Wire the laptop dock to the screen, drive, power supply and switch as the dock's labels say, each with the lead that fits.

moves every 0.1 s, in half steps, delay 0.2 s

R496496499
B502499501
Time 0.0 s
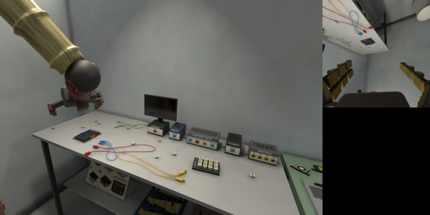C518 R417554401452554569421507439132e380439336

B506498503
R500498500 B511496506
B517493510
B523491513
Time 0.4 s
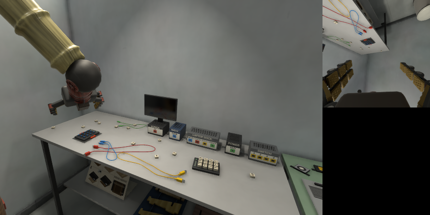C518 R417553403451554568421507439132e381439336

B528489515
B532488518
B536486520
B539485522
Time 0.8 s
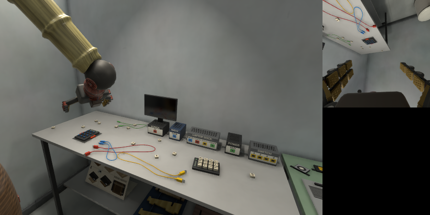C518 R423554413449554566424506436132e388440344

B542484523
B544484524
B544483524
B544483525
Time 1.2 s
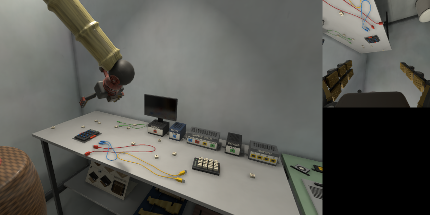C518 R430554430444554563428506431132e400439358

B544483525
B542484523
B539485522
B536486520
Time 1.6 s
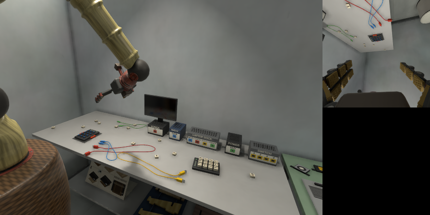C518 R438554449440554559433506426132e412439375

B533488518
B529489515
B524491513
B518493510
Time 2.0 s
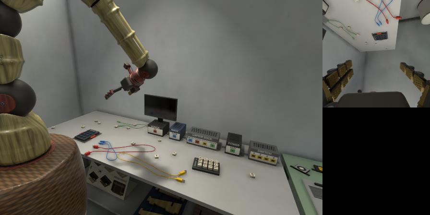C518 R442554464437554555438506422132e421439390

B512495507
B506497504
hold
hold
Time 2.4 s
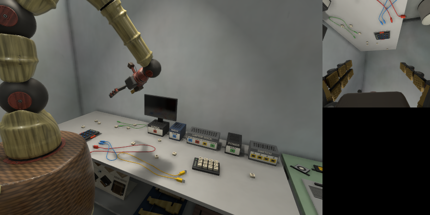C518 R444554472435554553440506420132e426439398

hold
hold
hold
R498500499
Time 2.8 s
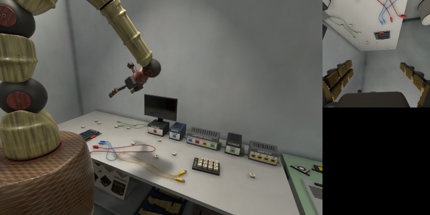C518 R444554471435554553440507420132e426439399

R497504497e502510501
R495514496e502520501
R494524498e500530503
R496532499e503538503
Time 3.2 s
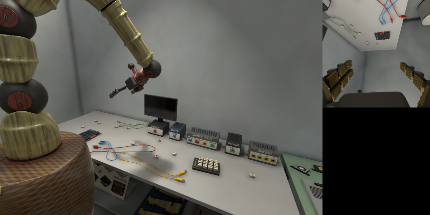C518 R444555472435554553440506420132e427440399

R498540499e505544504
R498546499e506548505
R497550497e508548506
R497544497e506546505
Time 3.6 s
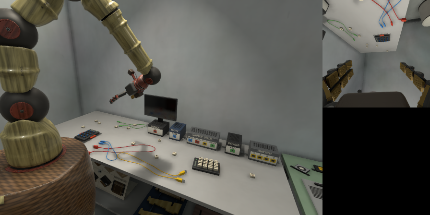C518 R444563472435554553440506420132e427447399

R497538497e503542503
R497538497e503542503
R496536499e500542503
R497538500e502544504
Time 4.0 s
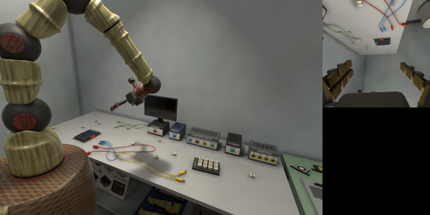C518 R444573472435554553440506420132e427457399

R498536499e500542503
R497536497e502542501
R497538497e503542503
R497540497e505542504
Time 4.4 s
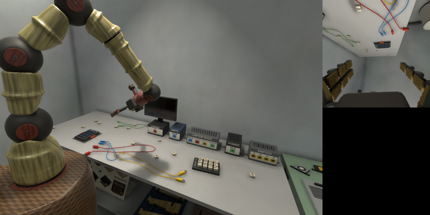C518 R444582472435554553440506420132e427465399

R498534499e503540503
R497532500e500540503
R496534499e500540503
R497536497e503540503
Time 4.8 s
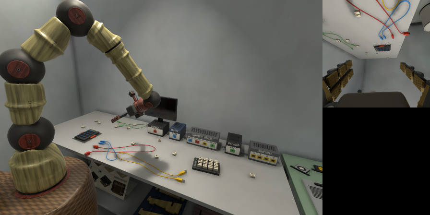C518 R444590472435554553440506420132e428474399

R497536497e503540503
R498536499e503540503
R497534497e500540503
R498536499e502540501
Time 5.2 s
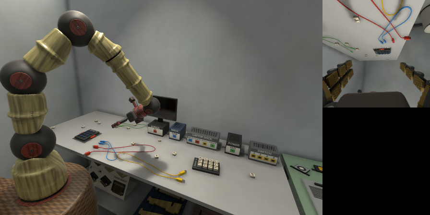C518 R444598472435554553440506420132e427482399

R496538499e503542503
R496536499e503540503
R498532499e502538501
R498532499e502538501
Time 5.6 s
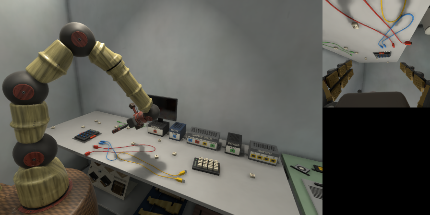C518 R444607472435554553440506420132e427490399

R498534499e503540503
R497534497e502538501
R497534497e502538501
R497534497e503538503
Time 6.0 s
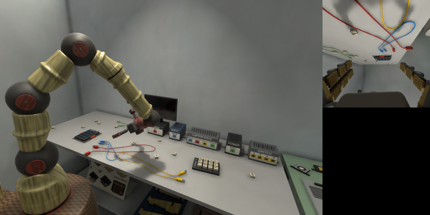C518 R444614472435554553440506420132e427498399

R497530500e502536501
R497524500e497534500
R498514499e496526499
R497506497e498516499
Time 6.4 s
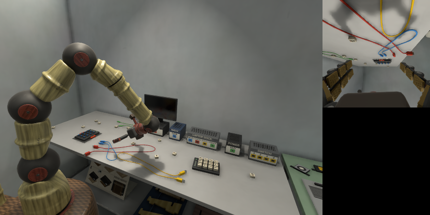C518 R444622472435554553440506420132e427506399

Re502506501
hold
hold
R498498499
R498498499501500498460
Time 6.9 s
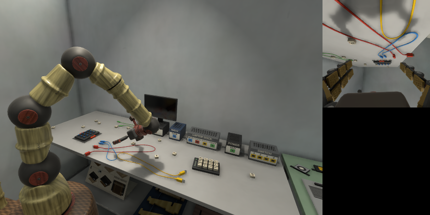C518 R444623472435554553440506420132e426509398

R493494502501496483460
R486490504504492464460
R479484506506488450500
R478486505506484444460
R479486506504482443460
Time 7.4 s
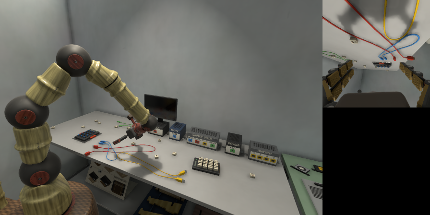C518 R443623472441561552443515419127e420506396

R479486506501480443460
R478486507503478444460
R478488507503476444460
R478490507503474444460
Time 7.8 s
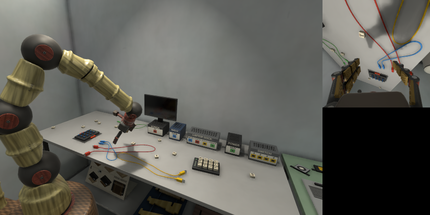C518 R439620474463579548465536414093e401501387

R478488507503472447460
R476490506502470449460
R478492505500468450460
R478494507501466453467
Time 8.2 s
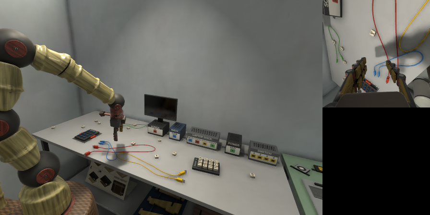C518 R434619476488589545499545411056e388499376

R478494507501464453500
R475494508499460457500
R475494508497458461500
R478496507495454466500
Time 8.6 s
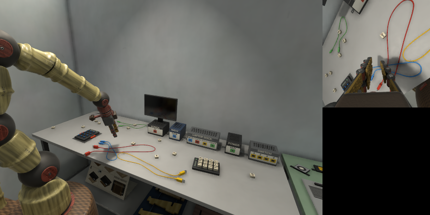C518 R429618477509589545536539415020e384499368

R477498509493450471500
R477498509494446474500
R477498509492446475500
R477498509492446475500
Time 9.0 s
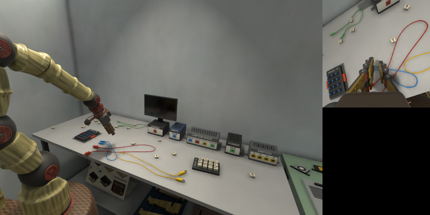C518 R424617480517587546571522433014e384499365

R477498509494446474500
R477498509494446474500
R477496509495446475500
R477498509495448475500
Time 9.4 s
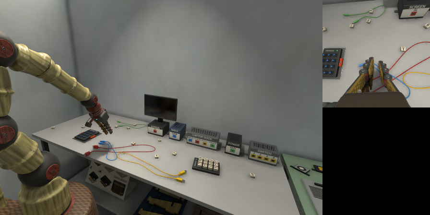C518 R419618482514587548594503465014e385499365

R477500509494448474500
R477500509491446477500
R478502510488446480500
R480504512483446483500
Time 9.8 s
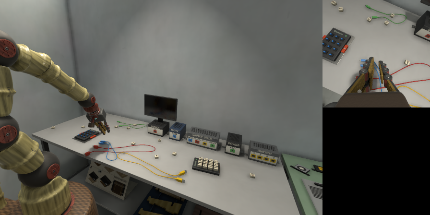C518 R414618484512586549599484504014e386499366

R481504513478448486500
R484504513471448491500
R484504513468450494500
R485504514467450496500
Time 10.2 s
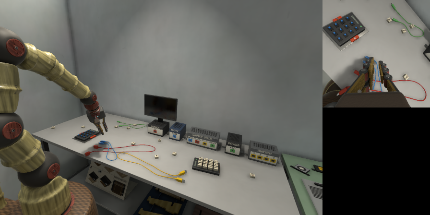C518 R409619487506591542587475543014e388498372

R485506511466452497500
R488508511463454497500
R488508511462454499500
R488510511461456503500
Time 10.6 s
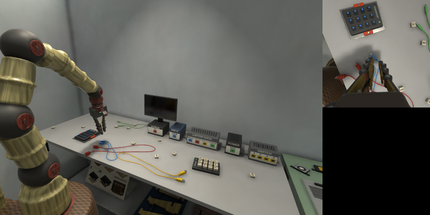C518 R405620490498598519564487576014e391498388

R491512511459458505500
R492516506459460507500
R495518503462464507500
R498516499471474507500
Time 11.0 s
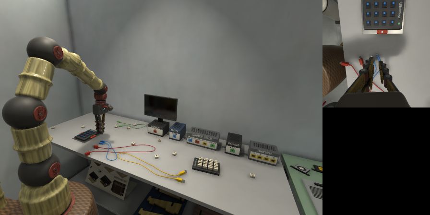C518 R403623493495599489536512593014e393502410

R501512496480482504500
R501504493490490502500
hold
R500496497
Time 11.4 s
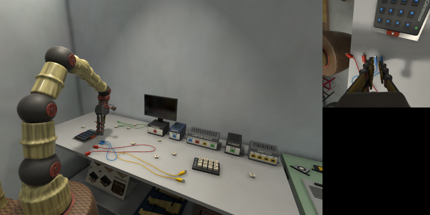C518 R402627494495594466515535593014e395508426

hold
hold
hold
hold
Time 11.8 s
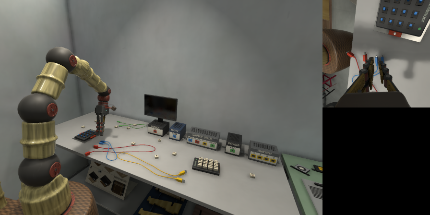C518 R402627493496593464513536592014e394509427

R504496495
hold
R503496497
hold
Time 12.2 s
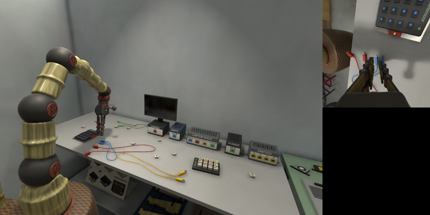C518 R402627493495593464513536592014e395509427

hold
R516514490
R534532482
R544544477500498503500
R539540478
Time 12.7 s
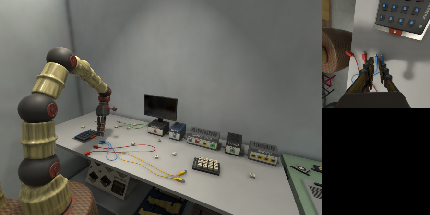C518 R404629492495593464513536592014e395509427

R523528485
R506516492
R493506499
R483500501
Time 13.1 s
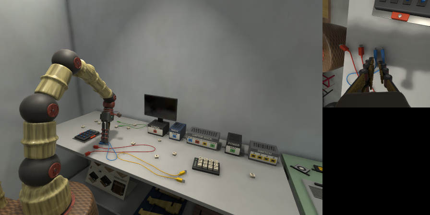C518 R410637489494593464512536593014e398511429

R480496502
R482498500
R490504499
R496508499
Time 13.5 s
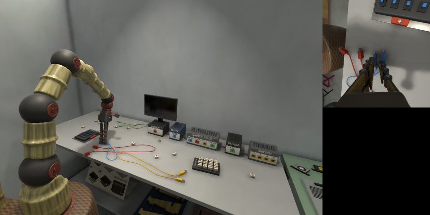C518 R407638489495593464512536593014e397511430

R500506494
R499502492
R499502489
R499502492
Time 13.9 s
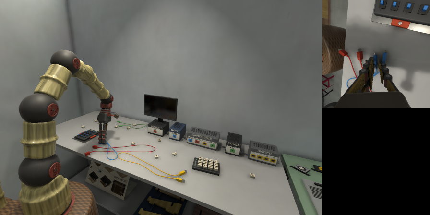C518 R406639489495593464512536592014e397511430

R499502492
R499502492
hold
hold
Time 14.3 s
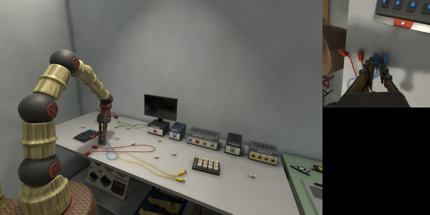C518 R406639488495593465512536593014e397511429

hold
R501500493498500499496
hold
R501502496
hold
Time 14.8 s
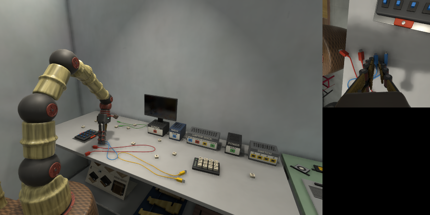C518 R406639488495593464512536593014e396511429

hold
hold
hold
hold
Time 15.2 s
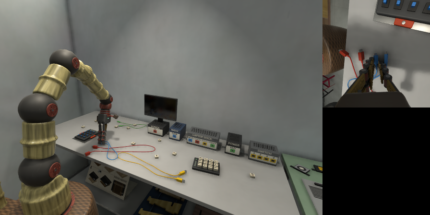C518 R406639488495593464512536592013e396511429

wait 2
R501500490514500499500
R499498486527500496500
R499500483535500496500
R499502483532500496500
R500504484532500496500
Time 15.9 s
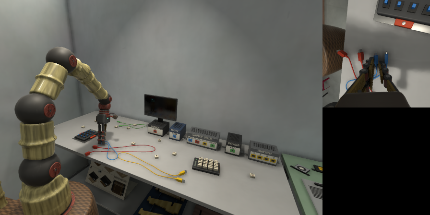C518 R405639487496596473513527595013e396508422

R500506484529500496500
R500514487518500497500
R501522490
R499522492498500499494
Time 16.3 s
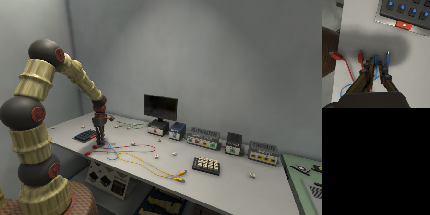C518 R405639485499600497513503599012e393503406

R499522492497500500494
R499522492497500500494
hold
hold
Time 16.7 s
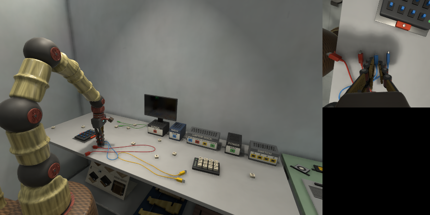C518 R405639484499600502513498599012e393502404

hold
hold
hold
hold
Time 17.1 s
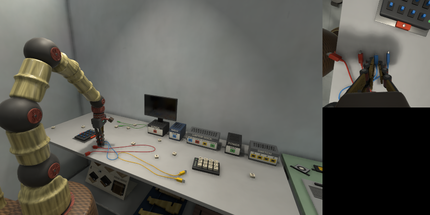C518 R405639484499600501514499599012e393502404

hold
R500510494497500500510
R500496497499500502506
R501476496
R501458496
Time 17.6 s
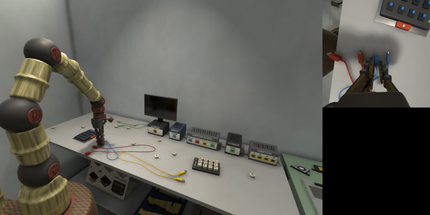C518 R405639484499600501514499599012e393502405

R502448494
R503452497
R504464498
R501478498500500500500
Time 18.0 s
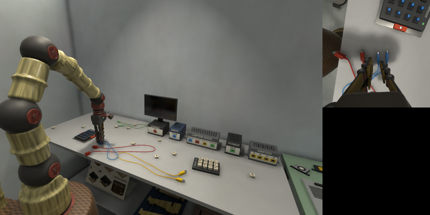C518 R405633484499600501513499599019e392501400

R501490498
hold
hold
R497494510483500501496
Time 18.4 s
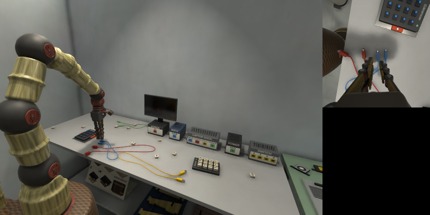C518 R405628484499600501513499599018e392500397

R491492523465502504500
R486494535455502506500
R486496532456502505500
R490494521468502504500
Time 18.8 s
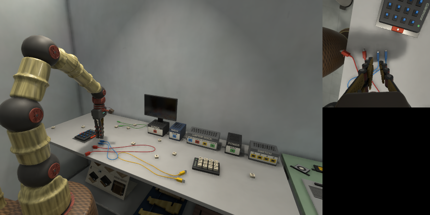C518 R404627487498599490514511598018e393501407

R494494508479500503500
R497496500490500502500
hold
hold
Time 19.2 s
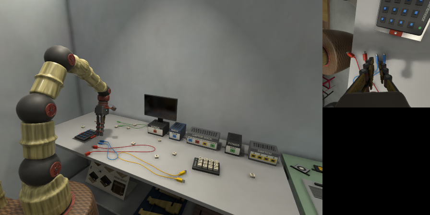C518 R402626492495594465514535593014e395507425

hold
R508516494
R513534488
R517544486500498500500
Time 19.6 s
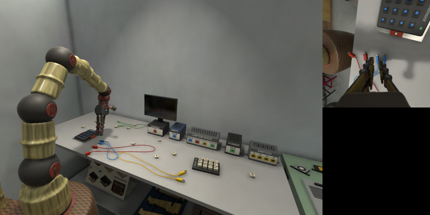C518 R402626492494593464514536592014e395508426

R516540487
R511530491
R504520493
R500512497
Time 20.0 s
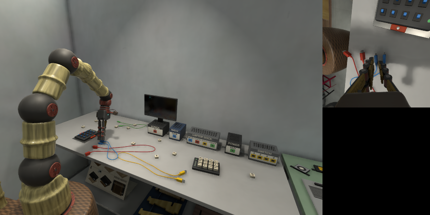C518 R405635490494593464513536592014e396510429

R500510497
R501504496
R501502490
R500502487
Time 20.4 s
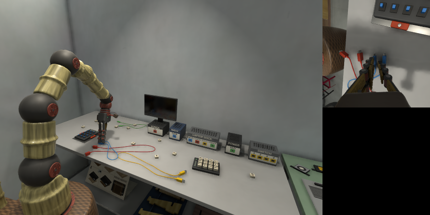C518 R405638490495593464513536592013e396511430

R499502489
R499504492
R501504493
R502504494501500498496
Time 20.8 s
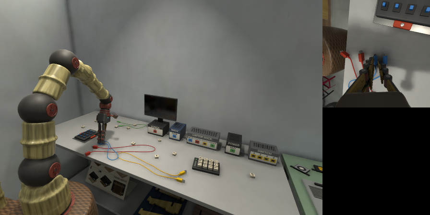C518 R405639488494593464513536592014e396511429

hold
R501502498
hold
hold
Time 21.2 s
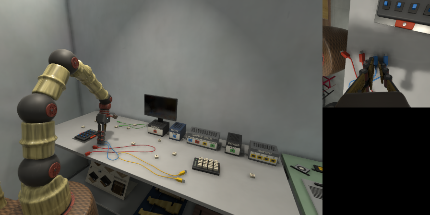C518 R404639487495593464513536592014e396511429

hold
hold
R501500493514500499500
R499500489528500498500
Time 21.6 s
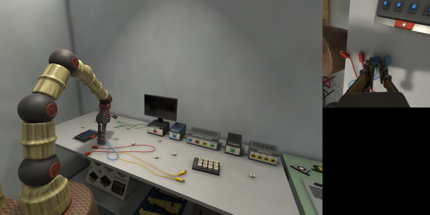C518 R404639487495593464513536592011e396511429

R500500484535500496500
R499502483534500495500
R499504486531500495500
R499504489521500497500
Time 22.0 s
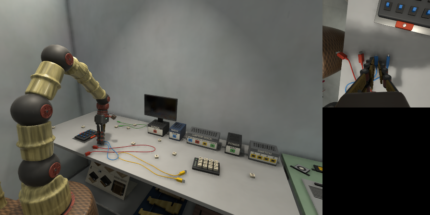C518 R404639486496598479514521597011e395506418

hold
hold
R501498498500500500500
hold
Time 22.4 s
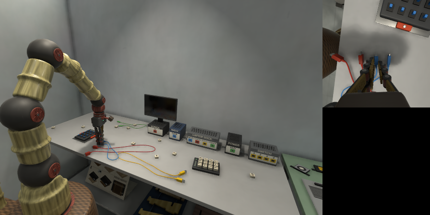C518 R404639485499600495514505599011e393503408

R501498498
hold
hold
hold
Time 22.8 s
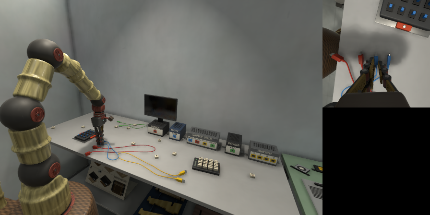C518 R404639485499600495514505599011e393503407

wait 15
R501498498500500500508
hold
hold
hold
hold
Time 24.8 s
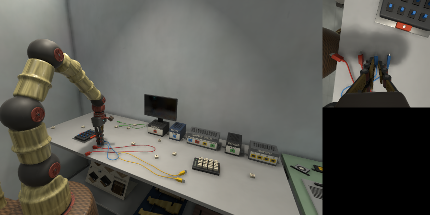C518 R404639485499600495514505599011e393503407

hold
R500488497
R501470498
R501454498
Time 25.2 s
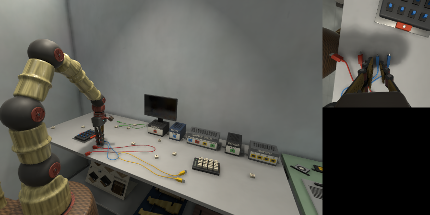C518 R404639485499600495514505599019e393503408

R503450500
R501458498
R501472498
R501482498
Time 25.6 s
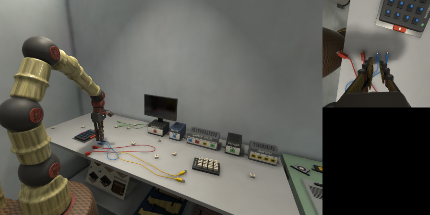C518 R404630485499600495514505599019e392501403

hold
R501494498
hold
hold
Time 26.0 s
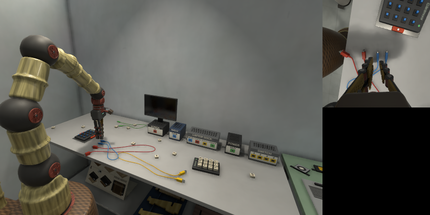C518 R404627485499600495514505599019e392500401

R498496509485502503496
R493494520469504505500
R491498529464504506500
R491498526466504505500
R494496516475504505500
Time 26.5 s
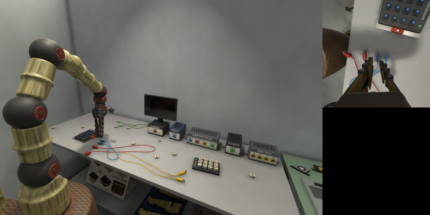C518 R403627488497598481515519597019e393502410

R496494507483502504500
hold
R500498497497500500500
hold
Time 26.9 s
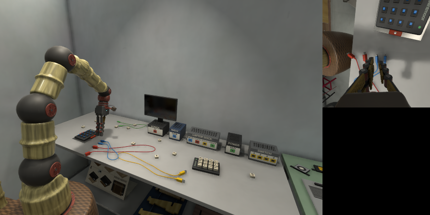C518 R402627492493594465516535592015e395508425

R501498498
R504500498
R508514494
R513532488
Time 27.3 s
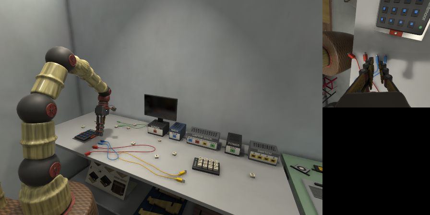C518 R402627492494593465516536592015e395508426

R517542483
R516540485
R512530489
R504520495
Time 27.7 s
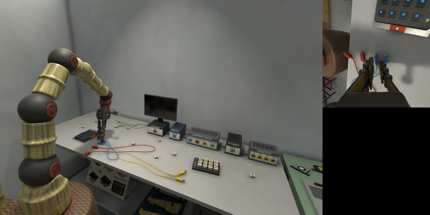C518 R404634490493593465516536592015e396509428

R501512498
R500508497
R500506497
hold
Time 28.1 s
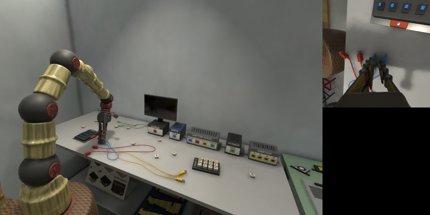C518 R405638489494593465516536592014e397511429

hold
hold
R502488501
R503476505503500500504
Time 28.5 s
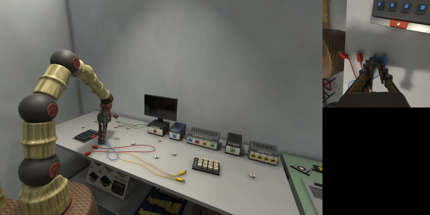C518 R405639489493593465516536592014e397511430

R504470511520504496500
R501474511538508493500
R498482512547508491500
R500494513545508491500
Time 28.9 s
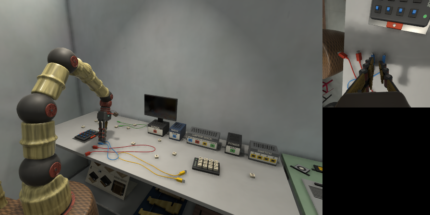C518 R405635492495596473519527594015e396509426

R499510510529506493500
R502518507514502496500
R503522503
R503520500
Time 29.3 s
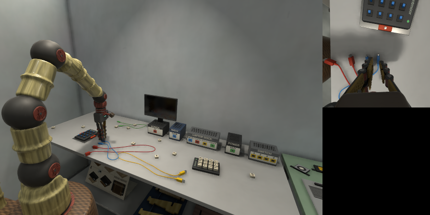C518 R405635494500600499524501597019e393503411

R503512505
R504502514
R505498522
R505496522
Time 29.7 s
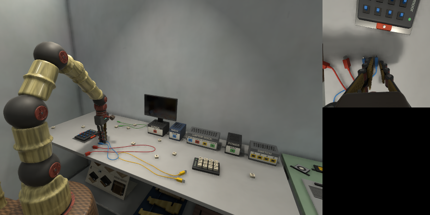C518 R405639495500600500524500597019e394505413

R504488511
R502476501499500502495
R498464493492498503500
R493458486482496506500
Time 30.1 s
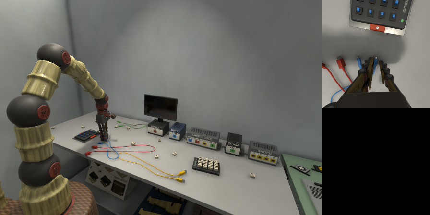C518 R406638499500600499524501597019e394506416

R488458477471494507500
R485460471462492507500
R486468470459492507500
R488476474465494507500
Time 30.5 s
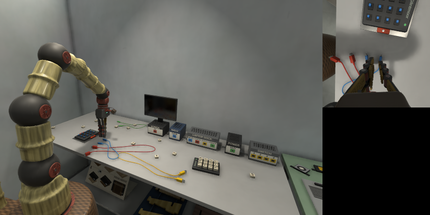C518 R404630496497599484521516597014e394505417

R493488484478498505500
hold
hold
R501496496
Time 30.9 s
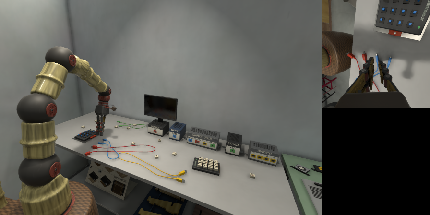C518 R402627493494593465516536592014e395508426

hold
hold
R505516494500498500500
R510536488500496500500
R513546485500496500500
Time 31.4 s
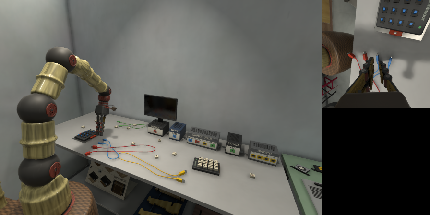C518 R402626492494593464516536592014e395508426

R512540486502496501500
R508532491
R504520495
R501512498
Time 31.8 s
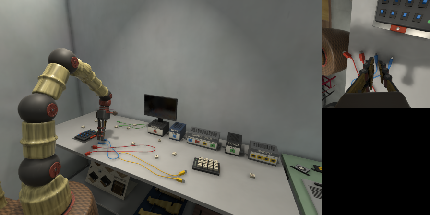C518 R404635490494593464514536592014e396510429

R500508497
R501504493
R501502490
R499504489
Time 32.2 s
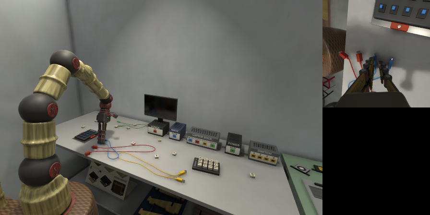C518 R404639490494593464513536592014e396511430

R501504490
R501504490
R499506492501500498496
hold
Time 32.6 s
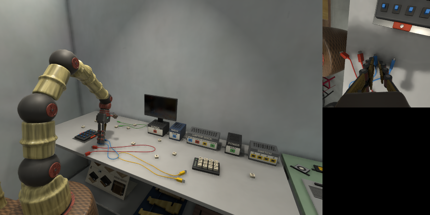C518 R404639488494593464513536592014e396511429

hold
hold
hold
hold
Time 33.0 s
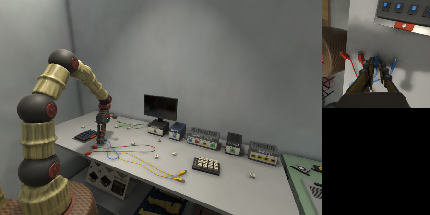C518 R404639487494593464513536592013e396511429

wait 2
R501500493514500496500
R499500489528500495500
R499500486535500496500
R500502484532500496500
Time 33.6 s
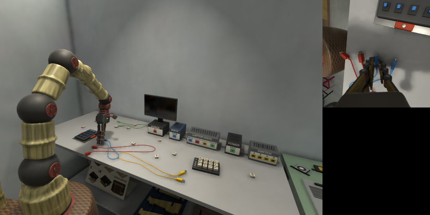C518 R404639487495594467513533593013e396510427

R500504484532500496500
R500506484529500496500
R499514486518500497500
R499522489
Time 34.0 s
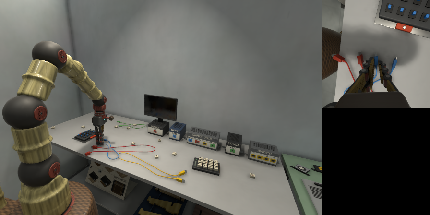C518 R403639485499600492514508599013e393504410

R501522490497500500490
hold
hold
hold
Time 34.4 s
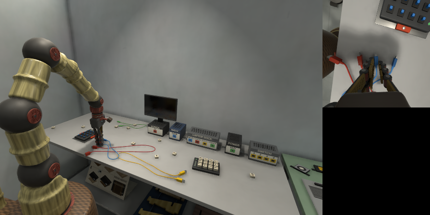C518 R403639485500600502514498599013e392502404

hold
R501520493
R500512494498500499494
R500512494498500499494
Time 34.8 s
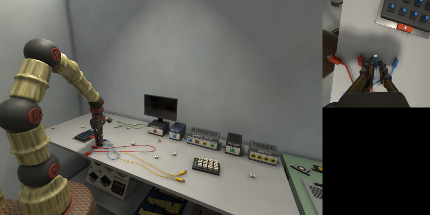C518 R403640484500600501514499599012e393503405

R500512494498500499494
hold
hold
hold
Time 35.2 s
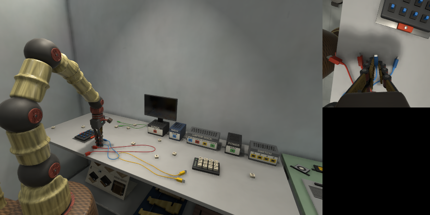C518 R403640484500600501514499599011e393503405

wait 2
R507478495501504498500
R514444496504506498500
R534418503514514496500
R553422506522522495500
R575438511534530495500
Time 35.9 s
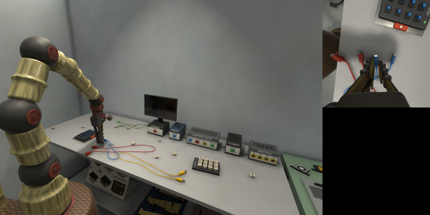C518 R405634484501600503517497598011e392501401

R589452518539536494500
R597460519543538492500
R599462519543538492500
R604466517542540491500
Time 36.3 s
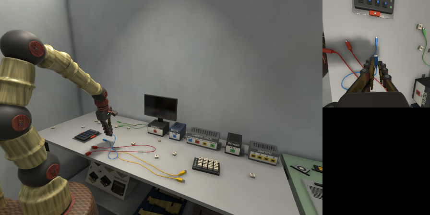C518 R421622488507596526538473588011e391499386

R606472517538540493500
R610480515529540496500
R614488511523540501500
R615494504516538503500
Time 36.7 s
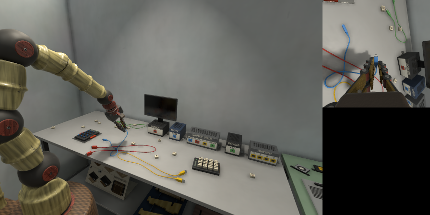C518 R443616492522585548558449563011e390499379

R616496497510538506500
R615496488509538508500
R615500480509538508500
R613504473510538506500
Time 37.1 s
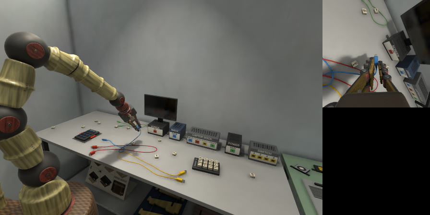C518 R466615493532581549575447539011e394500386

R611508469509538508500
R611512466507538511500
R609518464502538513500
R608522463497538519500
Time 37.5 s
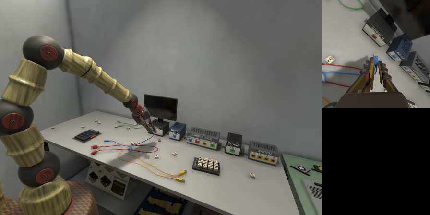C518 R489616488539580545586450514011e402501392

R606524462492538525500
R603526462487538531500
R602526464484538534500
R598526465482538537500
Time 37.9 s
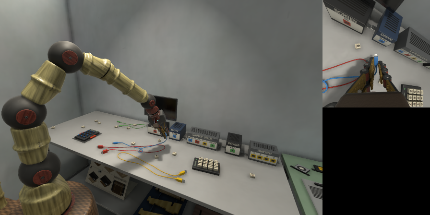C518 R512621480536588532593465491011e415505400

R594526470480536538500
R584530485480532536500
R572530501480530530500
R554526520483524523500
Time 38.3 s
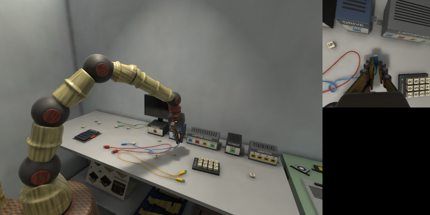C518 R533627474516598513595489469011e438514410

R537520531489516517500
R520510533
R509502523499502502500
R502496513
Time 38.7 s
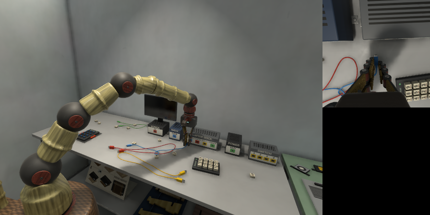C518 R544633479500600500590500456011e458532422

R502496507
R502498504
hold
hold
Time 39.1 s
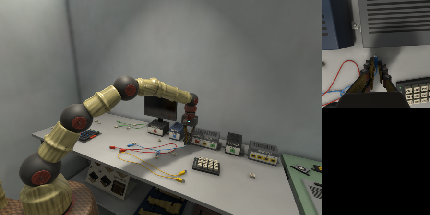C518 R545634482500600500590500456011e460535425

hold
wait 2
R496496499
R494494498
hold
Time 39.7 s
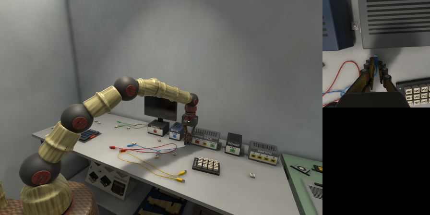C518 R545634482500600500590500456011e460536425

hold
hold
hold
R500500503
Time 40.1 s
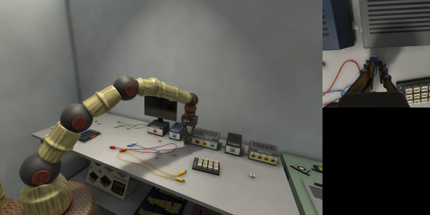C518 R545633482500600500590500456011e460535425

R503502508
R504500511500498500500
R504496511
R504496511
R504496511
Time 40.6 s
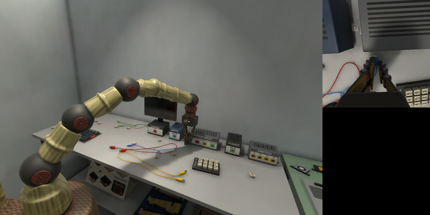C518 R546634483500600500590500456011e461537426

R504496511
R504496511
R505496512
R502494513
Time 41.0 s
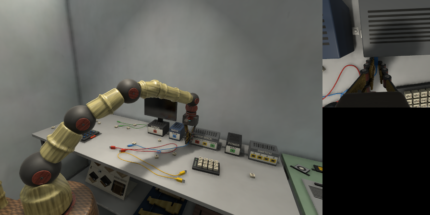C518 R547634486500600500590500457011e463540428

R504494514
R506494518
R507492522
R509492523
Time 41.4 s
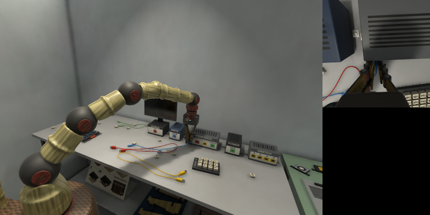C518 R548634487499600499590500456011e464542429

R509492523
R507492516
R500494506
R495498496
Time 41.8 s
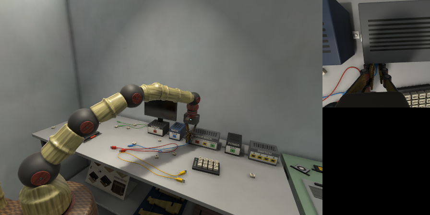C518 R549634489498600497590501457011e466546431

R494498495
hold
hold
R497496500
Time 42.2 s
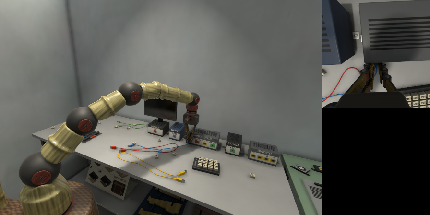C518 R549634489500600500590500456011e464542430

R499496504
hold
R499498504500500500514
R499498502
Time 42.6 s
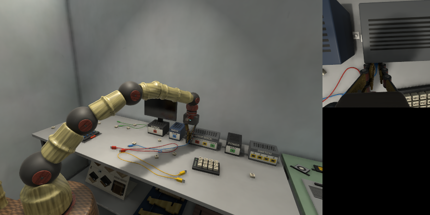C518 R549634489500600500590500456011e464542430

hold
R499498502
hold
hold
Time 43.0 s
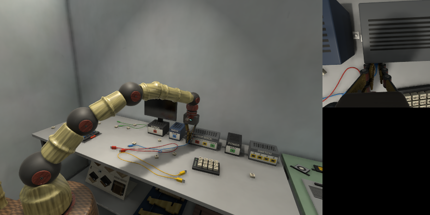C518 R549634489499600499590500456011e464543430

hold
hold
R494490498501500498500
R482466490505496494500
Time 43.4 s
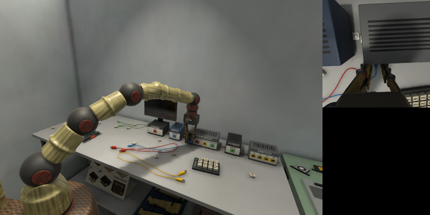C518 R549634489499600500590500456025e464543430

R470442482509490489500
R453436478515482479500
R439452479521476473496
R428466480523472467500
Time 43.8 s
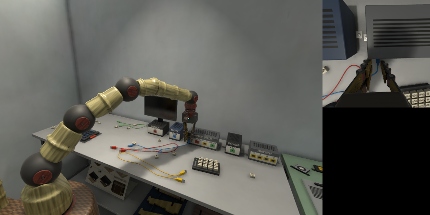C518 R546629488503600503591498459025e459535426

R422474481520468464500
R415478480517466462500
R406478480514464459500
R396480480509460458500
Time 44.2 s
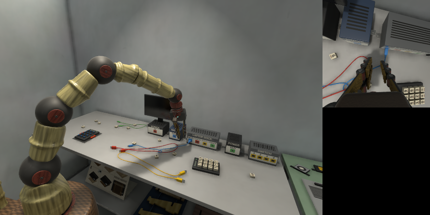C518 R532621484524595521595481476023e437514412

R390484477503458463500
R386490476495458469500
R385494478488458477500
R383496479483456483500
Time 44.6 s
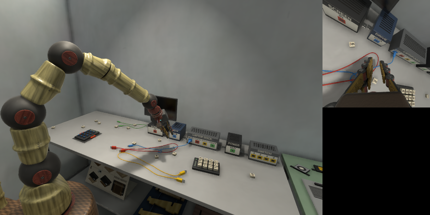C518 R511618479542583537589454501021e413504397

R383496479479456487500
R386496479477456493500
R389496482473456501500
R394496483469456505500
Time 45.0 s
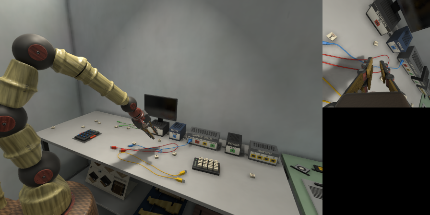C518 R487617474543580542576443532021e397501385

R397498485466454513500
R395502484467452517500
R394504483476450516500
R389510479489448509500
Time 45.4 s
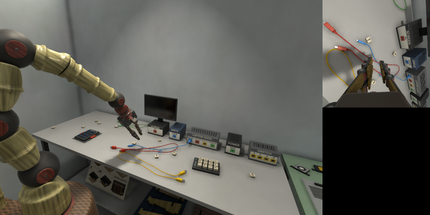C518 R464617471529589536560454565021e389499377

R388514478505448504500
R393520477514450499500
R406524483518454494500
R430526493515464495500
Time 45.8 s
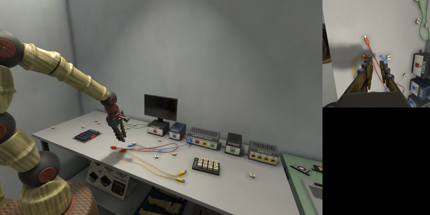C518 R441620467511593535534464587021e383499369

R457524501510476498500
R480514504504486501500
R495504503
R500498500502498501500
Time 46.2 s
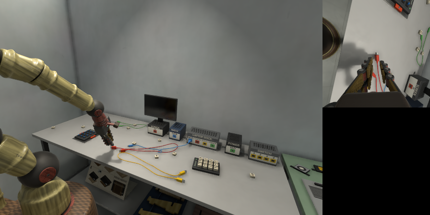C518 R426626464505589546509454588021e378503360

hold
hold
hold
R501496498
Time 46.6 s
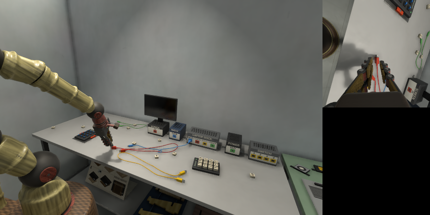C518 R425627465504588547506453588021e378504361

hold
R503496497
hold
R504498498
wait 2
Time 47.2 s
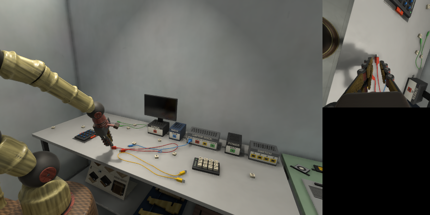C518 R425627465504588547506453588021e378504361

R509512505
R518530516
R524540521500502500500
R523536519
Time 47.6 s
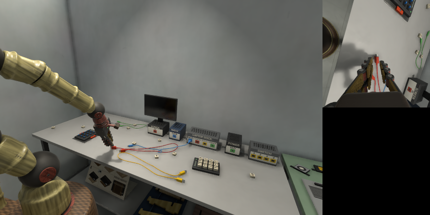C518 R426628465504588547507453588021e379504362

R513526509
R506518500
R501510496
R501508498
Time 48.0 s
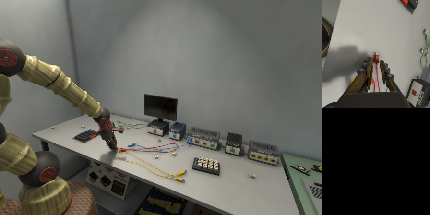C518 R430636469504588547507453588021e385505371

R500504506
R501500511
R501502511
R501502508
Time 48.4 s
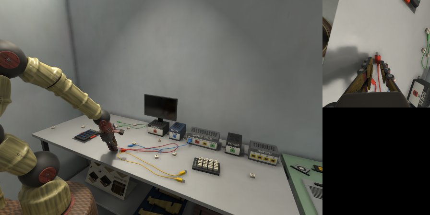C518 R430638470504588547507453588021e385506372

R500504506
R500504506
hold
hold
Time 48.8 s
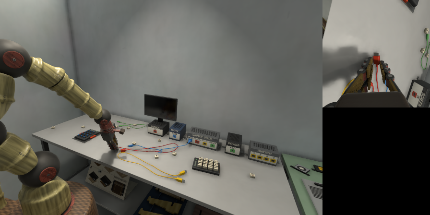C518 R431638472504588547507453588021e387506374

hold
R501498498500500500497
hold
hold
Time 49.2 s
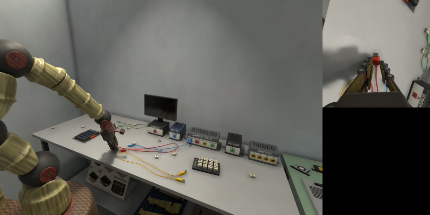C518 R431639473504588547507453588021e387506375

hold
hold
hold
hold
hold
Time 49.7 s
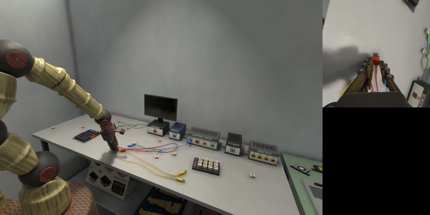C518 R431639473504588547507453588020e387506375

R500498503487500502500
R501498508473500504500
R502500513466500503500
R504500511466500503500
R502502510466500503500
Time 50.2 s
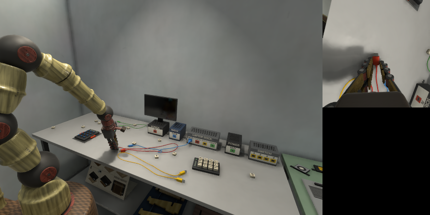C518 R431639474503593536508464593020e391503381

R502504510466500503500
R502506510466500503500
R502508513469500502500
R501516508482502500500
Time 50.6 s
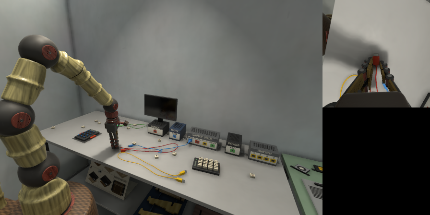C518 R431639477500599512508488599020e397501395

R500522506494500500490
R500518500502500501480
R500512497503500500500
hold
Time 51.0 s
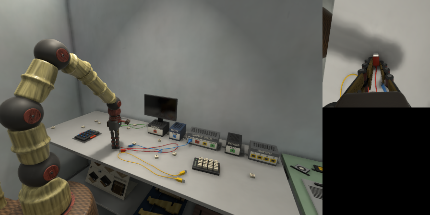C518 R431640478500600499508501600019e400503405

hold
hold
hold
hold
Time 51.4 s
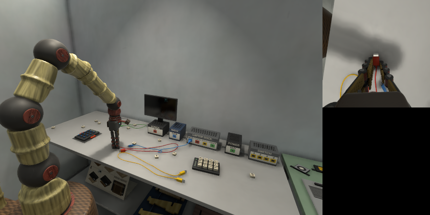C518 R431640478500600499508501600018e401503405

hold
hold
R501476498504502498500
R506442500507506498500
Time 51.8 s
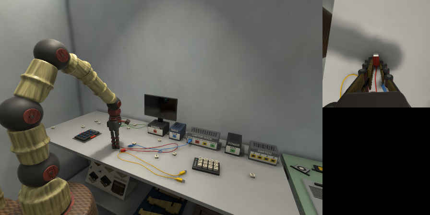C518 R431640478500600499508501600017e401503405

R512418502515514495500
R516420503523522491500
R523432509533532489500
R531446513539538491500
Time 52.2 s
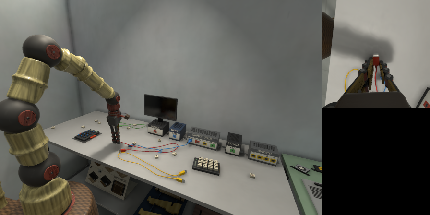C518 R433629479503600507515493599017e397500397

R535454517542538491500
R538454520543538492500
R543452521542542497500
R549452523538544501500
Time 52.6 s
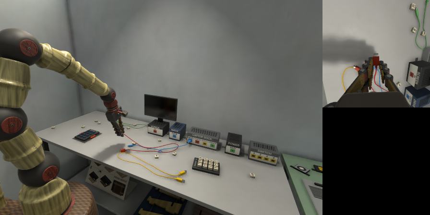C518 R439618483515594532538465585017e391498382

R556454530533546507500
R567460536529548512500
R575470538524550518500
R581482538520550520500
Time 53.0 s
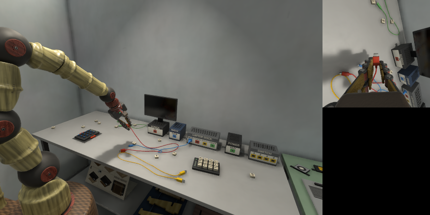C518 R450609489526583549564447556017e388498376

R582496536519550521500
R581508532517550523500
R569526524509548526500
R555540516501546530500
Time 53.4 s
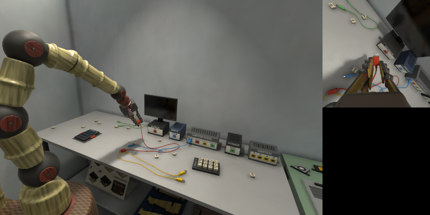C518 R467607497532581550586453521017e394499385

R539554510490542533500
R526558506483540535500
R517558504477538536500
R512556505473538535500
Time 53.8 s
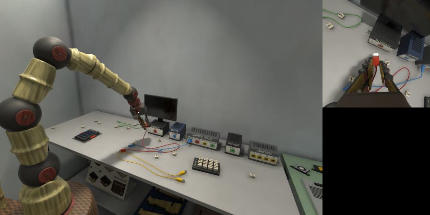C518 R477617501527589537596474492017e404502399

R514554515471536533500
R519548527471534531500
R521538537475528523500
R520526538481522516500
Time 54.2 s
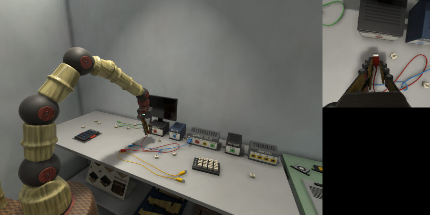C518 R481629504510599513595495468017e417509417

R515512531489512509500
R509502521
R505496512
R502494507501500498500
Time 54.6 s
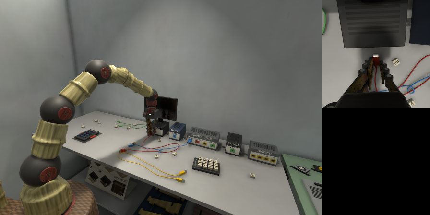C518 R485635511499600500590500456017e429520432

R499496504
hold
hold
hold
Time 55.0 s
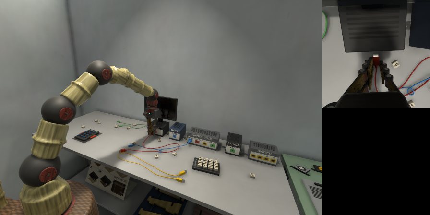C518 R486634513500600500590500456017e430521434

hold
hold
hold
R496496499
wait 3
R500496503
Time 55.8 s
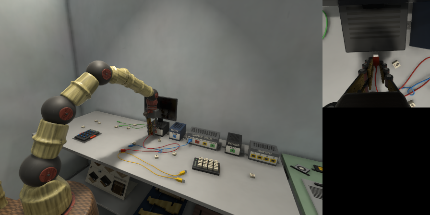C518 R485634513500600500590500456017e429521434

R503496508
R504496511
R505496510
R503496508
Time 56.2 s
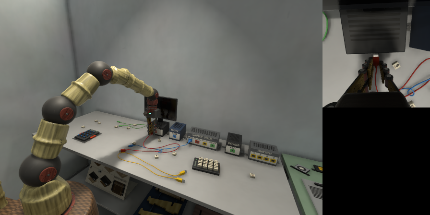C518 R486634514500600500590500456017e430522435

R503496508
R502496510
R504494514
R507494516
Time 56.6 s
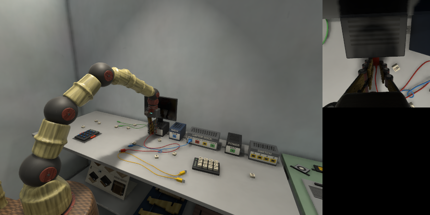C518 R487634516499600500590500456017e431523437

R507492519
R510492522
R512490526
hold
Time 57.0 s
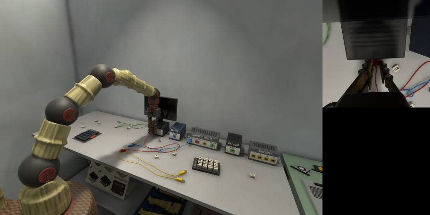C518 R487634517498600498590500456017e432525439

R510492522
R505494512
R500498500
R498498499
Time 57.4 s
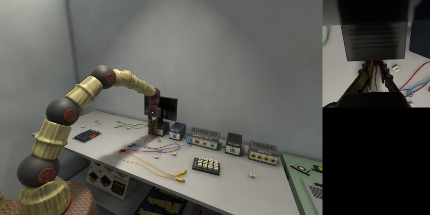C518 R488634517498600497590500456017e433527440

hold
R498496499
hold
hold
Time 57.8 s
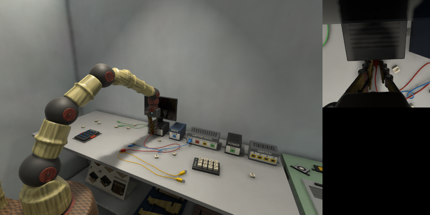C518 R488634517500600500590500456017e432524438

R500494506
R504492511
R505492515
R508490518
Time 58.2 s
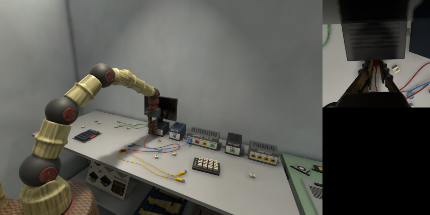C518 R488634517499600499590500456017e432524438

R510490522
R512488526
R514488530
R517486533
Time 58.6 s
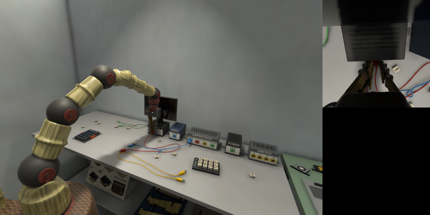C518 R488634517498600497590500456017e433527440

R514486530
R514488527
R508492518
R503496505
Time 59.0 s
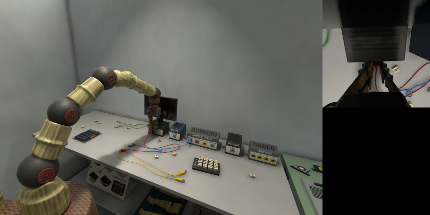C518 R488634518497600495590500457017e434528442

R498496499
R497498495
hold
hold
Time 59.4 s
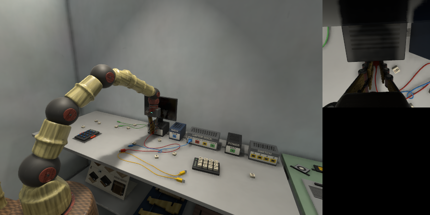C518 R488634518500600499590500456017e432525439

R500496500
R500496503
hold
R499496502500500500510
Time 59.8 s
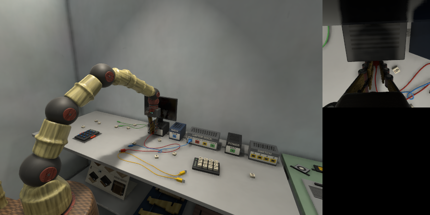C518 R488634518500600500590500457017e432524438

hold
hold
hold
hold
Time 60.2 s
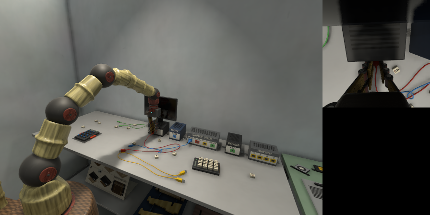C518 R488634518499600499590500456017e432525438

hold
hold
hold
R500490494501500498500
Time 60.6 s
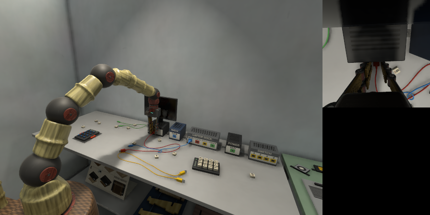C518 R488635518500600500590500457027e432525438

R500468482507502495500
R500442466512504489500
R506434444523508480500
R512442431533510470491
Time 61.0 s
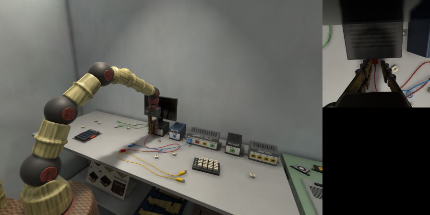C518 R488631516502600503590500456027e431522436

R520458418540512466500
R527468410541514464500
R531478403537516469500
R535484398533518473500
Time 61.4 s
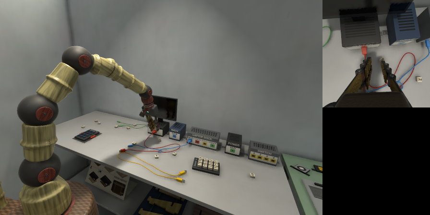C518 R492620501524594526585493448027e418508414

R541490393523518483500
R545494391512520489500
R548496391502522494500
R548498388496522499500
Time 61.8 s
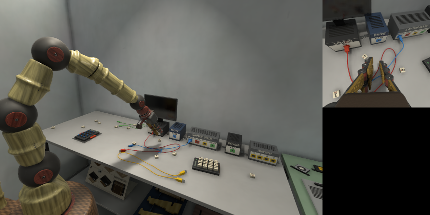C518 R500618479543581541576492436018e407502394

R548500388490522505500
R549500390485524508500
R550504398473524514500
R548508407462526520500
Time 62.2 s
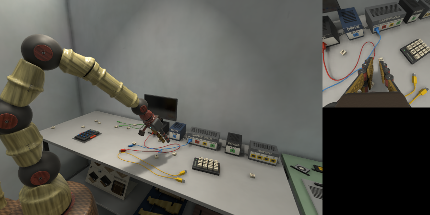C518 R509618457548582532565490425018e404501388

R547512417452528525500
R542514426448528527500
R539518436448526524500
R531524445453522521500
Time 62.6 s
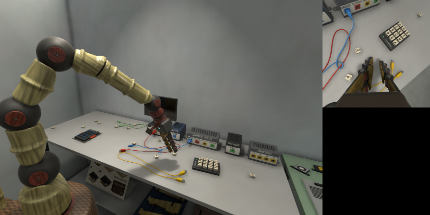C518 R519621439537593501554479419018e413502391

R522522461463518516500
R514518475474512509500
R506508487485506503500
R500500494
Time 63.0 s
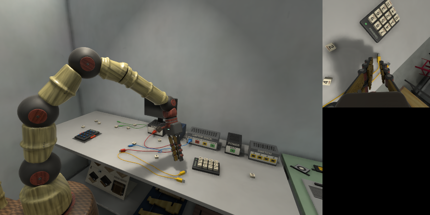C518 R525626429521593469547463420018e430509402

hold
hold
hold
hold
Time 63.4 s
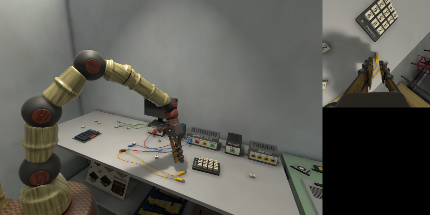C518 R525627428521591465546459421018e433511404

hold
R499498502
hold
hold
hold
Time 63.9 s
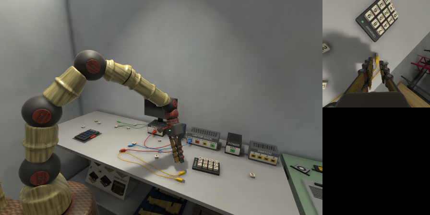C518 R526627428521591465546459421018e433511404

R496512486
R494530474
R493540468500502500500
R492538472
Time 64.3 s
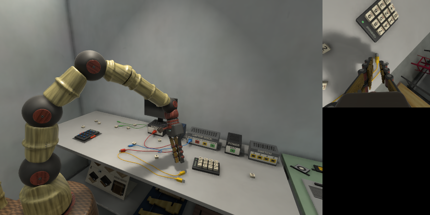C518 R526628427521591465546459421018e434511404

R494528482
R495518493
R497512497
R498508499
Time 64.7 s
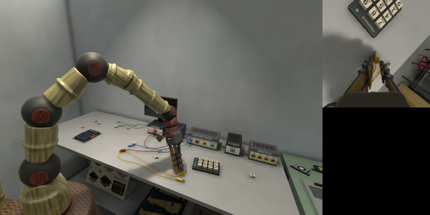C518 R525637422520591465545459421018e435513404

R501502496
R502500491
R503502490
R503502490
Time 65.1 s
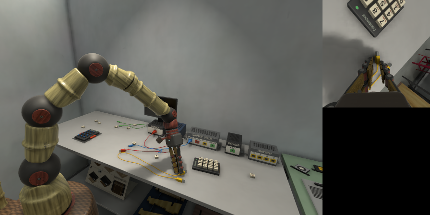C518 R525639422520591464545459421018e436514404

R502504491
R501504493
hold
hold
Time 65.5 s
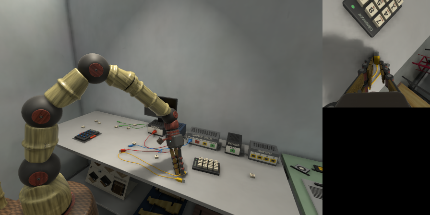C518 R526639420520591464545459421019e437514403

hold
R497498497500500500495
R497500497
hold
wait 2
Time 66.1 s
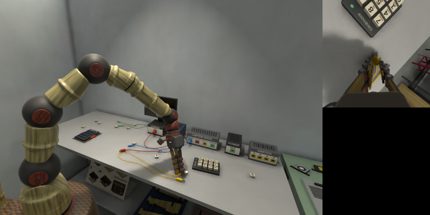C518 R526639420520591464545459421018e437514403

hold
hold
hold
hold
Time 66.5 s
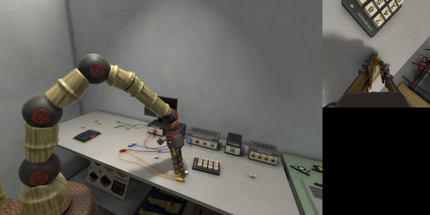C518 R526639420520591464545459421017e437514403

hold
R498498493513500509500
R502498488528500516500
R503500484534500519500
R503502484534500519500
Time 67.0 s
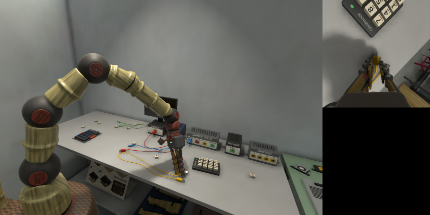C518 R526639419517594470547466419017e437514402

R505504485533500520500
R505508485531500519500
R502516488521500513500
R501522493507500504490
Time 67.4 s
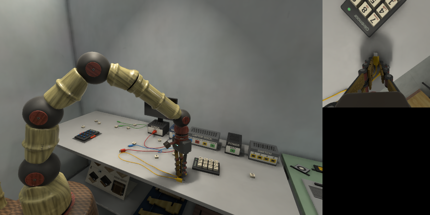C518 R528639417503600494549493413017e441513395

R498524496
hold
hold
R498512496500500500492
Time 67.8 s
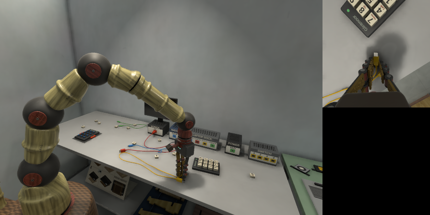C518 R528641416501600501549500413015e443514392

R498512496500500500493
R498512496500498500493
hold
hold
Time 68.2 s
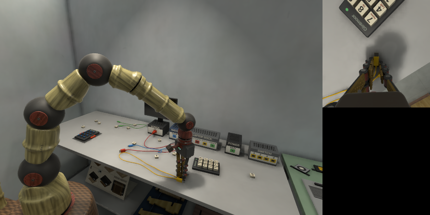C518 R528641416500600500549500413014e444514392

hold
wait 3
R497472500
R496434505501500496500
R497396516505496485500
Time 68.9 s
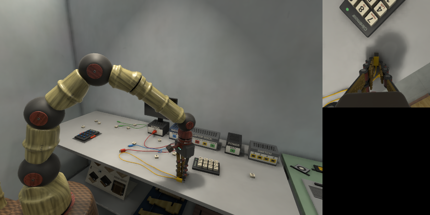C518 R528641416500600500550500413014e444514392

R492388528508494478500
R493386542512492471500
R495392549513490466500
R498396551513490464500
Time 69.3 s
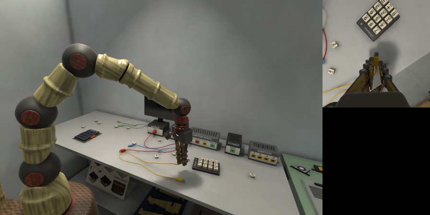C518 R528621420512599504552498415014e432507390

R497398553513490464500
R497396553513490466500
R497394553513490469500
R497396553512490474500
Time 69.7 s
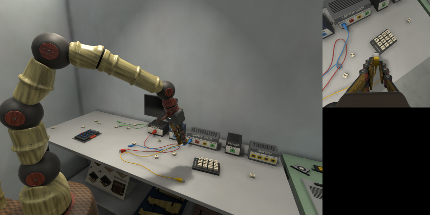C518 R528600432536592515557491418014e413500386

R496396554511488475500
R496394554508488481500
R496394551507490485500
R494396553504490493500
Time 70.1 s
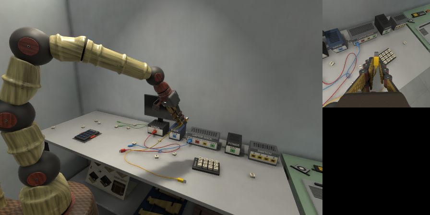C518 R528578443552582525561485422014e401497383

R494398553501490496500
R496412551500490497500
R499436547500490497500
R512480532500490497500
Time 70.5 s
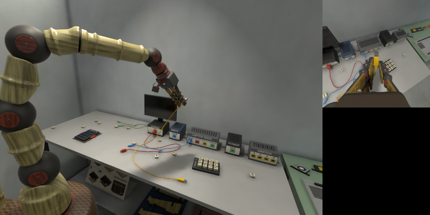C518 R527557455554579530565483426014e398496382

R525522514497492495500e527498515
R537564497495492493500
R539588488492492494500
R539606488491494498500
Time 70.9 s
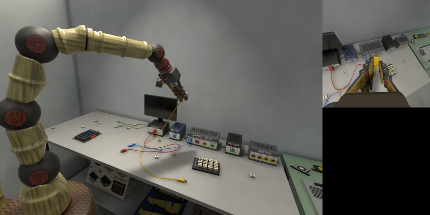C518 R531556461554578532569480431014e403496385

R538606493489494501500
R539604497488492505500
R539604497485492511500
R541600498483492517500
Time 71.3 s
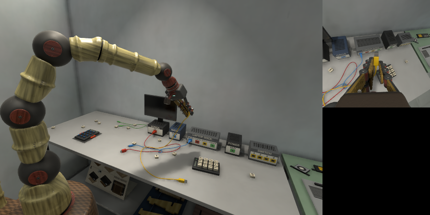C518 R540578459552580529573475436014e412498390

R541600501482492521500
R541600504479492524500
R543600505479492527500
R543598505480492530500
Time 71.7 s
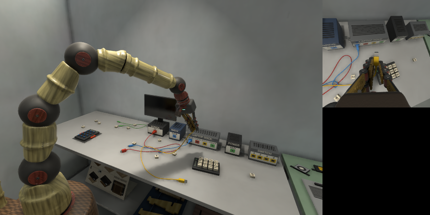C518 R549600459539590521580479444014e430505398

R542598507481492531500
R541590517481492531500
R540580527484492528500
R534560537487494521500
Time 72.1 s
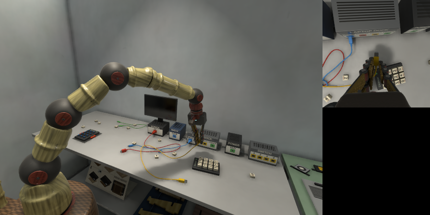C518 R558622461516598508587490452014e453521409

R526538541493496515500
R515514534
R509502523499498502500
R502496513
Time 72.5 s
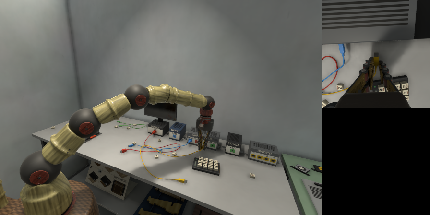C518 R566634469500600500590500456014e472544420

R502496507
hold
hold
hold
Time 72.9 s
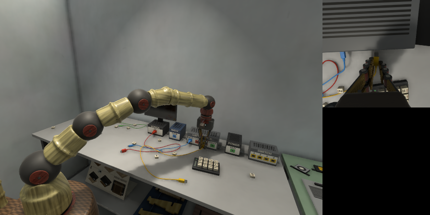C518 R567634472500600500590500456014e475549423

hold
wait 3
R495494496
hold
hold
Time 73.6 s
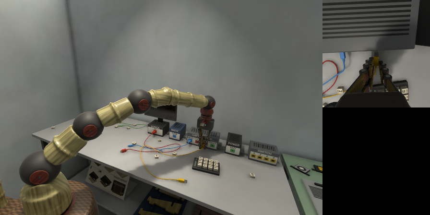C518 R567635472500600500590500456014e475550423

hold
R500500503500492500500
R503500508500486500500
R504500511
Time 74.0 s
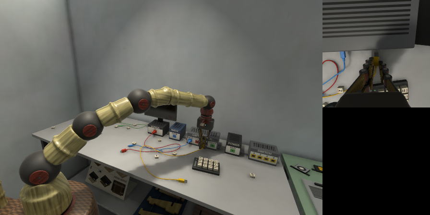C518 R567634472500600500590500456014e475549423

R502496513
R502496513
R504494511
R504498511
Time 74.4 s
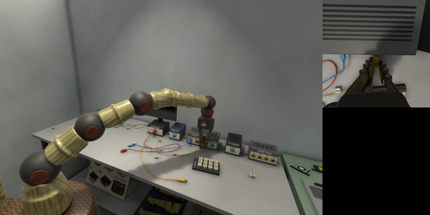C518 R568635474500600500592500462014e476553424

R504498514
R506496518
R506494518
R507494522503500497500e511544515
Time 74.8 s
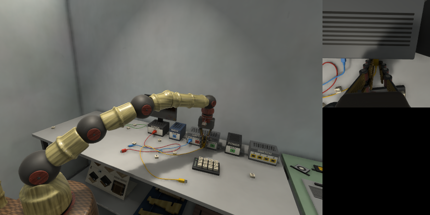C518 R570635476500600499592500462014e478557426

R509492526e510544513
hold
R504492517
R500496506
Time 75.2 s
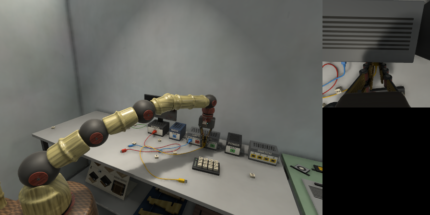C518 R571635478499600498592500462013e480564428

R495498496
R494498495
R493498496
hold
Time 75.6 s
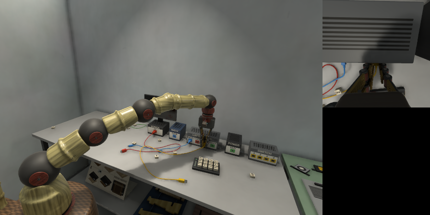C518 R571635478500600499592500462013e479561427

hold
R496498502
R498498506
hold
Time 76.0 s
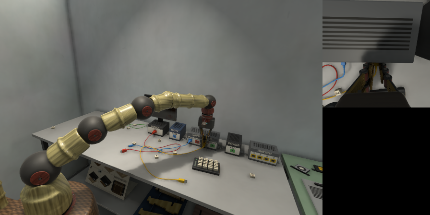C518 R570635478501600500592499462013e478558426

R497498503501500498512
hold
hold
hold
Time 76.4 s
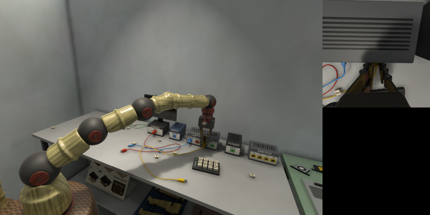C518 R570635478500600500592500462013e478560427

R497498503500498500500
R496496499
R493490496501500498500
R481464494504498495500
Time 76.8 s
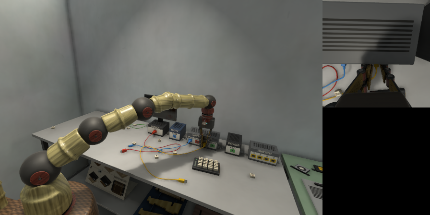C518 R571635479500600500593500462026e478560427

R464442496506494490500
R447440507510490482500
R432454515513488479500
R427468521514486478496
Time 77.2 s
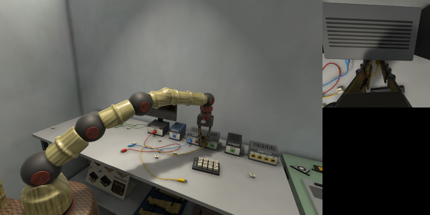C518 R568630478504600502593497464025e473549425

R420474526516482475500
R410478531516480472500
R399478535518480470500
R395478539520478470500
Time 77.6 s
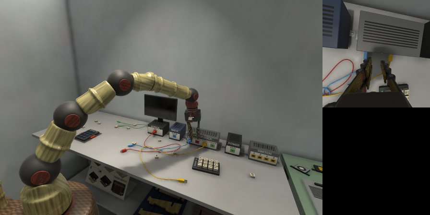C518 R553623483520597513595484473025e453526418

R394482544519478472500
R396486545516478475500
R395490549515478479500
R395490549514476483500
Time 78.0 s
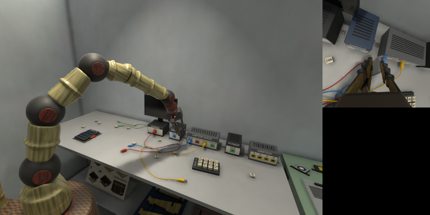C518 R532619491538588530593466484022e431513411

R395492552510476488500
R396494554504478493500
R397496556501478496500
R397496559498476499500
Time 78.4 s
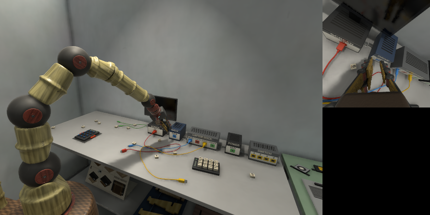C518 R510618501543578545589454495022e417508406

R398496561497476500500
R398496561498476499500
R400496562500476500500
R401494563500476500500
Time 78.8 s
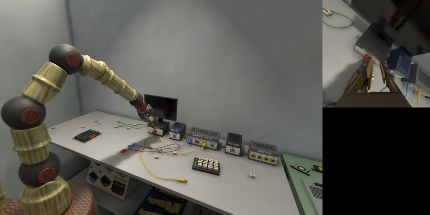C518 R488618513538578551587452509022e410507407

R402494566498476499500
R403496567498476499500
R405496569494476500500
R405498569492476501500
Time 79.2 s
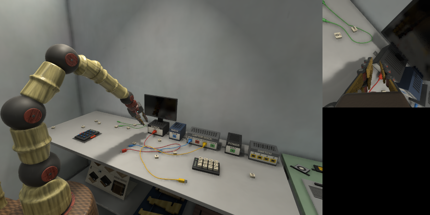C518 R468618527530577556583450524022e406507410

R406498573487476502500
R409500572482478506500
R414500573475478508500
R414504573471476507500
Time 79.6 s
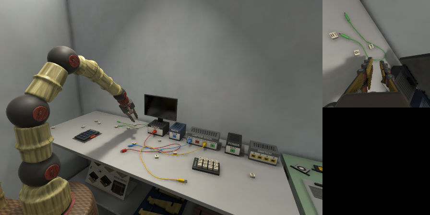C518 R448618541521581555578452541022e403508417

R415504575466476505500
R418504575465478504500
R423504571466480505500
R429506568466480505500
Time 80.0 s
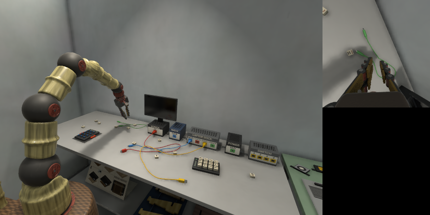C518 R429619557510592539571466562022e402515435

R438510560466482505500
R445516553469484505500
R458520540475486505500
R474518525482490503500
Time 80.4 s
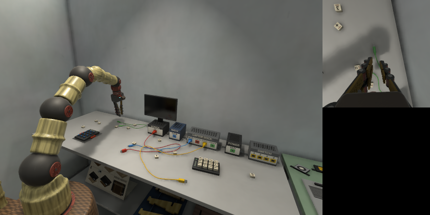C518 R414621572503599514562487578022e399532459

R489512509
R498502499499498502500
hold
hold
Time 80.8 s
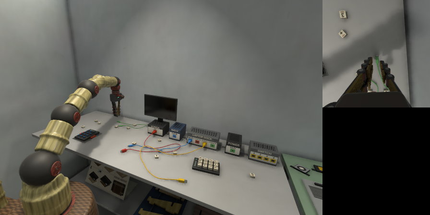C518 R407626579500600500556500583022e397549473

hold
hold
R503498497
R505498497
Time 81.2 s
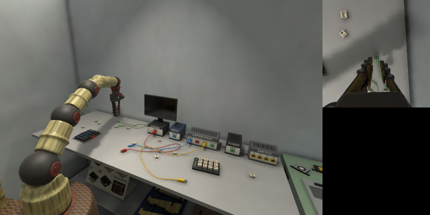C518 R407626579500600500555500583022e398549474

hold
R504496495
hold
hold
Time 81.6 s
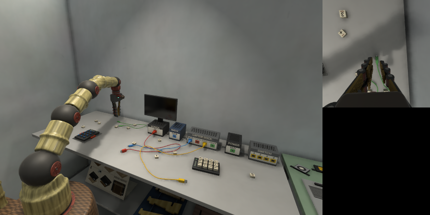C518 R407626579500600500555500583022e398549474

R509516492
R516536490
R520546488
R519542490
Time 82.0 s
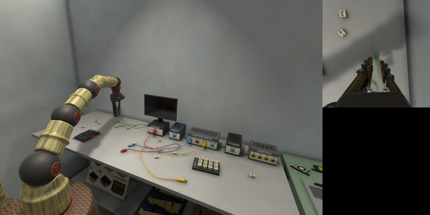C518 R408627579500600500555500583022e398549473

R512534492
R504524495
R500516497
R501510496
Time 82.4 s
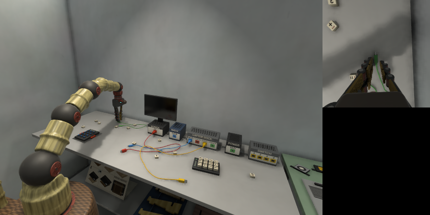C518 R412637577499600500556500583022e400550473

R501502496
hold
hold
R501496498500500500489
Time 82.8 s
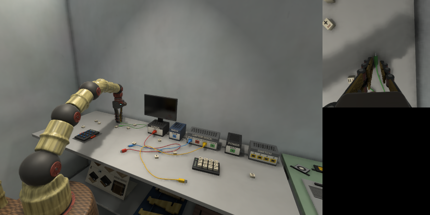C518 R412640577500600500555500583022e400551473

hold
hold
hold
hold
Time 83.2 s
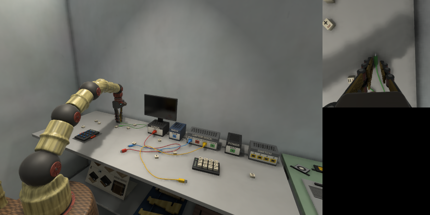C518 R411640578500600500555500583022e400551474

hold
hold
hold
R501498496
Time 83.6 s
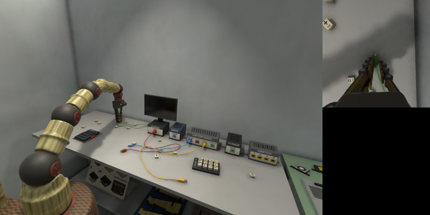C518 R412640578500600500555500583013e400551474

R501502496
R501506496
R501508496
hold
R501508496500500500494
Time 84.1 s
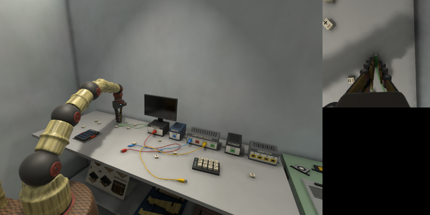C518 R412640577500600500555500583011e400551474

R501508496500500500494
R501508496498500499494
hold
hold
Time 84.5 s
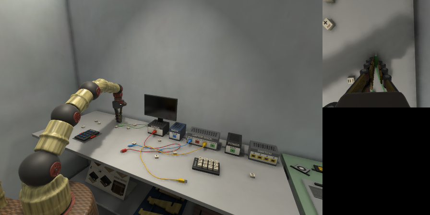C518 R412640577500600501555499583011e400551474

hold
hold
hold
hold
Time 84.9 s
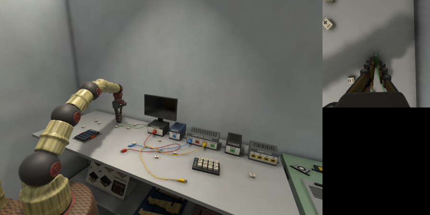C518 R411640577500600500555500583010e400551474

hold
R503470497506500500500
R507430498514502499500
R514390499525506498500
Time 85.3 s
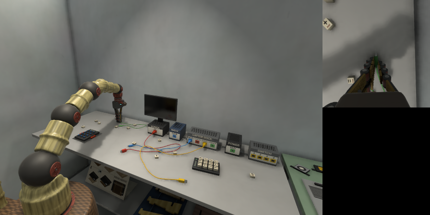C518 R412640577500600500555500583010e400551474

R520382498531508498500
R523384504534510497500
R526390509534510497500
R529392509535512499500
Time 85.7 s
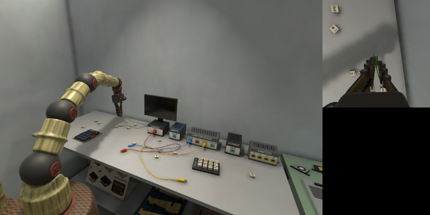C518 R414622578502599516558486580010e400536463

R533388502535514499500
R534388487537518500500
R534392476536520501500
R535398462532524506500e498444422
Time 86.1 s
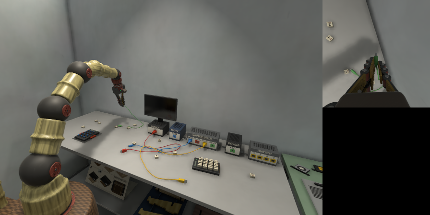C518 R420600580506592540564466569010e400522448

R537404450528526508500e498448422
R535410440521528513500e497456426
R533416434514528515500
R531410439508530518500
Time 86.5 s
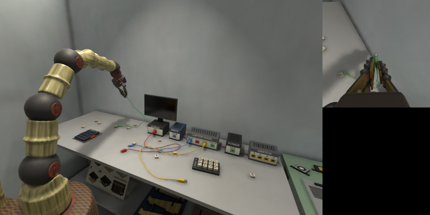C518 R427578574512580559576454547010e399508429

R523404449507530519500
R514396465507528519500
R507390480507526519500
R498388496507522519500
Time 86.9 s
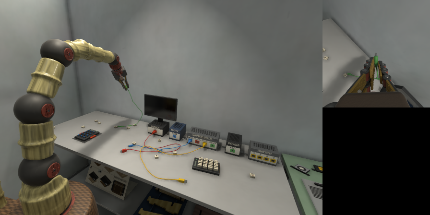C518 R433560561515576563589461525010e398501415

R492390506510520519500
R487388510510520519500
R486388501510520519500
R486392483510520519500
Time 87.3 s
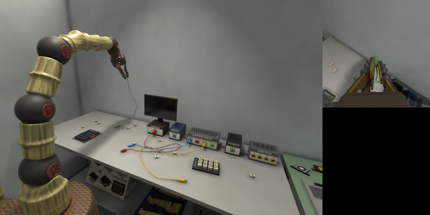C518 R433538560516574565596473508010e397500413

R486400461509522521500
R486412436506522521500
R491424418504522520500
R494440405503520518500
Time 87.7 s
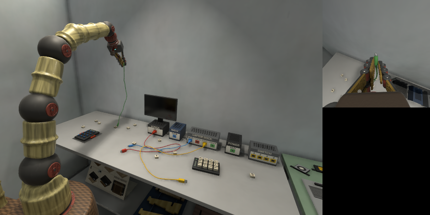C518 R429516558515572567599487491010e397499413

R495450398500520518500
R495458401497518516500
R497464411497518513500
R498476435497514510500
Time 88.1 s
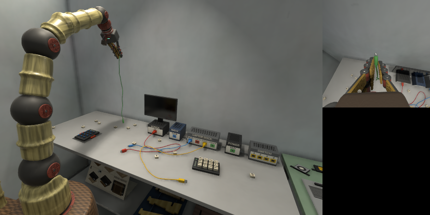C518 R427503540516573567597501476010e394494399

R499484457499508507500
R501492480
R502496491
hold
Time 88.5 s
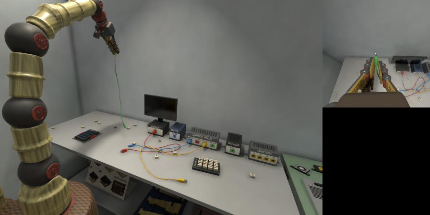C518 R426497525517575565594508466010e392493390

hold
hold
hold
hold
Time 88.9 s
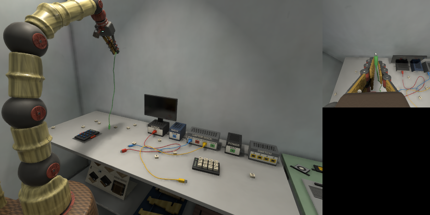C518 R426497525516575564594508466010e392493389

B499495500
B498487500
B496477500
B494469500
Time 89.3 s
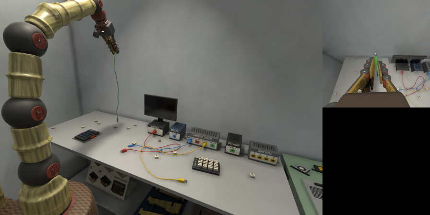C518 R426497525517575564594508466010e392493389

B493460500
B492453500
B491446500
B490441500
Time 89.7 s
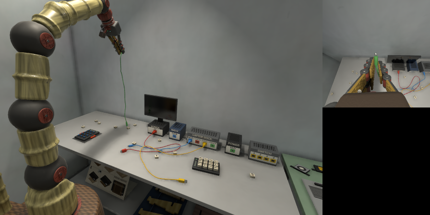C518 R438497519517575564594508466010e404493383

B489438500
B488436500
B488435500
B488435500
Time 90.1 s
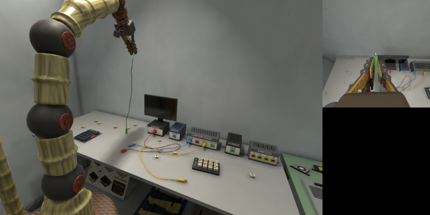C518 R461497509517575564594508466010e426493373

B489437499
B490441499
B491446500
B491452500
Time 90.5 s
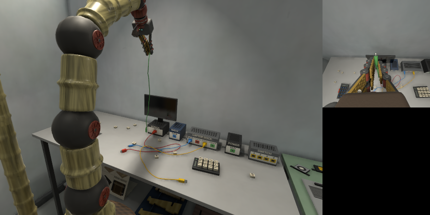C518 R485497496517575564594508466010e450493361

B492459500
B494467500
B496476500
B498486500
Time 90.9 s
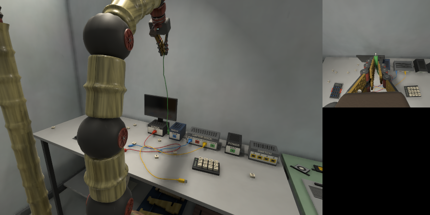C518 R505497487516575564594509466010e469493352

hold
hold
hold
hold
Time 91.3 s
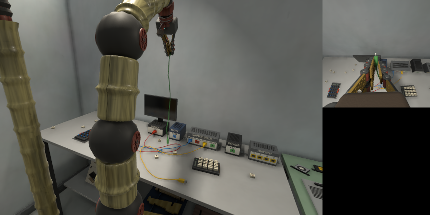C518 R511497484516575564594509466010e476493349

hold
hold
hold
hold
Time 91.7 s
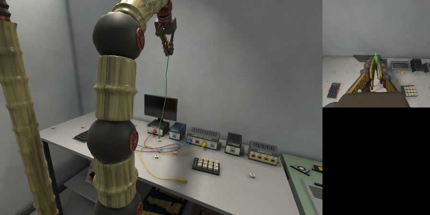C518 R510497484517575564594508466010e475493349

hold
hold
R508504457498502499500
R512514418496502499500
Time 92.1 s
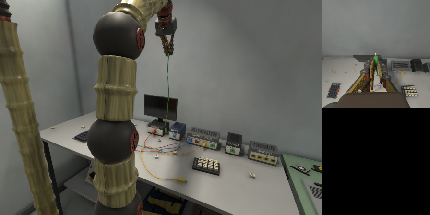C518 R510497484517575564594508466010e475493349

R515516387494504498500
R518518384491504498500
R523526390490504497500
R527534397487504497500
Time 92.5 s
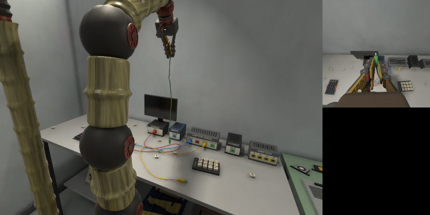C518 R512500471518576563593507465010e472492336

R535540401481506497500
R541544406473506501500
R549552418464504506500
R558558432457504510500
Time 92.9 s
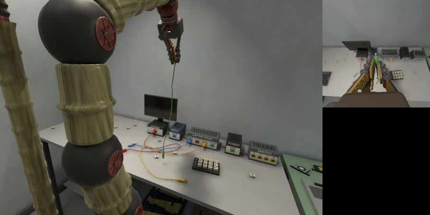C518 R517507449522580556592502462010e466494321

R566566444458504512500
R571570448462504510500
R573574452471504507500
R575576456480502504500
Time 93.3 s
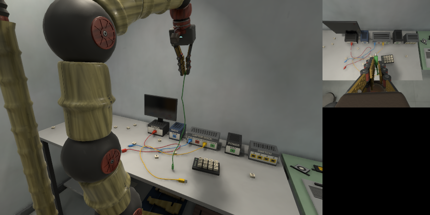C518 R528519434517593533592497460010e466493327

R577582463489502501500
R576582470493502496500
R573584476
R574586481498502493500
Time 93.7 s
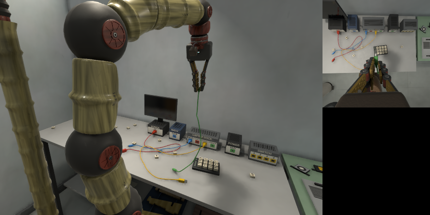C518 R543535425513597519591496459010e469493333

R571590487502502491500
R567592492506502487500
R564594496509502484500
R561596502509502484500
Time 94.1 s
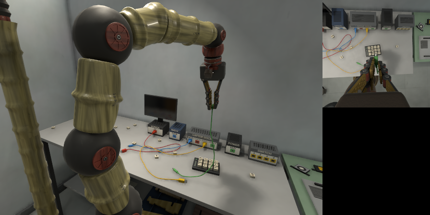C518 R558554421517597518591492458010e471494336

R559596511511502483500
R557598517510502485500
R553596524506500490500
R551596530501500496500
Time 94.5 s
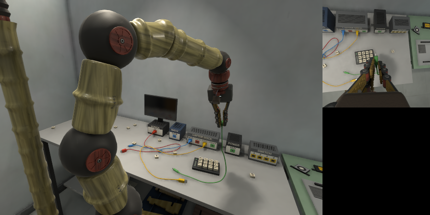C518 R571575421527593524589486456010e474495338

R551596536495502506500
R550596540488502514500
R549594544486500520500
R546594545485500521500
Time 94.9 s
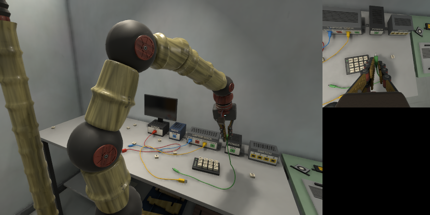C518 R582595427529593524588484455010e485498347

R546590545482502521500
R545588546482502521500
R545582552484500518500
R543574555487500515500
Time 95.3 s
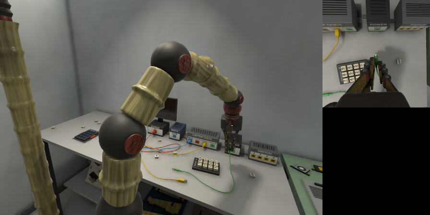C518 R592616437514598512590493456010e508507366

R535556554491500511500
R528536547495500506500
R518516534
R512502523
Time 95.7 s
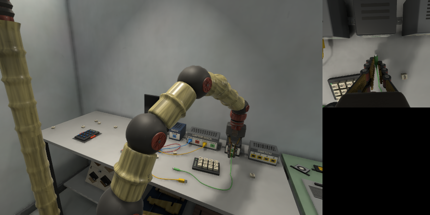C518 R602632448501600501590500457010e527522383

R504496514
R501496508
R500496503
R500496500
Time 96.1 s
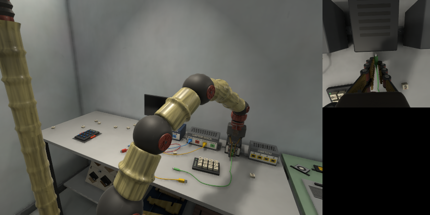C518 R605635454500600500590500457010e531528388

hold
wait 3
R494494500
R493494499
hold
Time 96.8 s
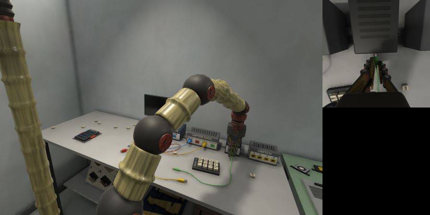C518 R605635455500600500590500457010e531528389

hold
hold
R503494503
R508492506
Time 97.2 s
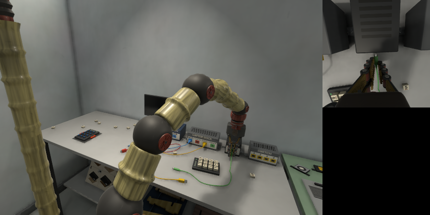C518 R605635455500600500590500457010e531528389

R508492509
R505494510
R502496510
R504496511
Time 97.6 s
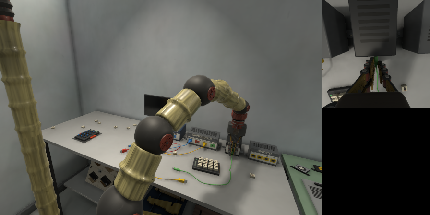C518 R607634456500600500590500457010e532529389

R504496511
R507496516
R509496521504500498500
R510496525
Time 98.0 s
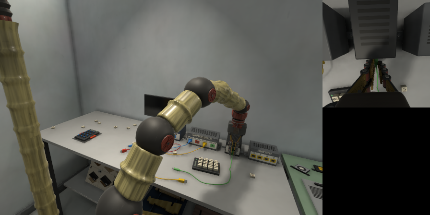C518 R607634457499600499590500457010e533531391

R514496527
R510496522
hold
hold
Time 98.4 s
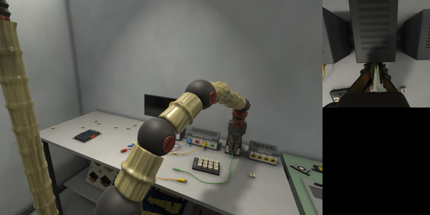C518 R608633459498600498590501457010e535533393

R503498508
R498502499
R497502497
R497502497
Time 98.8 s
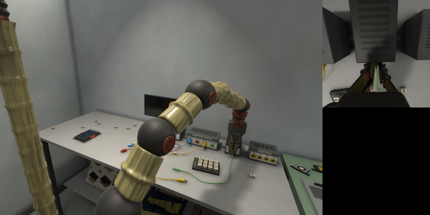C518 R608633459499600499590501457010e535534393

hold
hold
R499500502
R500500506
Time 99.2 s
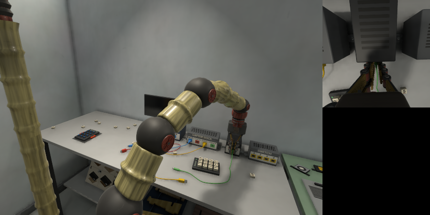C518 R608633459500600501590500457010e533531392

hold
R500500503501500498516
hold
hold
hold
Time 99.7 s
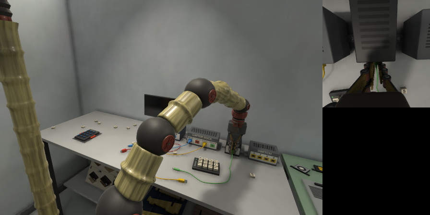C518 R608633459500600500590500457010e534532392

hold
R497496497
R494492498
R485468490504496495500
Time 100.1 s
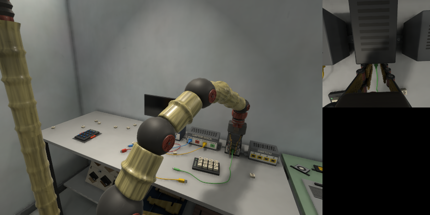C518 R608634460500600501590500457026e533532392

R474442481508490491500
R460434473516482482500
R445448472521476473496
R435462471524470465500
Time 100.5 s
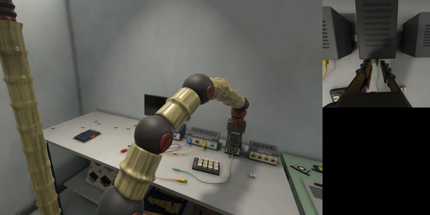C518 R606629458503600503592498460026e529526388

R430470472524468463500
R424476469522466461500
R418480470518462463500
R411484466511460465500
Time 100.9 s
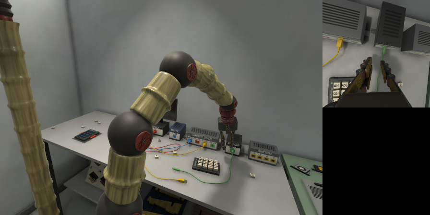C518 R594620452524594523596481477023e508509371

R405488464503458469500
R399492464495456475500
R398496463488456480500
R399498464482456487500
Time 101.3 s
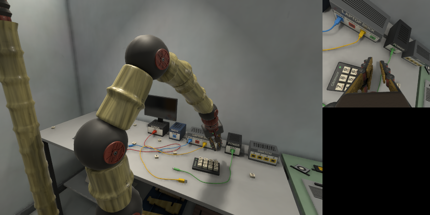C518 R575617445538583540590457502022e488502353

R401498465475456492500
R408498469469456500500
R414498471464458509500
R423502476459462515500
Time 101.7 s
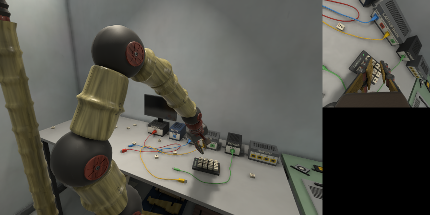C518 R554617438535583543579449534022e475500341

R429506479459464517500
R429510479458462519500
R427512477460460519500
R432520478466460518500
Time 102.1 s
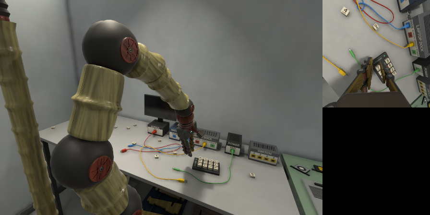C518 R537618432519595526567468567022e474499339

R442524482473464516500
R461524487480474512500
R480520493488484508500
R493510496495492503500
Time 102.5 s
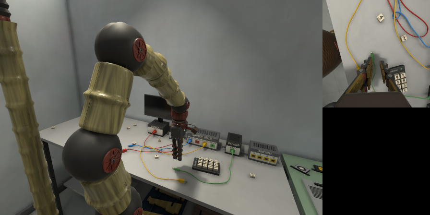C518 R523623428503600506547493588022e477498346

hold
hold
hold
hold
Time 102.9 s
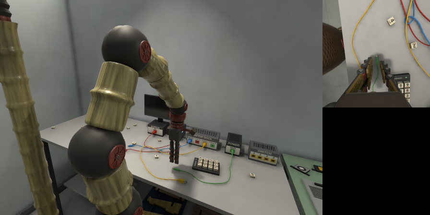C518 R520626427500600500540500592022e479499349

R503498500
hold
hold
R501498498
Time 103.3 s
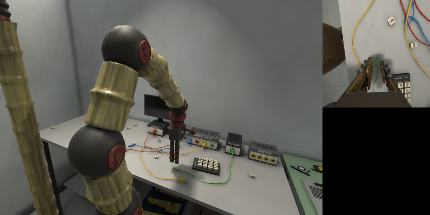C518 R520626427500600500540500592022e479499349

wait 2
R510516495
R518536492
R522546493
R521544494
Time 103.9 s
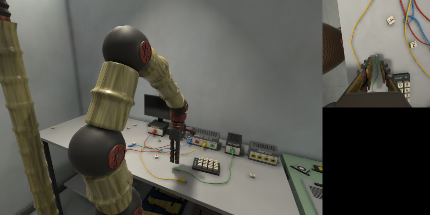C518 R521627427500600500540500592022e480499350

R512534495
R504526495
R500518497
R498512499
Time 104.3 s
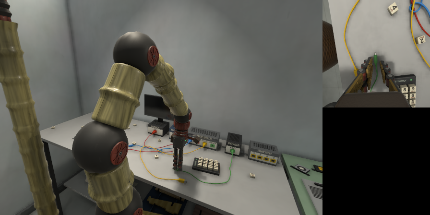C518 R525637426500600500540500592022e484501356

hold
hold
R500496497
R500496497500500500489
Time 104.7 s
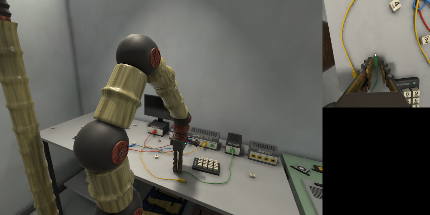C518 R525640426500600500540500592022e485502357

hold
hold
hold
hold
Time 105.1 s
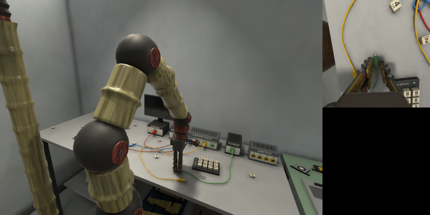C518 R525640426500600500540500592022e484502357

hold
R501500498
R501506498
R500508497500500500494
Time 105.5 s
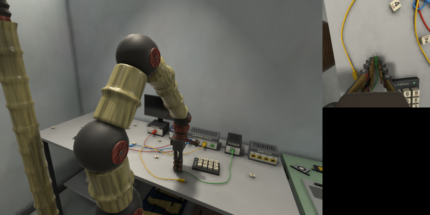C518 R525640426500600500540500592012e484502357

R500510497500500500494
R501508498500500500494
hold
hold
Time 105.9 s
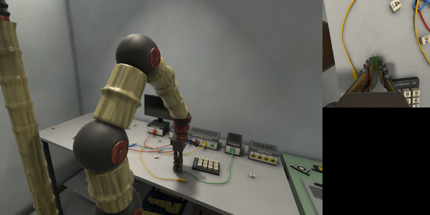C518 R525640426500600500540500592012e485502358

hold
hold
hold
hold
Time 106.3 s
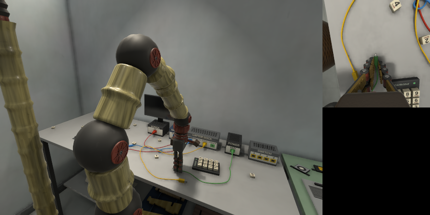C518 R525640426500600500540500592011e485502358

hold
R501470498503502500500
R505434497505508497500
R517408499511520493500
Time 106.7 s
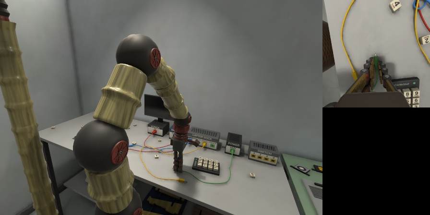C518 R525640426500600500540500592010e485502358

R526412501518530492500
R540426508525540490500
R551444514530544486500
R557462520536544486500
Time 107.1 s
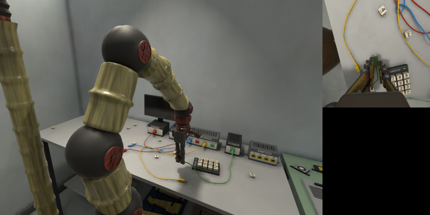C518 R528625427504600508551491585010e478499347

R559474524540542484500
R563484528540542487500
R568492532539542491500
R577498537533546499500
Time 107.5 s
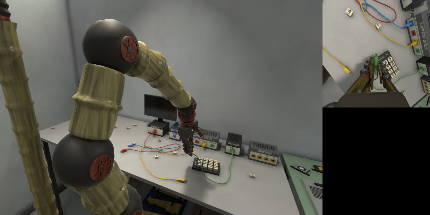C518 R540616431519594528573467560010e473498338

R583500545528548508500
R588502551520550517500
R586504553513552522500
R576514552504550527500
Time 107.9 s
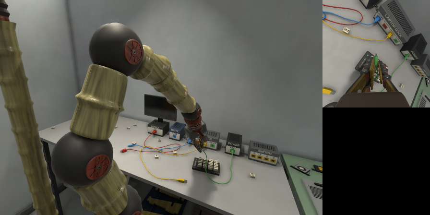C518 R555615439532586541587456524010e477500343

R562526548494546532500
R542540541486542535500
R524548536480540536500
R513554534476538535500
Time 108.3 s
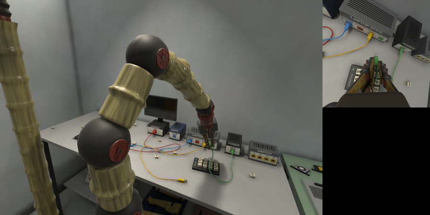C518 R571619450528591532596474490010e493503360

R510552538476534532500
R512540542478528526500
R516528543482522518500
R514512533489512509500
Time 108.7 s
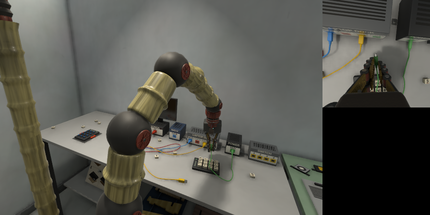C518 R575630459509599510594495466010e509513380

R509504523497504503500
R504494514
R502494507
R500498503500500500500
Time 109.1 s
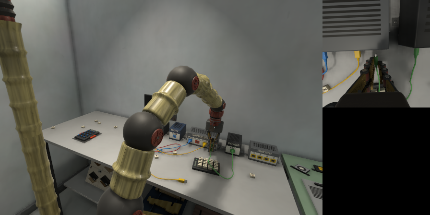C518 R579635466500600500590500456010e517522391

hold
hold
hold
hold
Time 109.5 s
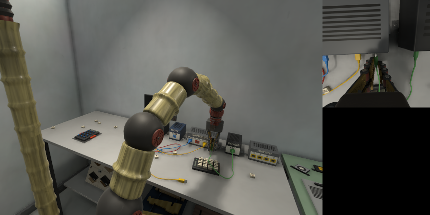C518 R579635467500600500590500456010e518523392

hold
R496496499
R494496498
hold
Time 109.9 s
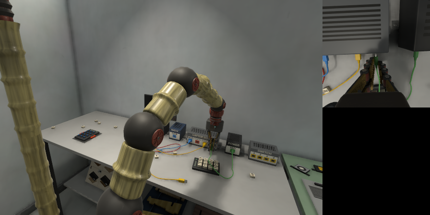C518 R579635467500600500590500456010e518523392

hold
hold
R499494504
R501494508
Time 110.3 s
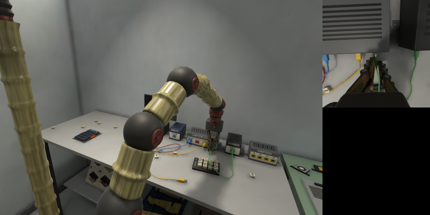C518 R579635467500600500590500456010e518522392

R504494511
R504496511
R504496511
R504496511
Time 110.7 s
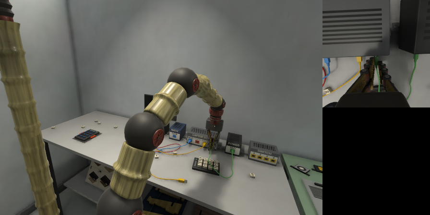C518 R580634469500600500590500456010e518523393

R504494511
R505496515
R508496518
R510494522
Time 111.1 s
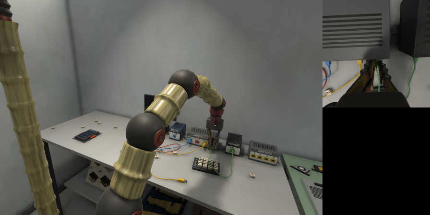C518 R580634470499600499590500456010e519525395

R512494526
R510494525
hold
R507494516
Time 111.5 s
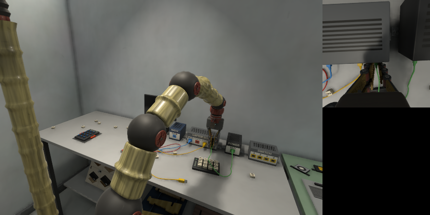C518 R581634472499600498590500456010e521527397

R502498507
R497500497
R497500495
hold
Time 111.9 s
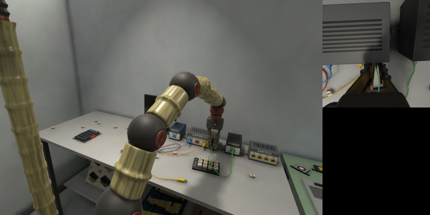C518 R581634472499600499590500456010e521527397

R497500497
Re503494505
hold
hold
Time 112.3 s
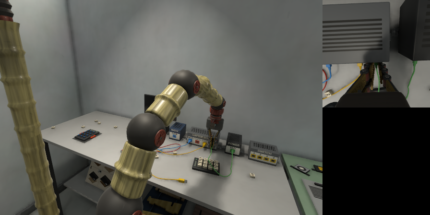C518 R581634472500600500590500456010e520525396

R499500502
R500500503
hold
R499500502502500501512
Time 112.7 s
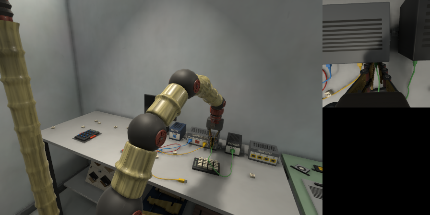C518 R581634472500600500590500456010e520525396

hold
hold
hold
hold
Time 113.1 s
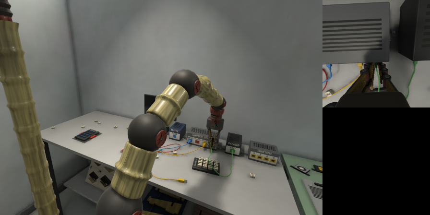C518 R581634472499600500590501456011e520525396

hold
R497490495501500498500
R489468485505504494500
R481442473511508491500
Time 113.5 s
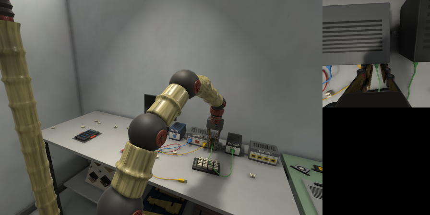C518 R581634473499600501590501456022e520525396

R468432460523514485500
R462444449533522480496
R454460443539528478500
R450470439541530480500
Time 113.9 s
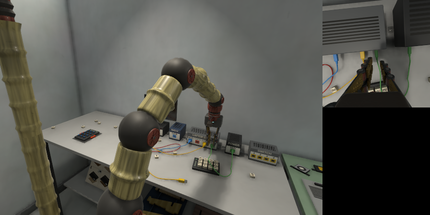C518 R577624467508599512586499449022e512515386

R444476434540532484500
R440478428539534488500
R436482421531536498500
R432488416521538510500
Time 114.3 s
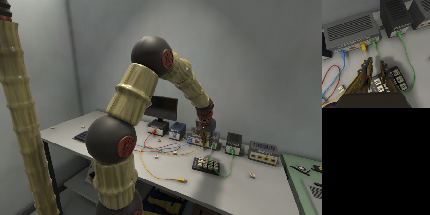C518 R566618453528589536572506431018e493502362

R435492419506538521500
R438496421494538532500
R445496426483538538500
R445498426478538541500
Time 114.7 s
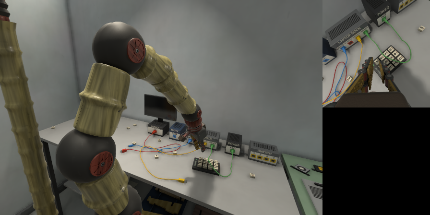C518 R553616436532587539550520416018e477499343

R444500424479538540500
R441506418484540537500
R436512414498542530500
R436518414512542523500
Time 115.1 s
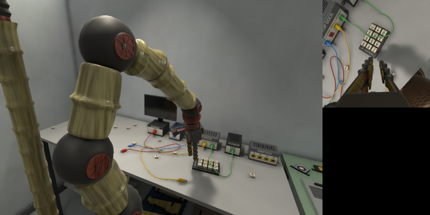C518 R541617421515597521519518403018e473497337

R445522426525536516500
R454528443531530510500
R472528465526522504500
R487522484517514501500
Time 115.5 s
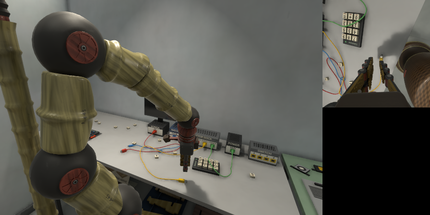C518 R528621404507595530488531406018e461499325

R498510496509506502500
hold
hold
hold
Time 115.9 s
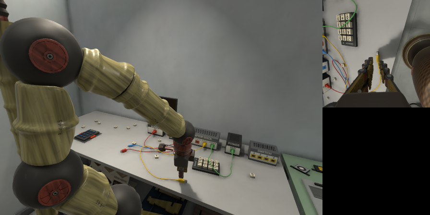C518 R525626401509591540479541411018e452502321

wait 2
R503498497
hold
R503498497
hold
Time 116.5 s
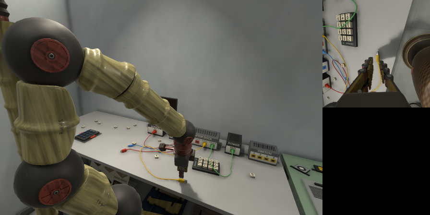C518 R525626401509591540479541411018e452502321

hold
R496518505e519490511
R491536511e530496515
R488546514
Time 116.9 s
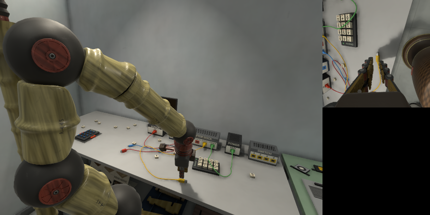C518 R526626401509591540479541411018e453502321

R488544511
R494530508
R497520500
R501512498
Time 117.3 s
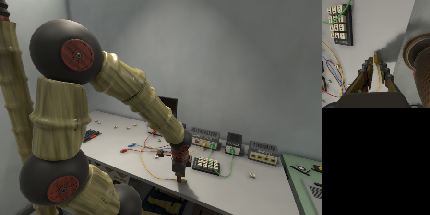C518 R523636404509592539479540411018e459501325

R500508500
R500502503
R500502506
R502502507
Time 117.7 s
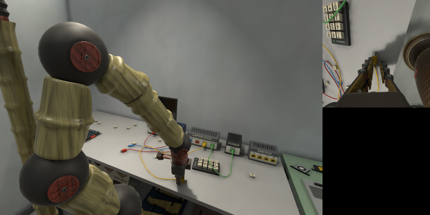C518 R523638404509591540479541411018e461502327

R502504507
R502504504
R500504503
R500504500
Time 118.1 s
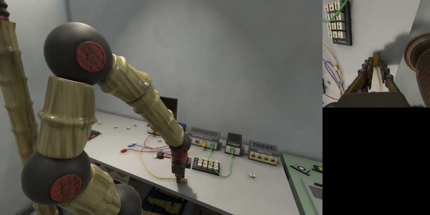C518 R524638406509591540479541411019e463502328

hold
R500500497500500500495
hold
hold
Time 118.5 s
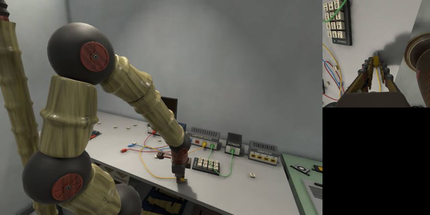C518 R524639407509591540479541411018e464502329

hold
hold
hold
hold
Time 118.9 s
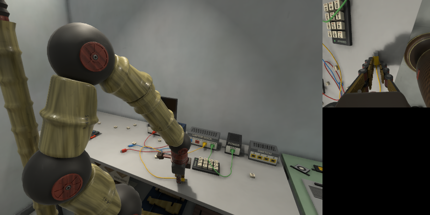C518 R524639407509591540479541411017e464502329

hold
R500500503485500505500
R501498508469500508500e552476547
R507500514462498510500
R507502514462500507500
R504504511462500507500
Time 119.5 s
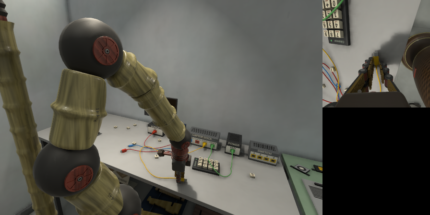C518 R524639408506595530479531407016e469499333

R504508511465500507500
R503514508480500504500
R502520504496500502492
R500518500502500501484
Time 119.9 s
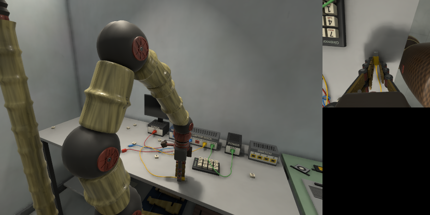C518 R524639410501600502478503402016e480498347

hold
hold
hold
hold
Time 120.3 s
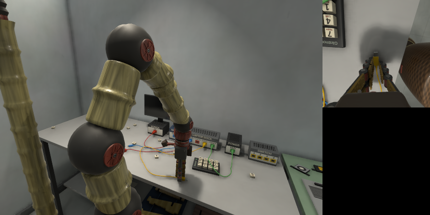C518 R525640411501600499478499402015e482498350

hold
hold
hold
hold
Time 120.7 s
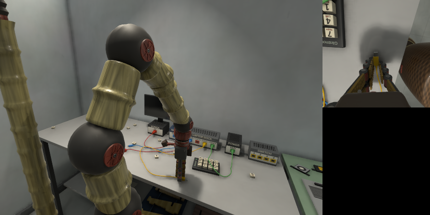C518 R525640411501600499478499402014e482498350

R493468505506498500500
R485424511508496497500
R475386523514492493500
R463378531518490492500
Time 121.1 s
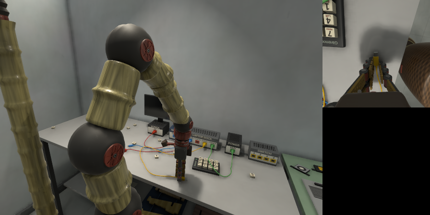C518 R524639412501600500478500402013e480498348

R455378540522488490500
R451380548525486490500
R452382551529486491500
R452384553532486490500
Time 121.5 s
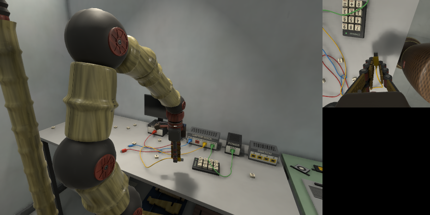C518 R518615419507599513485514402013e468495330

R449384554532484490500
R449384554529484493500
R450384555525484495500
R452386556520484498500
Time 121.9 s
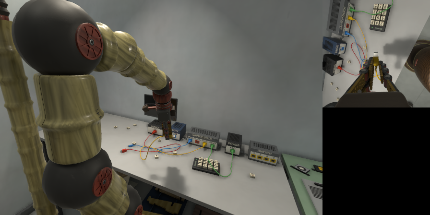C518 R507591430513593534497534406013e463497312

R452384559517484499500
R453384558514486499500
R459380554513486498500
R467380548510486498500
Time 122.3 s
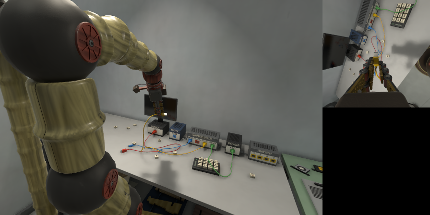C518 R497568442512587548508547412013e465497307

R476376543508486497500
R490374536507486495500
R513376524504488493500
R535384509501490490500
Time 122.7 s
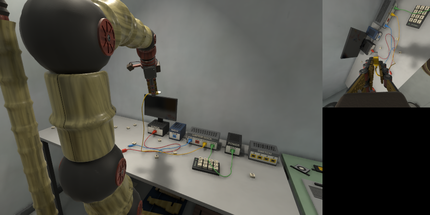C518 R489543453509583555518553417013e469495312

R560400488497492485500
R584420469496494480500
R603444451491494479500
R613466439487494478500
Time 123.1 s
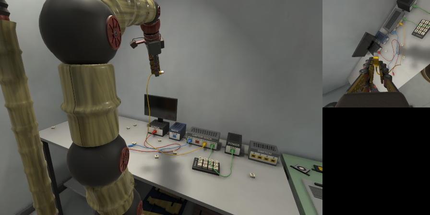C518 R495519456510583555529551419013e469493319

R618486433481494479500
R619498431477494481500
R619506428475494484500
R619512428474494488500
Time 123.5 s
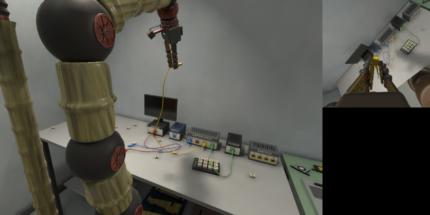C518 R518511445519585550540540417013e466492322

R618520427474492491500
R615526427475492489500
R612534427478492489500
R609538428481492489500
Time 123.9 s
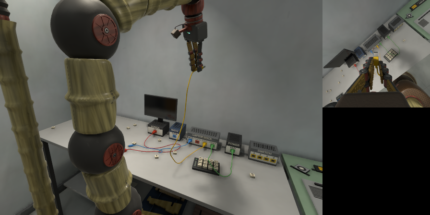C518 R542513431523590536548522415013e467492330

R606546428485490487500
R602556427486490485500
R596564427487490484500
R592570432489490485500
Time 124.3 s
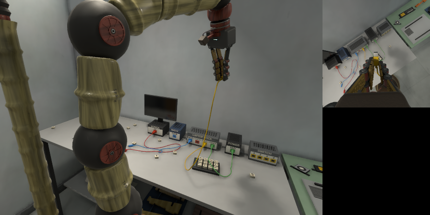C518 R565521417527593526555507417013e470491335

R588578433489490485500
R584584435489490485500
R582590441490492484500
R578594448491492479500
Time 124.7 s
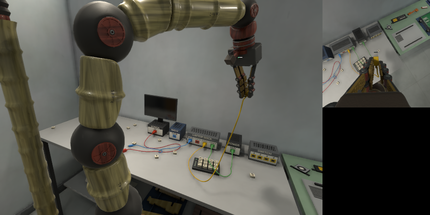C518 R585536403534591522562496421013e472492336

R576602460494490476500
R572606472496490473500
R568610485496490473500
R564612499495490478500
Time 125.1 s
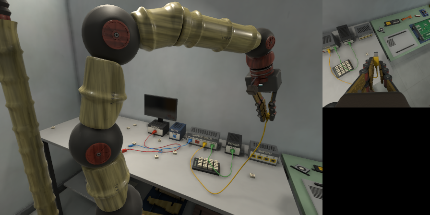C518 R602556392544587520566484427013e475493338

R561614515495490488500
R558614528494488498500
R553612543489488509500
R547610553486488520500
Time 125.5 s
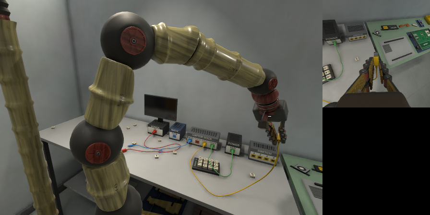C518 R616579392554581521568472432013e484495341

R543606563484488528500
R541602569483486533500
R540596571483486535500
R538594572484488534500
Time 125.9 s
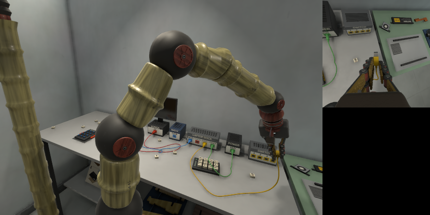C518 R627602403541590517577476441013e509502352

R538584569484490531500
R537576568485490530500
R534562565488490524500
R530550560493494518500
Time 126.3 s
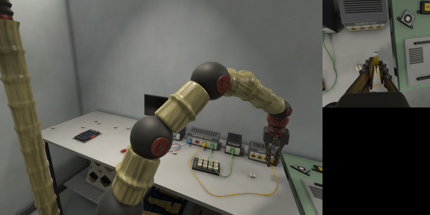C518 R636623418515599507587490451013e536520368

R522530548497496510500
R514512533499498504500
R507498519
R504494511
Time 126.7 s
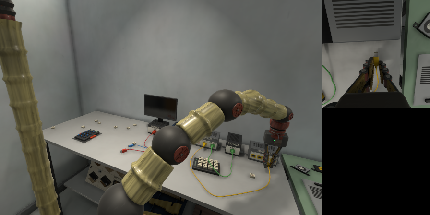C518 R643634431500600500590500456013e553540381

hold
hold
hold
hold
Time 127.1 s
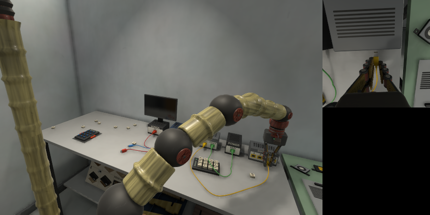C518 R645635434500600500590500456013e554544383

hold
hold
R496496499
R494494500
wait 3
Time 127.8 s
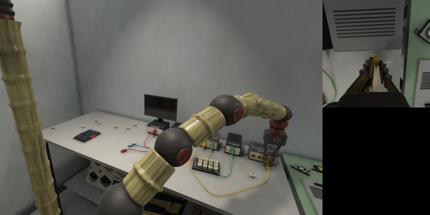C518 R645635434500600500590500456013e554544383

R502498501
R503498505500498500500
R504498511
R504496511
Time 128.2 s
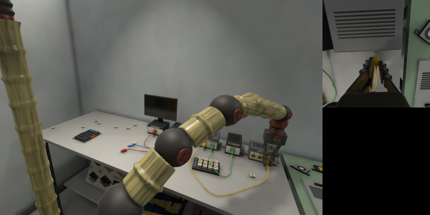C518 R645635435500600500590500456013e554544383

R504496511
R504494511501500498500
R504496511
R505498515
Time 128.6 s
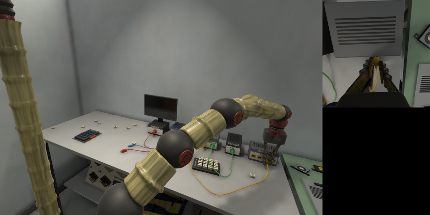C518 R646635437499600500590501457013e556547385

R507496516
R507494516
R509494521
R509492523
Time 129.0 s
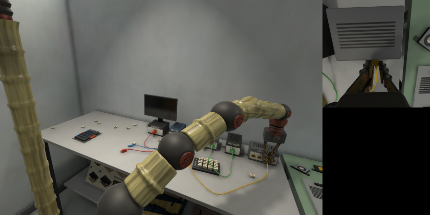C518 R647634439499600499590501457013e557551386

R506492518
R505492515
R500496506
R495498496
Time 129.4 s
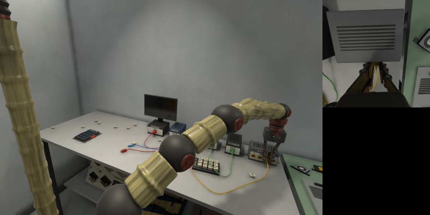C518 R648634440498600499591501458013e559554388

R495500493
hold
R495498496
hold
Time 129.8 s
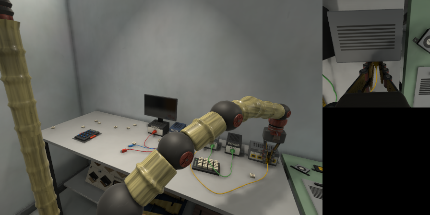C518 R647635440500600501590500457013e557550386

hold
R497498500
R499498504
hold
R499498502500500500511
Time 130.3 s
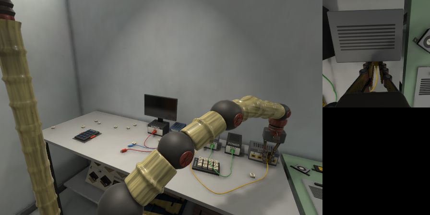C518 R648635440500600501590500457013e557550386

hold
hold
hold
hold
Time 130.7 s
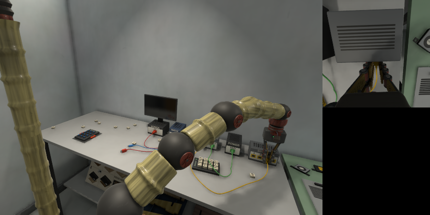C518 R648635440500600500590501457013e557551387

hold
R493488496
R478464492502496494500
R462442489506490490500
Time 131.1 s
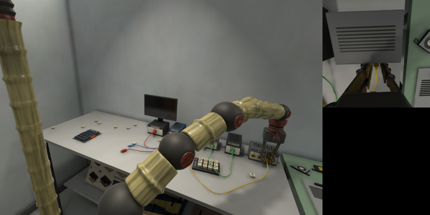C518 R648635440500600500590501457024e558551387

R443438493511482483500
R429454497514476480500
R418468501514472478496
R411474503515468473500
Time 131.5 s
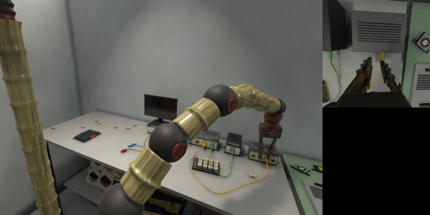C518 R639626439508599507594495466024e548535382

R402478503515466470500
R391478504513464469500
R387480506512462468500
R386482508509460468500
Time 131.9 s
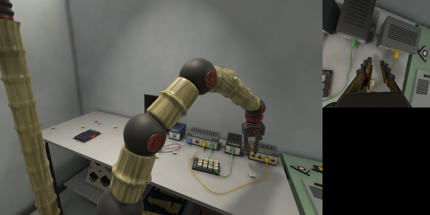C518 R620621440525594521596477486022e525515372

R386486508505462470500
R384488509503462471500
R382490509501462474500
R383492508497462479500
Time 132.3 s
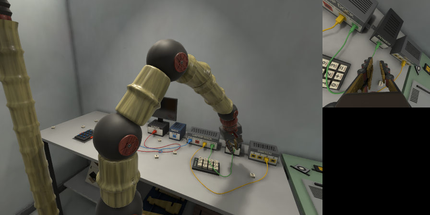C518 R596618441539585535588455511020e503504361

R382494509493462484500
R383496511491462489500
R382496512488462492500
R382496512488460492500
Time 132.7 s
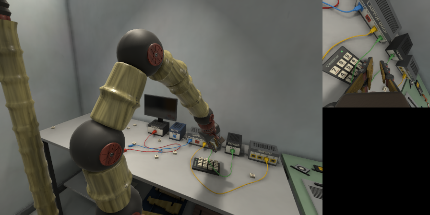C518 R571617443541580544574442535020e487500351

R382496512488458492500
R382496512490458494500
R380496514490460494500
R379498512492460494500
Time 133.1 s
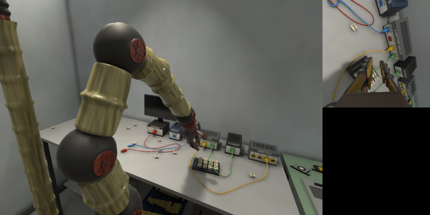C518 R547617445534581548556442559020e477499343

R379498512492458494500
R382498512491456495500
R380496514491456498500
R379498515492456501500
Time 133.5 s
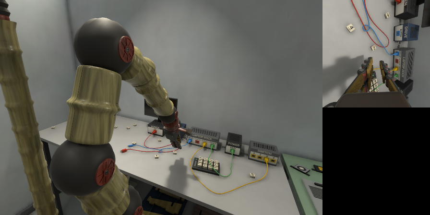C518 R522617448524582552533443575020e472498335

R378500514489454504500
R379504515488452505500
R379504515489452507500
R380506514491452508500
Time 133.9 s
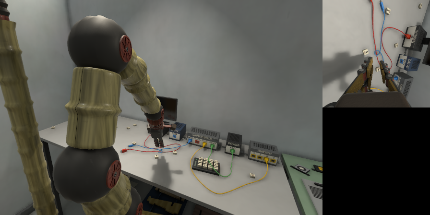C518 R497618451509586551506448585020e471498332

R380506514494452508500
R380510514495452506500
R385510515498452506500
R395514515499456504500
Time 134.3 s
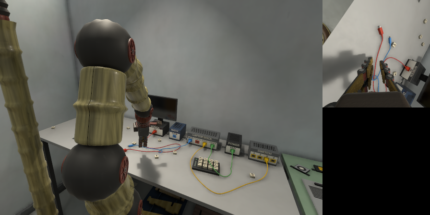C518 R473620453490589545478454586020e472499335

R410518516502462504500
R437518512503474503500
R465514510503484503500
R486506504
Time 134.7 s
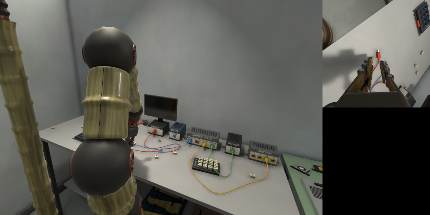C518 R452625457477589540455454576020e472501343

R496498502500498503500
hold
hold
hold
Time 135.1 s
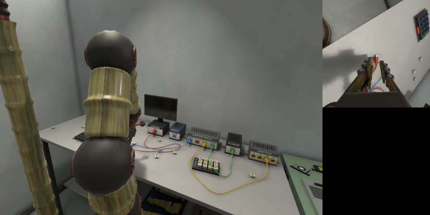C518 R449626458474588539451453574020e472502346

R501496498
R504496498
R506496500
hold
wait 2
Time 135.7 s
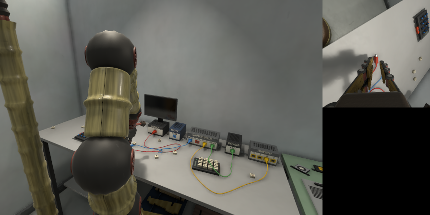C518 R449626458474588539452453574020e472502347

R503514508
R506532521
R508542528
R506538526
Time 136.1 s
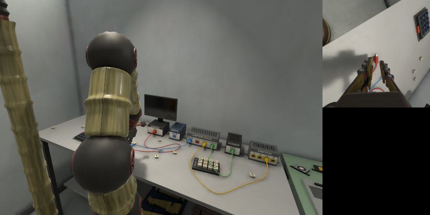C518 R450629459474588539451453574020e472502348

R504526514
R502518501
R501508496
R500508497
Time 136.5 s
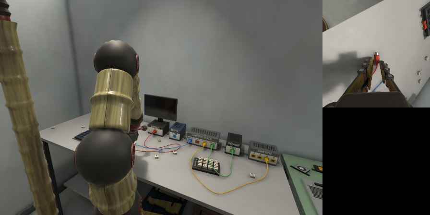C518 R451637464474588539451453574020e472506357

R497502503
R495500509
R494502510
R494502508
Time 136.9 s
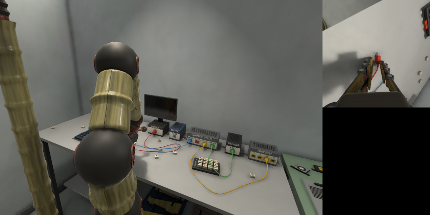C518 R450638464474588540452453574020e471507358

R496504505
R497504503
hold
hold
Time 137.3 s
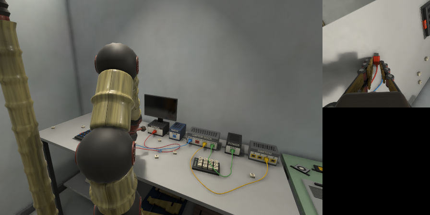C518 R449638467474588540452453574021e471507360

hold
R501498498500500500496
hold
hold
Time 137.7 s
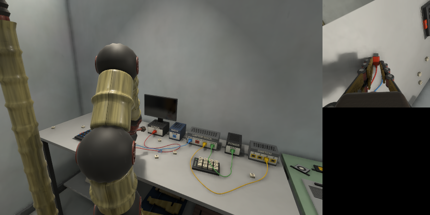C518 R449639467474588539452453574021e471507361

hold
hold
hold
hold
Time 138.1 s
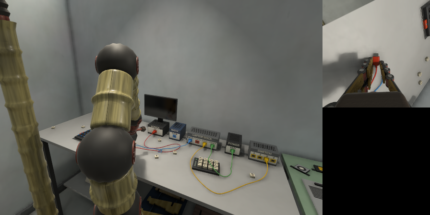C518 R449639467474588539452453574020e471507361

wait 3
R499498502488500492500
R495498506478500486500
R494500510472502481500
R495500509472502481500
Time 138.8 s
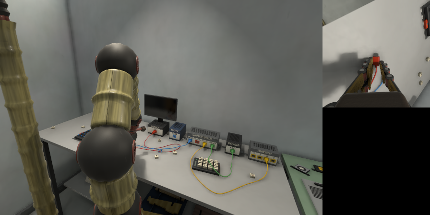C518 R449639467476590537451456575019e471507363

R496502507472500481500
R496504507472500481500
R495506509473500482500
R495508509475500484500
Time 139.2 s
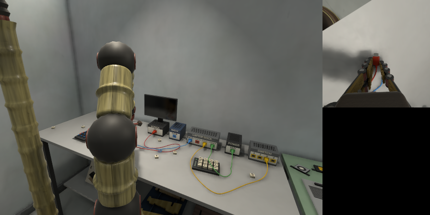C518 R447639469488598517447479582019e467506375

R495516506485500490500
R496522505495500496490
R497520500500500500490
R498514499502500501490
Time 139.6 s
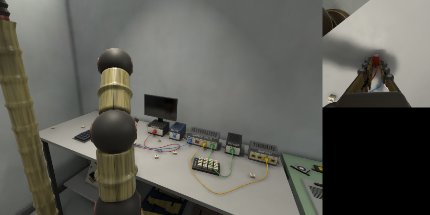C518 R446639471500600500445500584020e463510386

hold
hold
hold
hold
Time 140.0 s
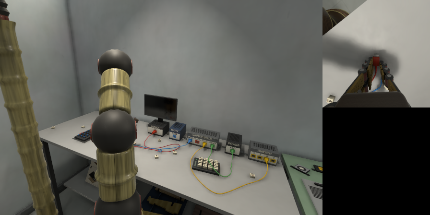C518 R446640471500600499445501584018e462511388

hold
hold
hold
R498474496506504502500
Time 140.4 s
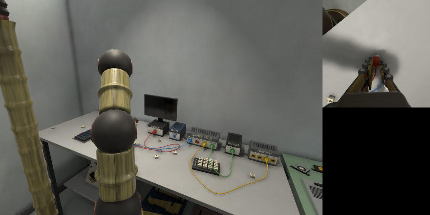C518 R446640471500600499446501584017e462511388

R498434490510512503500
R494394479519522506500
R490382468523532509500
R487384463528542513500
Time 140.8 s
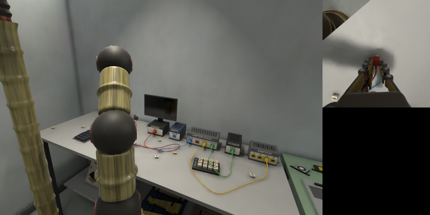C518 R445632471499600504451496587017e463508382

R487390463528546516500
R493394465527546521500
R504398467527546523500
R532408472527548523500
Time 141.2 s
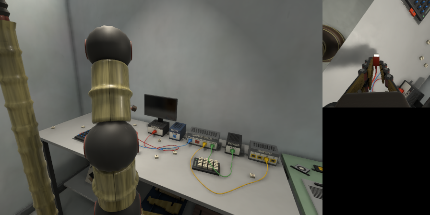C518 R443609464494596526480473594017e468498356

R561422478527548521500
R586442489523546519500
R602462500520546517500
R610480510514548515500
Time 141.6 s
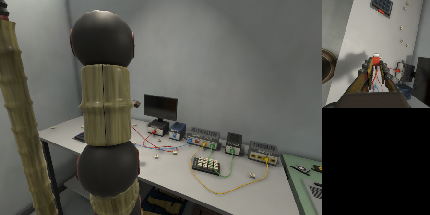C518 R451591459492588548518454587017e474496331

R615492514510548513500
R616502515505548512500
R618506516502548513500
R616510518502548513500
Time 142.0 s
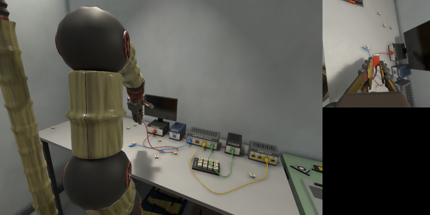C518 R474588461499582557551451571017e472497322

R616514518502548513500
R616520515501548514500
R615526514500548516500
R612534511493546518500
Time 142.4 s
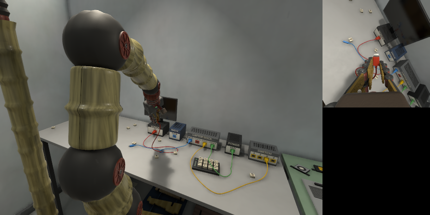C518 R497590465510582557577457548017e471497328

R610542510487546518500
R606550509482548521500
R600560503478548523500
R591570499475548523500
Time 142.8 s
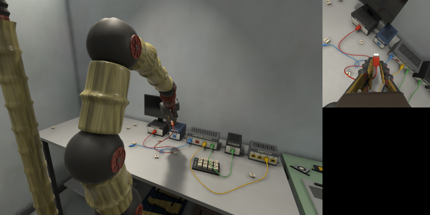C518 R520598468516587547594472521017e474497342

R582578496472548523500
R575582496472548523500
R572584496473546522500
R569582506475544520500
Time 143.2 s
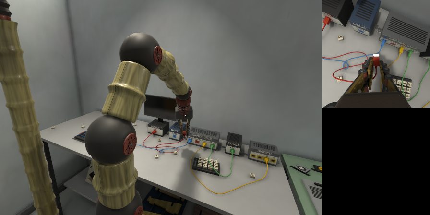C518 R538613468512596525599491490017e486501363

R563576519476540516500
R549558532481530510500
R537538537489518507500
R521516531496508502500
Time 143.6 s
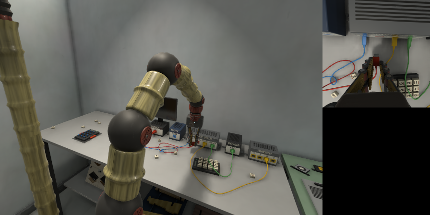C518 R552631471502600504592500461017e501512385

R513504522
R505496512
R502496507
hold
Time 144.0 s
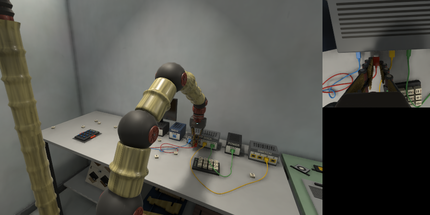C518 R557634477500600500590500456017e508519395

hold
hold
hold
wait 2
R496496499
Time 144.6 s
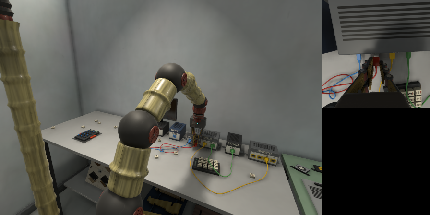C518 R557635478500600500590500456017e508520396

hold
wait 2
R502496501500496503500
R505494507500492503500
R507494511
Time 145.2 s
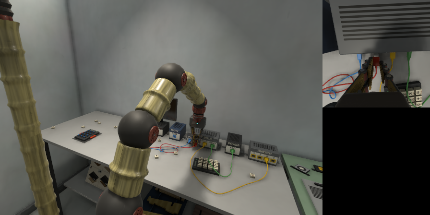C518 R557634478500600500590500456017e508520396

R505496510
R503498508
R505496510
R505494510
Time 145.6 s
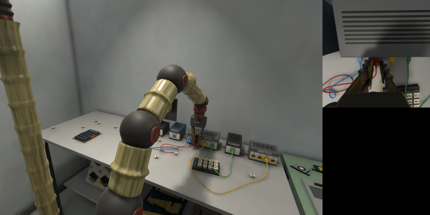C518 R558634480499600500591501459017e509521397

R505496512
R507494516
R510494519504498498500
R510492522
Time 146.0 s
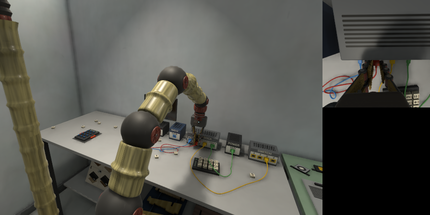C518 R559634482498600499591501459017e510523399

R513492524
hold
R510492522
R502494504
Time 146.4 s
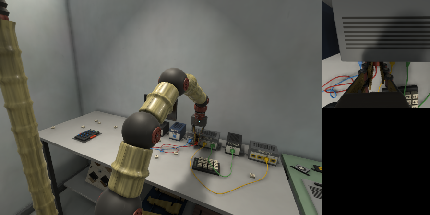C518 R559634482497600497592502460017e511525401

R498498496
R497498495
R497498495
hold
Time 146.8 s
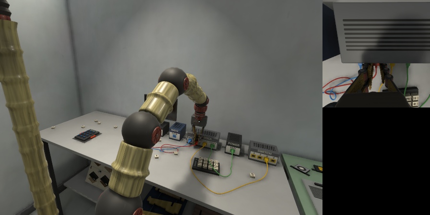C518 R560634483498600500592501460017e511524400

hold
R500496500
R502496504
hold
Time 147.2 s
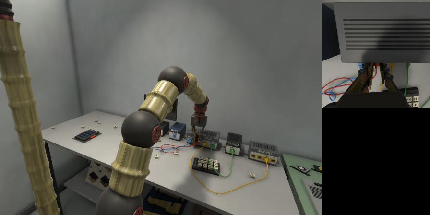C518 R559634483499600501592501460017e510523399

R500496503500500500510
hold
hold
hold
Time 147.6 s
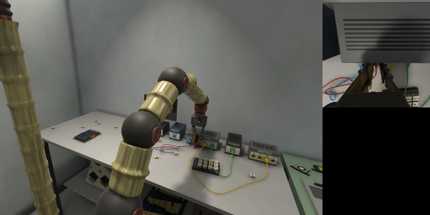C518 R560634483498600500592501460017e510523400

hold
hold
R497492497
R488468492507496495500
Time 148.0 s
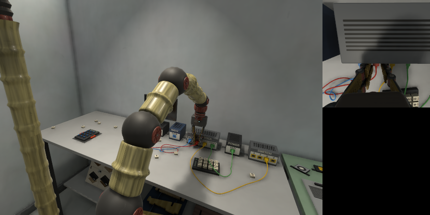C518 R560634483498600500592501460027e510523400

R475444486512488492500
R457436482522478487500
R444448486528468482491
R435464489532462475500
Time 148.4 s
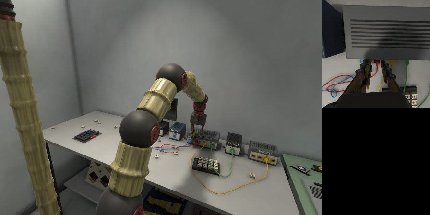C518 R558629482501600504593500464028e507518395

R430472493532458472500
R426478492532456472500
R424480493530456471500
R421484493526456470500
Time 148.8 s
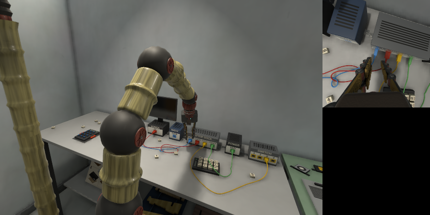C518 R545621480514595528599489488027e493507377

R416486494522452471500
R410490494512450474500
R406494493505448473500
R402496498498446475500
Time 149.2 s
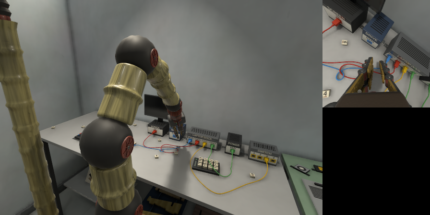C518 R528618479520583551593467516019e482502361

R400498497492444475500
R399496498492444475500
R398498497492444475500
R399498498490446478500
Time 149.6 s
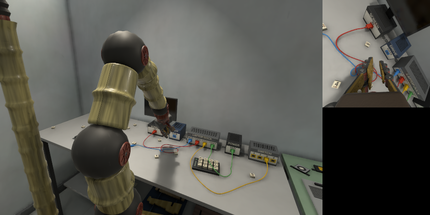C518 R508617478515580558572451549019e477501354

R401500499486446480500
R407500502479446482500
R414502503470448482500
R420504505466452484500
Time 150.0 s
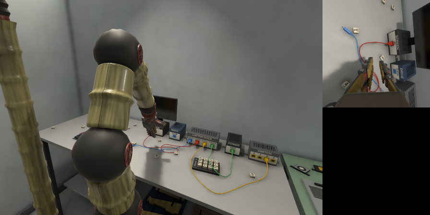C518 R487617478506582557538445575019e474500353

R422508505461454487500
R427508506459456489500
R432510505458456491500
R439514503460458492500
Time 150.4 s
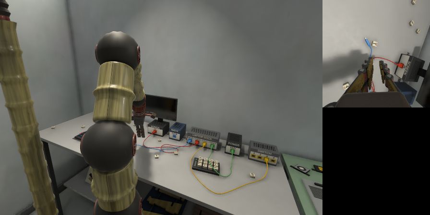C518 R469619479500593537501463593019e472501362

R449520504463462494500
R466522503471472497500
R483518501480482499500
R494506498
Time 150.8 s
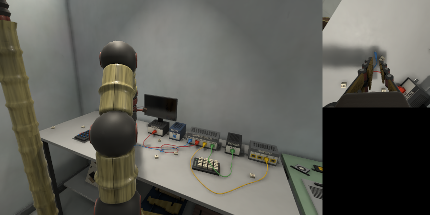C518 R456623480500600509470491595019e467505380

R500498497
hold
R501498498500500500500
R500502500
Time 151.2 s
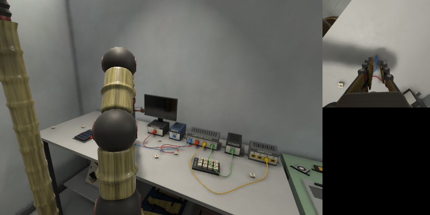C518 R453625481500600500463500593019e466508386

R501528498
R503552497500498500500
R501556498
R500540500
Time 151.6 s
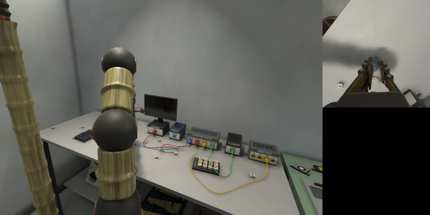C518 R453628481500600500463500593019e466509388

R500526500
R501518496502500501496
R506508490
R511502481
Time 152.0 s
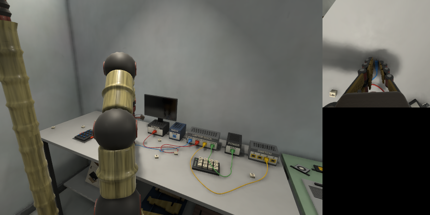C518 R453638481500600500462500592019e465512392

R514496475
R513498472
R515496473
R515496476
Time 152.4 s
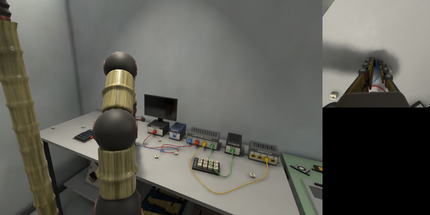C518 R455640478500600500462500592014e466512390

R510486485500498500500
R504474495496496499500
R496458507481490492500
R494450516465484483500
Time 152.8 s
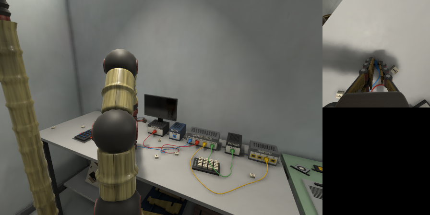C518 R457639474500600500461499592015e467510386

R491450523457482476500
R488456524457482476500
R491470513472488484500
hold
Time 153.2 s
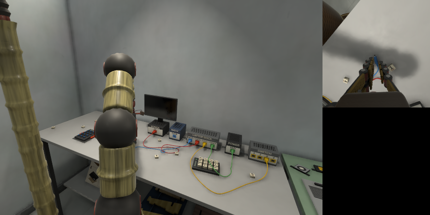C518 R456630477510598480454522586015e463514397

hold
hold
hold
hold
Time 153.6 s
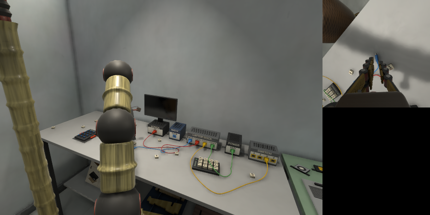C518 R455626479518593469451536580015e460519404

R500498500
R503498500
hold
hold
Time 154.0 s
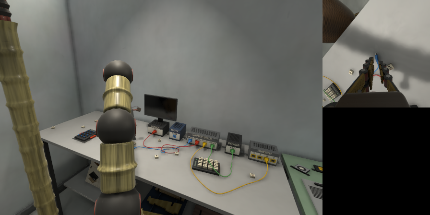C518 R455627479518593469451536580015e460519405

R501498498
hold
R504506495500496500500
R508522494500490500500
R512538492500484500500
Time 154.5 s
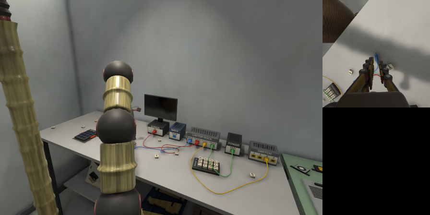C518 R455627479518593469451536580015e460519405

R515544492500480500500
R512538492500484500500
R507524495
R503514497
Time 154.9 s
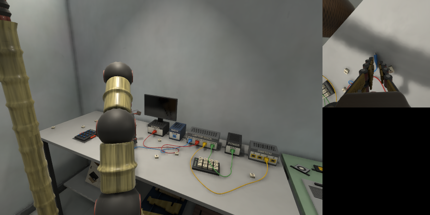C518 R457634478521593471443536574015e460521406

R501512498
R503508497
R505504494
R506504492
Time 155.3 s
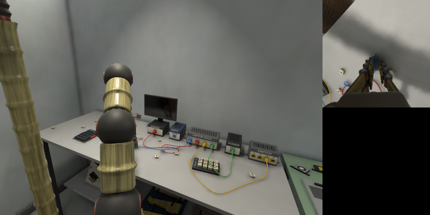C518 R458639478523593472441536572015e459522407

R506504490
R506504490501498498500
R506506490
R508506491500500500496
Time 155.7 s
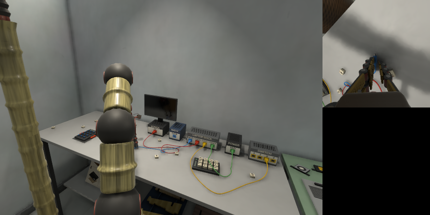C518 R458639477522593472441536572014e460522406

R505506494
hold
hold
R503506497503500500500
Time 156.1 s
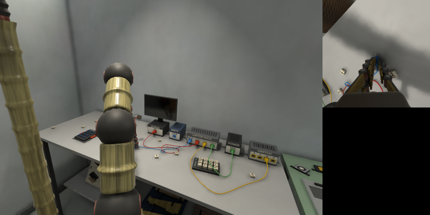C518 R459639476523593472441536572014e460521406

hold
hold
hold
hold
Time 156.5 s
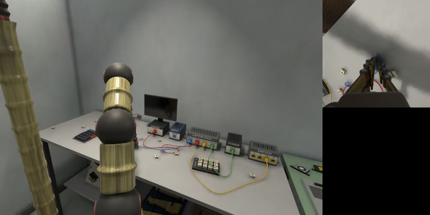C518 R459639476523593472441536572011e460521406

R503502497500500500507
R500496500
R496480505
R494462508
R491452508
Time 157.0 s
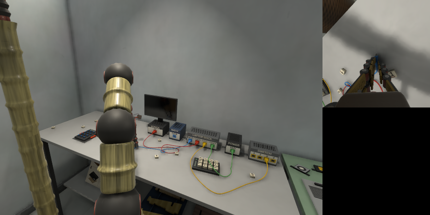C518 R459639477522593471441537572010e460522406

R492454506
R494466508
R496476505
hold
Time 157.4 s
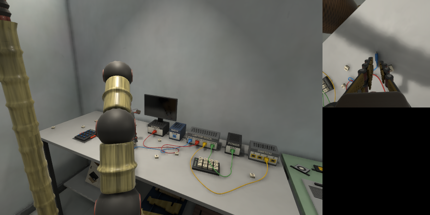C518 R457630479523593472441536572018e459520405

hold
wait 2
R503496497
R502494494
hold
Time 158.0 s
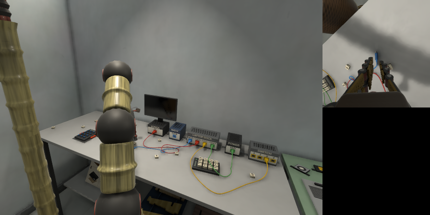C518 R456629480523593472441536572018e459519405

hold
hold
R494492492500500500496
R486486485
R485484487
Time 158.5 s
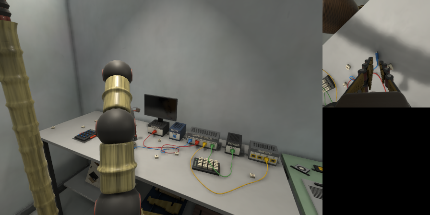C518 R457628479523593472441536572018e459519404

R489488491500498500500
R497494495
hold
hold
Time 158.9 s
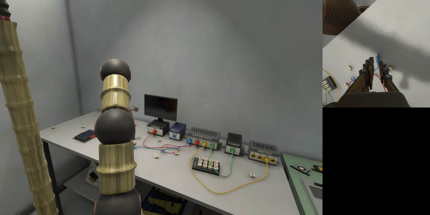C518 R454626477523593472440536571014e458518402

hold
hold
R508516499
R517536501
R523548501
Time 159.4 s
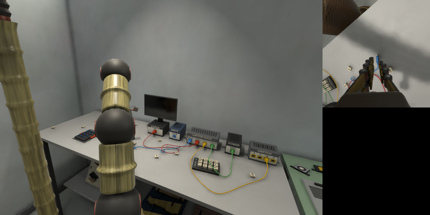C518 R454626477523593472440536571014e458518402

R521542503503500500500
R511530499
R503518497
R500512497
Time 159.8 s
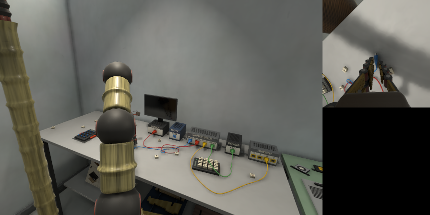C518 R457635478523593472440536571014e459521405

R503508497
R505504494
R508502491
R509502489
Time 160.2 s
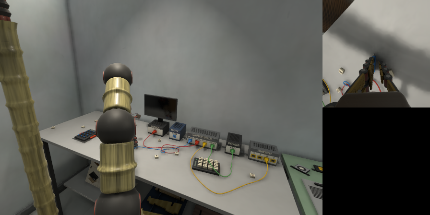C518 R458639478523593473440536572014e459522406

R509502489
R508504491
R506504492
R505504494500500500496
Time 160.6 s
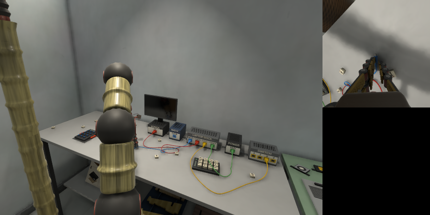C518 R459639477523593473440536572014e460521406

hold
hold
hold
hold
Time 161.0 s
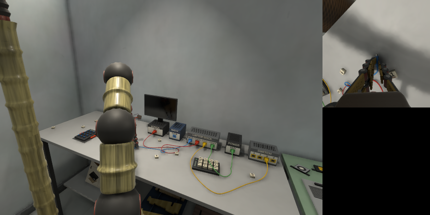C518 R459639476523593472440536571013e460521405

hold
hold
R506504492512500508500
R509502489523500517500
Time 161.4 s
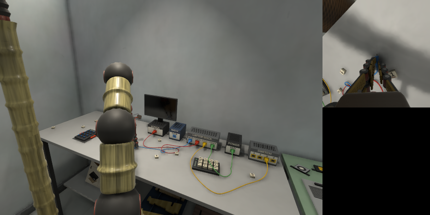C518 R459639476523593472440536571011e460521405

R513502485527500521500
R513504485526500522500
R512508486526500522500
R510512485523498519500
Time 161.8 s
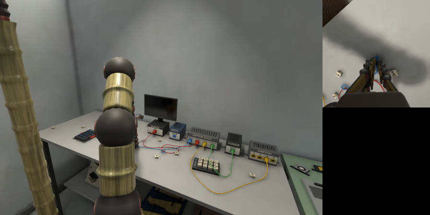C518 R460639475513598484437521575010e464515397

R509518487514498512500
R508526488505500504494
R506528490497500500494
R506528490496500499494
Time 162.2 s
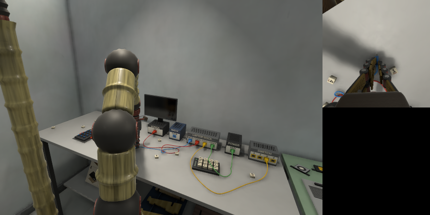C518 R461639474500600501436499576010e468510387

hold
hold
R506528490497500497495
hold
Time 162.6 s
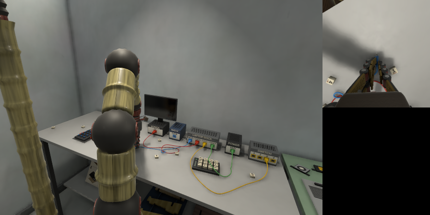C518 R461639474499600501436498576010e469510387

hold
hold
hold
hold
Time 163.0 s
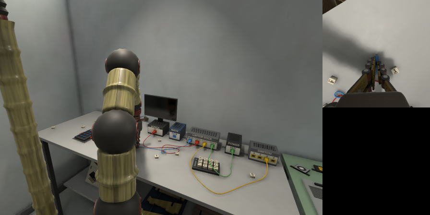C518 R462639473499600500436499576004e469510387

hold
hold
hold
hold
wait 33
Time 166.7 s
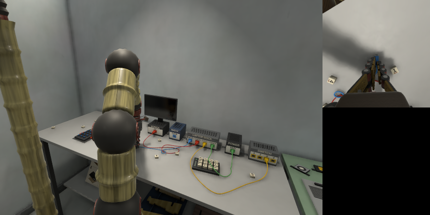C518 R462639474499600501436499576004e469510387

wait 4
R502512494498500499512
R503496497500500500500
R503478497
R504458495
R502448494
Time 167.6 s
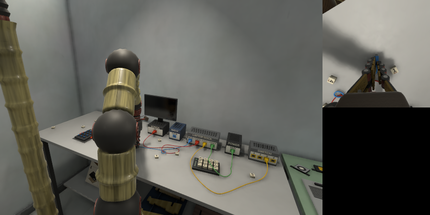C518 R462638474499600500436499576004e469510387

R502452494
R501464496
R501476498
R501488498
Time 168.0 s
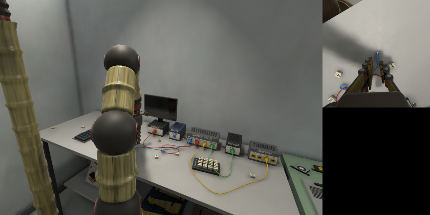C518 R462629474499600501436499576018e469507382

hold
hold
R505496485514500512496
R504496474527500523500
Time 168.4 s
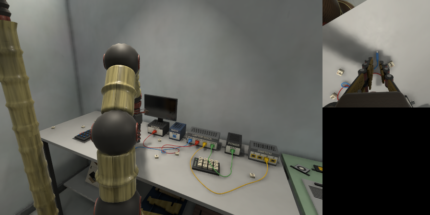C518 R462627474499600501436499576018e469506381

R506494465532500527500
R506496468530500526500
R505498478523500519500
R503498487514500512500
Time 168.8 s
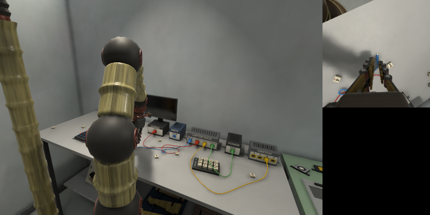C518 R463627469484597518438476574014e472503370

R502498494506500505500
hold
hold
hold
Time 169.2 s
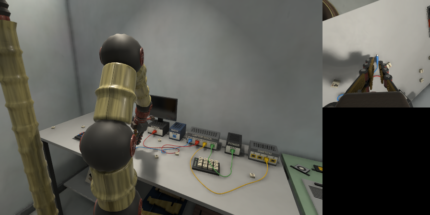C518 R463627467477593527440464572014e474502362

R501514508
R502532520
R502542525500502500500
R502538523
R501528511
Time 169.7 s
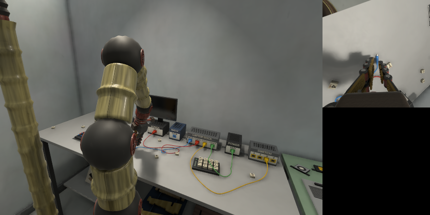C518 R463631469477594527440465572014e474503366

R502518501
R501508498
R501506498
R499504502
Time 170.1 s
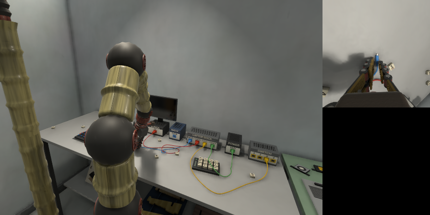C518 R463638472477594527441465572014e474506372

R496500505
R496500505
R496502505
R497502503
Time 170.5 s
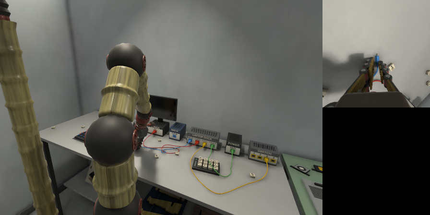C518 R463639473477593527441464572014e474506373

R499502502
hold
hold
R501498496502500501496
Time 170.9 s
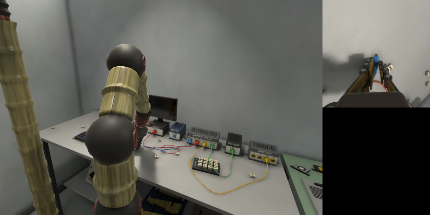C518 R462639474477593527441464572014e474507374

hold
R501498498500500500500
R501498498
hold
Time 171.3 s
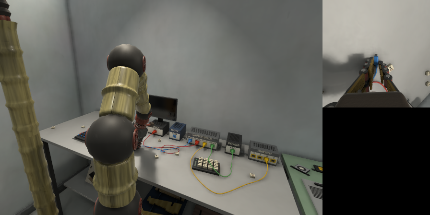C518 R462639474477593528441464572014e474507374

hold
hold
hold
R497498500489500491500
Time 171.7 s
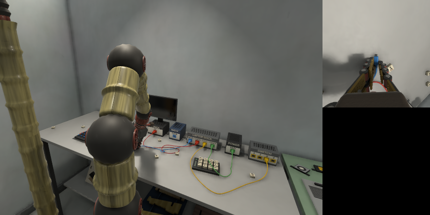C518 R462640474477593528441464572013e474507374

R495496503479500482500
R492498509474502478500
R494498510474502478500
R496500507474500478500
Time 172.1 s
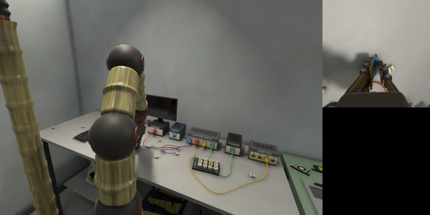C518 R461639475485597518438476575013e473507378

R496502507477500481500
R496510505486500488500
R497516503495500496493
R498518499500500500493
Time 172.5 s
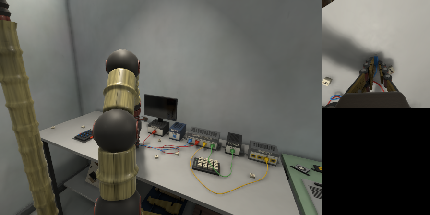C518 R460639477499600501437499577013e468510388

R498518499502500501493
hold
hold
hold
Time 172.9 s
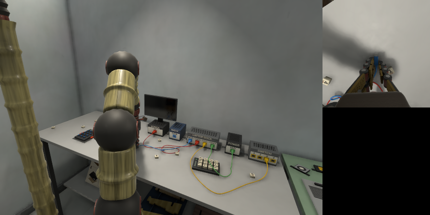C518 R460641477500600500437500577012e467512391

hold
hold
hold
hold
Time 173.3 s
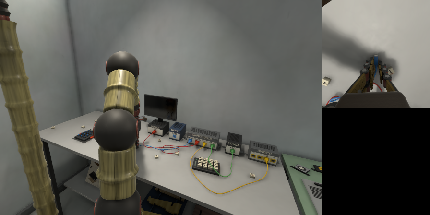C518 R459641477500600500436500577011e467512391

R503472503504506501500
R504438511510514501500
R506410526519524503500
R509412539523534504500
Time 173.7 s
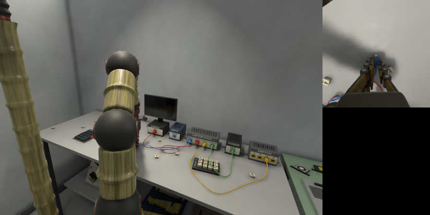C518 R460638478500600501439499579011e468511390

R514422554528544508500
R515436563529548512500
R514442567531548513500
R514444567532546514500
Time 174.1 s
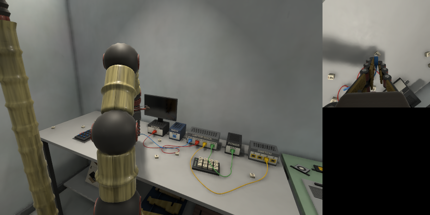C518 R462621488499598519462482591011e469506382

R515442565533546517500
R517438560533546520500
R522434548533544523500
R527428533532544524500
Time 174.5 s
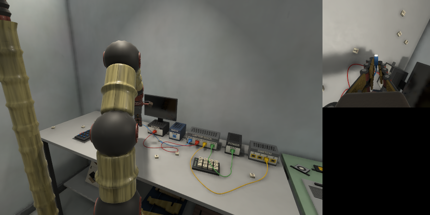C518 R465610503498591540498460591011e470504378

R533422507528544526500
R538420480522546527500
R543426450512546529500
R544438430505548531500
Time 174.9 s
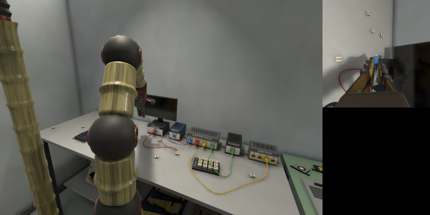C518 R470596508499581559534445576011e472502370

R552460421498550530500
R559486422494550529500
R564516434487548528500
R565540448482548527500
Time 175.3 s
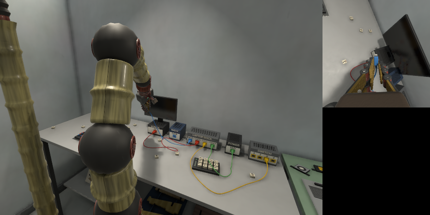C518 R480585494503579562569454555011e473497353

R564560468476548525500
R561572481474548525500
R556578490472548523500
R552578494472548521500
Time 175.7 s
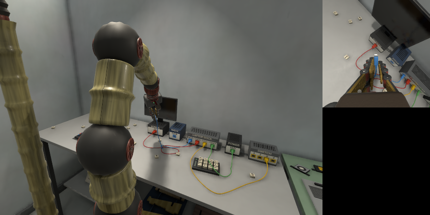C518 R493594485507587549592475531011e474497351

R551576496473548519500
R550578500474548518500
R551578504473548516500
R550578509474548515500
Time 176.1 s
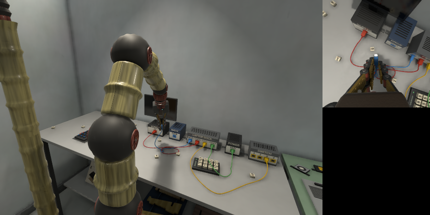C518 R504611484506596528600494500011e479501368

R550572519474546512500
R546566526477540509500
R540550534485530505500
R531534534490518502500
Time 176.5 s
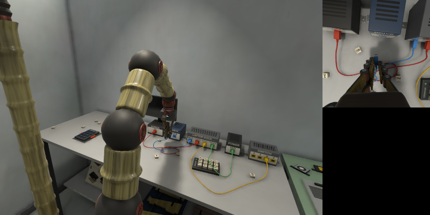C518 R514627488502600507594501467011e487510388

R521512528496508502500
R514502520
R508496512
R505494507
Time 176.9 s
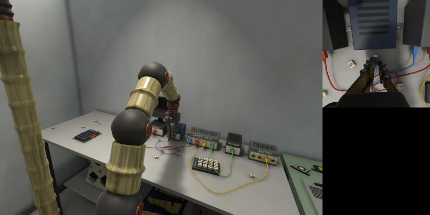C518 R520634495499600499590500456011e492519402

R503498503501500498500
hold
hold
R500496497
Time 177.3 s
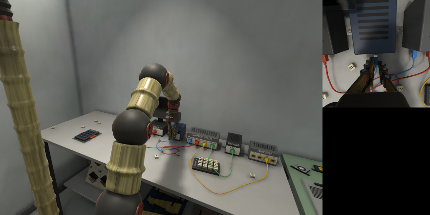C518 R521634496500600500590500456011e493521404

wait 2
R503494503499498502500
R505492507
R507494511500498500500
R508496509
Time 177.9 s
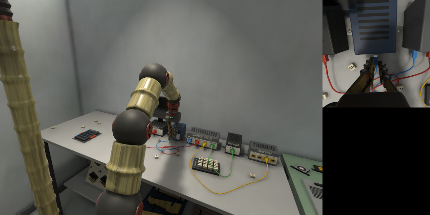C518 R521634497500600500590500456011e493521404

R506496508
R506496508500500500500
R507494511
R508492515
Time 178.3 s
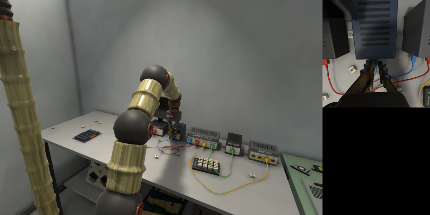C518 R522633499500600500590500457011e494522406

R512492520
R513490524
hold
R512492523
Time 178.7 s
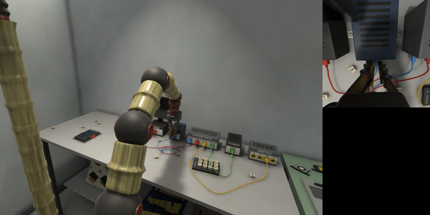C518 R522633499499600497591500458011e495525409

R508494512
R503498503
R502498501
hold
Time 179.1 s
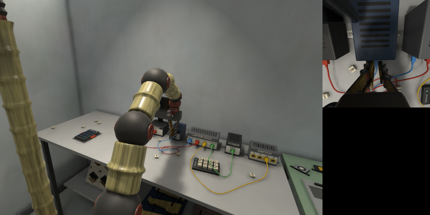C518 R522633499499600496591500458011e495525409

hold
R496494489
R491494477
R488492471
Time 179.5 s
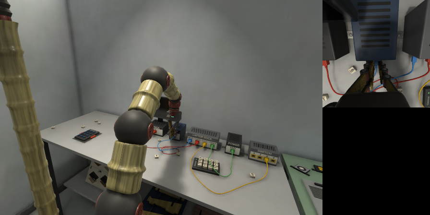C518 R522634500499600498590500457011e494524408

R490492475
hold
R501500498
R505498504
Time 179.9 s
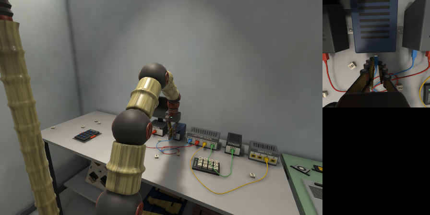C518 R520633496500600500590500457011e492520403

hold
R503496500
hold
hold
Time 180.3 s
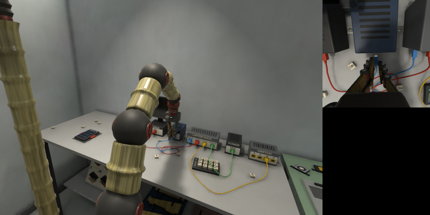C518 R521634496500600499590500457011e493520404

R500496497
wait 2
R504498501500498500500
R506498508
R507498511501498498500
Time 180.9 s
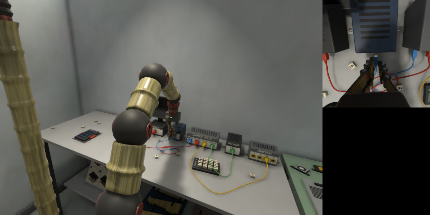C518 R520633496500600499590500457011e493520404

R507496511
R508496509
R508496509
R508496512
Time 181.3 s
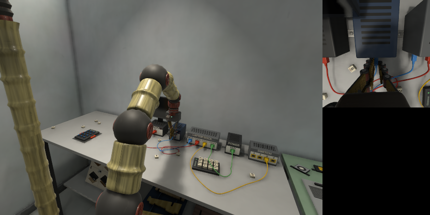C518 R522634499501600500591499459011e493522405

R508494515
R510490519
R513490522
R513490522
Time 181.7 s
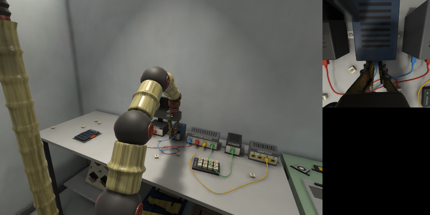C518 R522634500500600498591499459011e494524408

hold
R506494508
R501496498
R501496496
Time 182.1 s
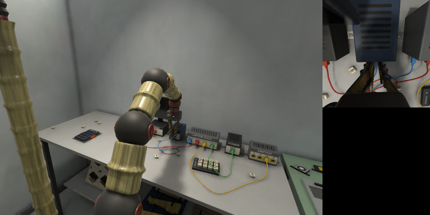C518 R523634500499600496591499459011e495526410

R500496497
hold
hold
R505494504
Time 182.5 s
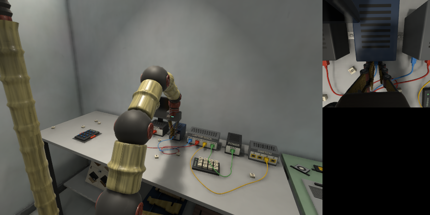C518 R523634500501600499591499459011e494523407

R508492509
R510490513
R511490518
R513488522
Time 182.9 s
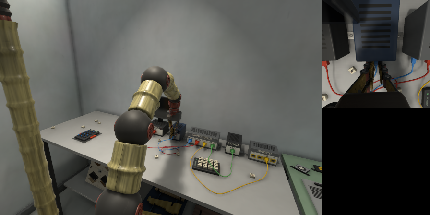C518 R523634500500600498591499459011e494524408

R515488526
R515486529
R517486533
hold
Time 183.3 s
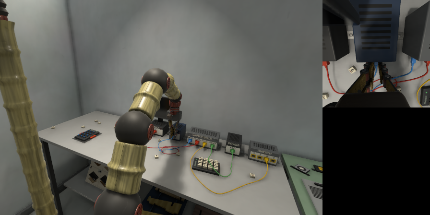C518 R523633500499600495591499459011e495526410

R517488530
R512490520
R505494507
R502496501
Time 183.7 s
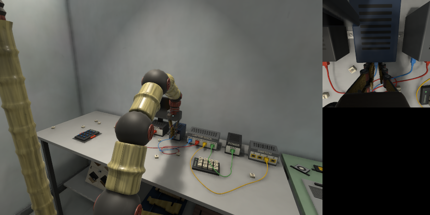C518 R523633500499600494591499459011e495527412

R500496497
R501496496
hold
hold
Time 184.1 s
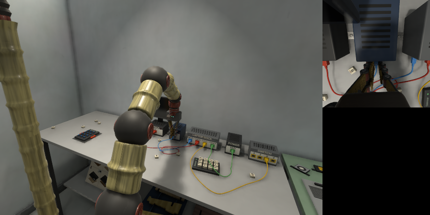C518 R523634500500600499591499459011e494524408

R500494494
R500494494500500500500
hold
hold
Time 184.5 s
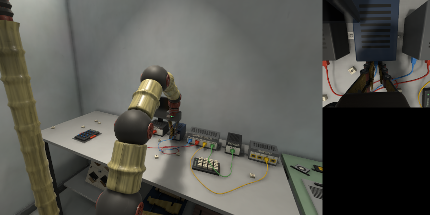C518 R523634500501600500591499459011e494523407

R501494496500500500510
R501496496500500500508
hold
hold
R495498488
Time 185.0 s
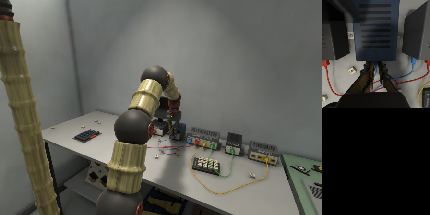C518 R523634500501600500591499459012e494523406

R490500478500502500500
R488500471502504501500
R488498471
R493496478
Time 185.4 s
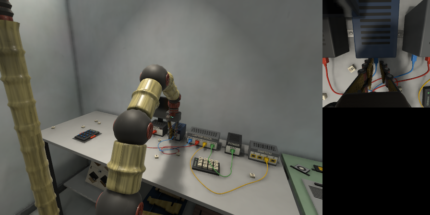C518 R521634498501600500591499458019e493521405

R495498485499502502500
hold
hold
hold
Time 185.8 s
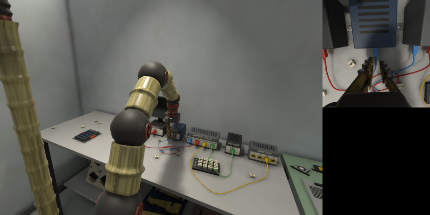C518 R519634494500600500590500456019e492519402

R500496497500500500489
hold
hold
hold
hold
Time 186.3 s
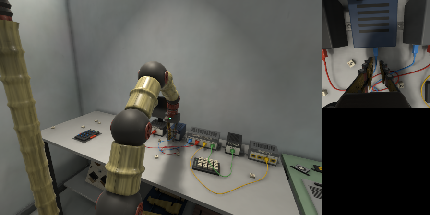C518 R519634493500600500590500456019e492519402

hold
hold
hold
hold
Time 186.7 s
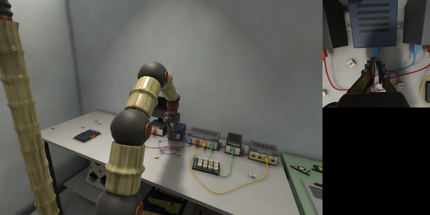C518 R519634493500600500590500456006e492519402

hold
R504496501
R506496505
R506496508
R508496509
R509494511
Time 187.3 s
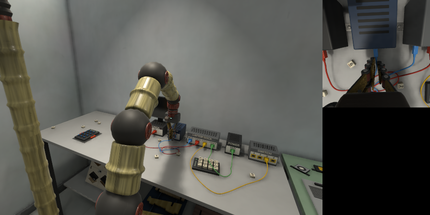C518 R520634494500600499590500456006e492520402

R512492513
R514492517
R516492521
R518490526
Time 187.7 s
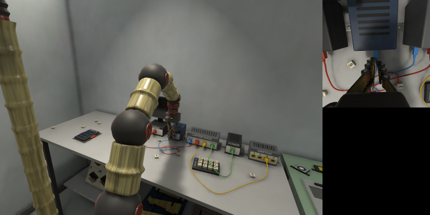C518 R520634494499600498590500457007e493521404

R521488528
R522488529
R522488529
R522488529
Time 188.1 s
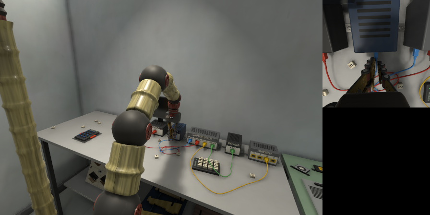C518 R520634495498600496590500457007e494523407

hold
R517490520
R511492509
R503494500
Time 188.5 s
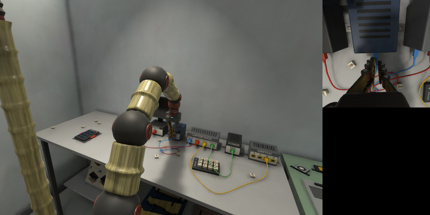C518 R520634495497600495590500457007e494524408

R499496492
R498494490
hold
hold
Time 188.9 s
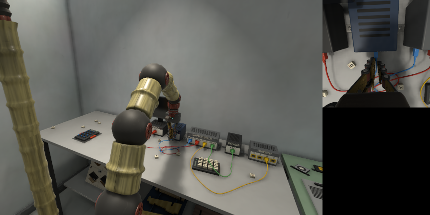C518 R520635495499600499590500457007e493521404

R499494492501500498523
R499494492
hold
hold
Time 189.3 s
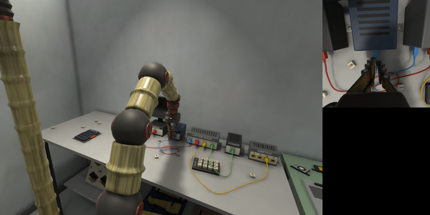C518 R520634495500600500590500457006e492520403

hold
hold
hold
hold
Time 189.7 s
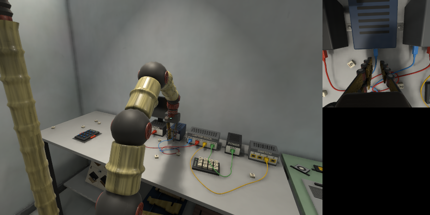C518 R520634494500600500590500456028e492519402

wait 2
R498482490503500500500
R491452477507500498500
R482432456515500497500
R474430441525500495500
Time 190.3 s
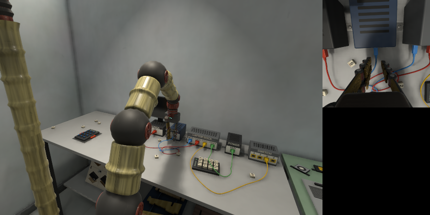C518 R519632493500600501590500456030e492519401

R470442430531500492540
R467448427533500492540
R467454427536500491540
R467454427536500491540
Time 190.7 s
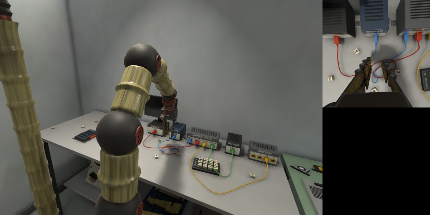C518 R514619481505598520590504457030e485506380

R467456427533500492540
R469458432532500493540
R476466442526500494540
R484476460520500496540
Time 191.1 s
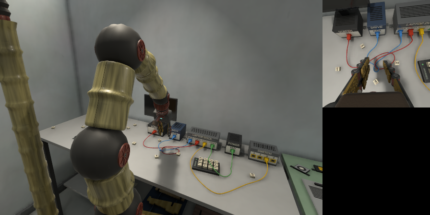C518 R506610466512589545590509458046e476498349

R491486479510500498534
R498494490
hold
hold
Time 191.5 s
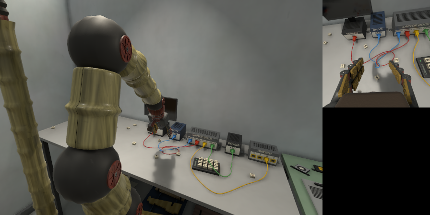C518 R503606459515582556591512460081e471498332

hold
hold
hold
hold
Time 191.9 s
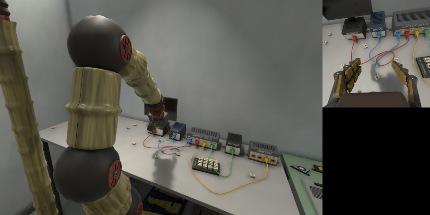C518 R503606459514582555591511460093e471498331

R501498498
hold
R501498498
hold
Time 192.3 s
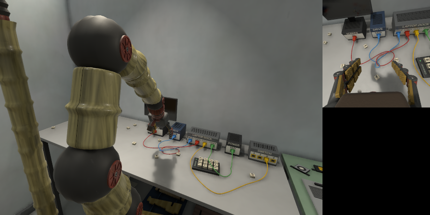C518 R503606459514582555591511460093e471498331

hold
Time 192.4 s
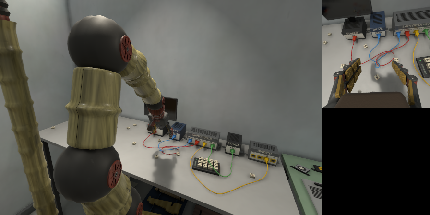C518 R503606459514582555591511460093e471498331

R501496498
hold
hold
hold
hold
hold
hold
hold
hold
hold
hold
hold
hold
R501498498
done
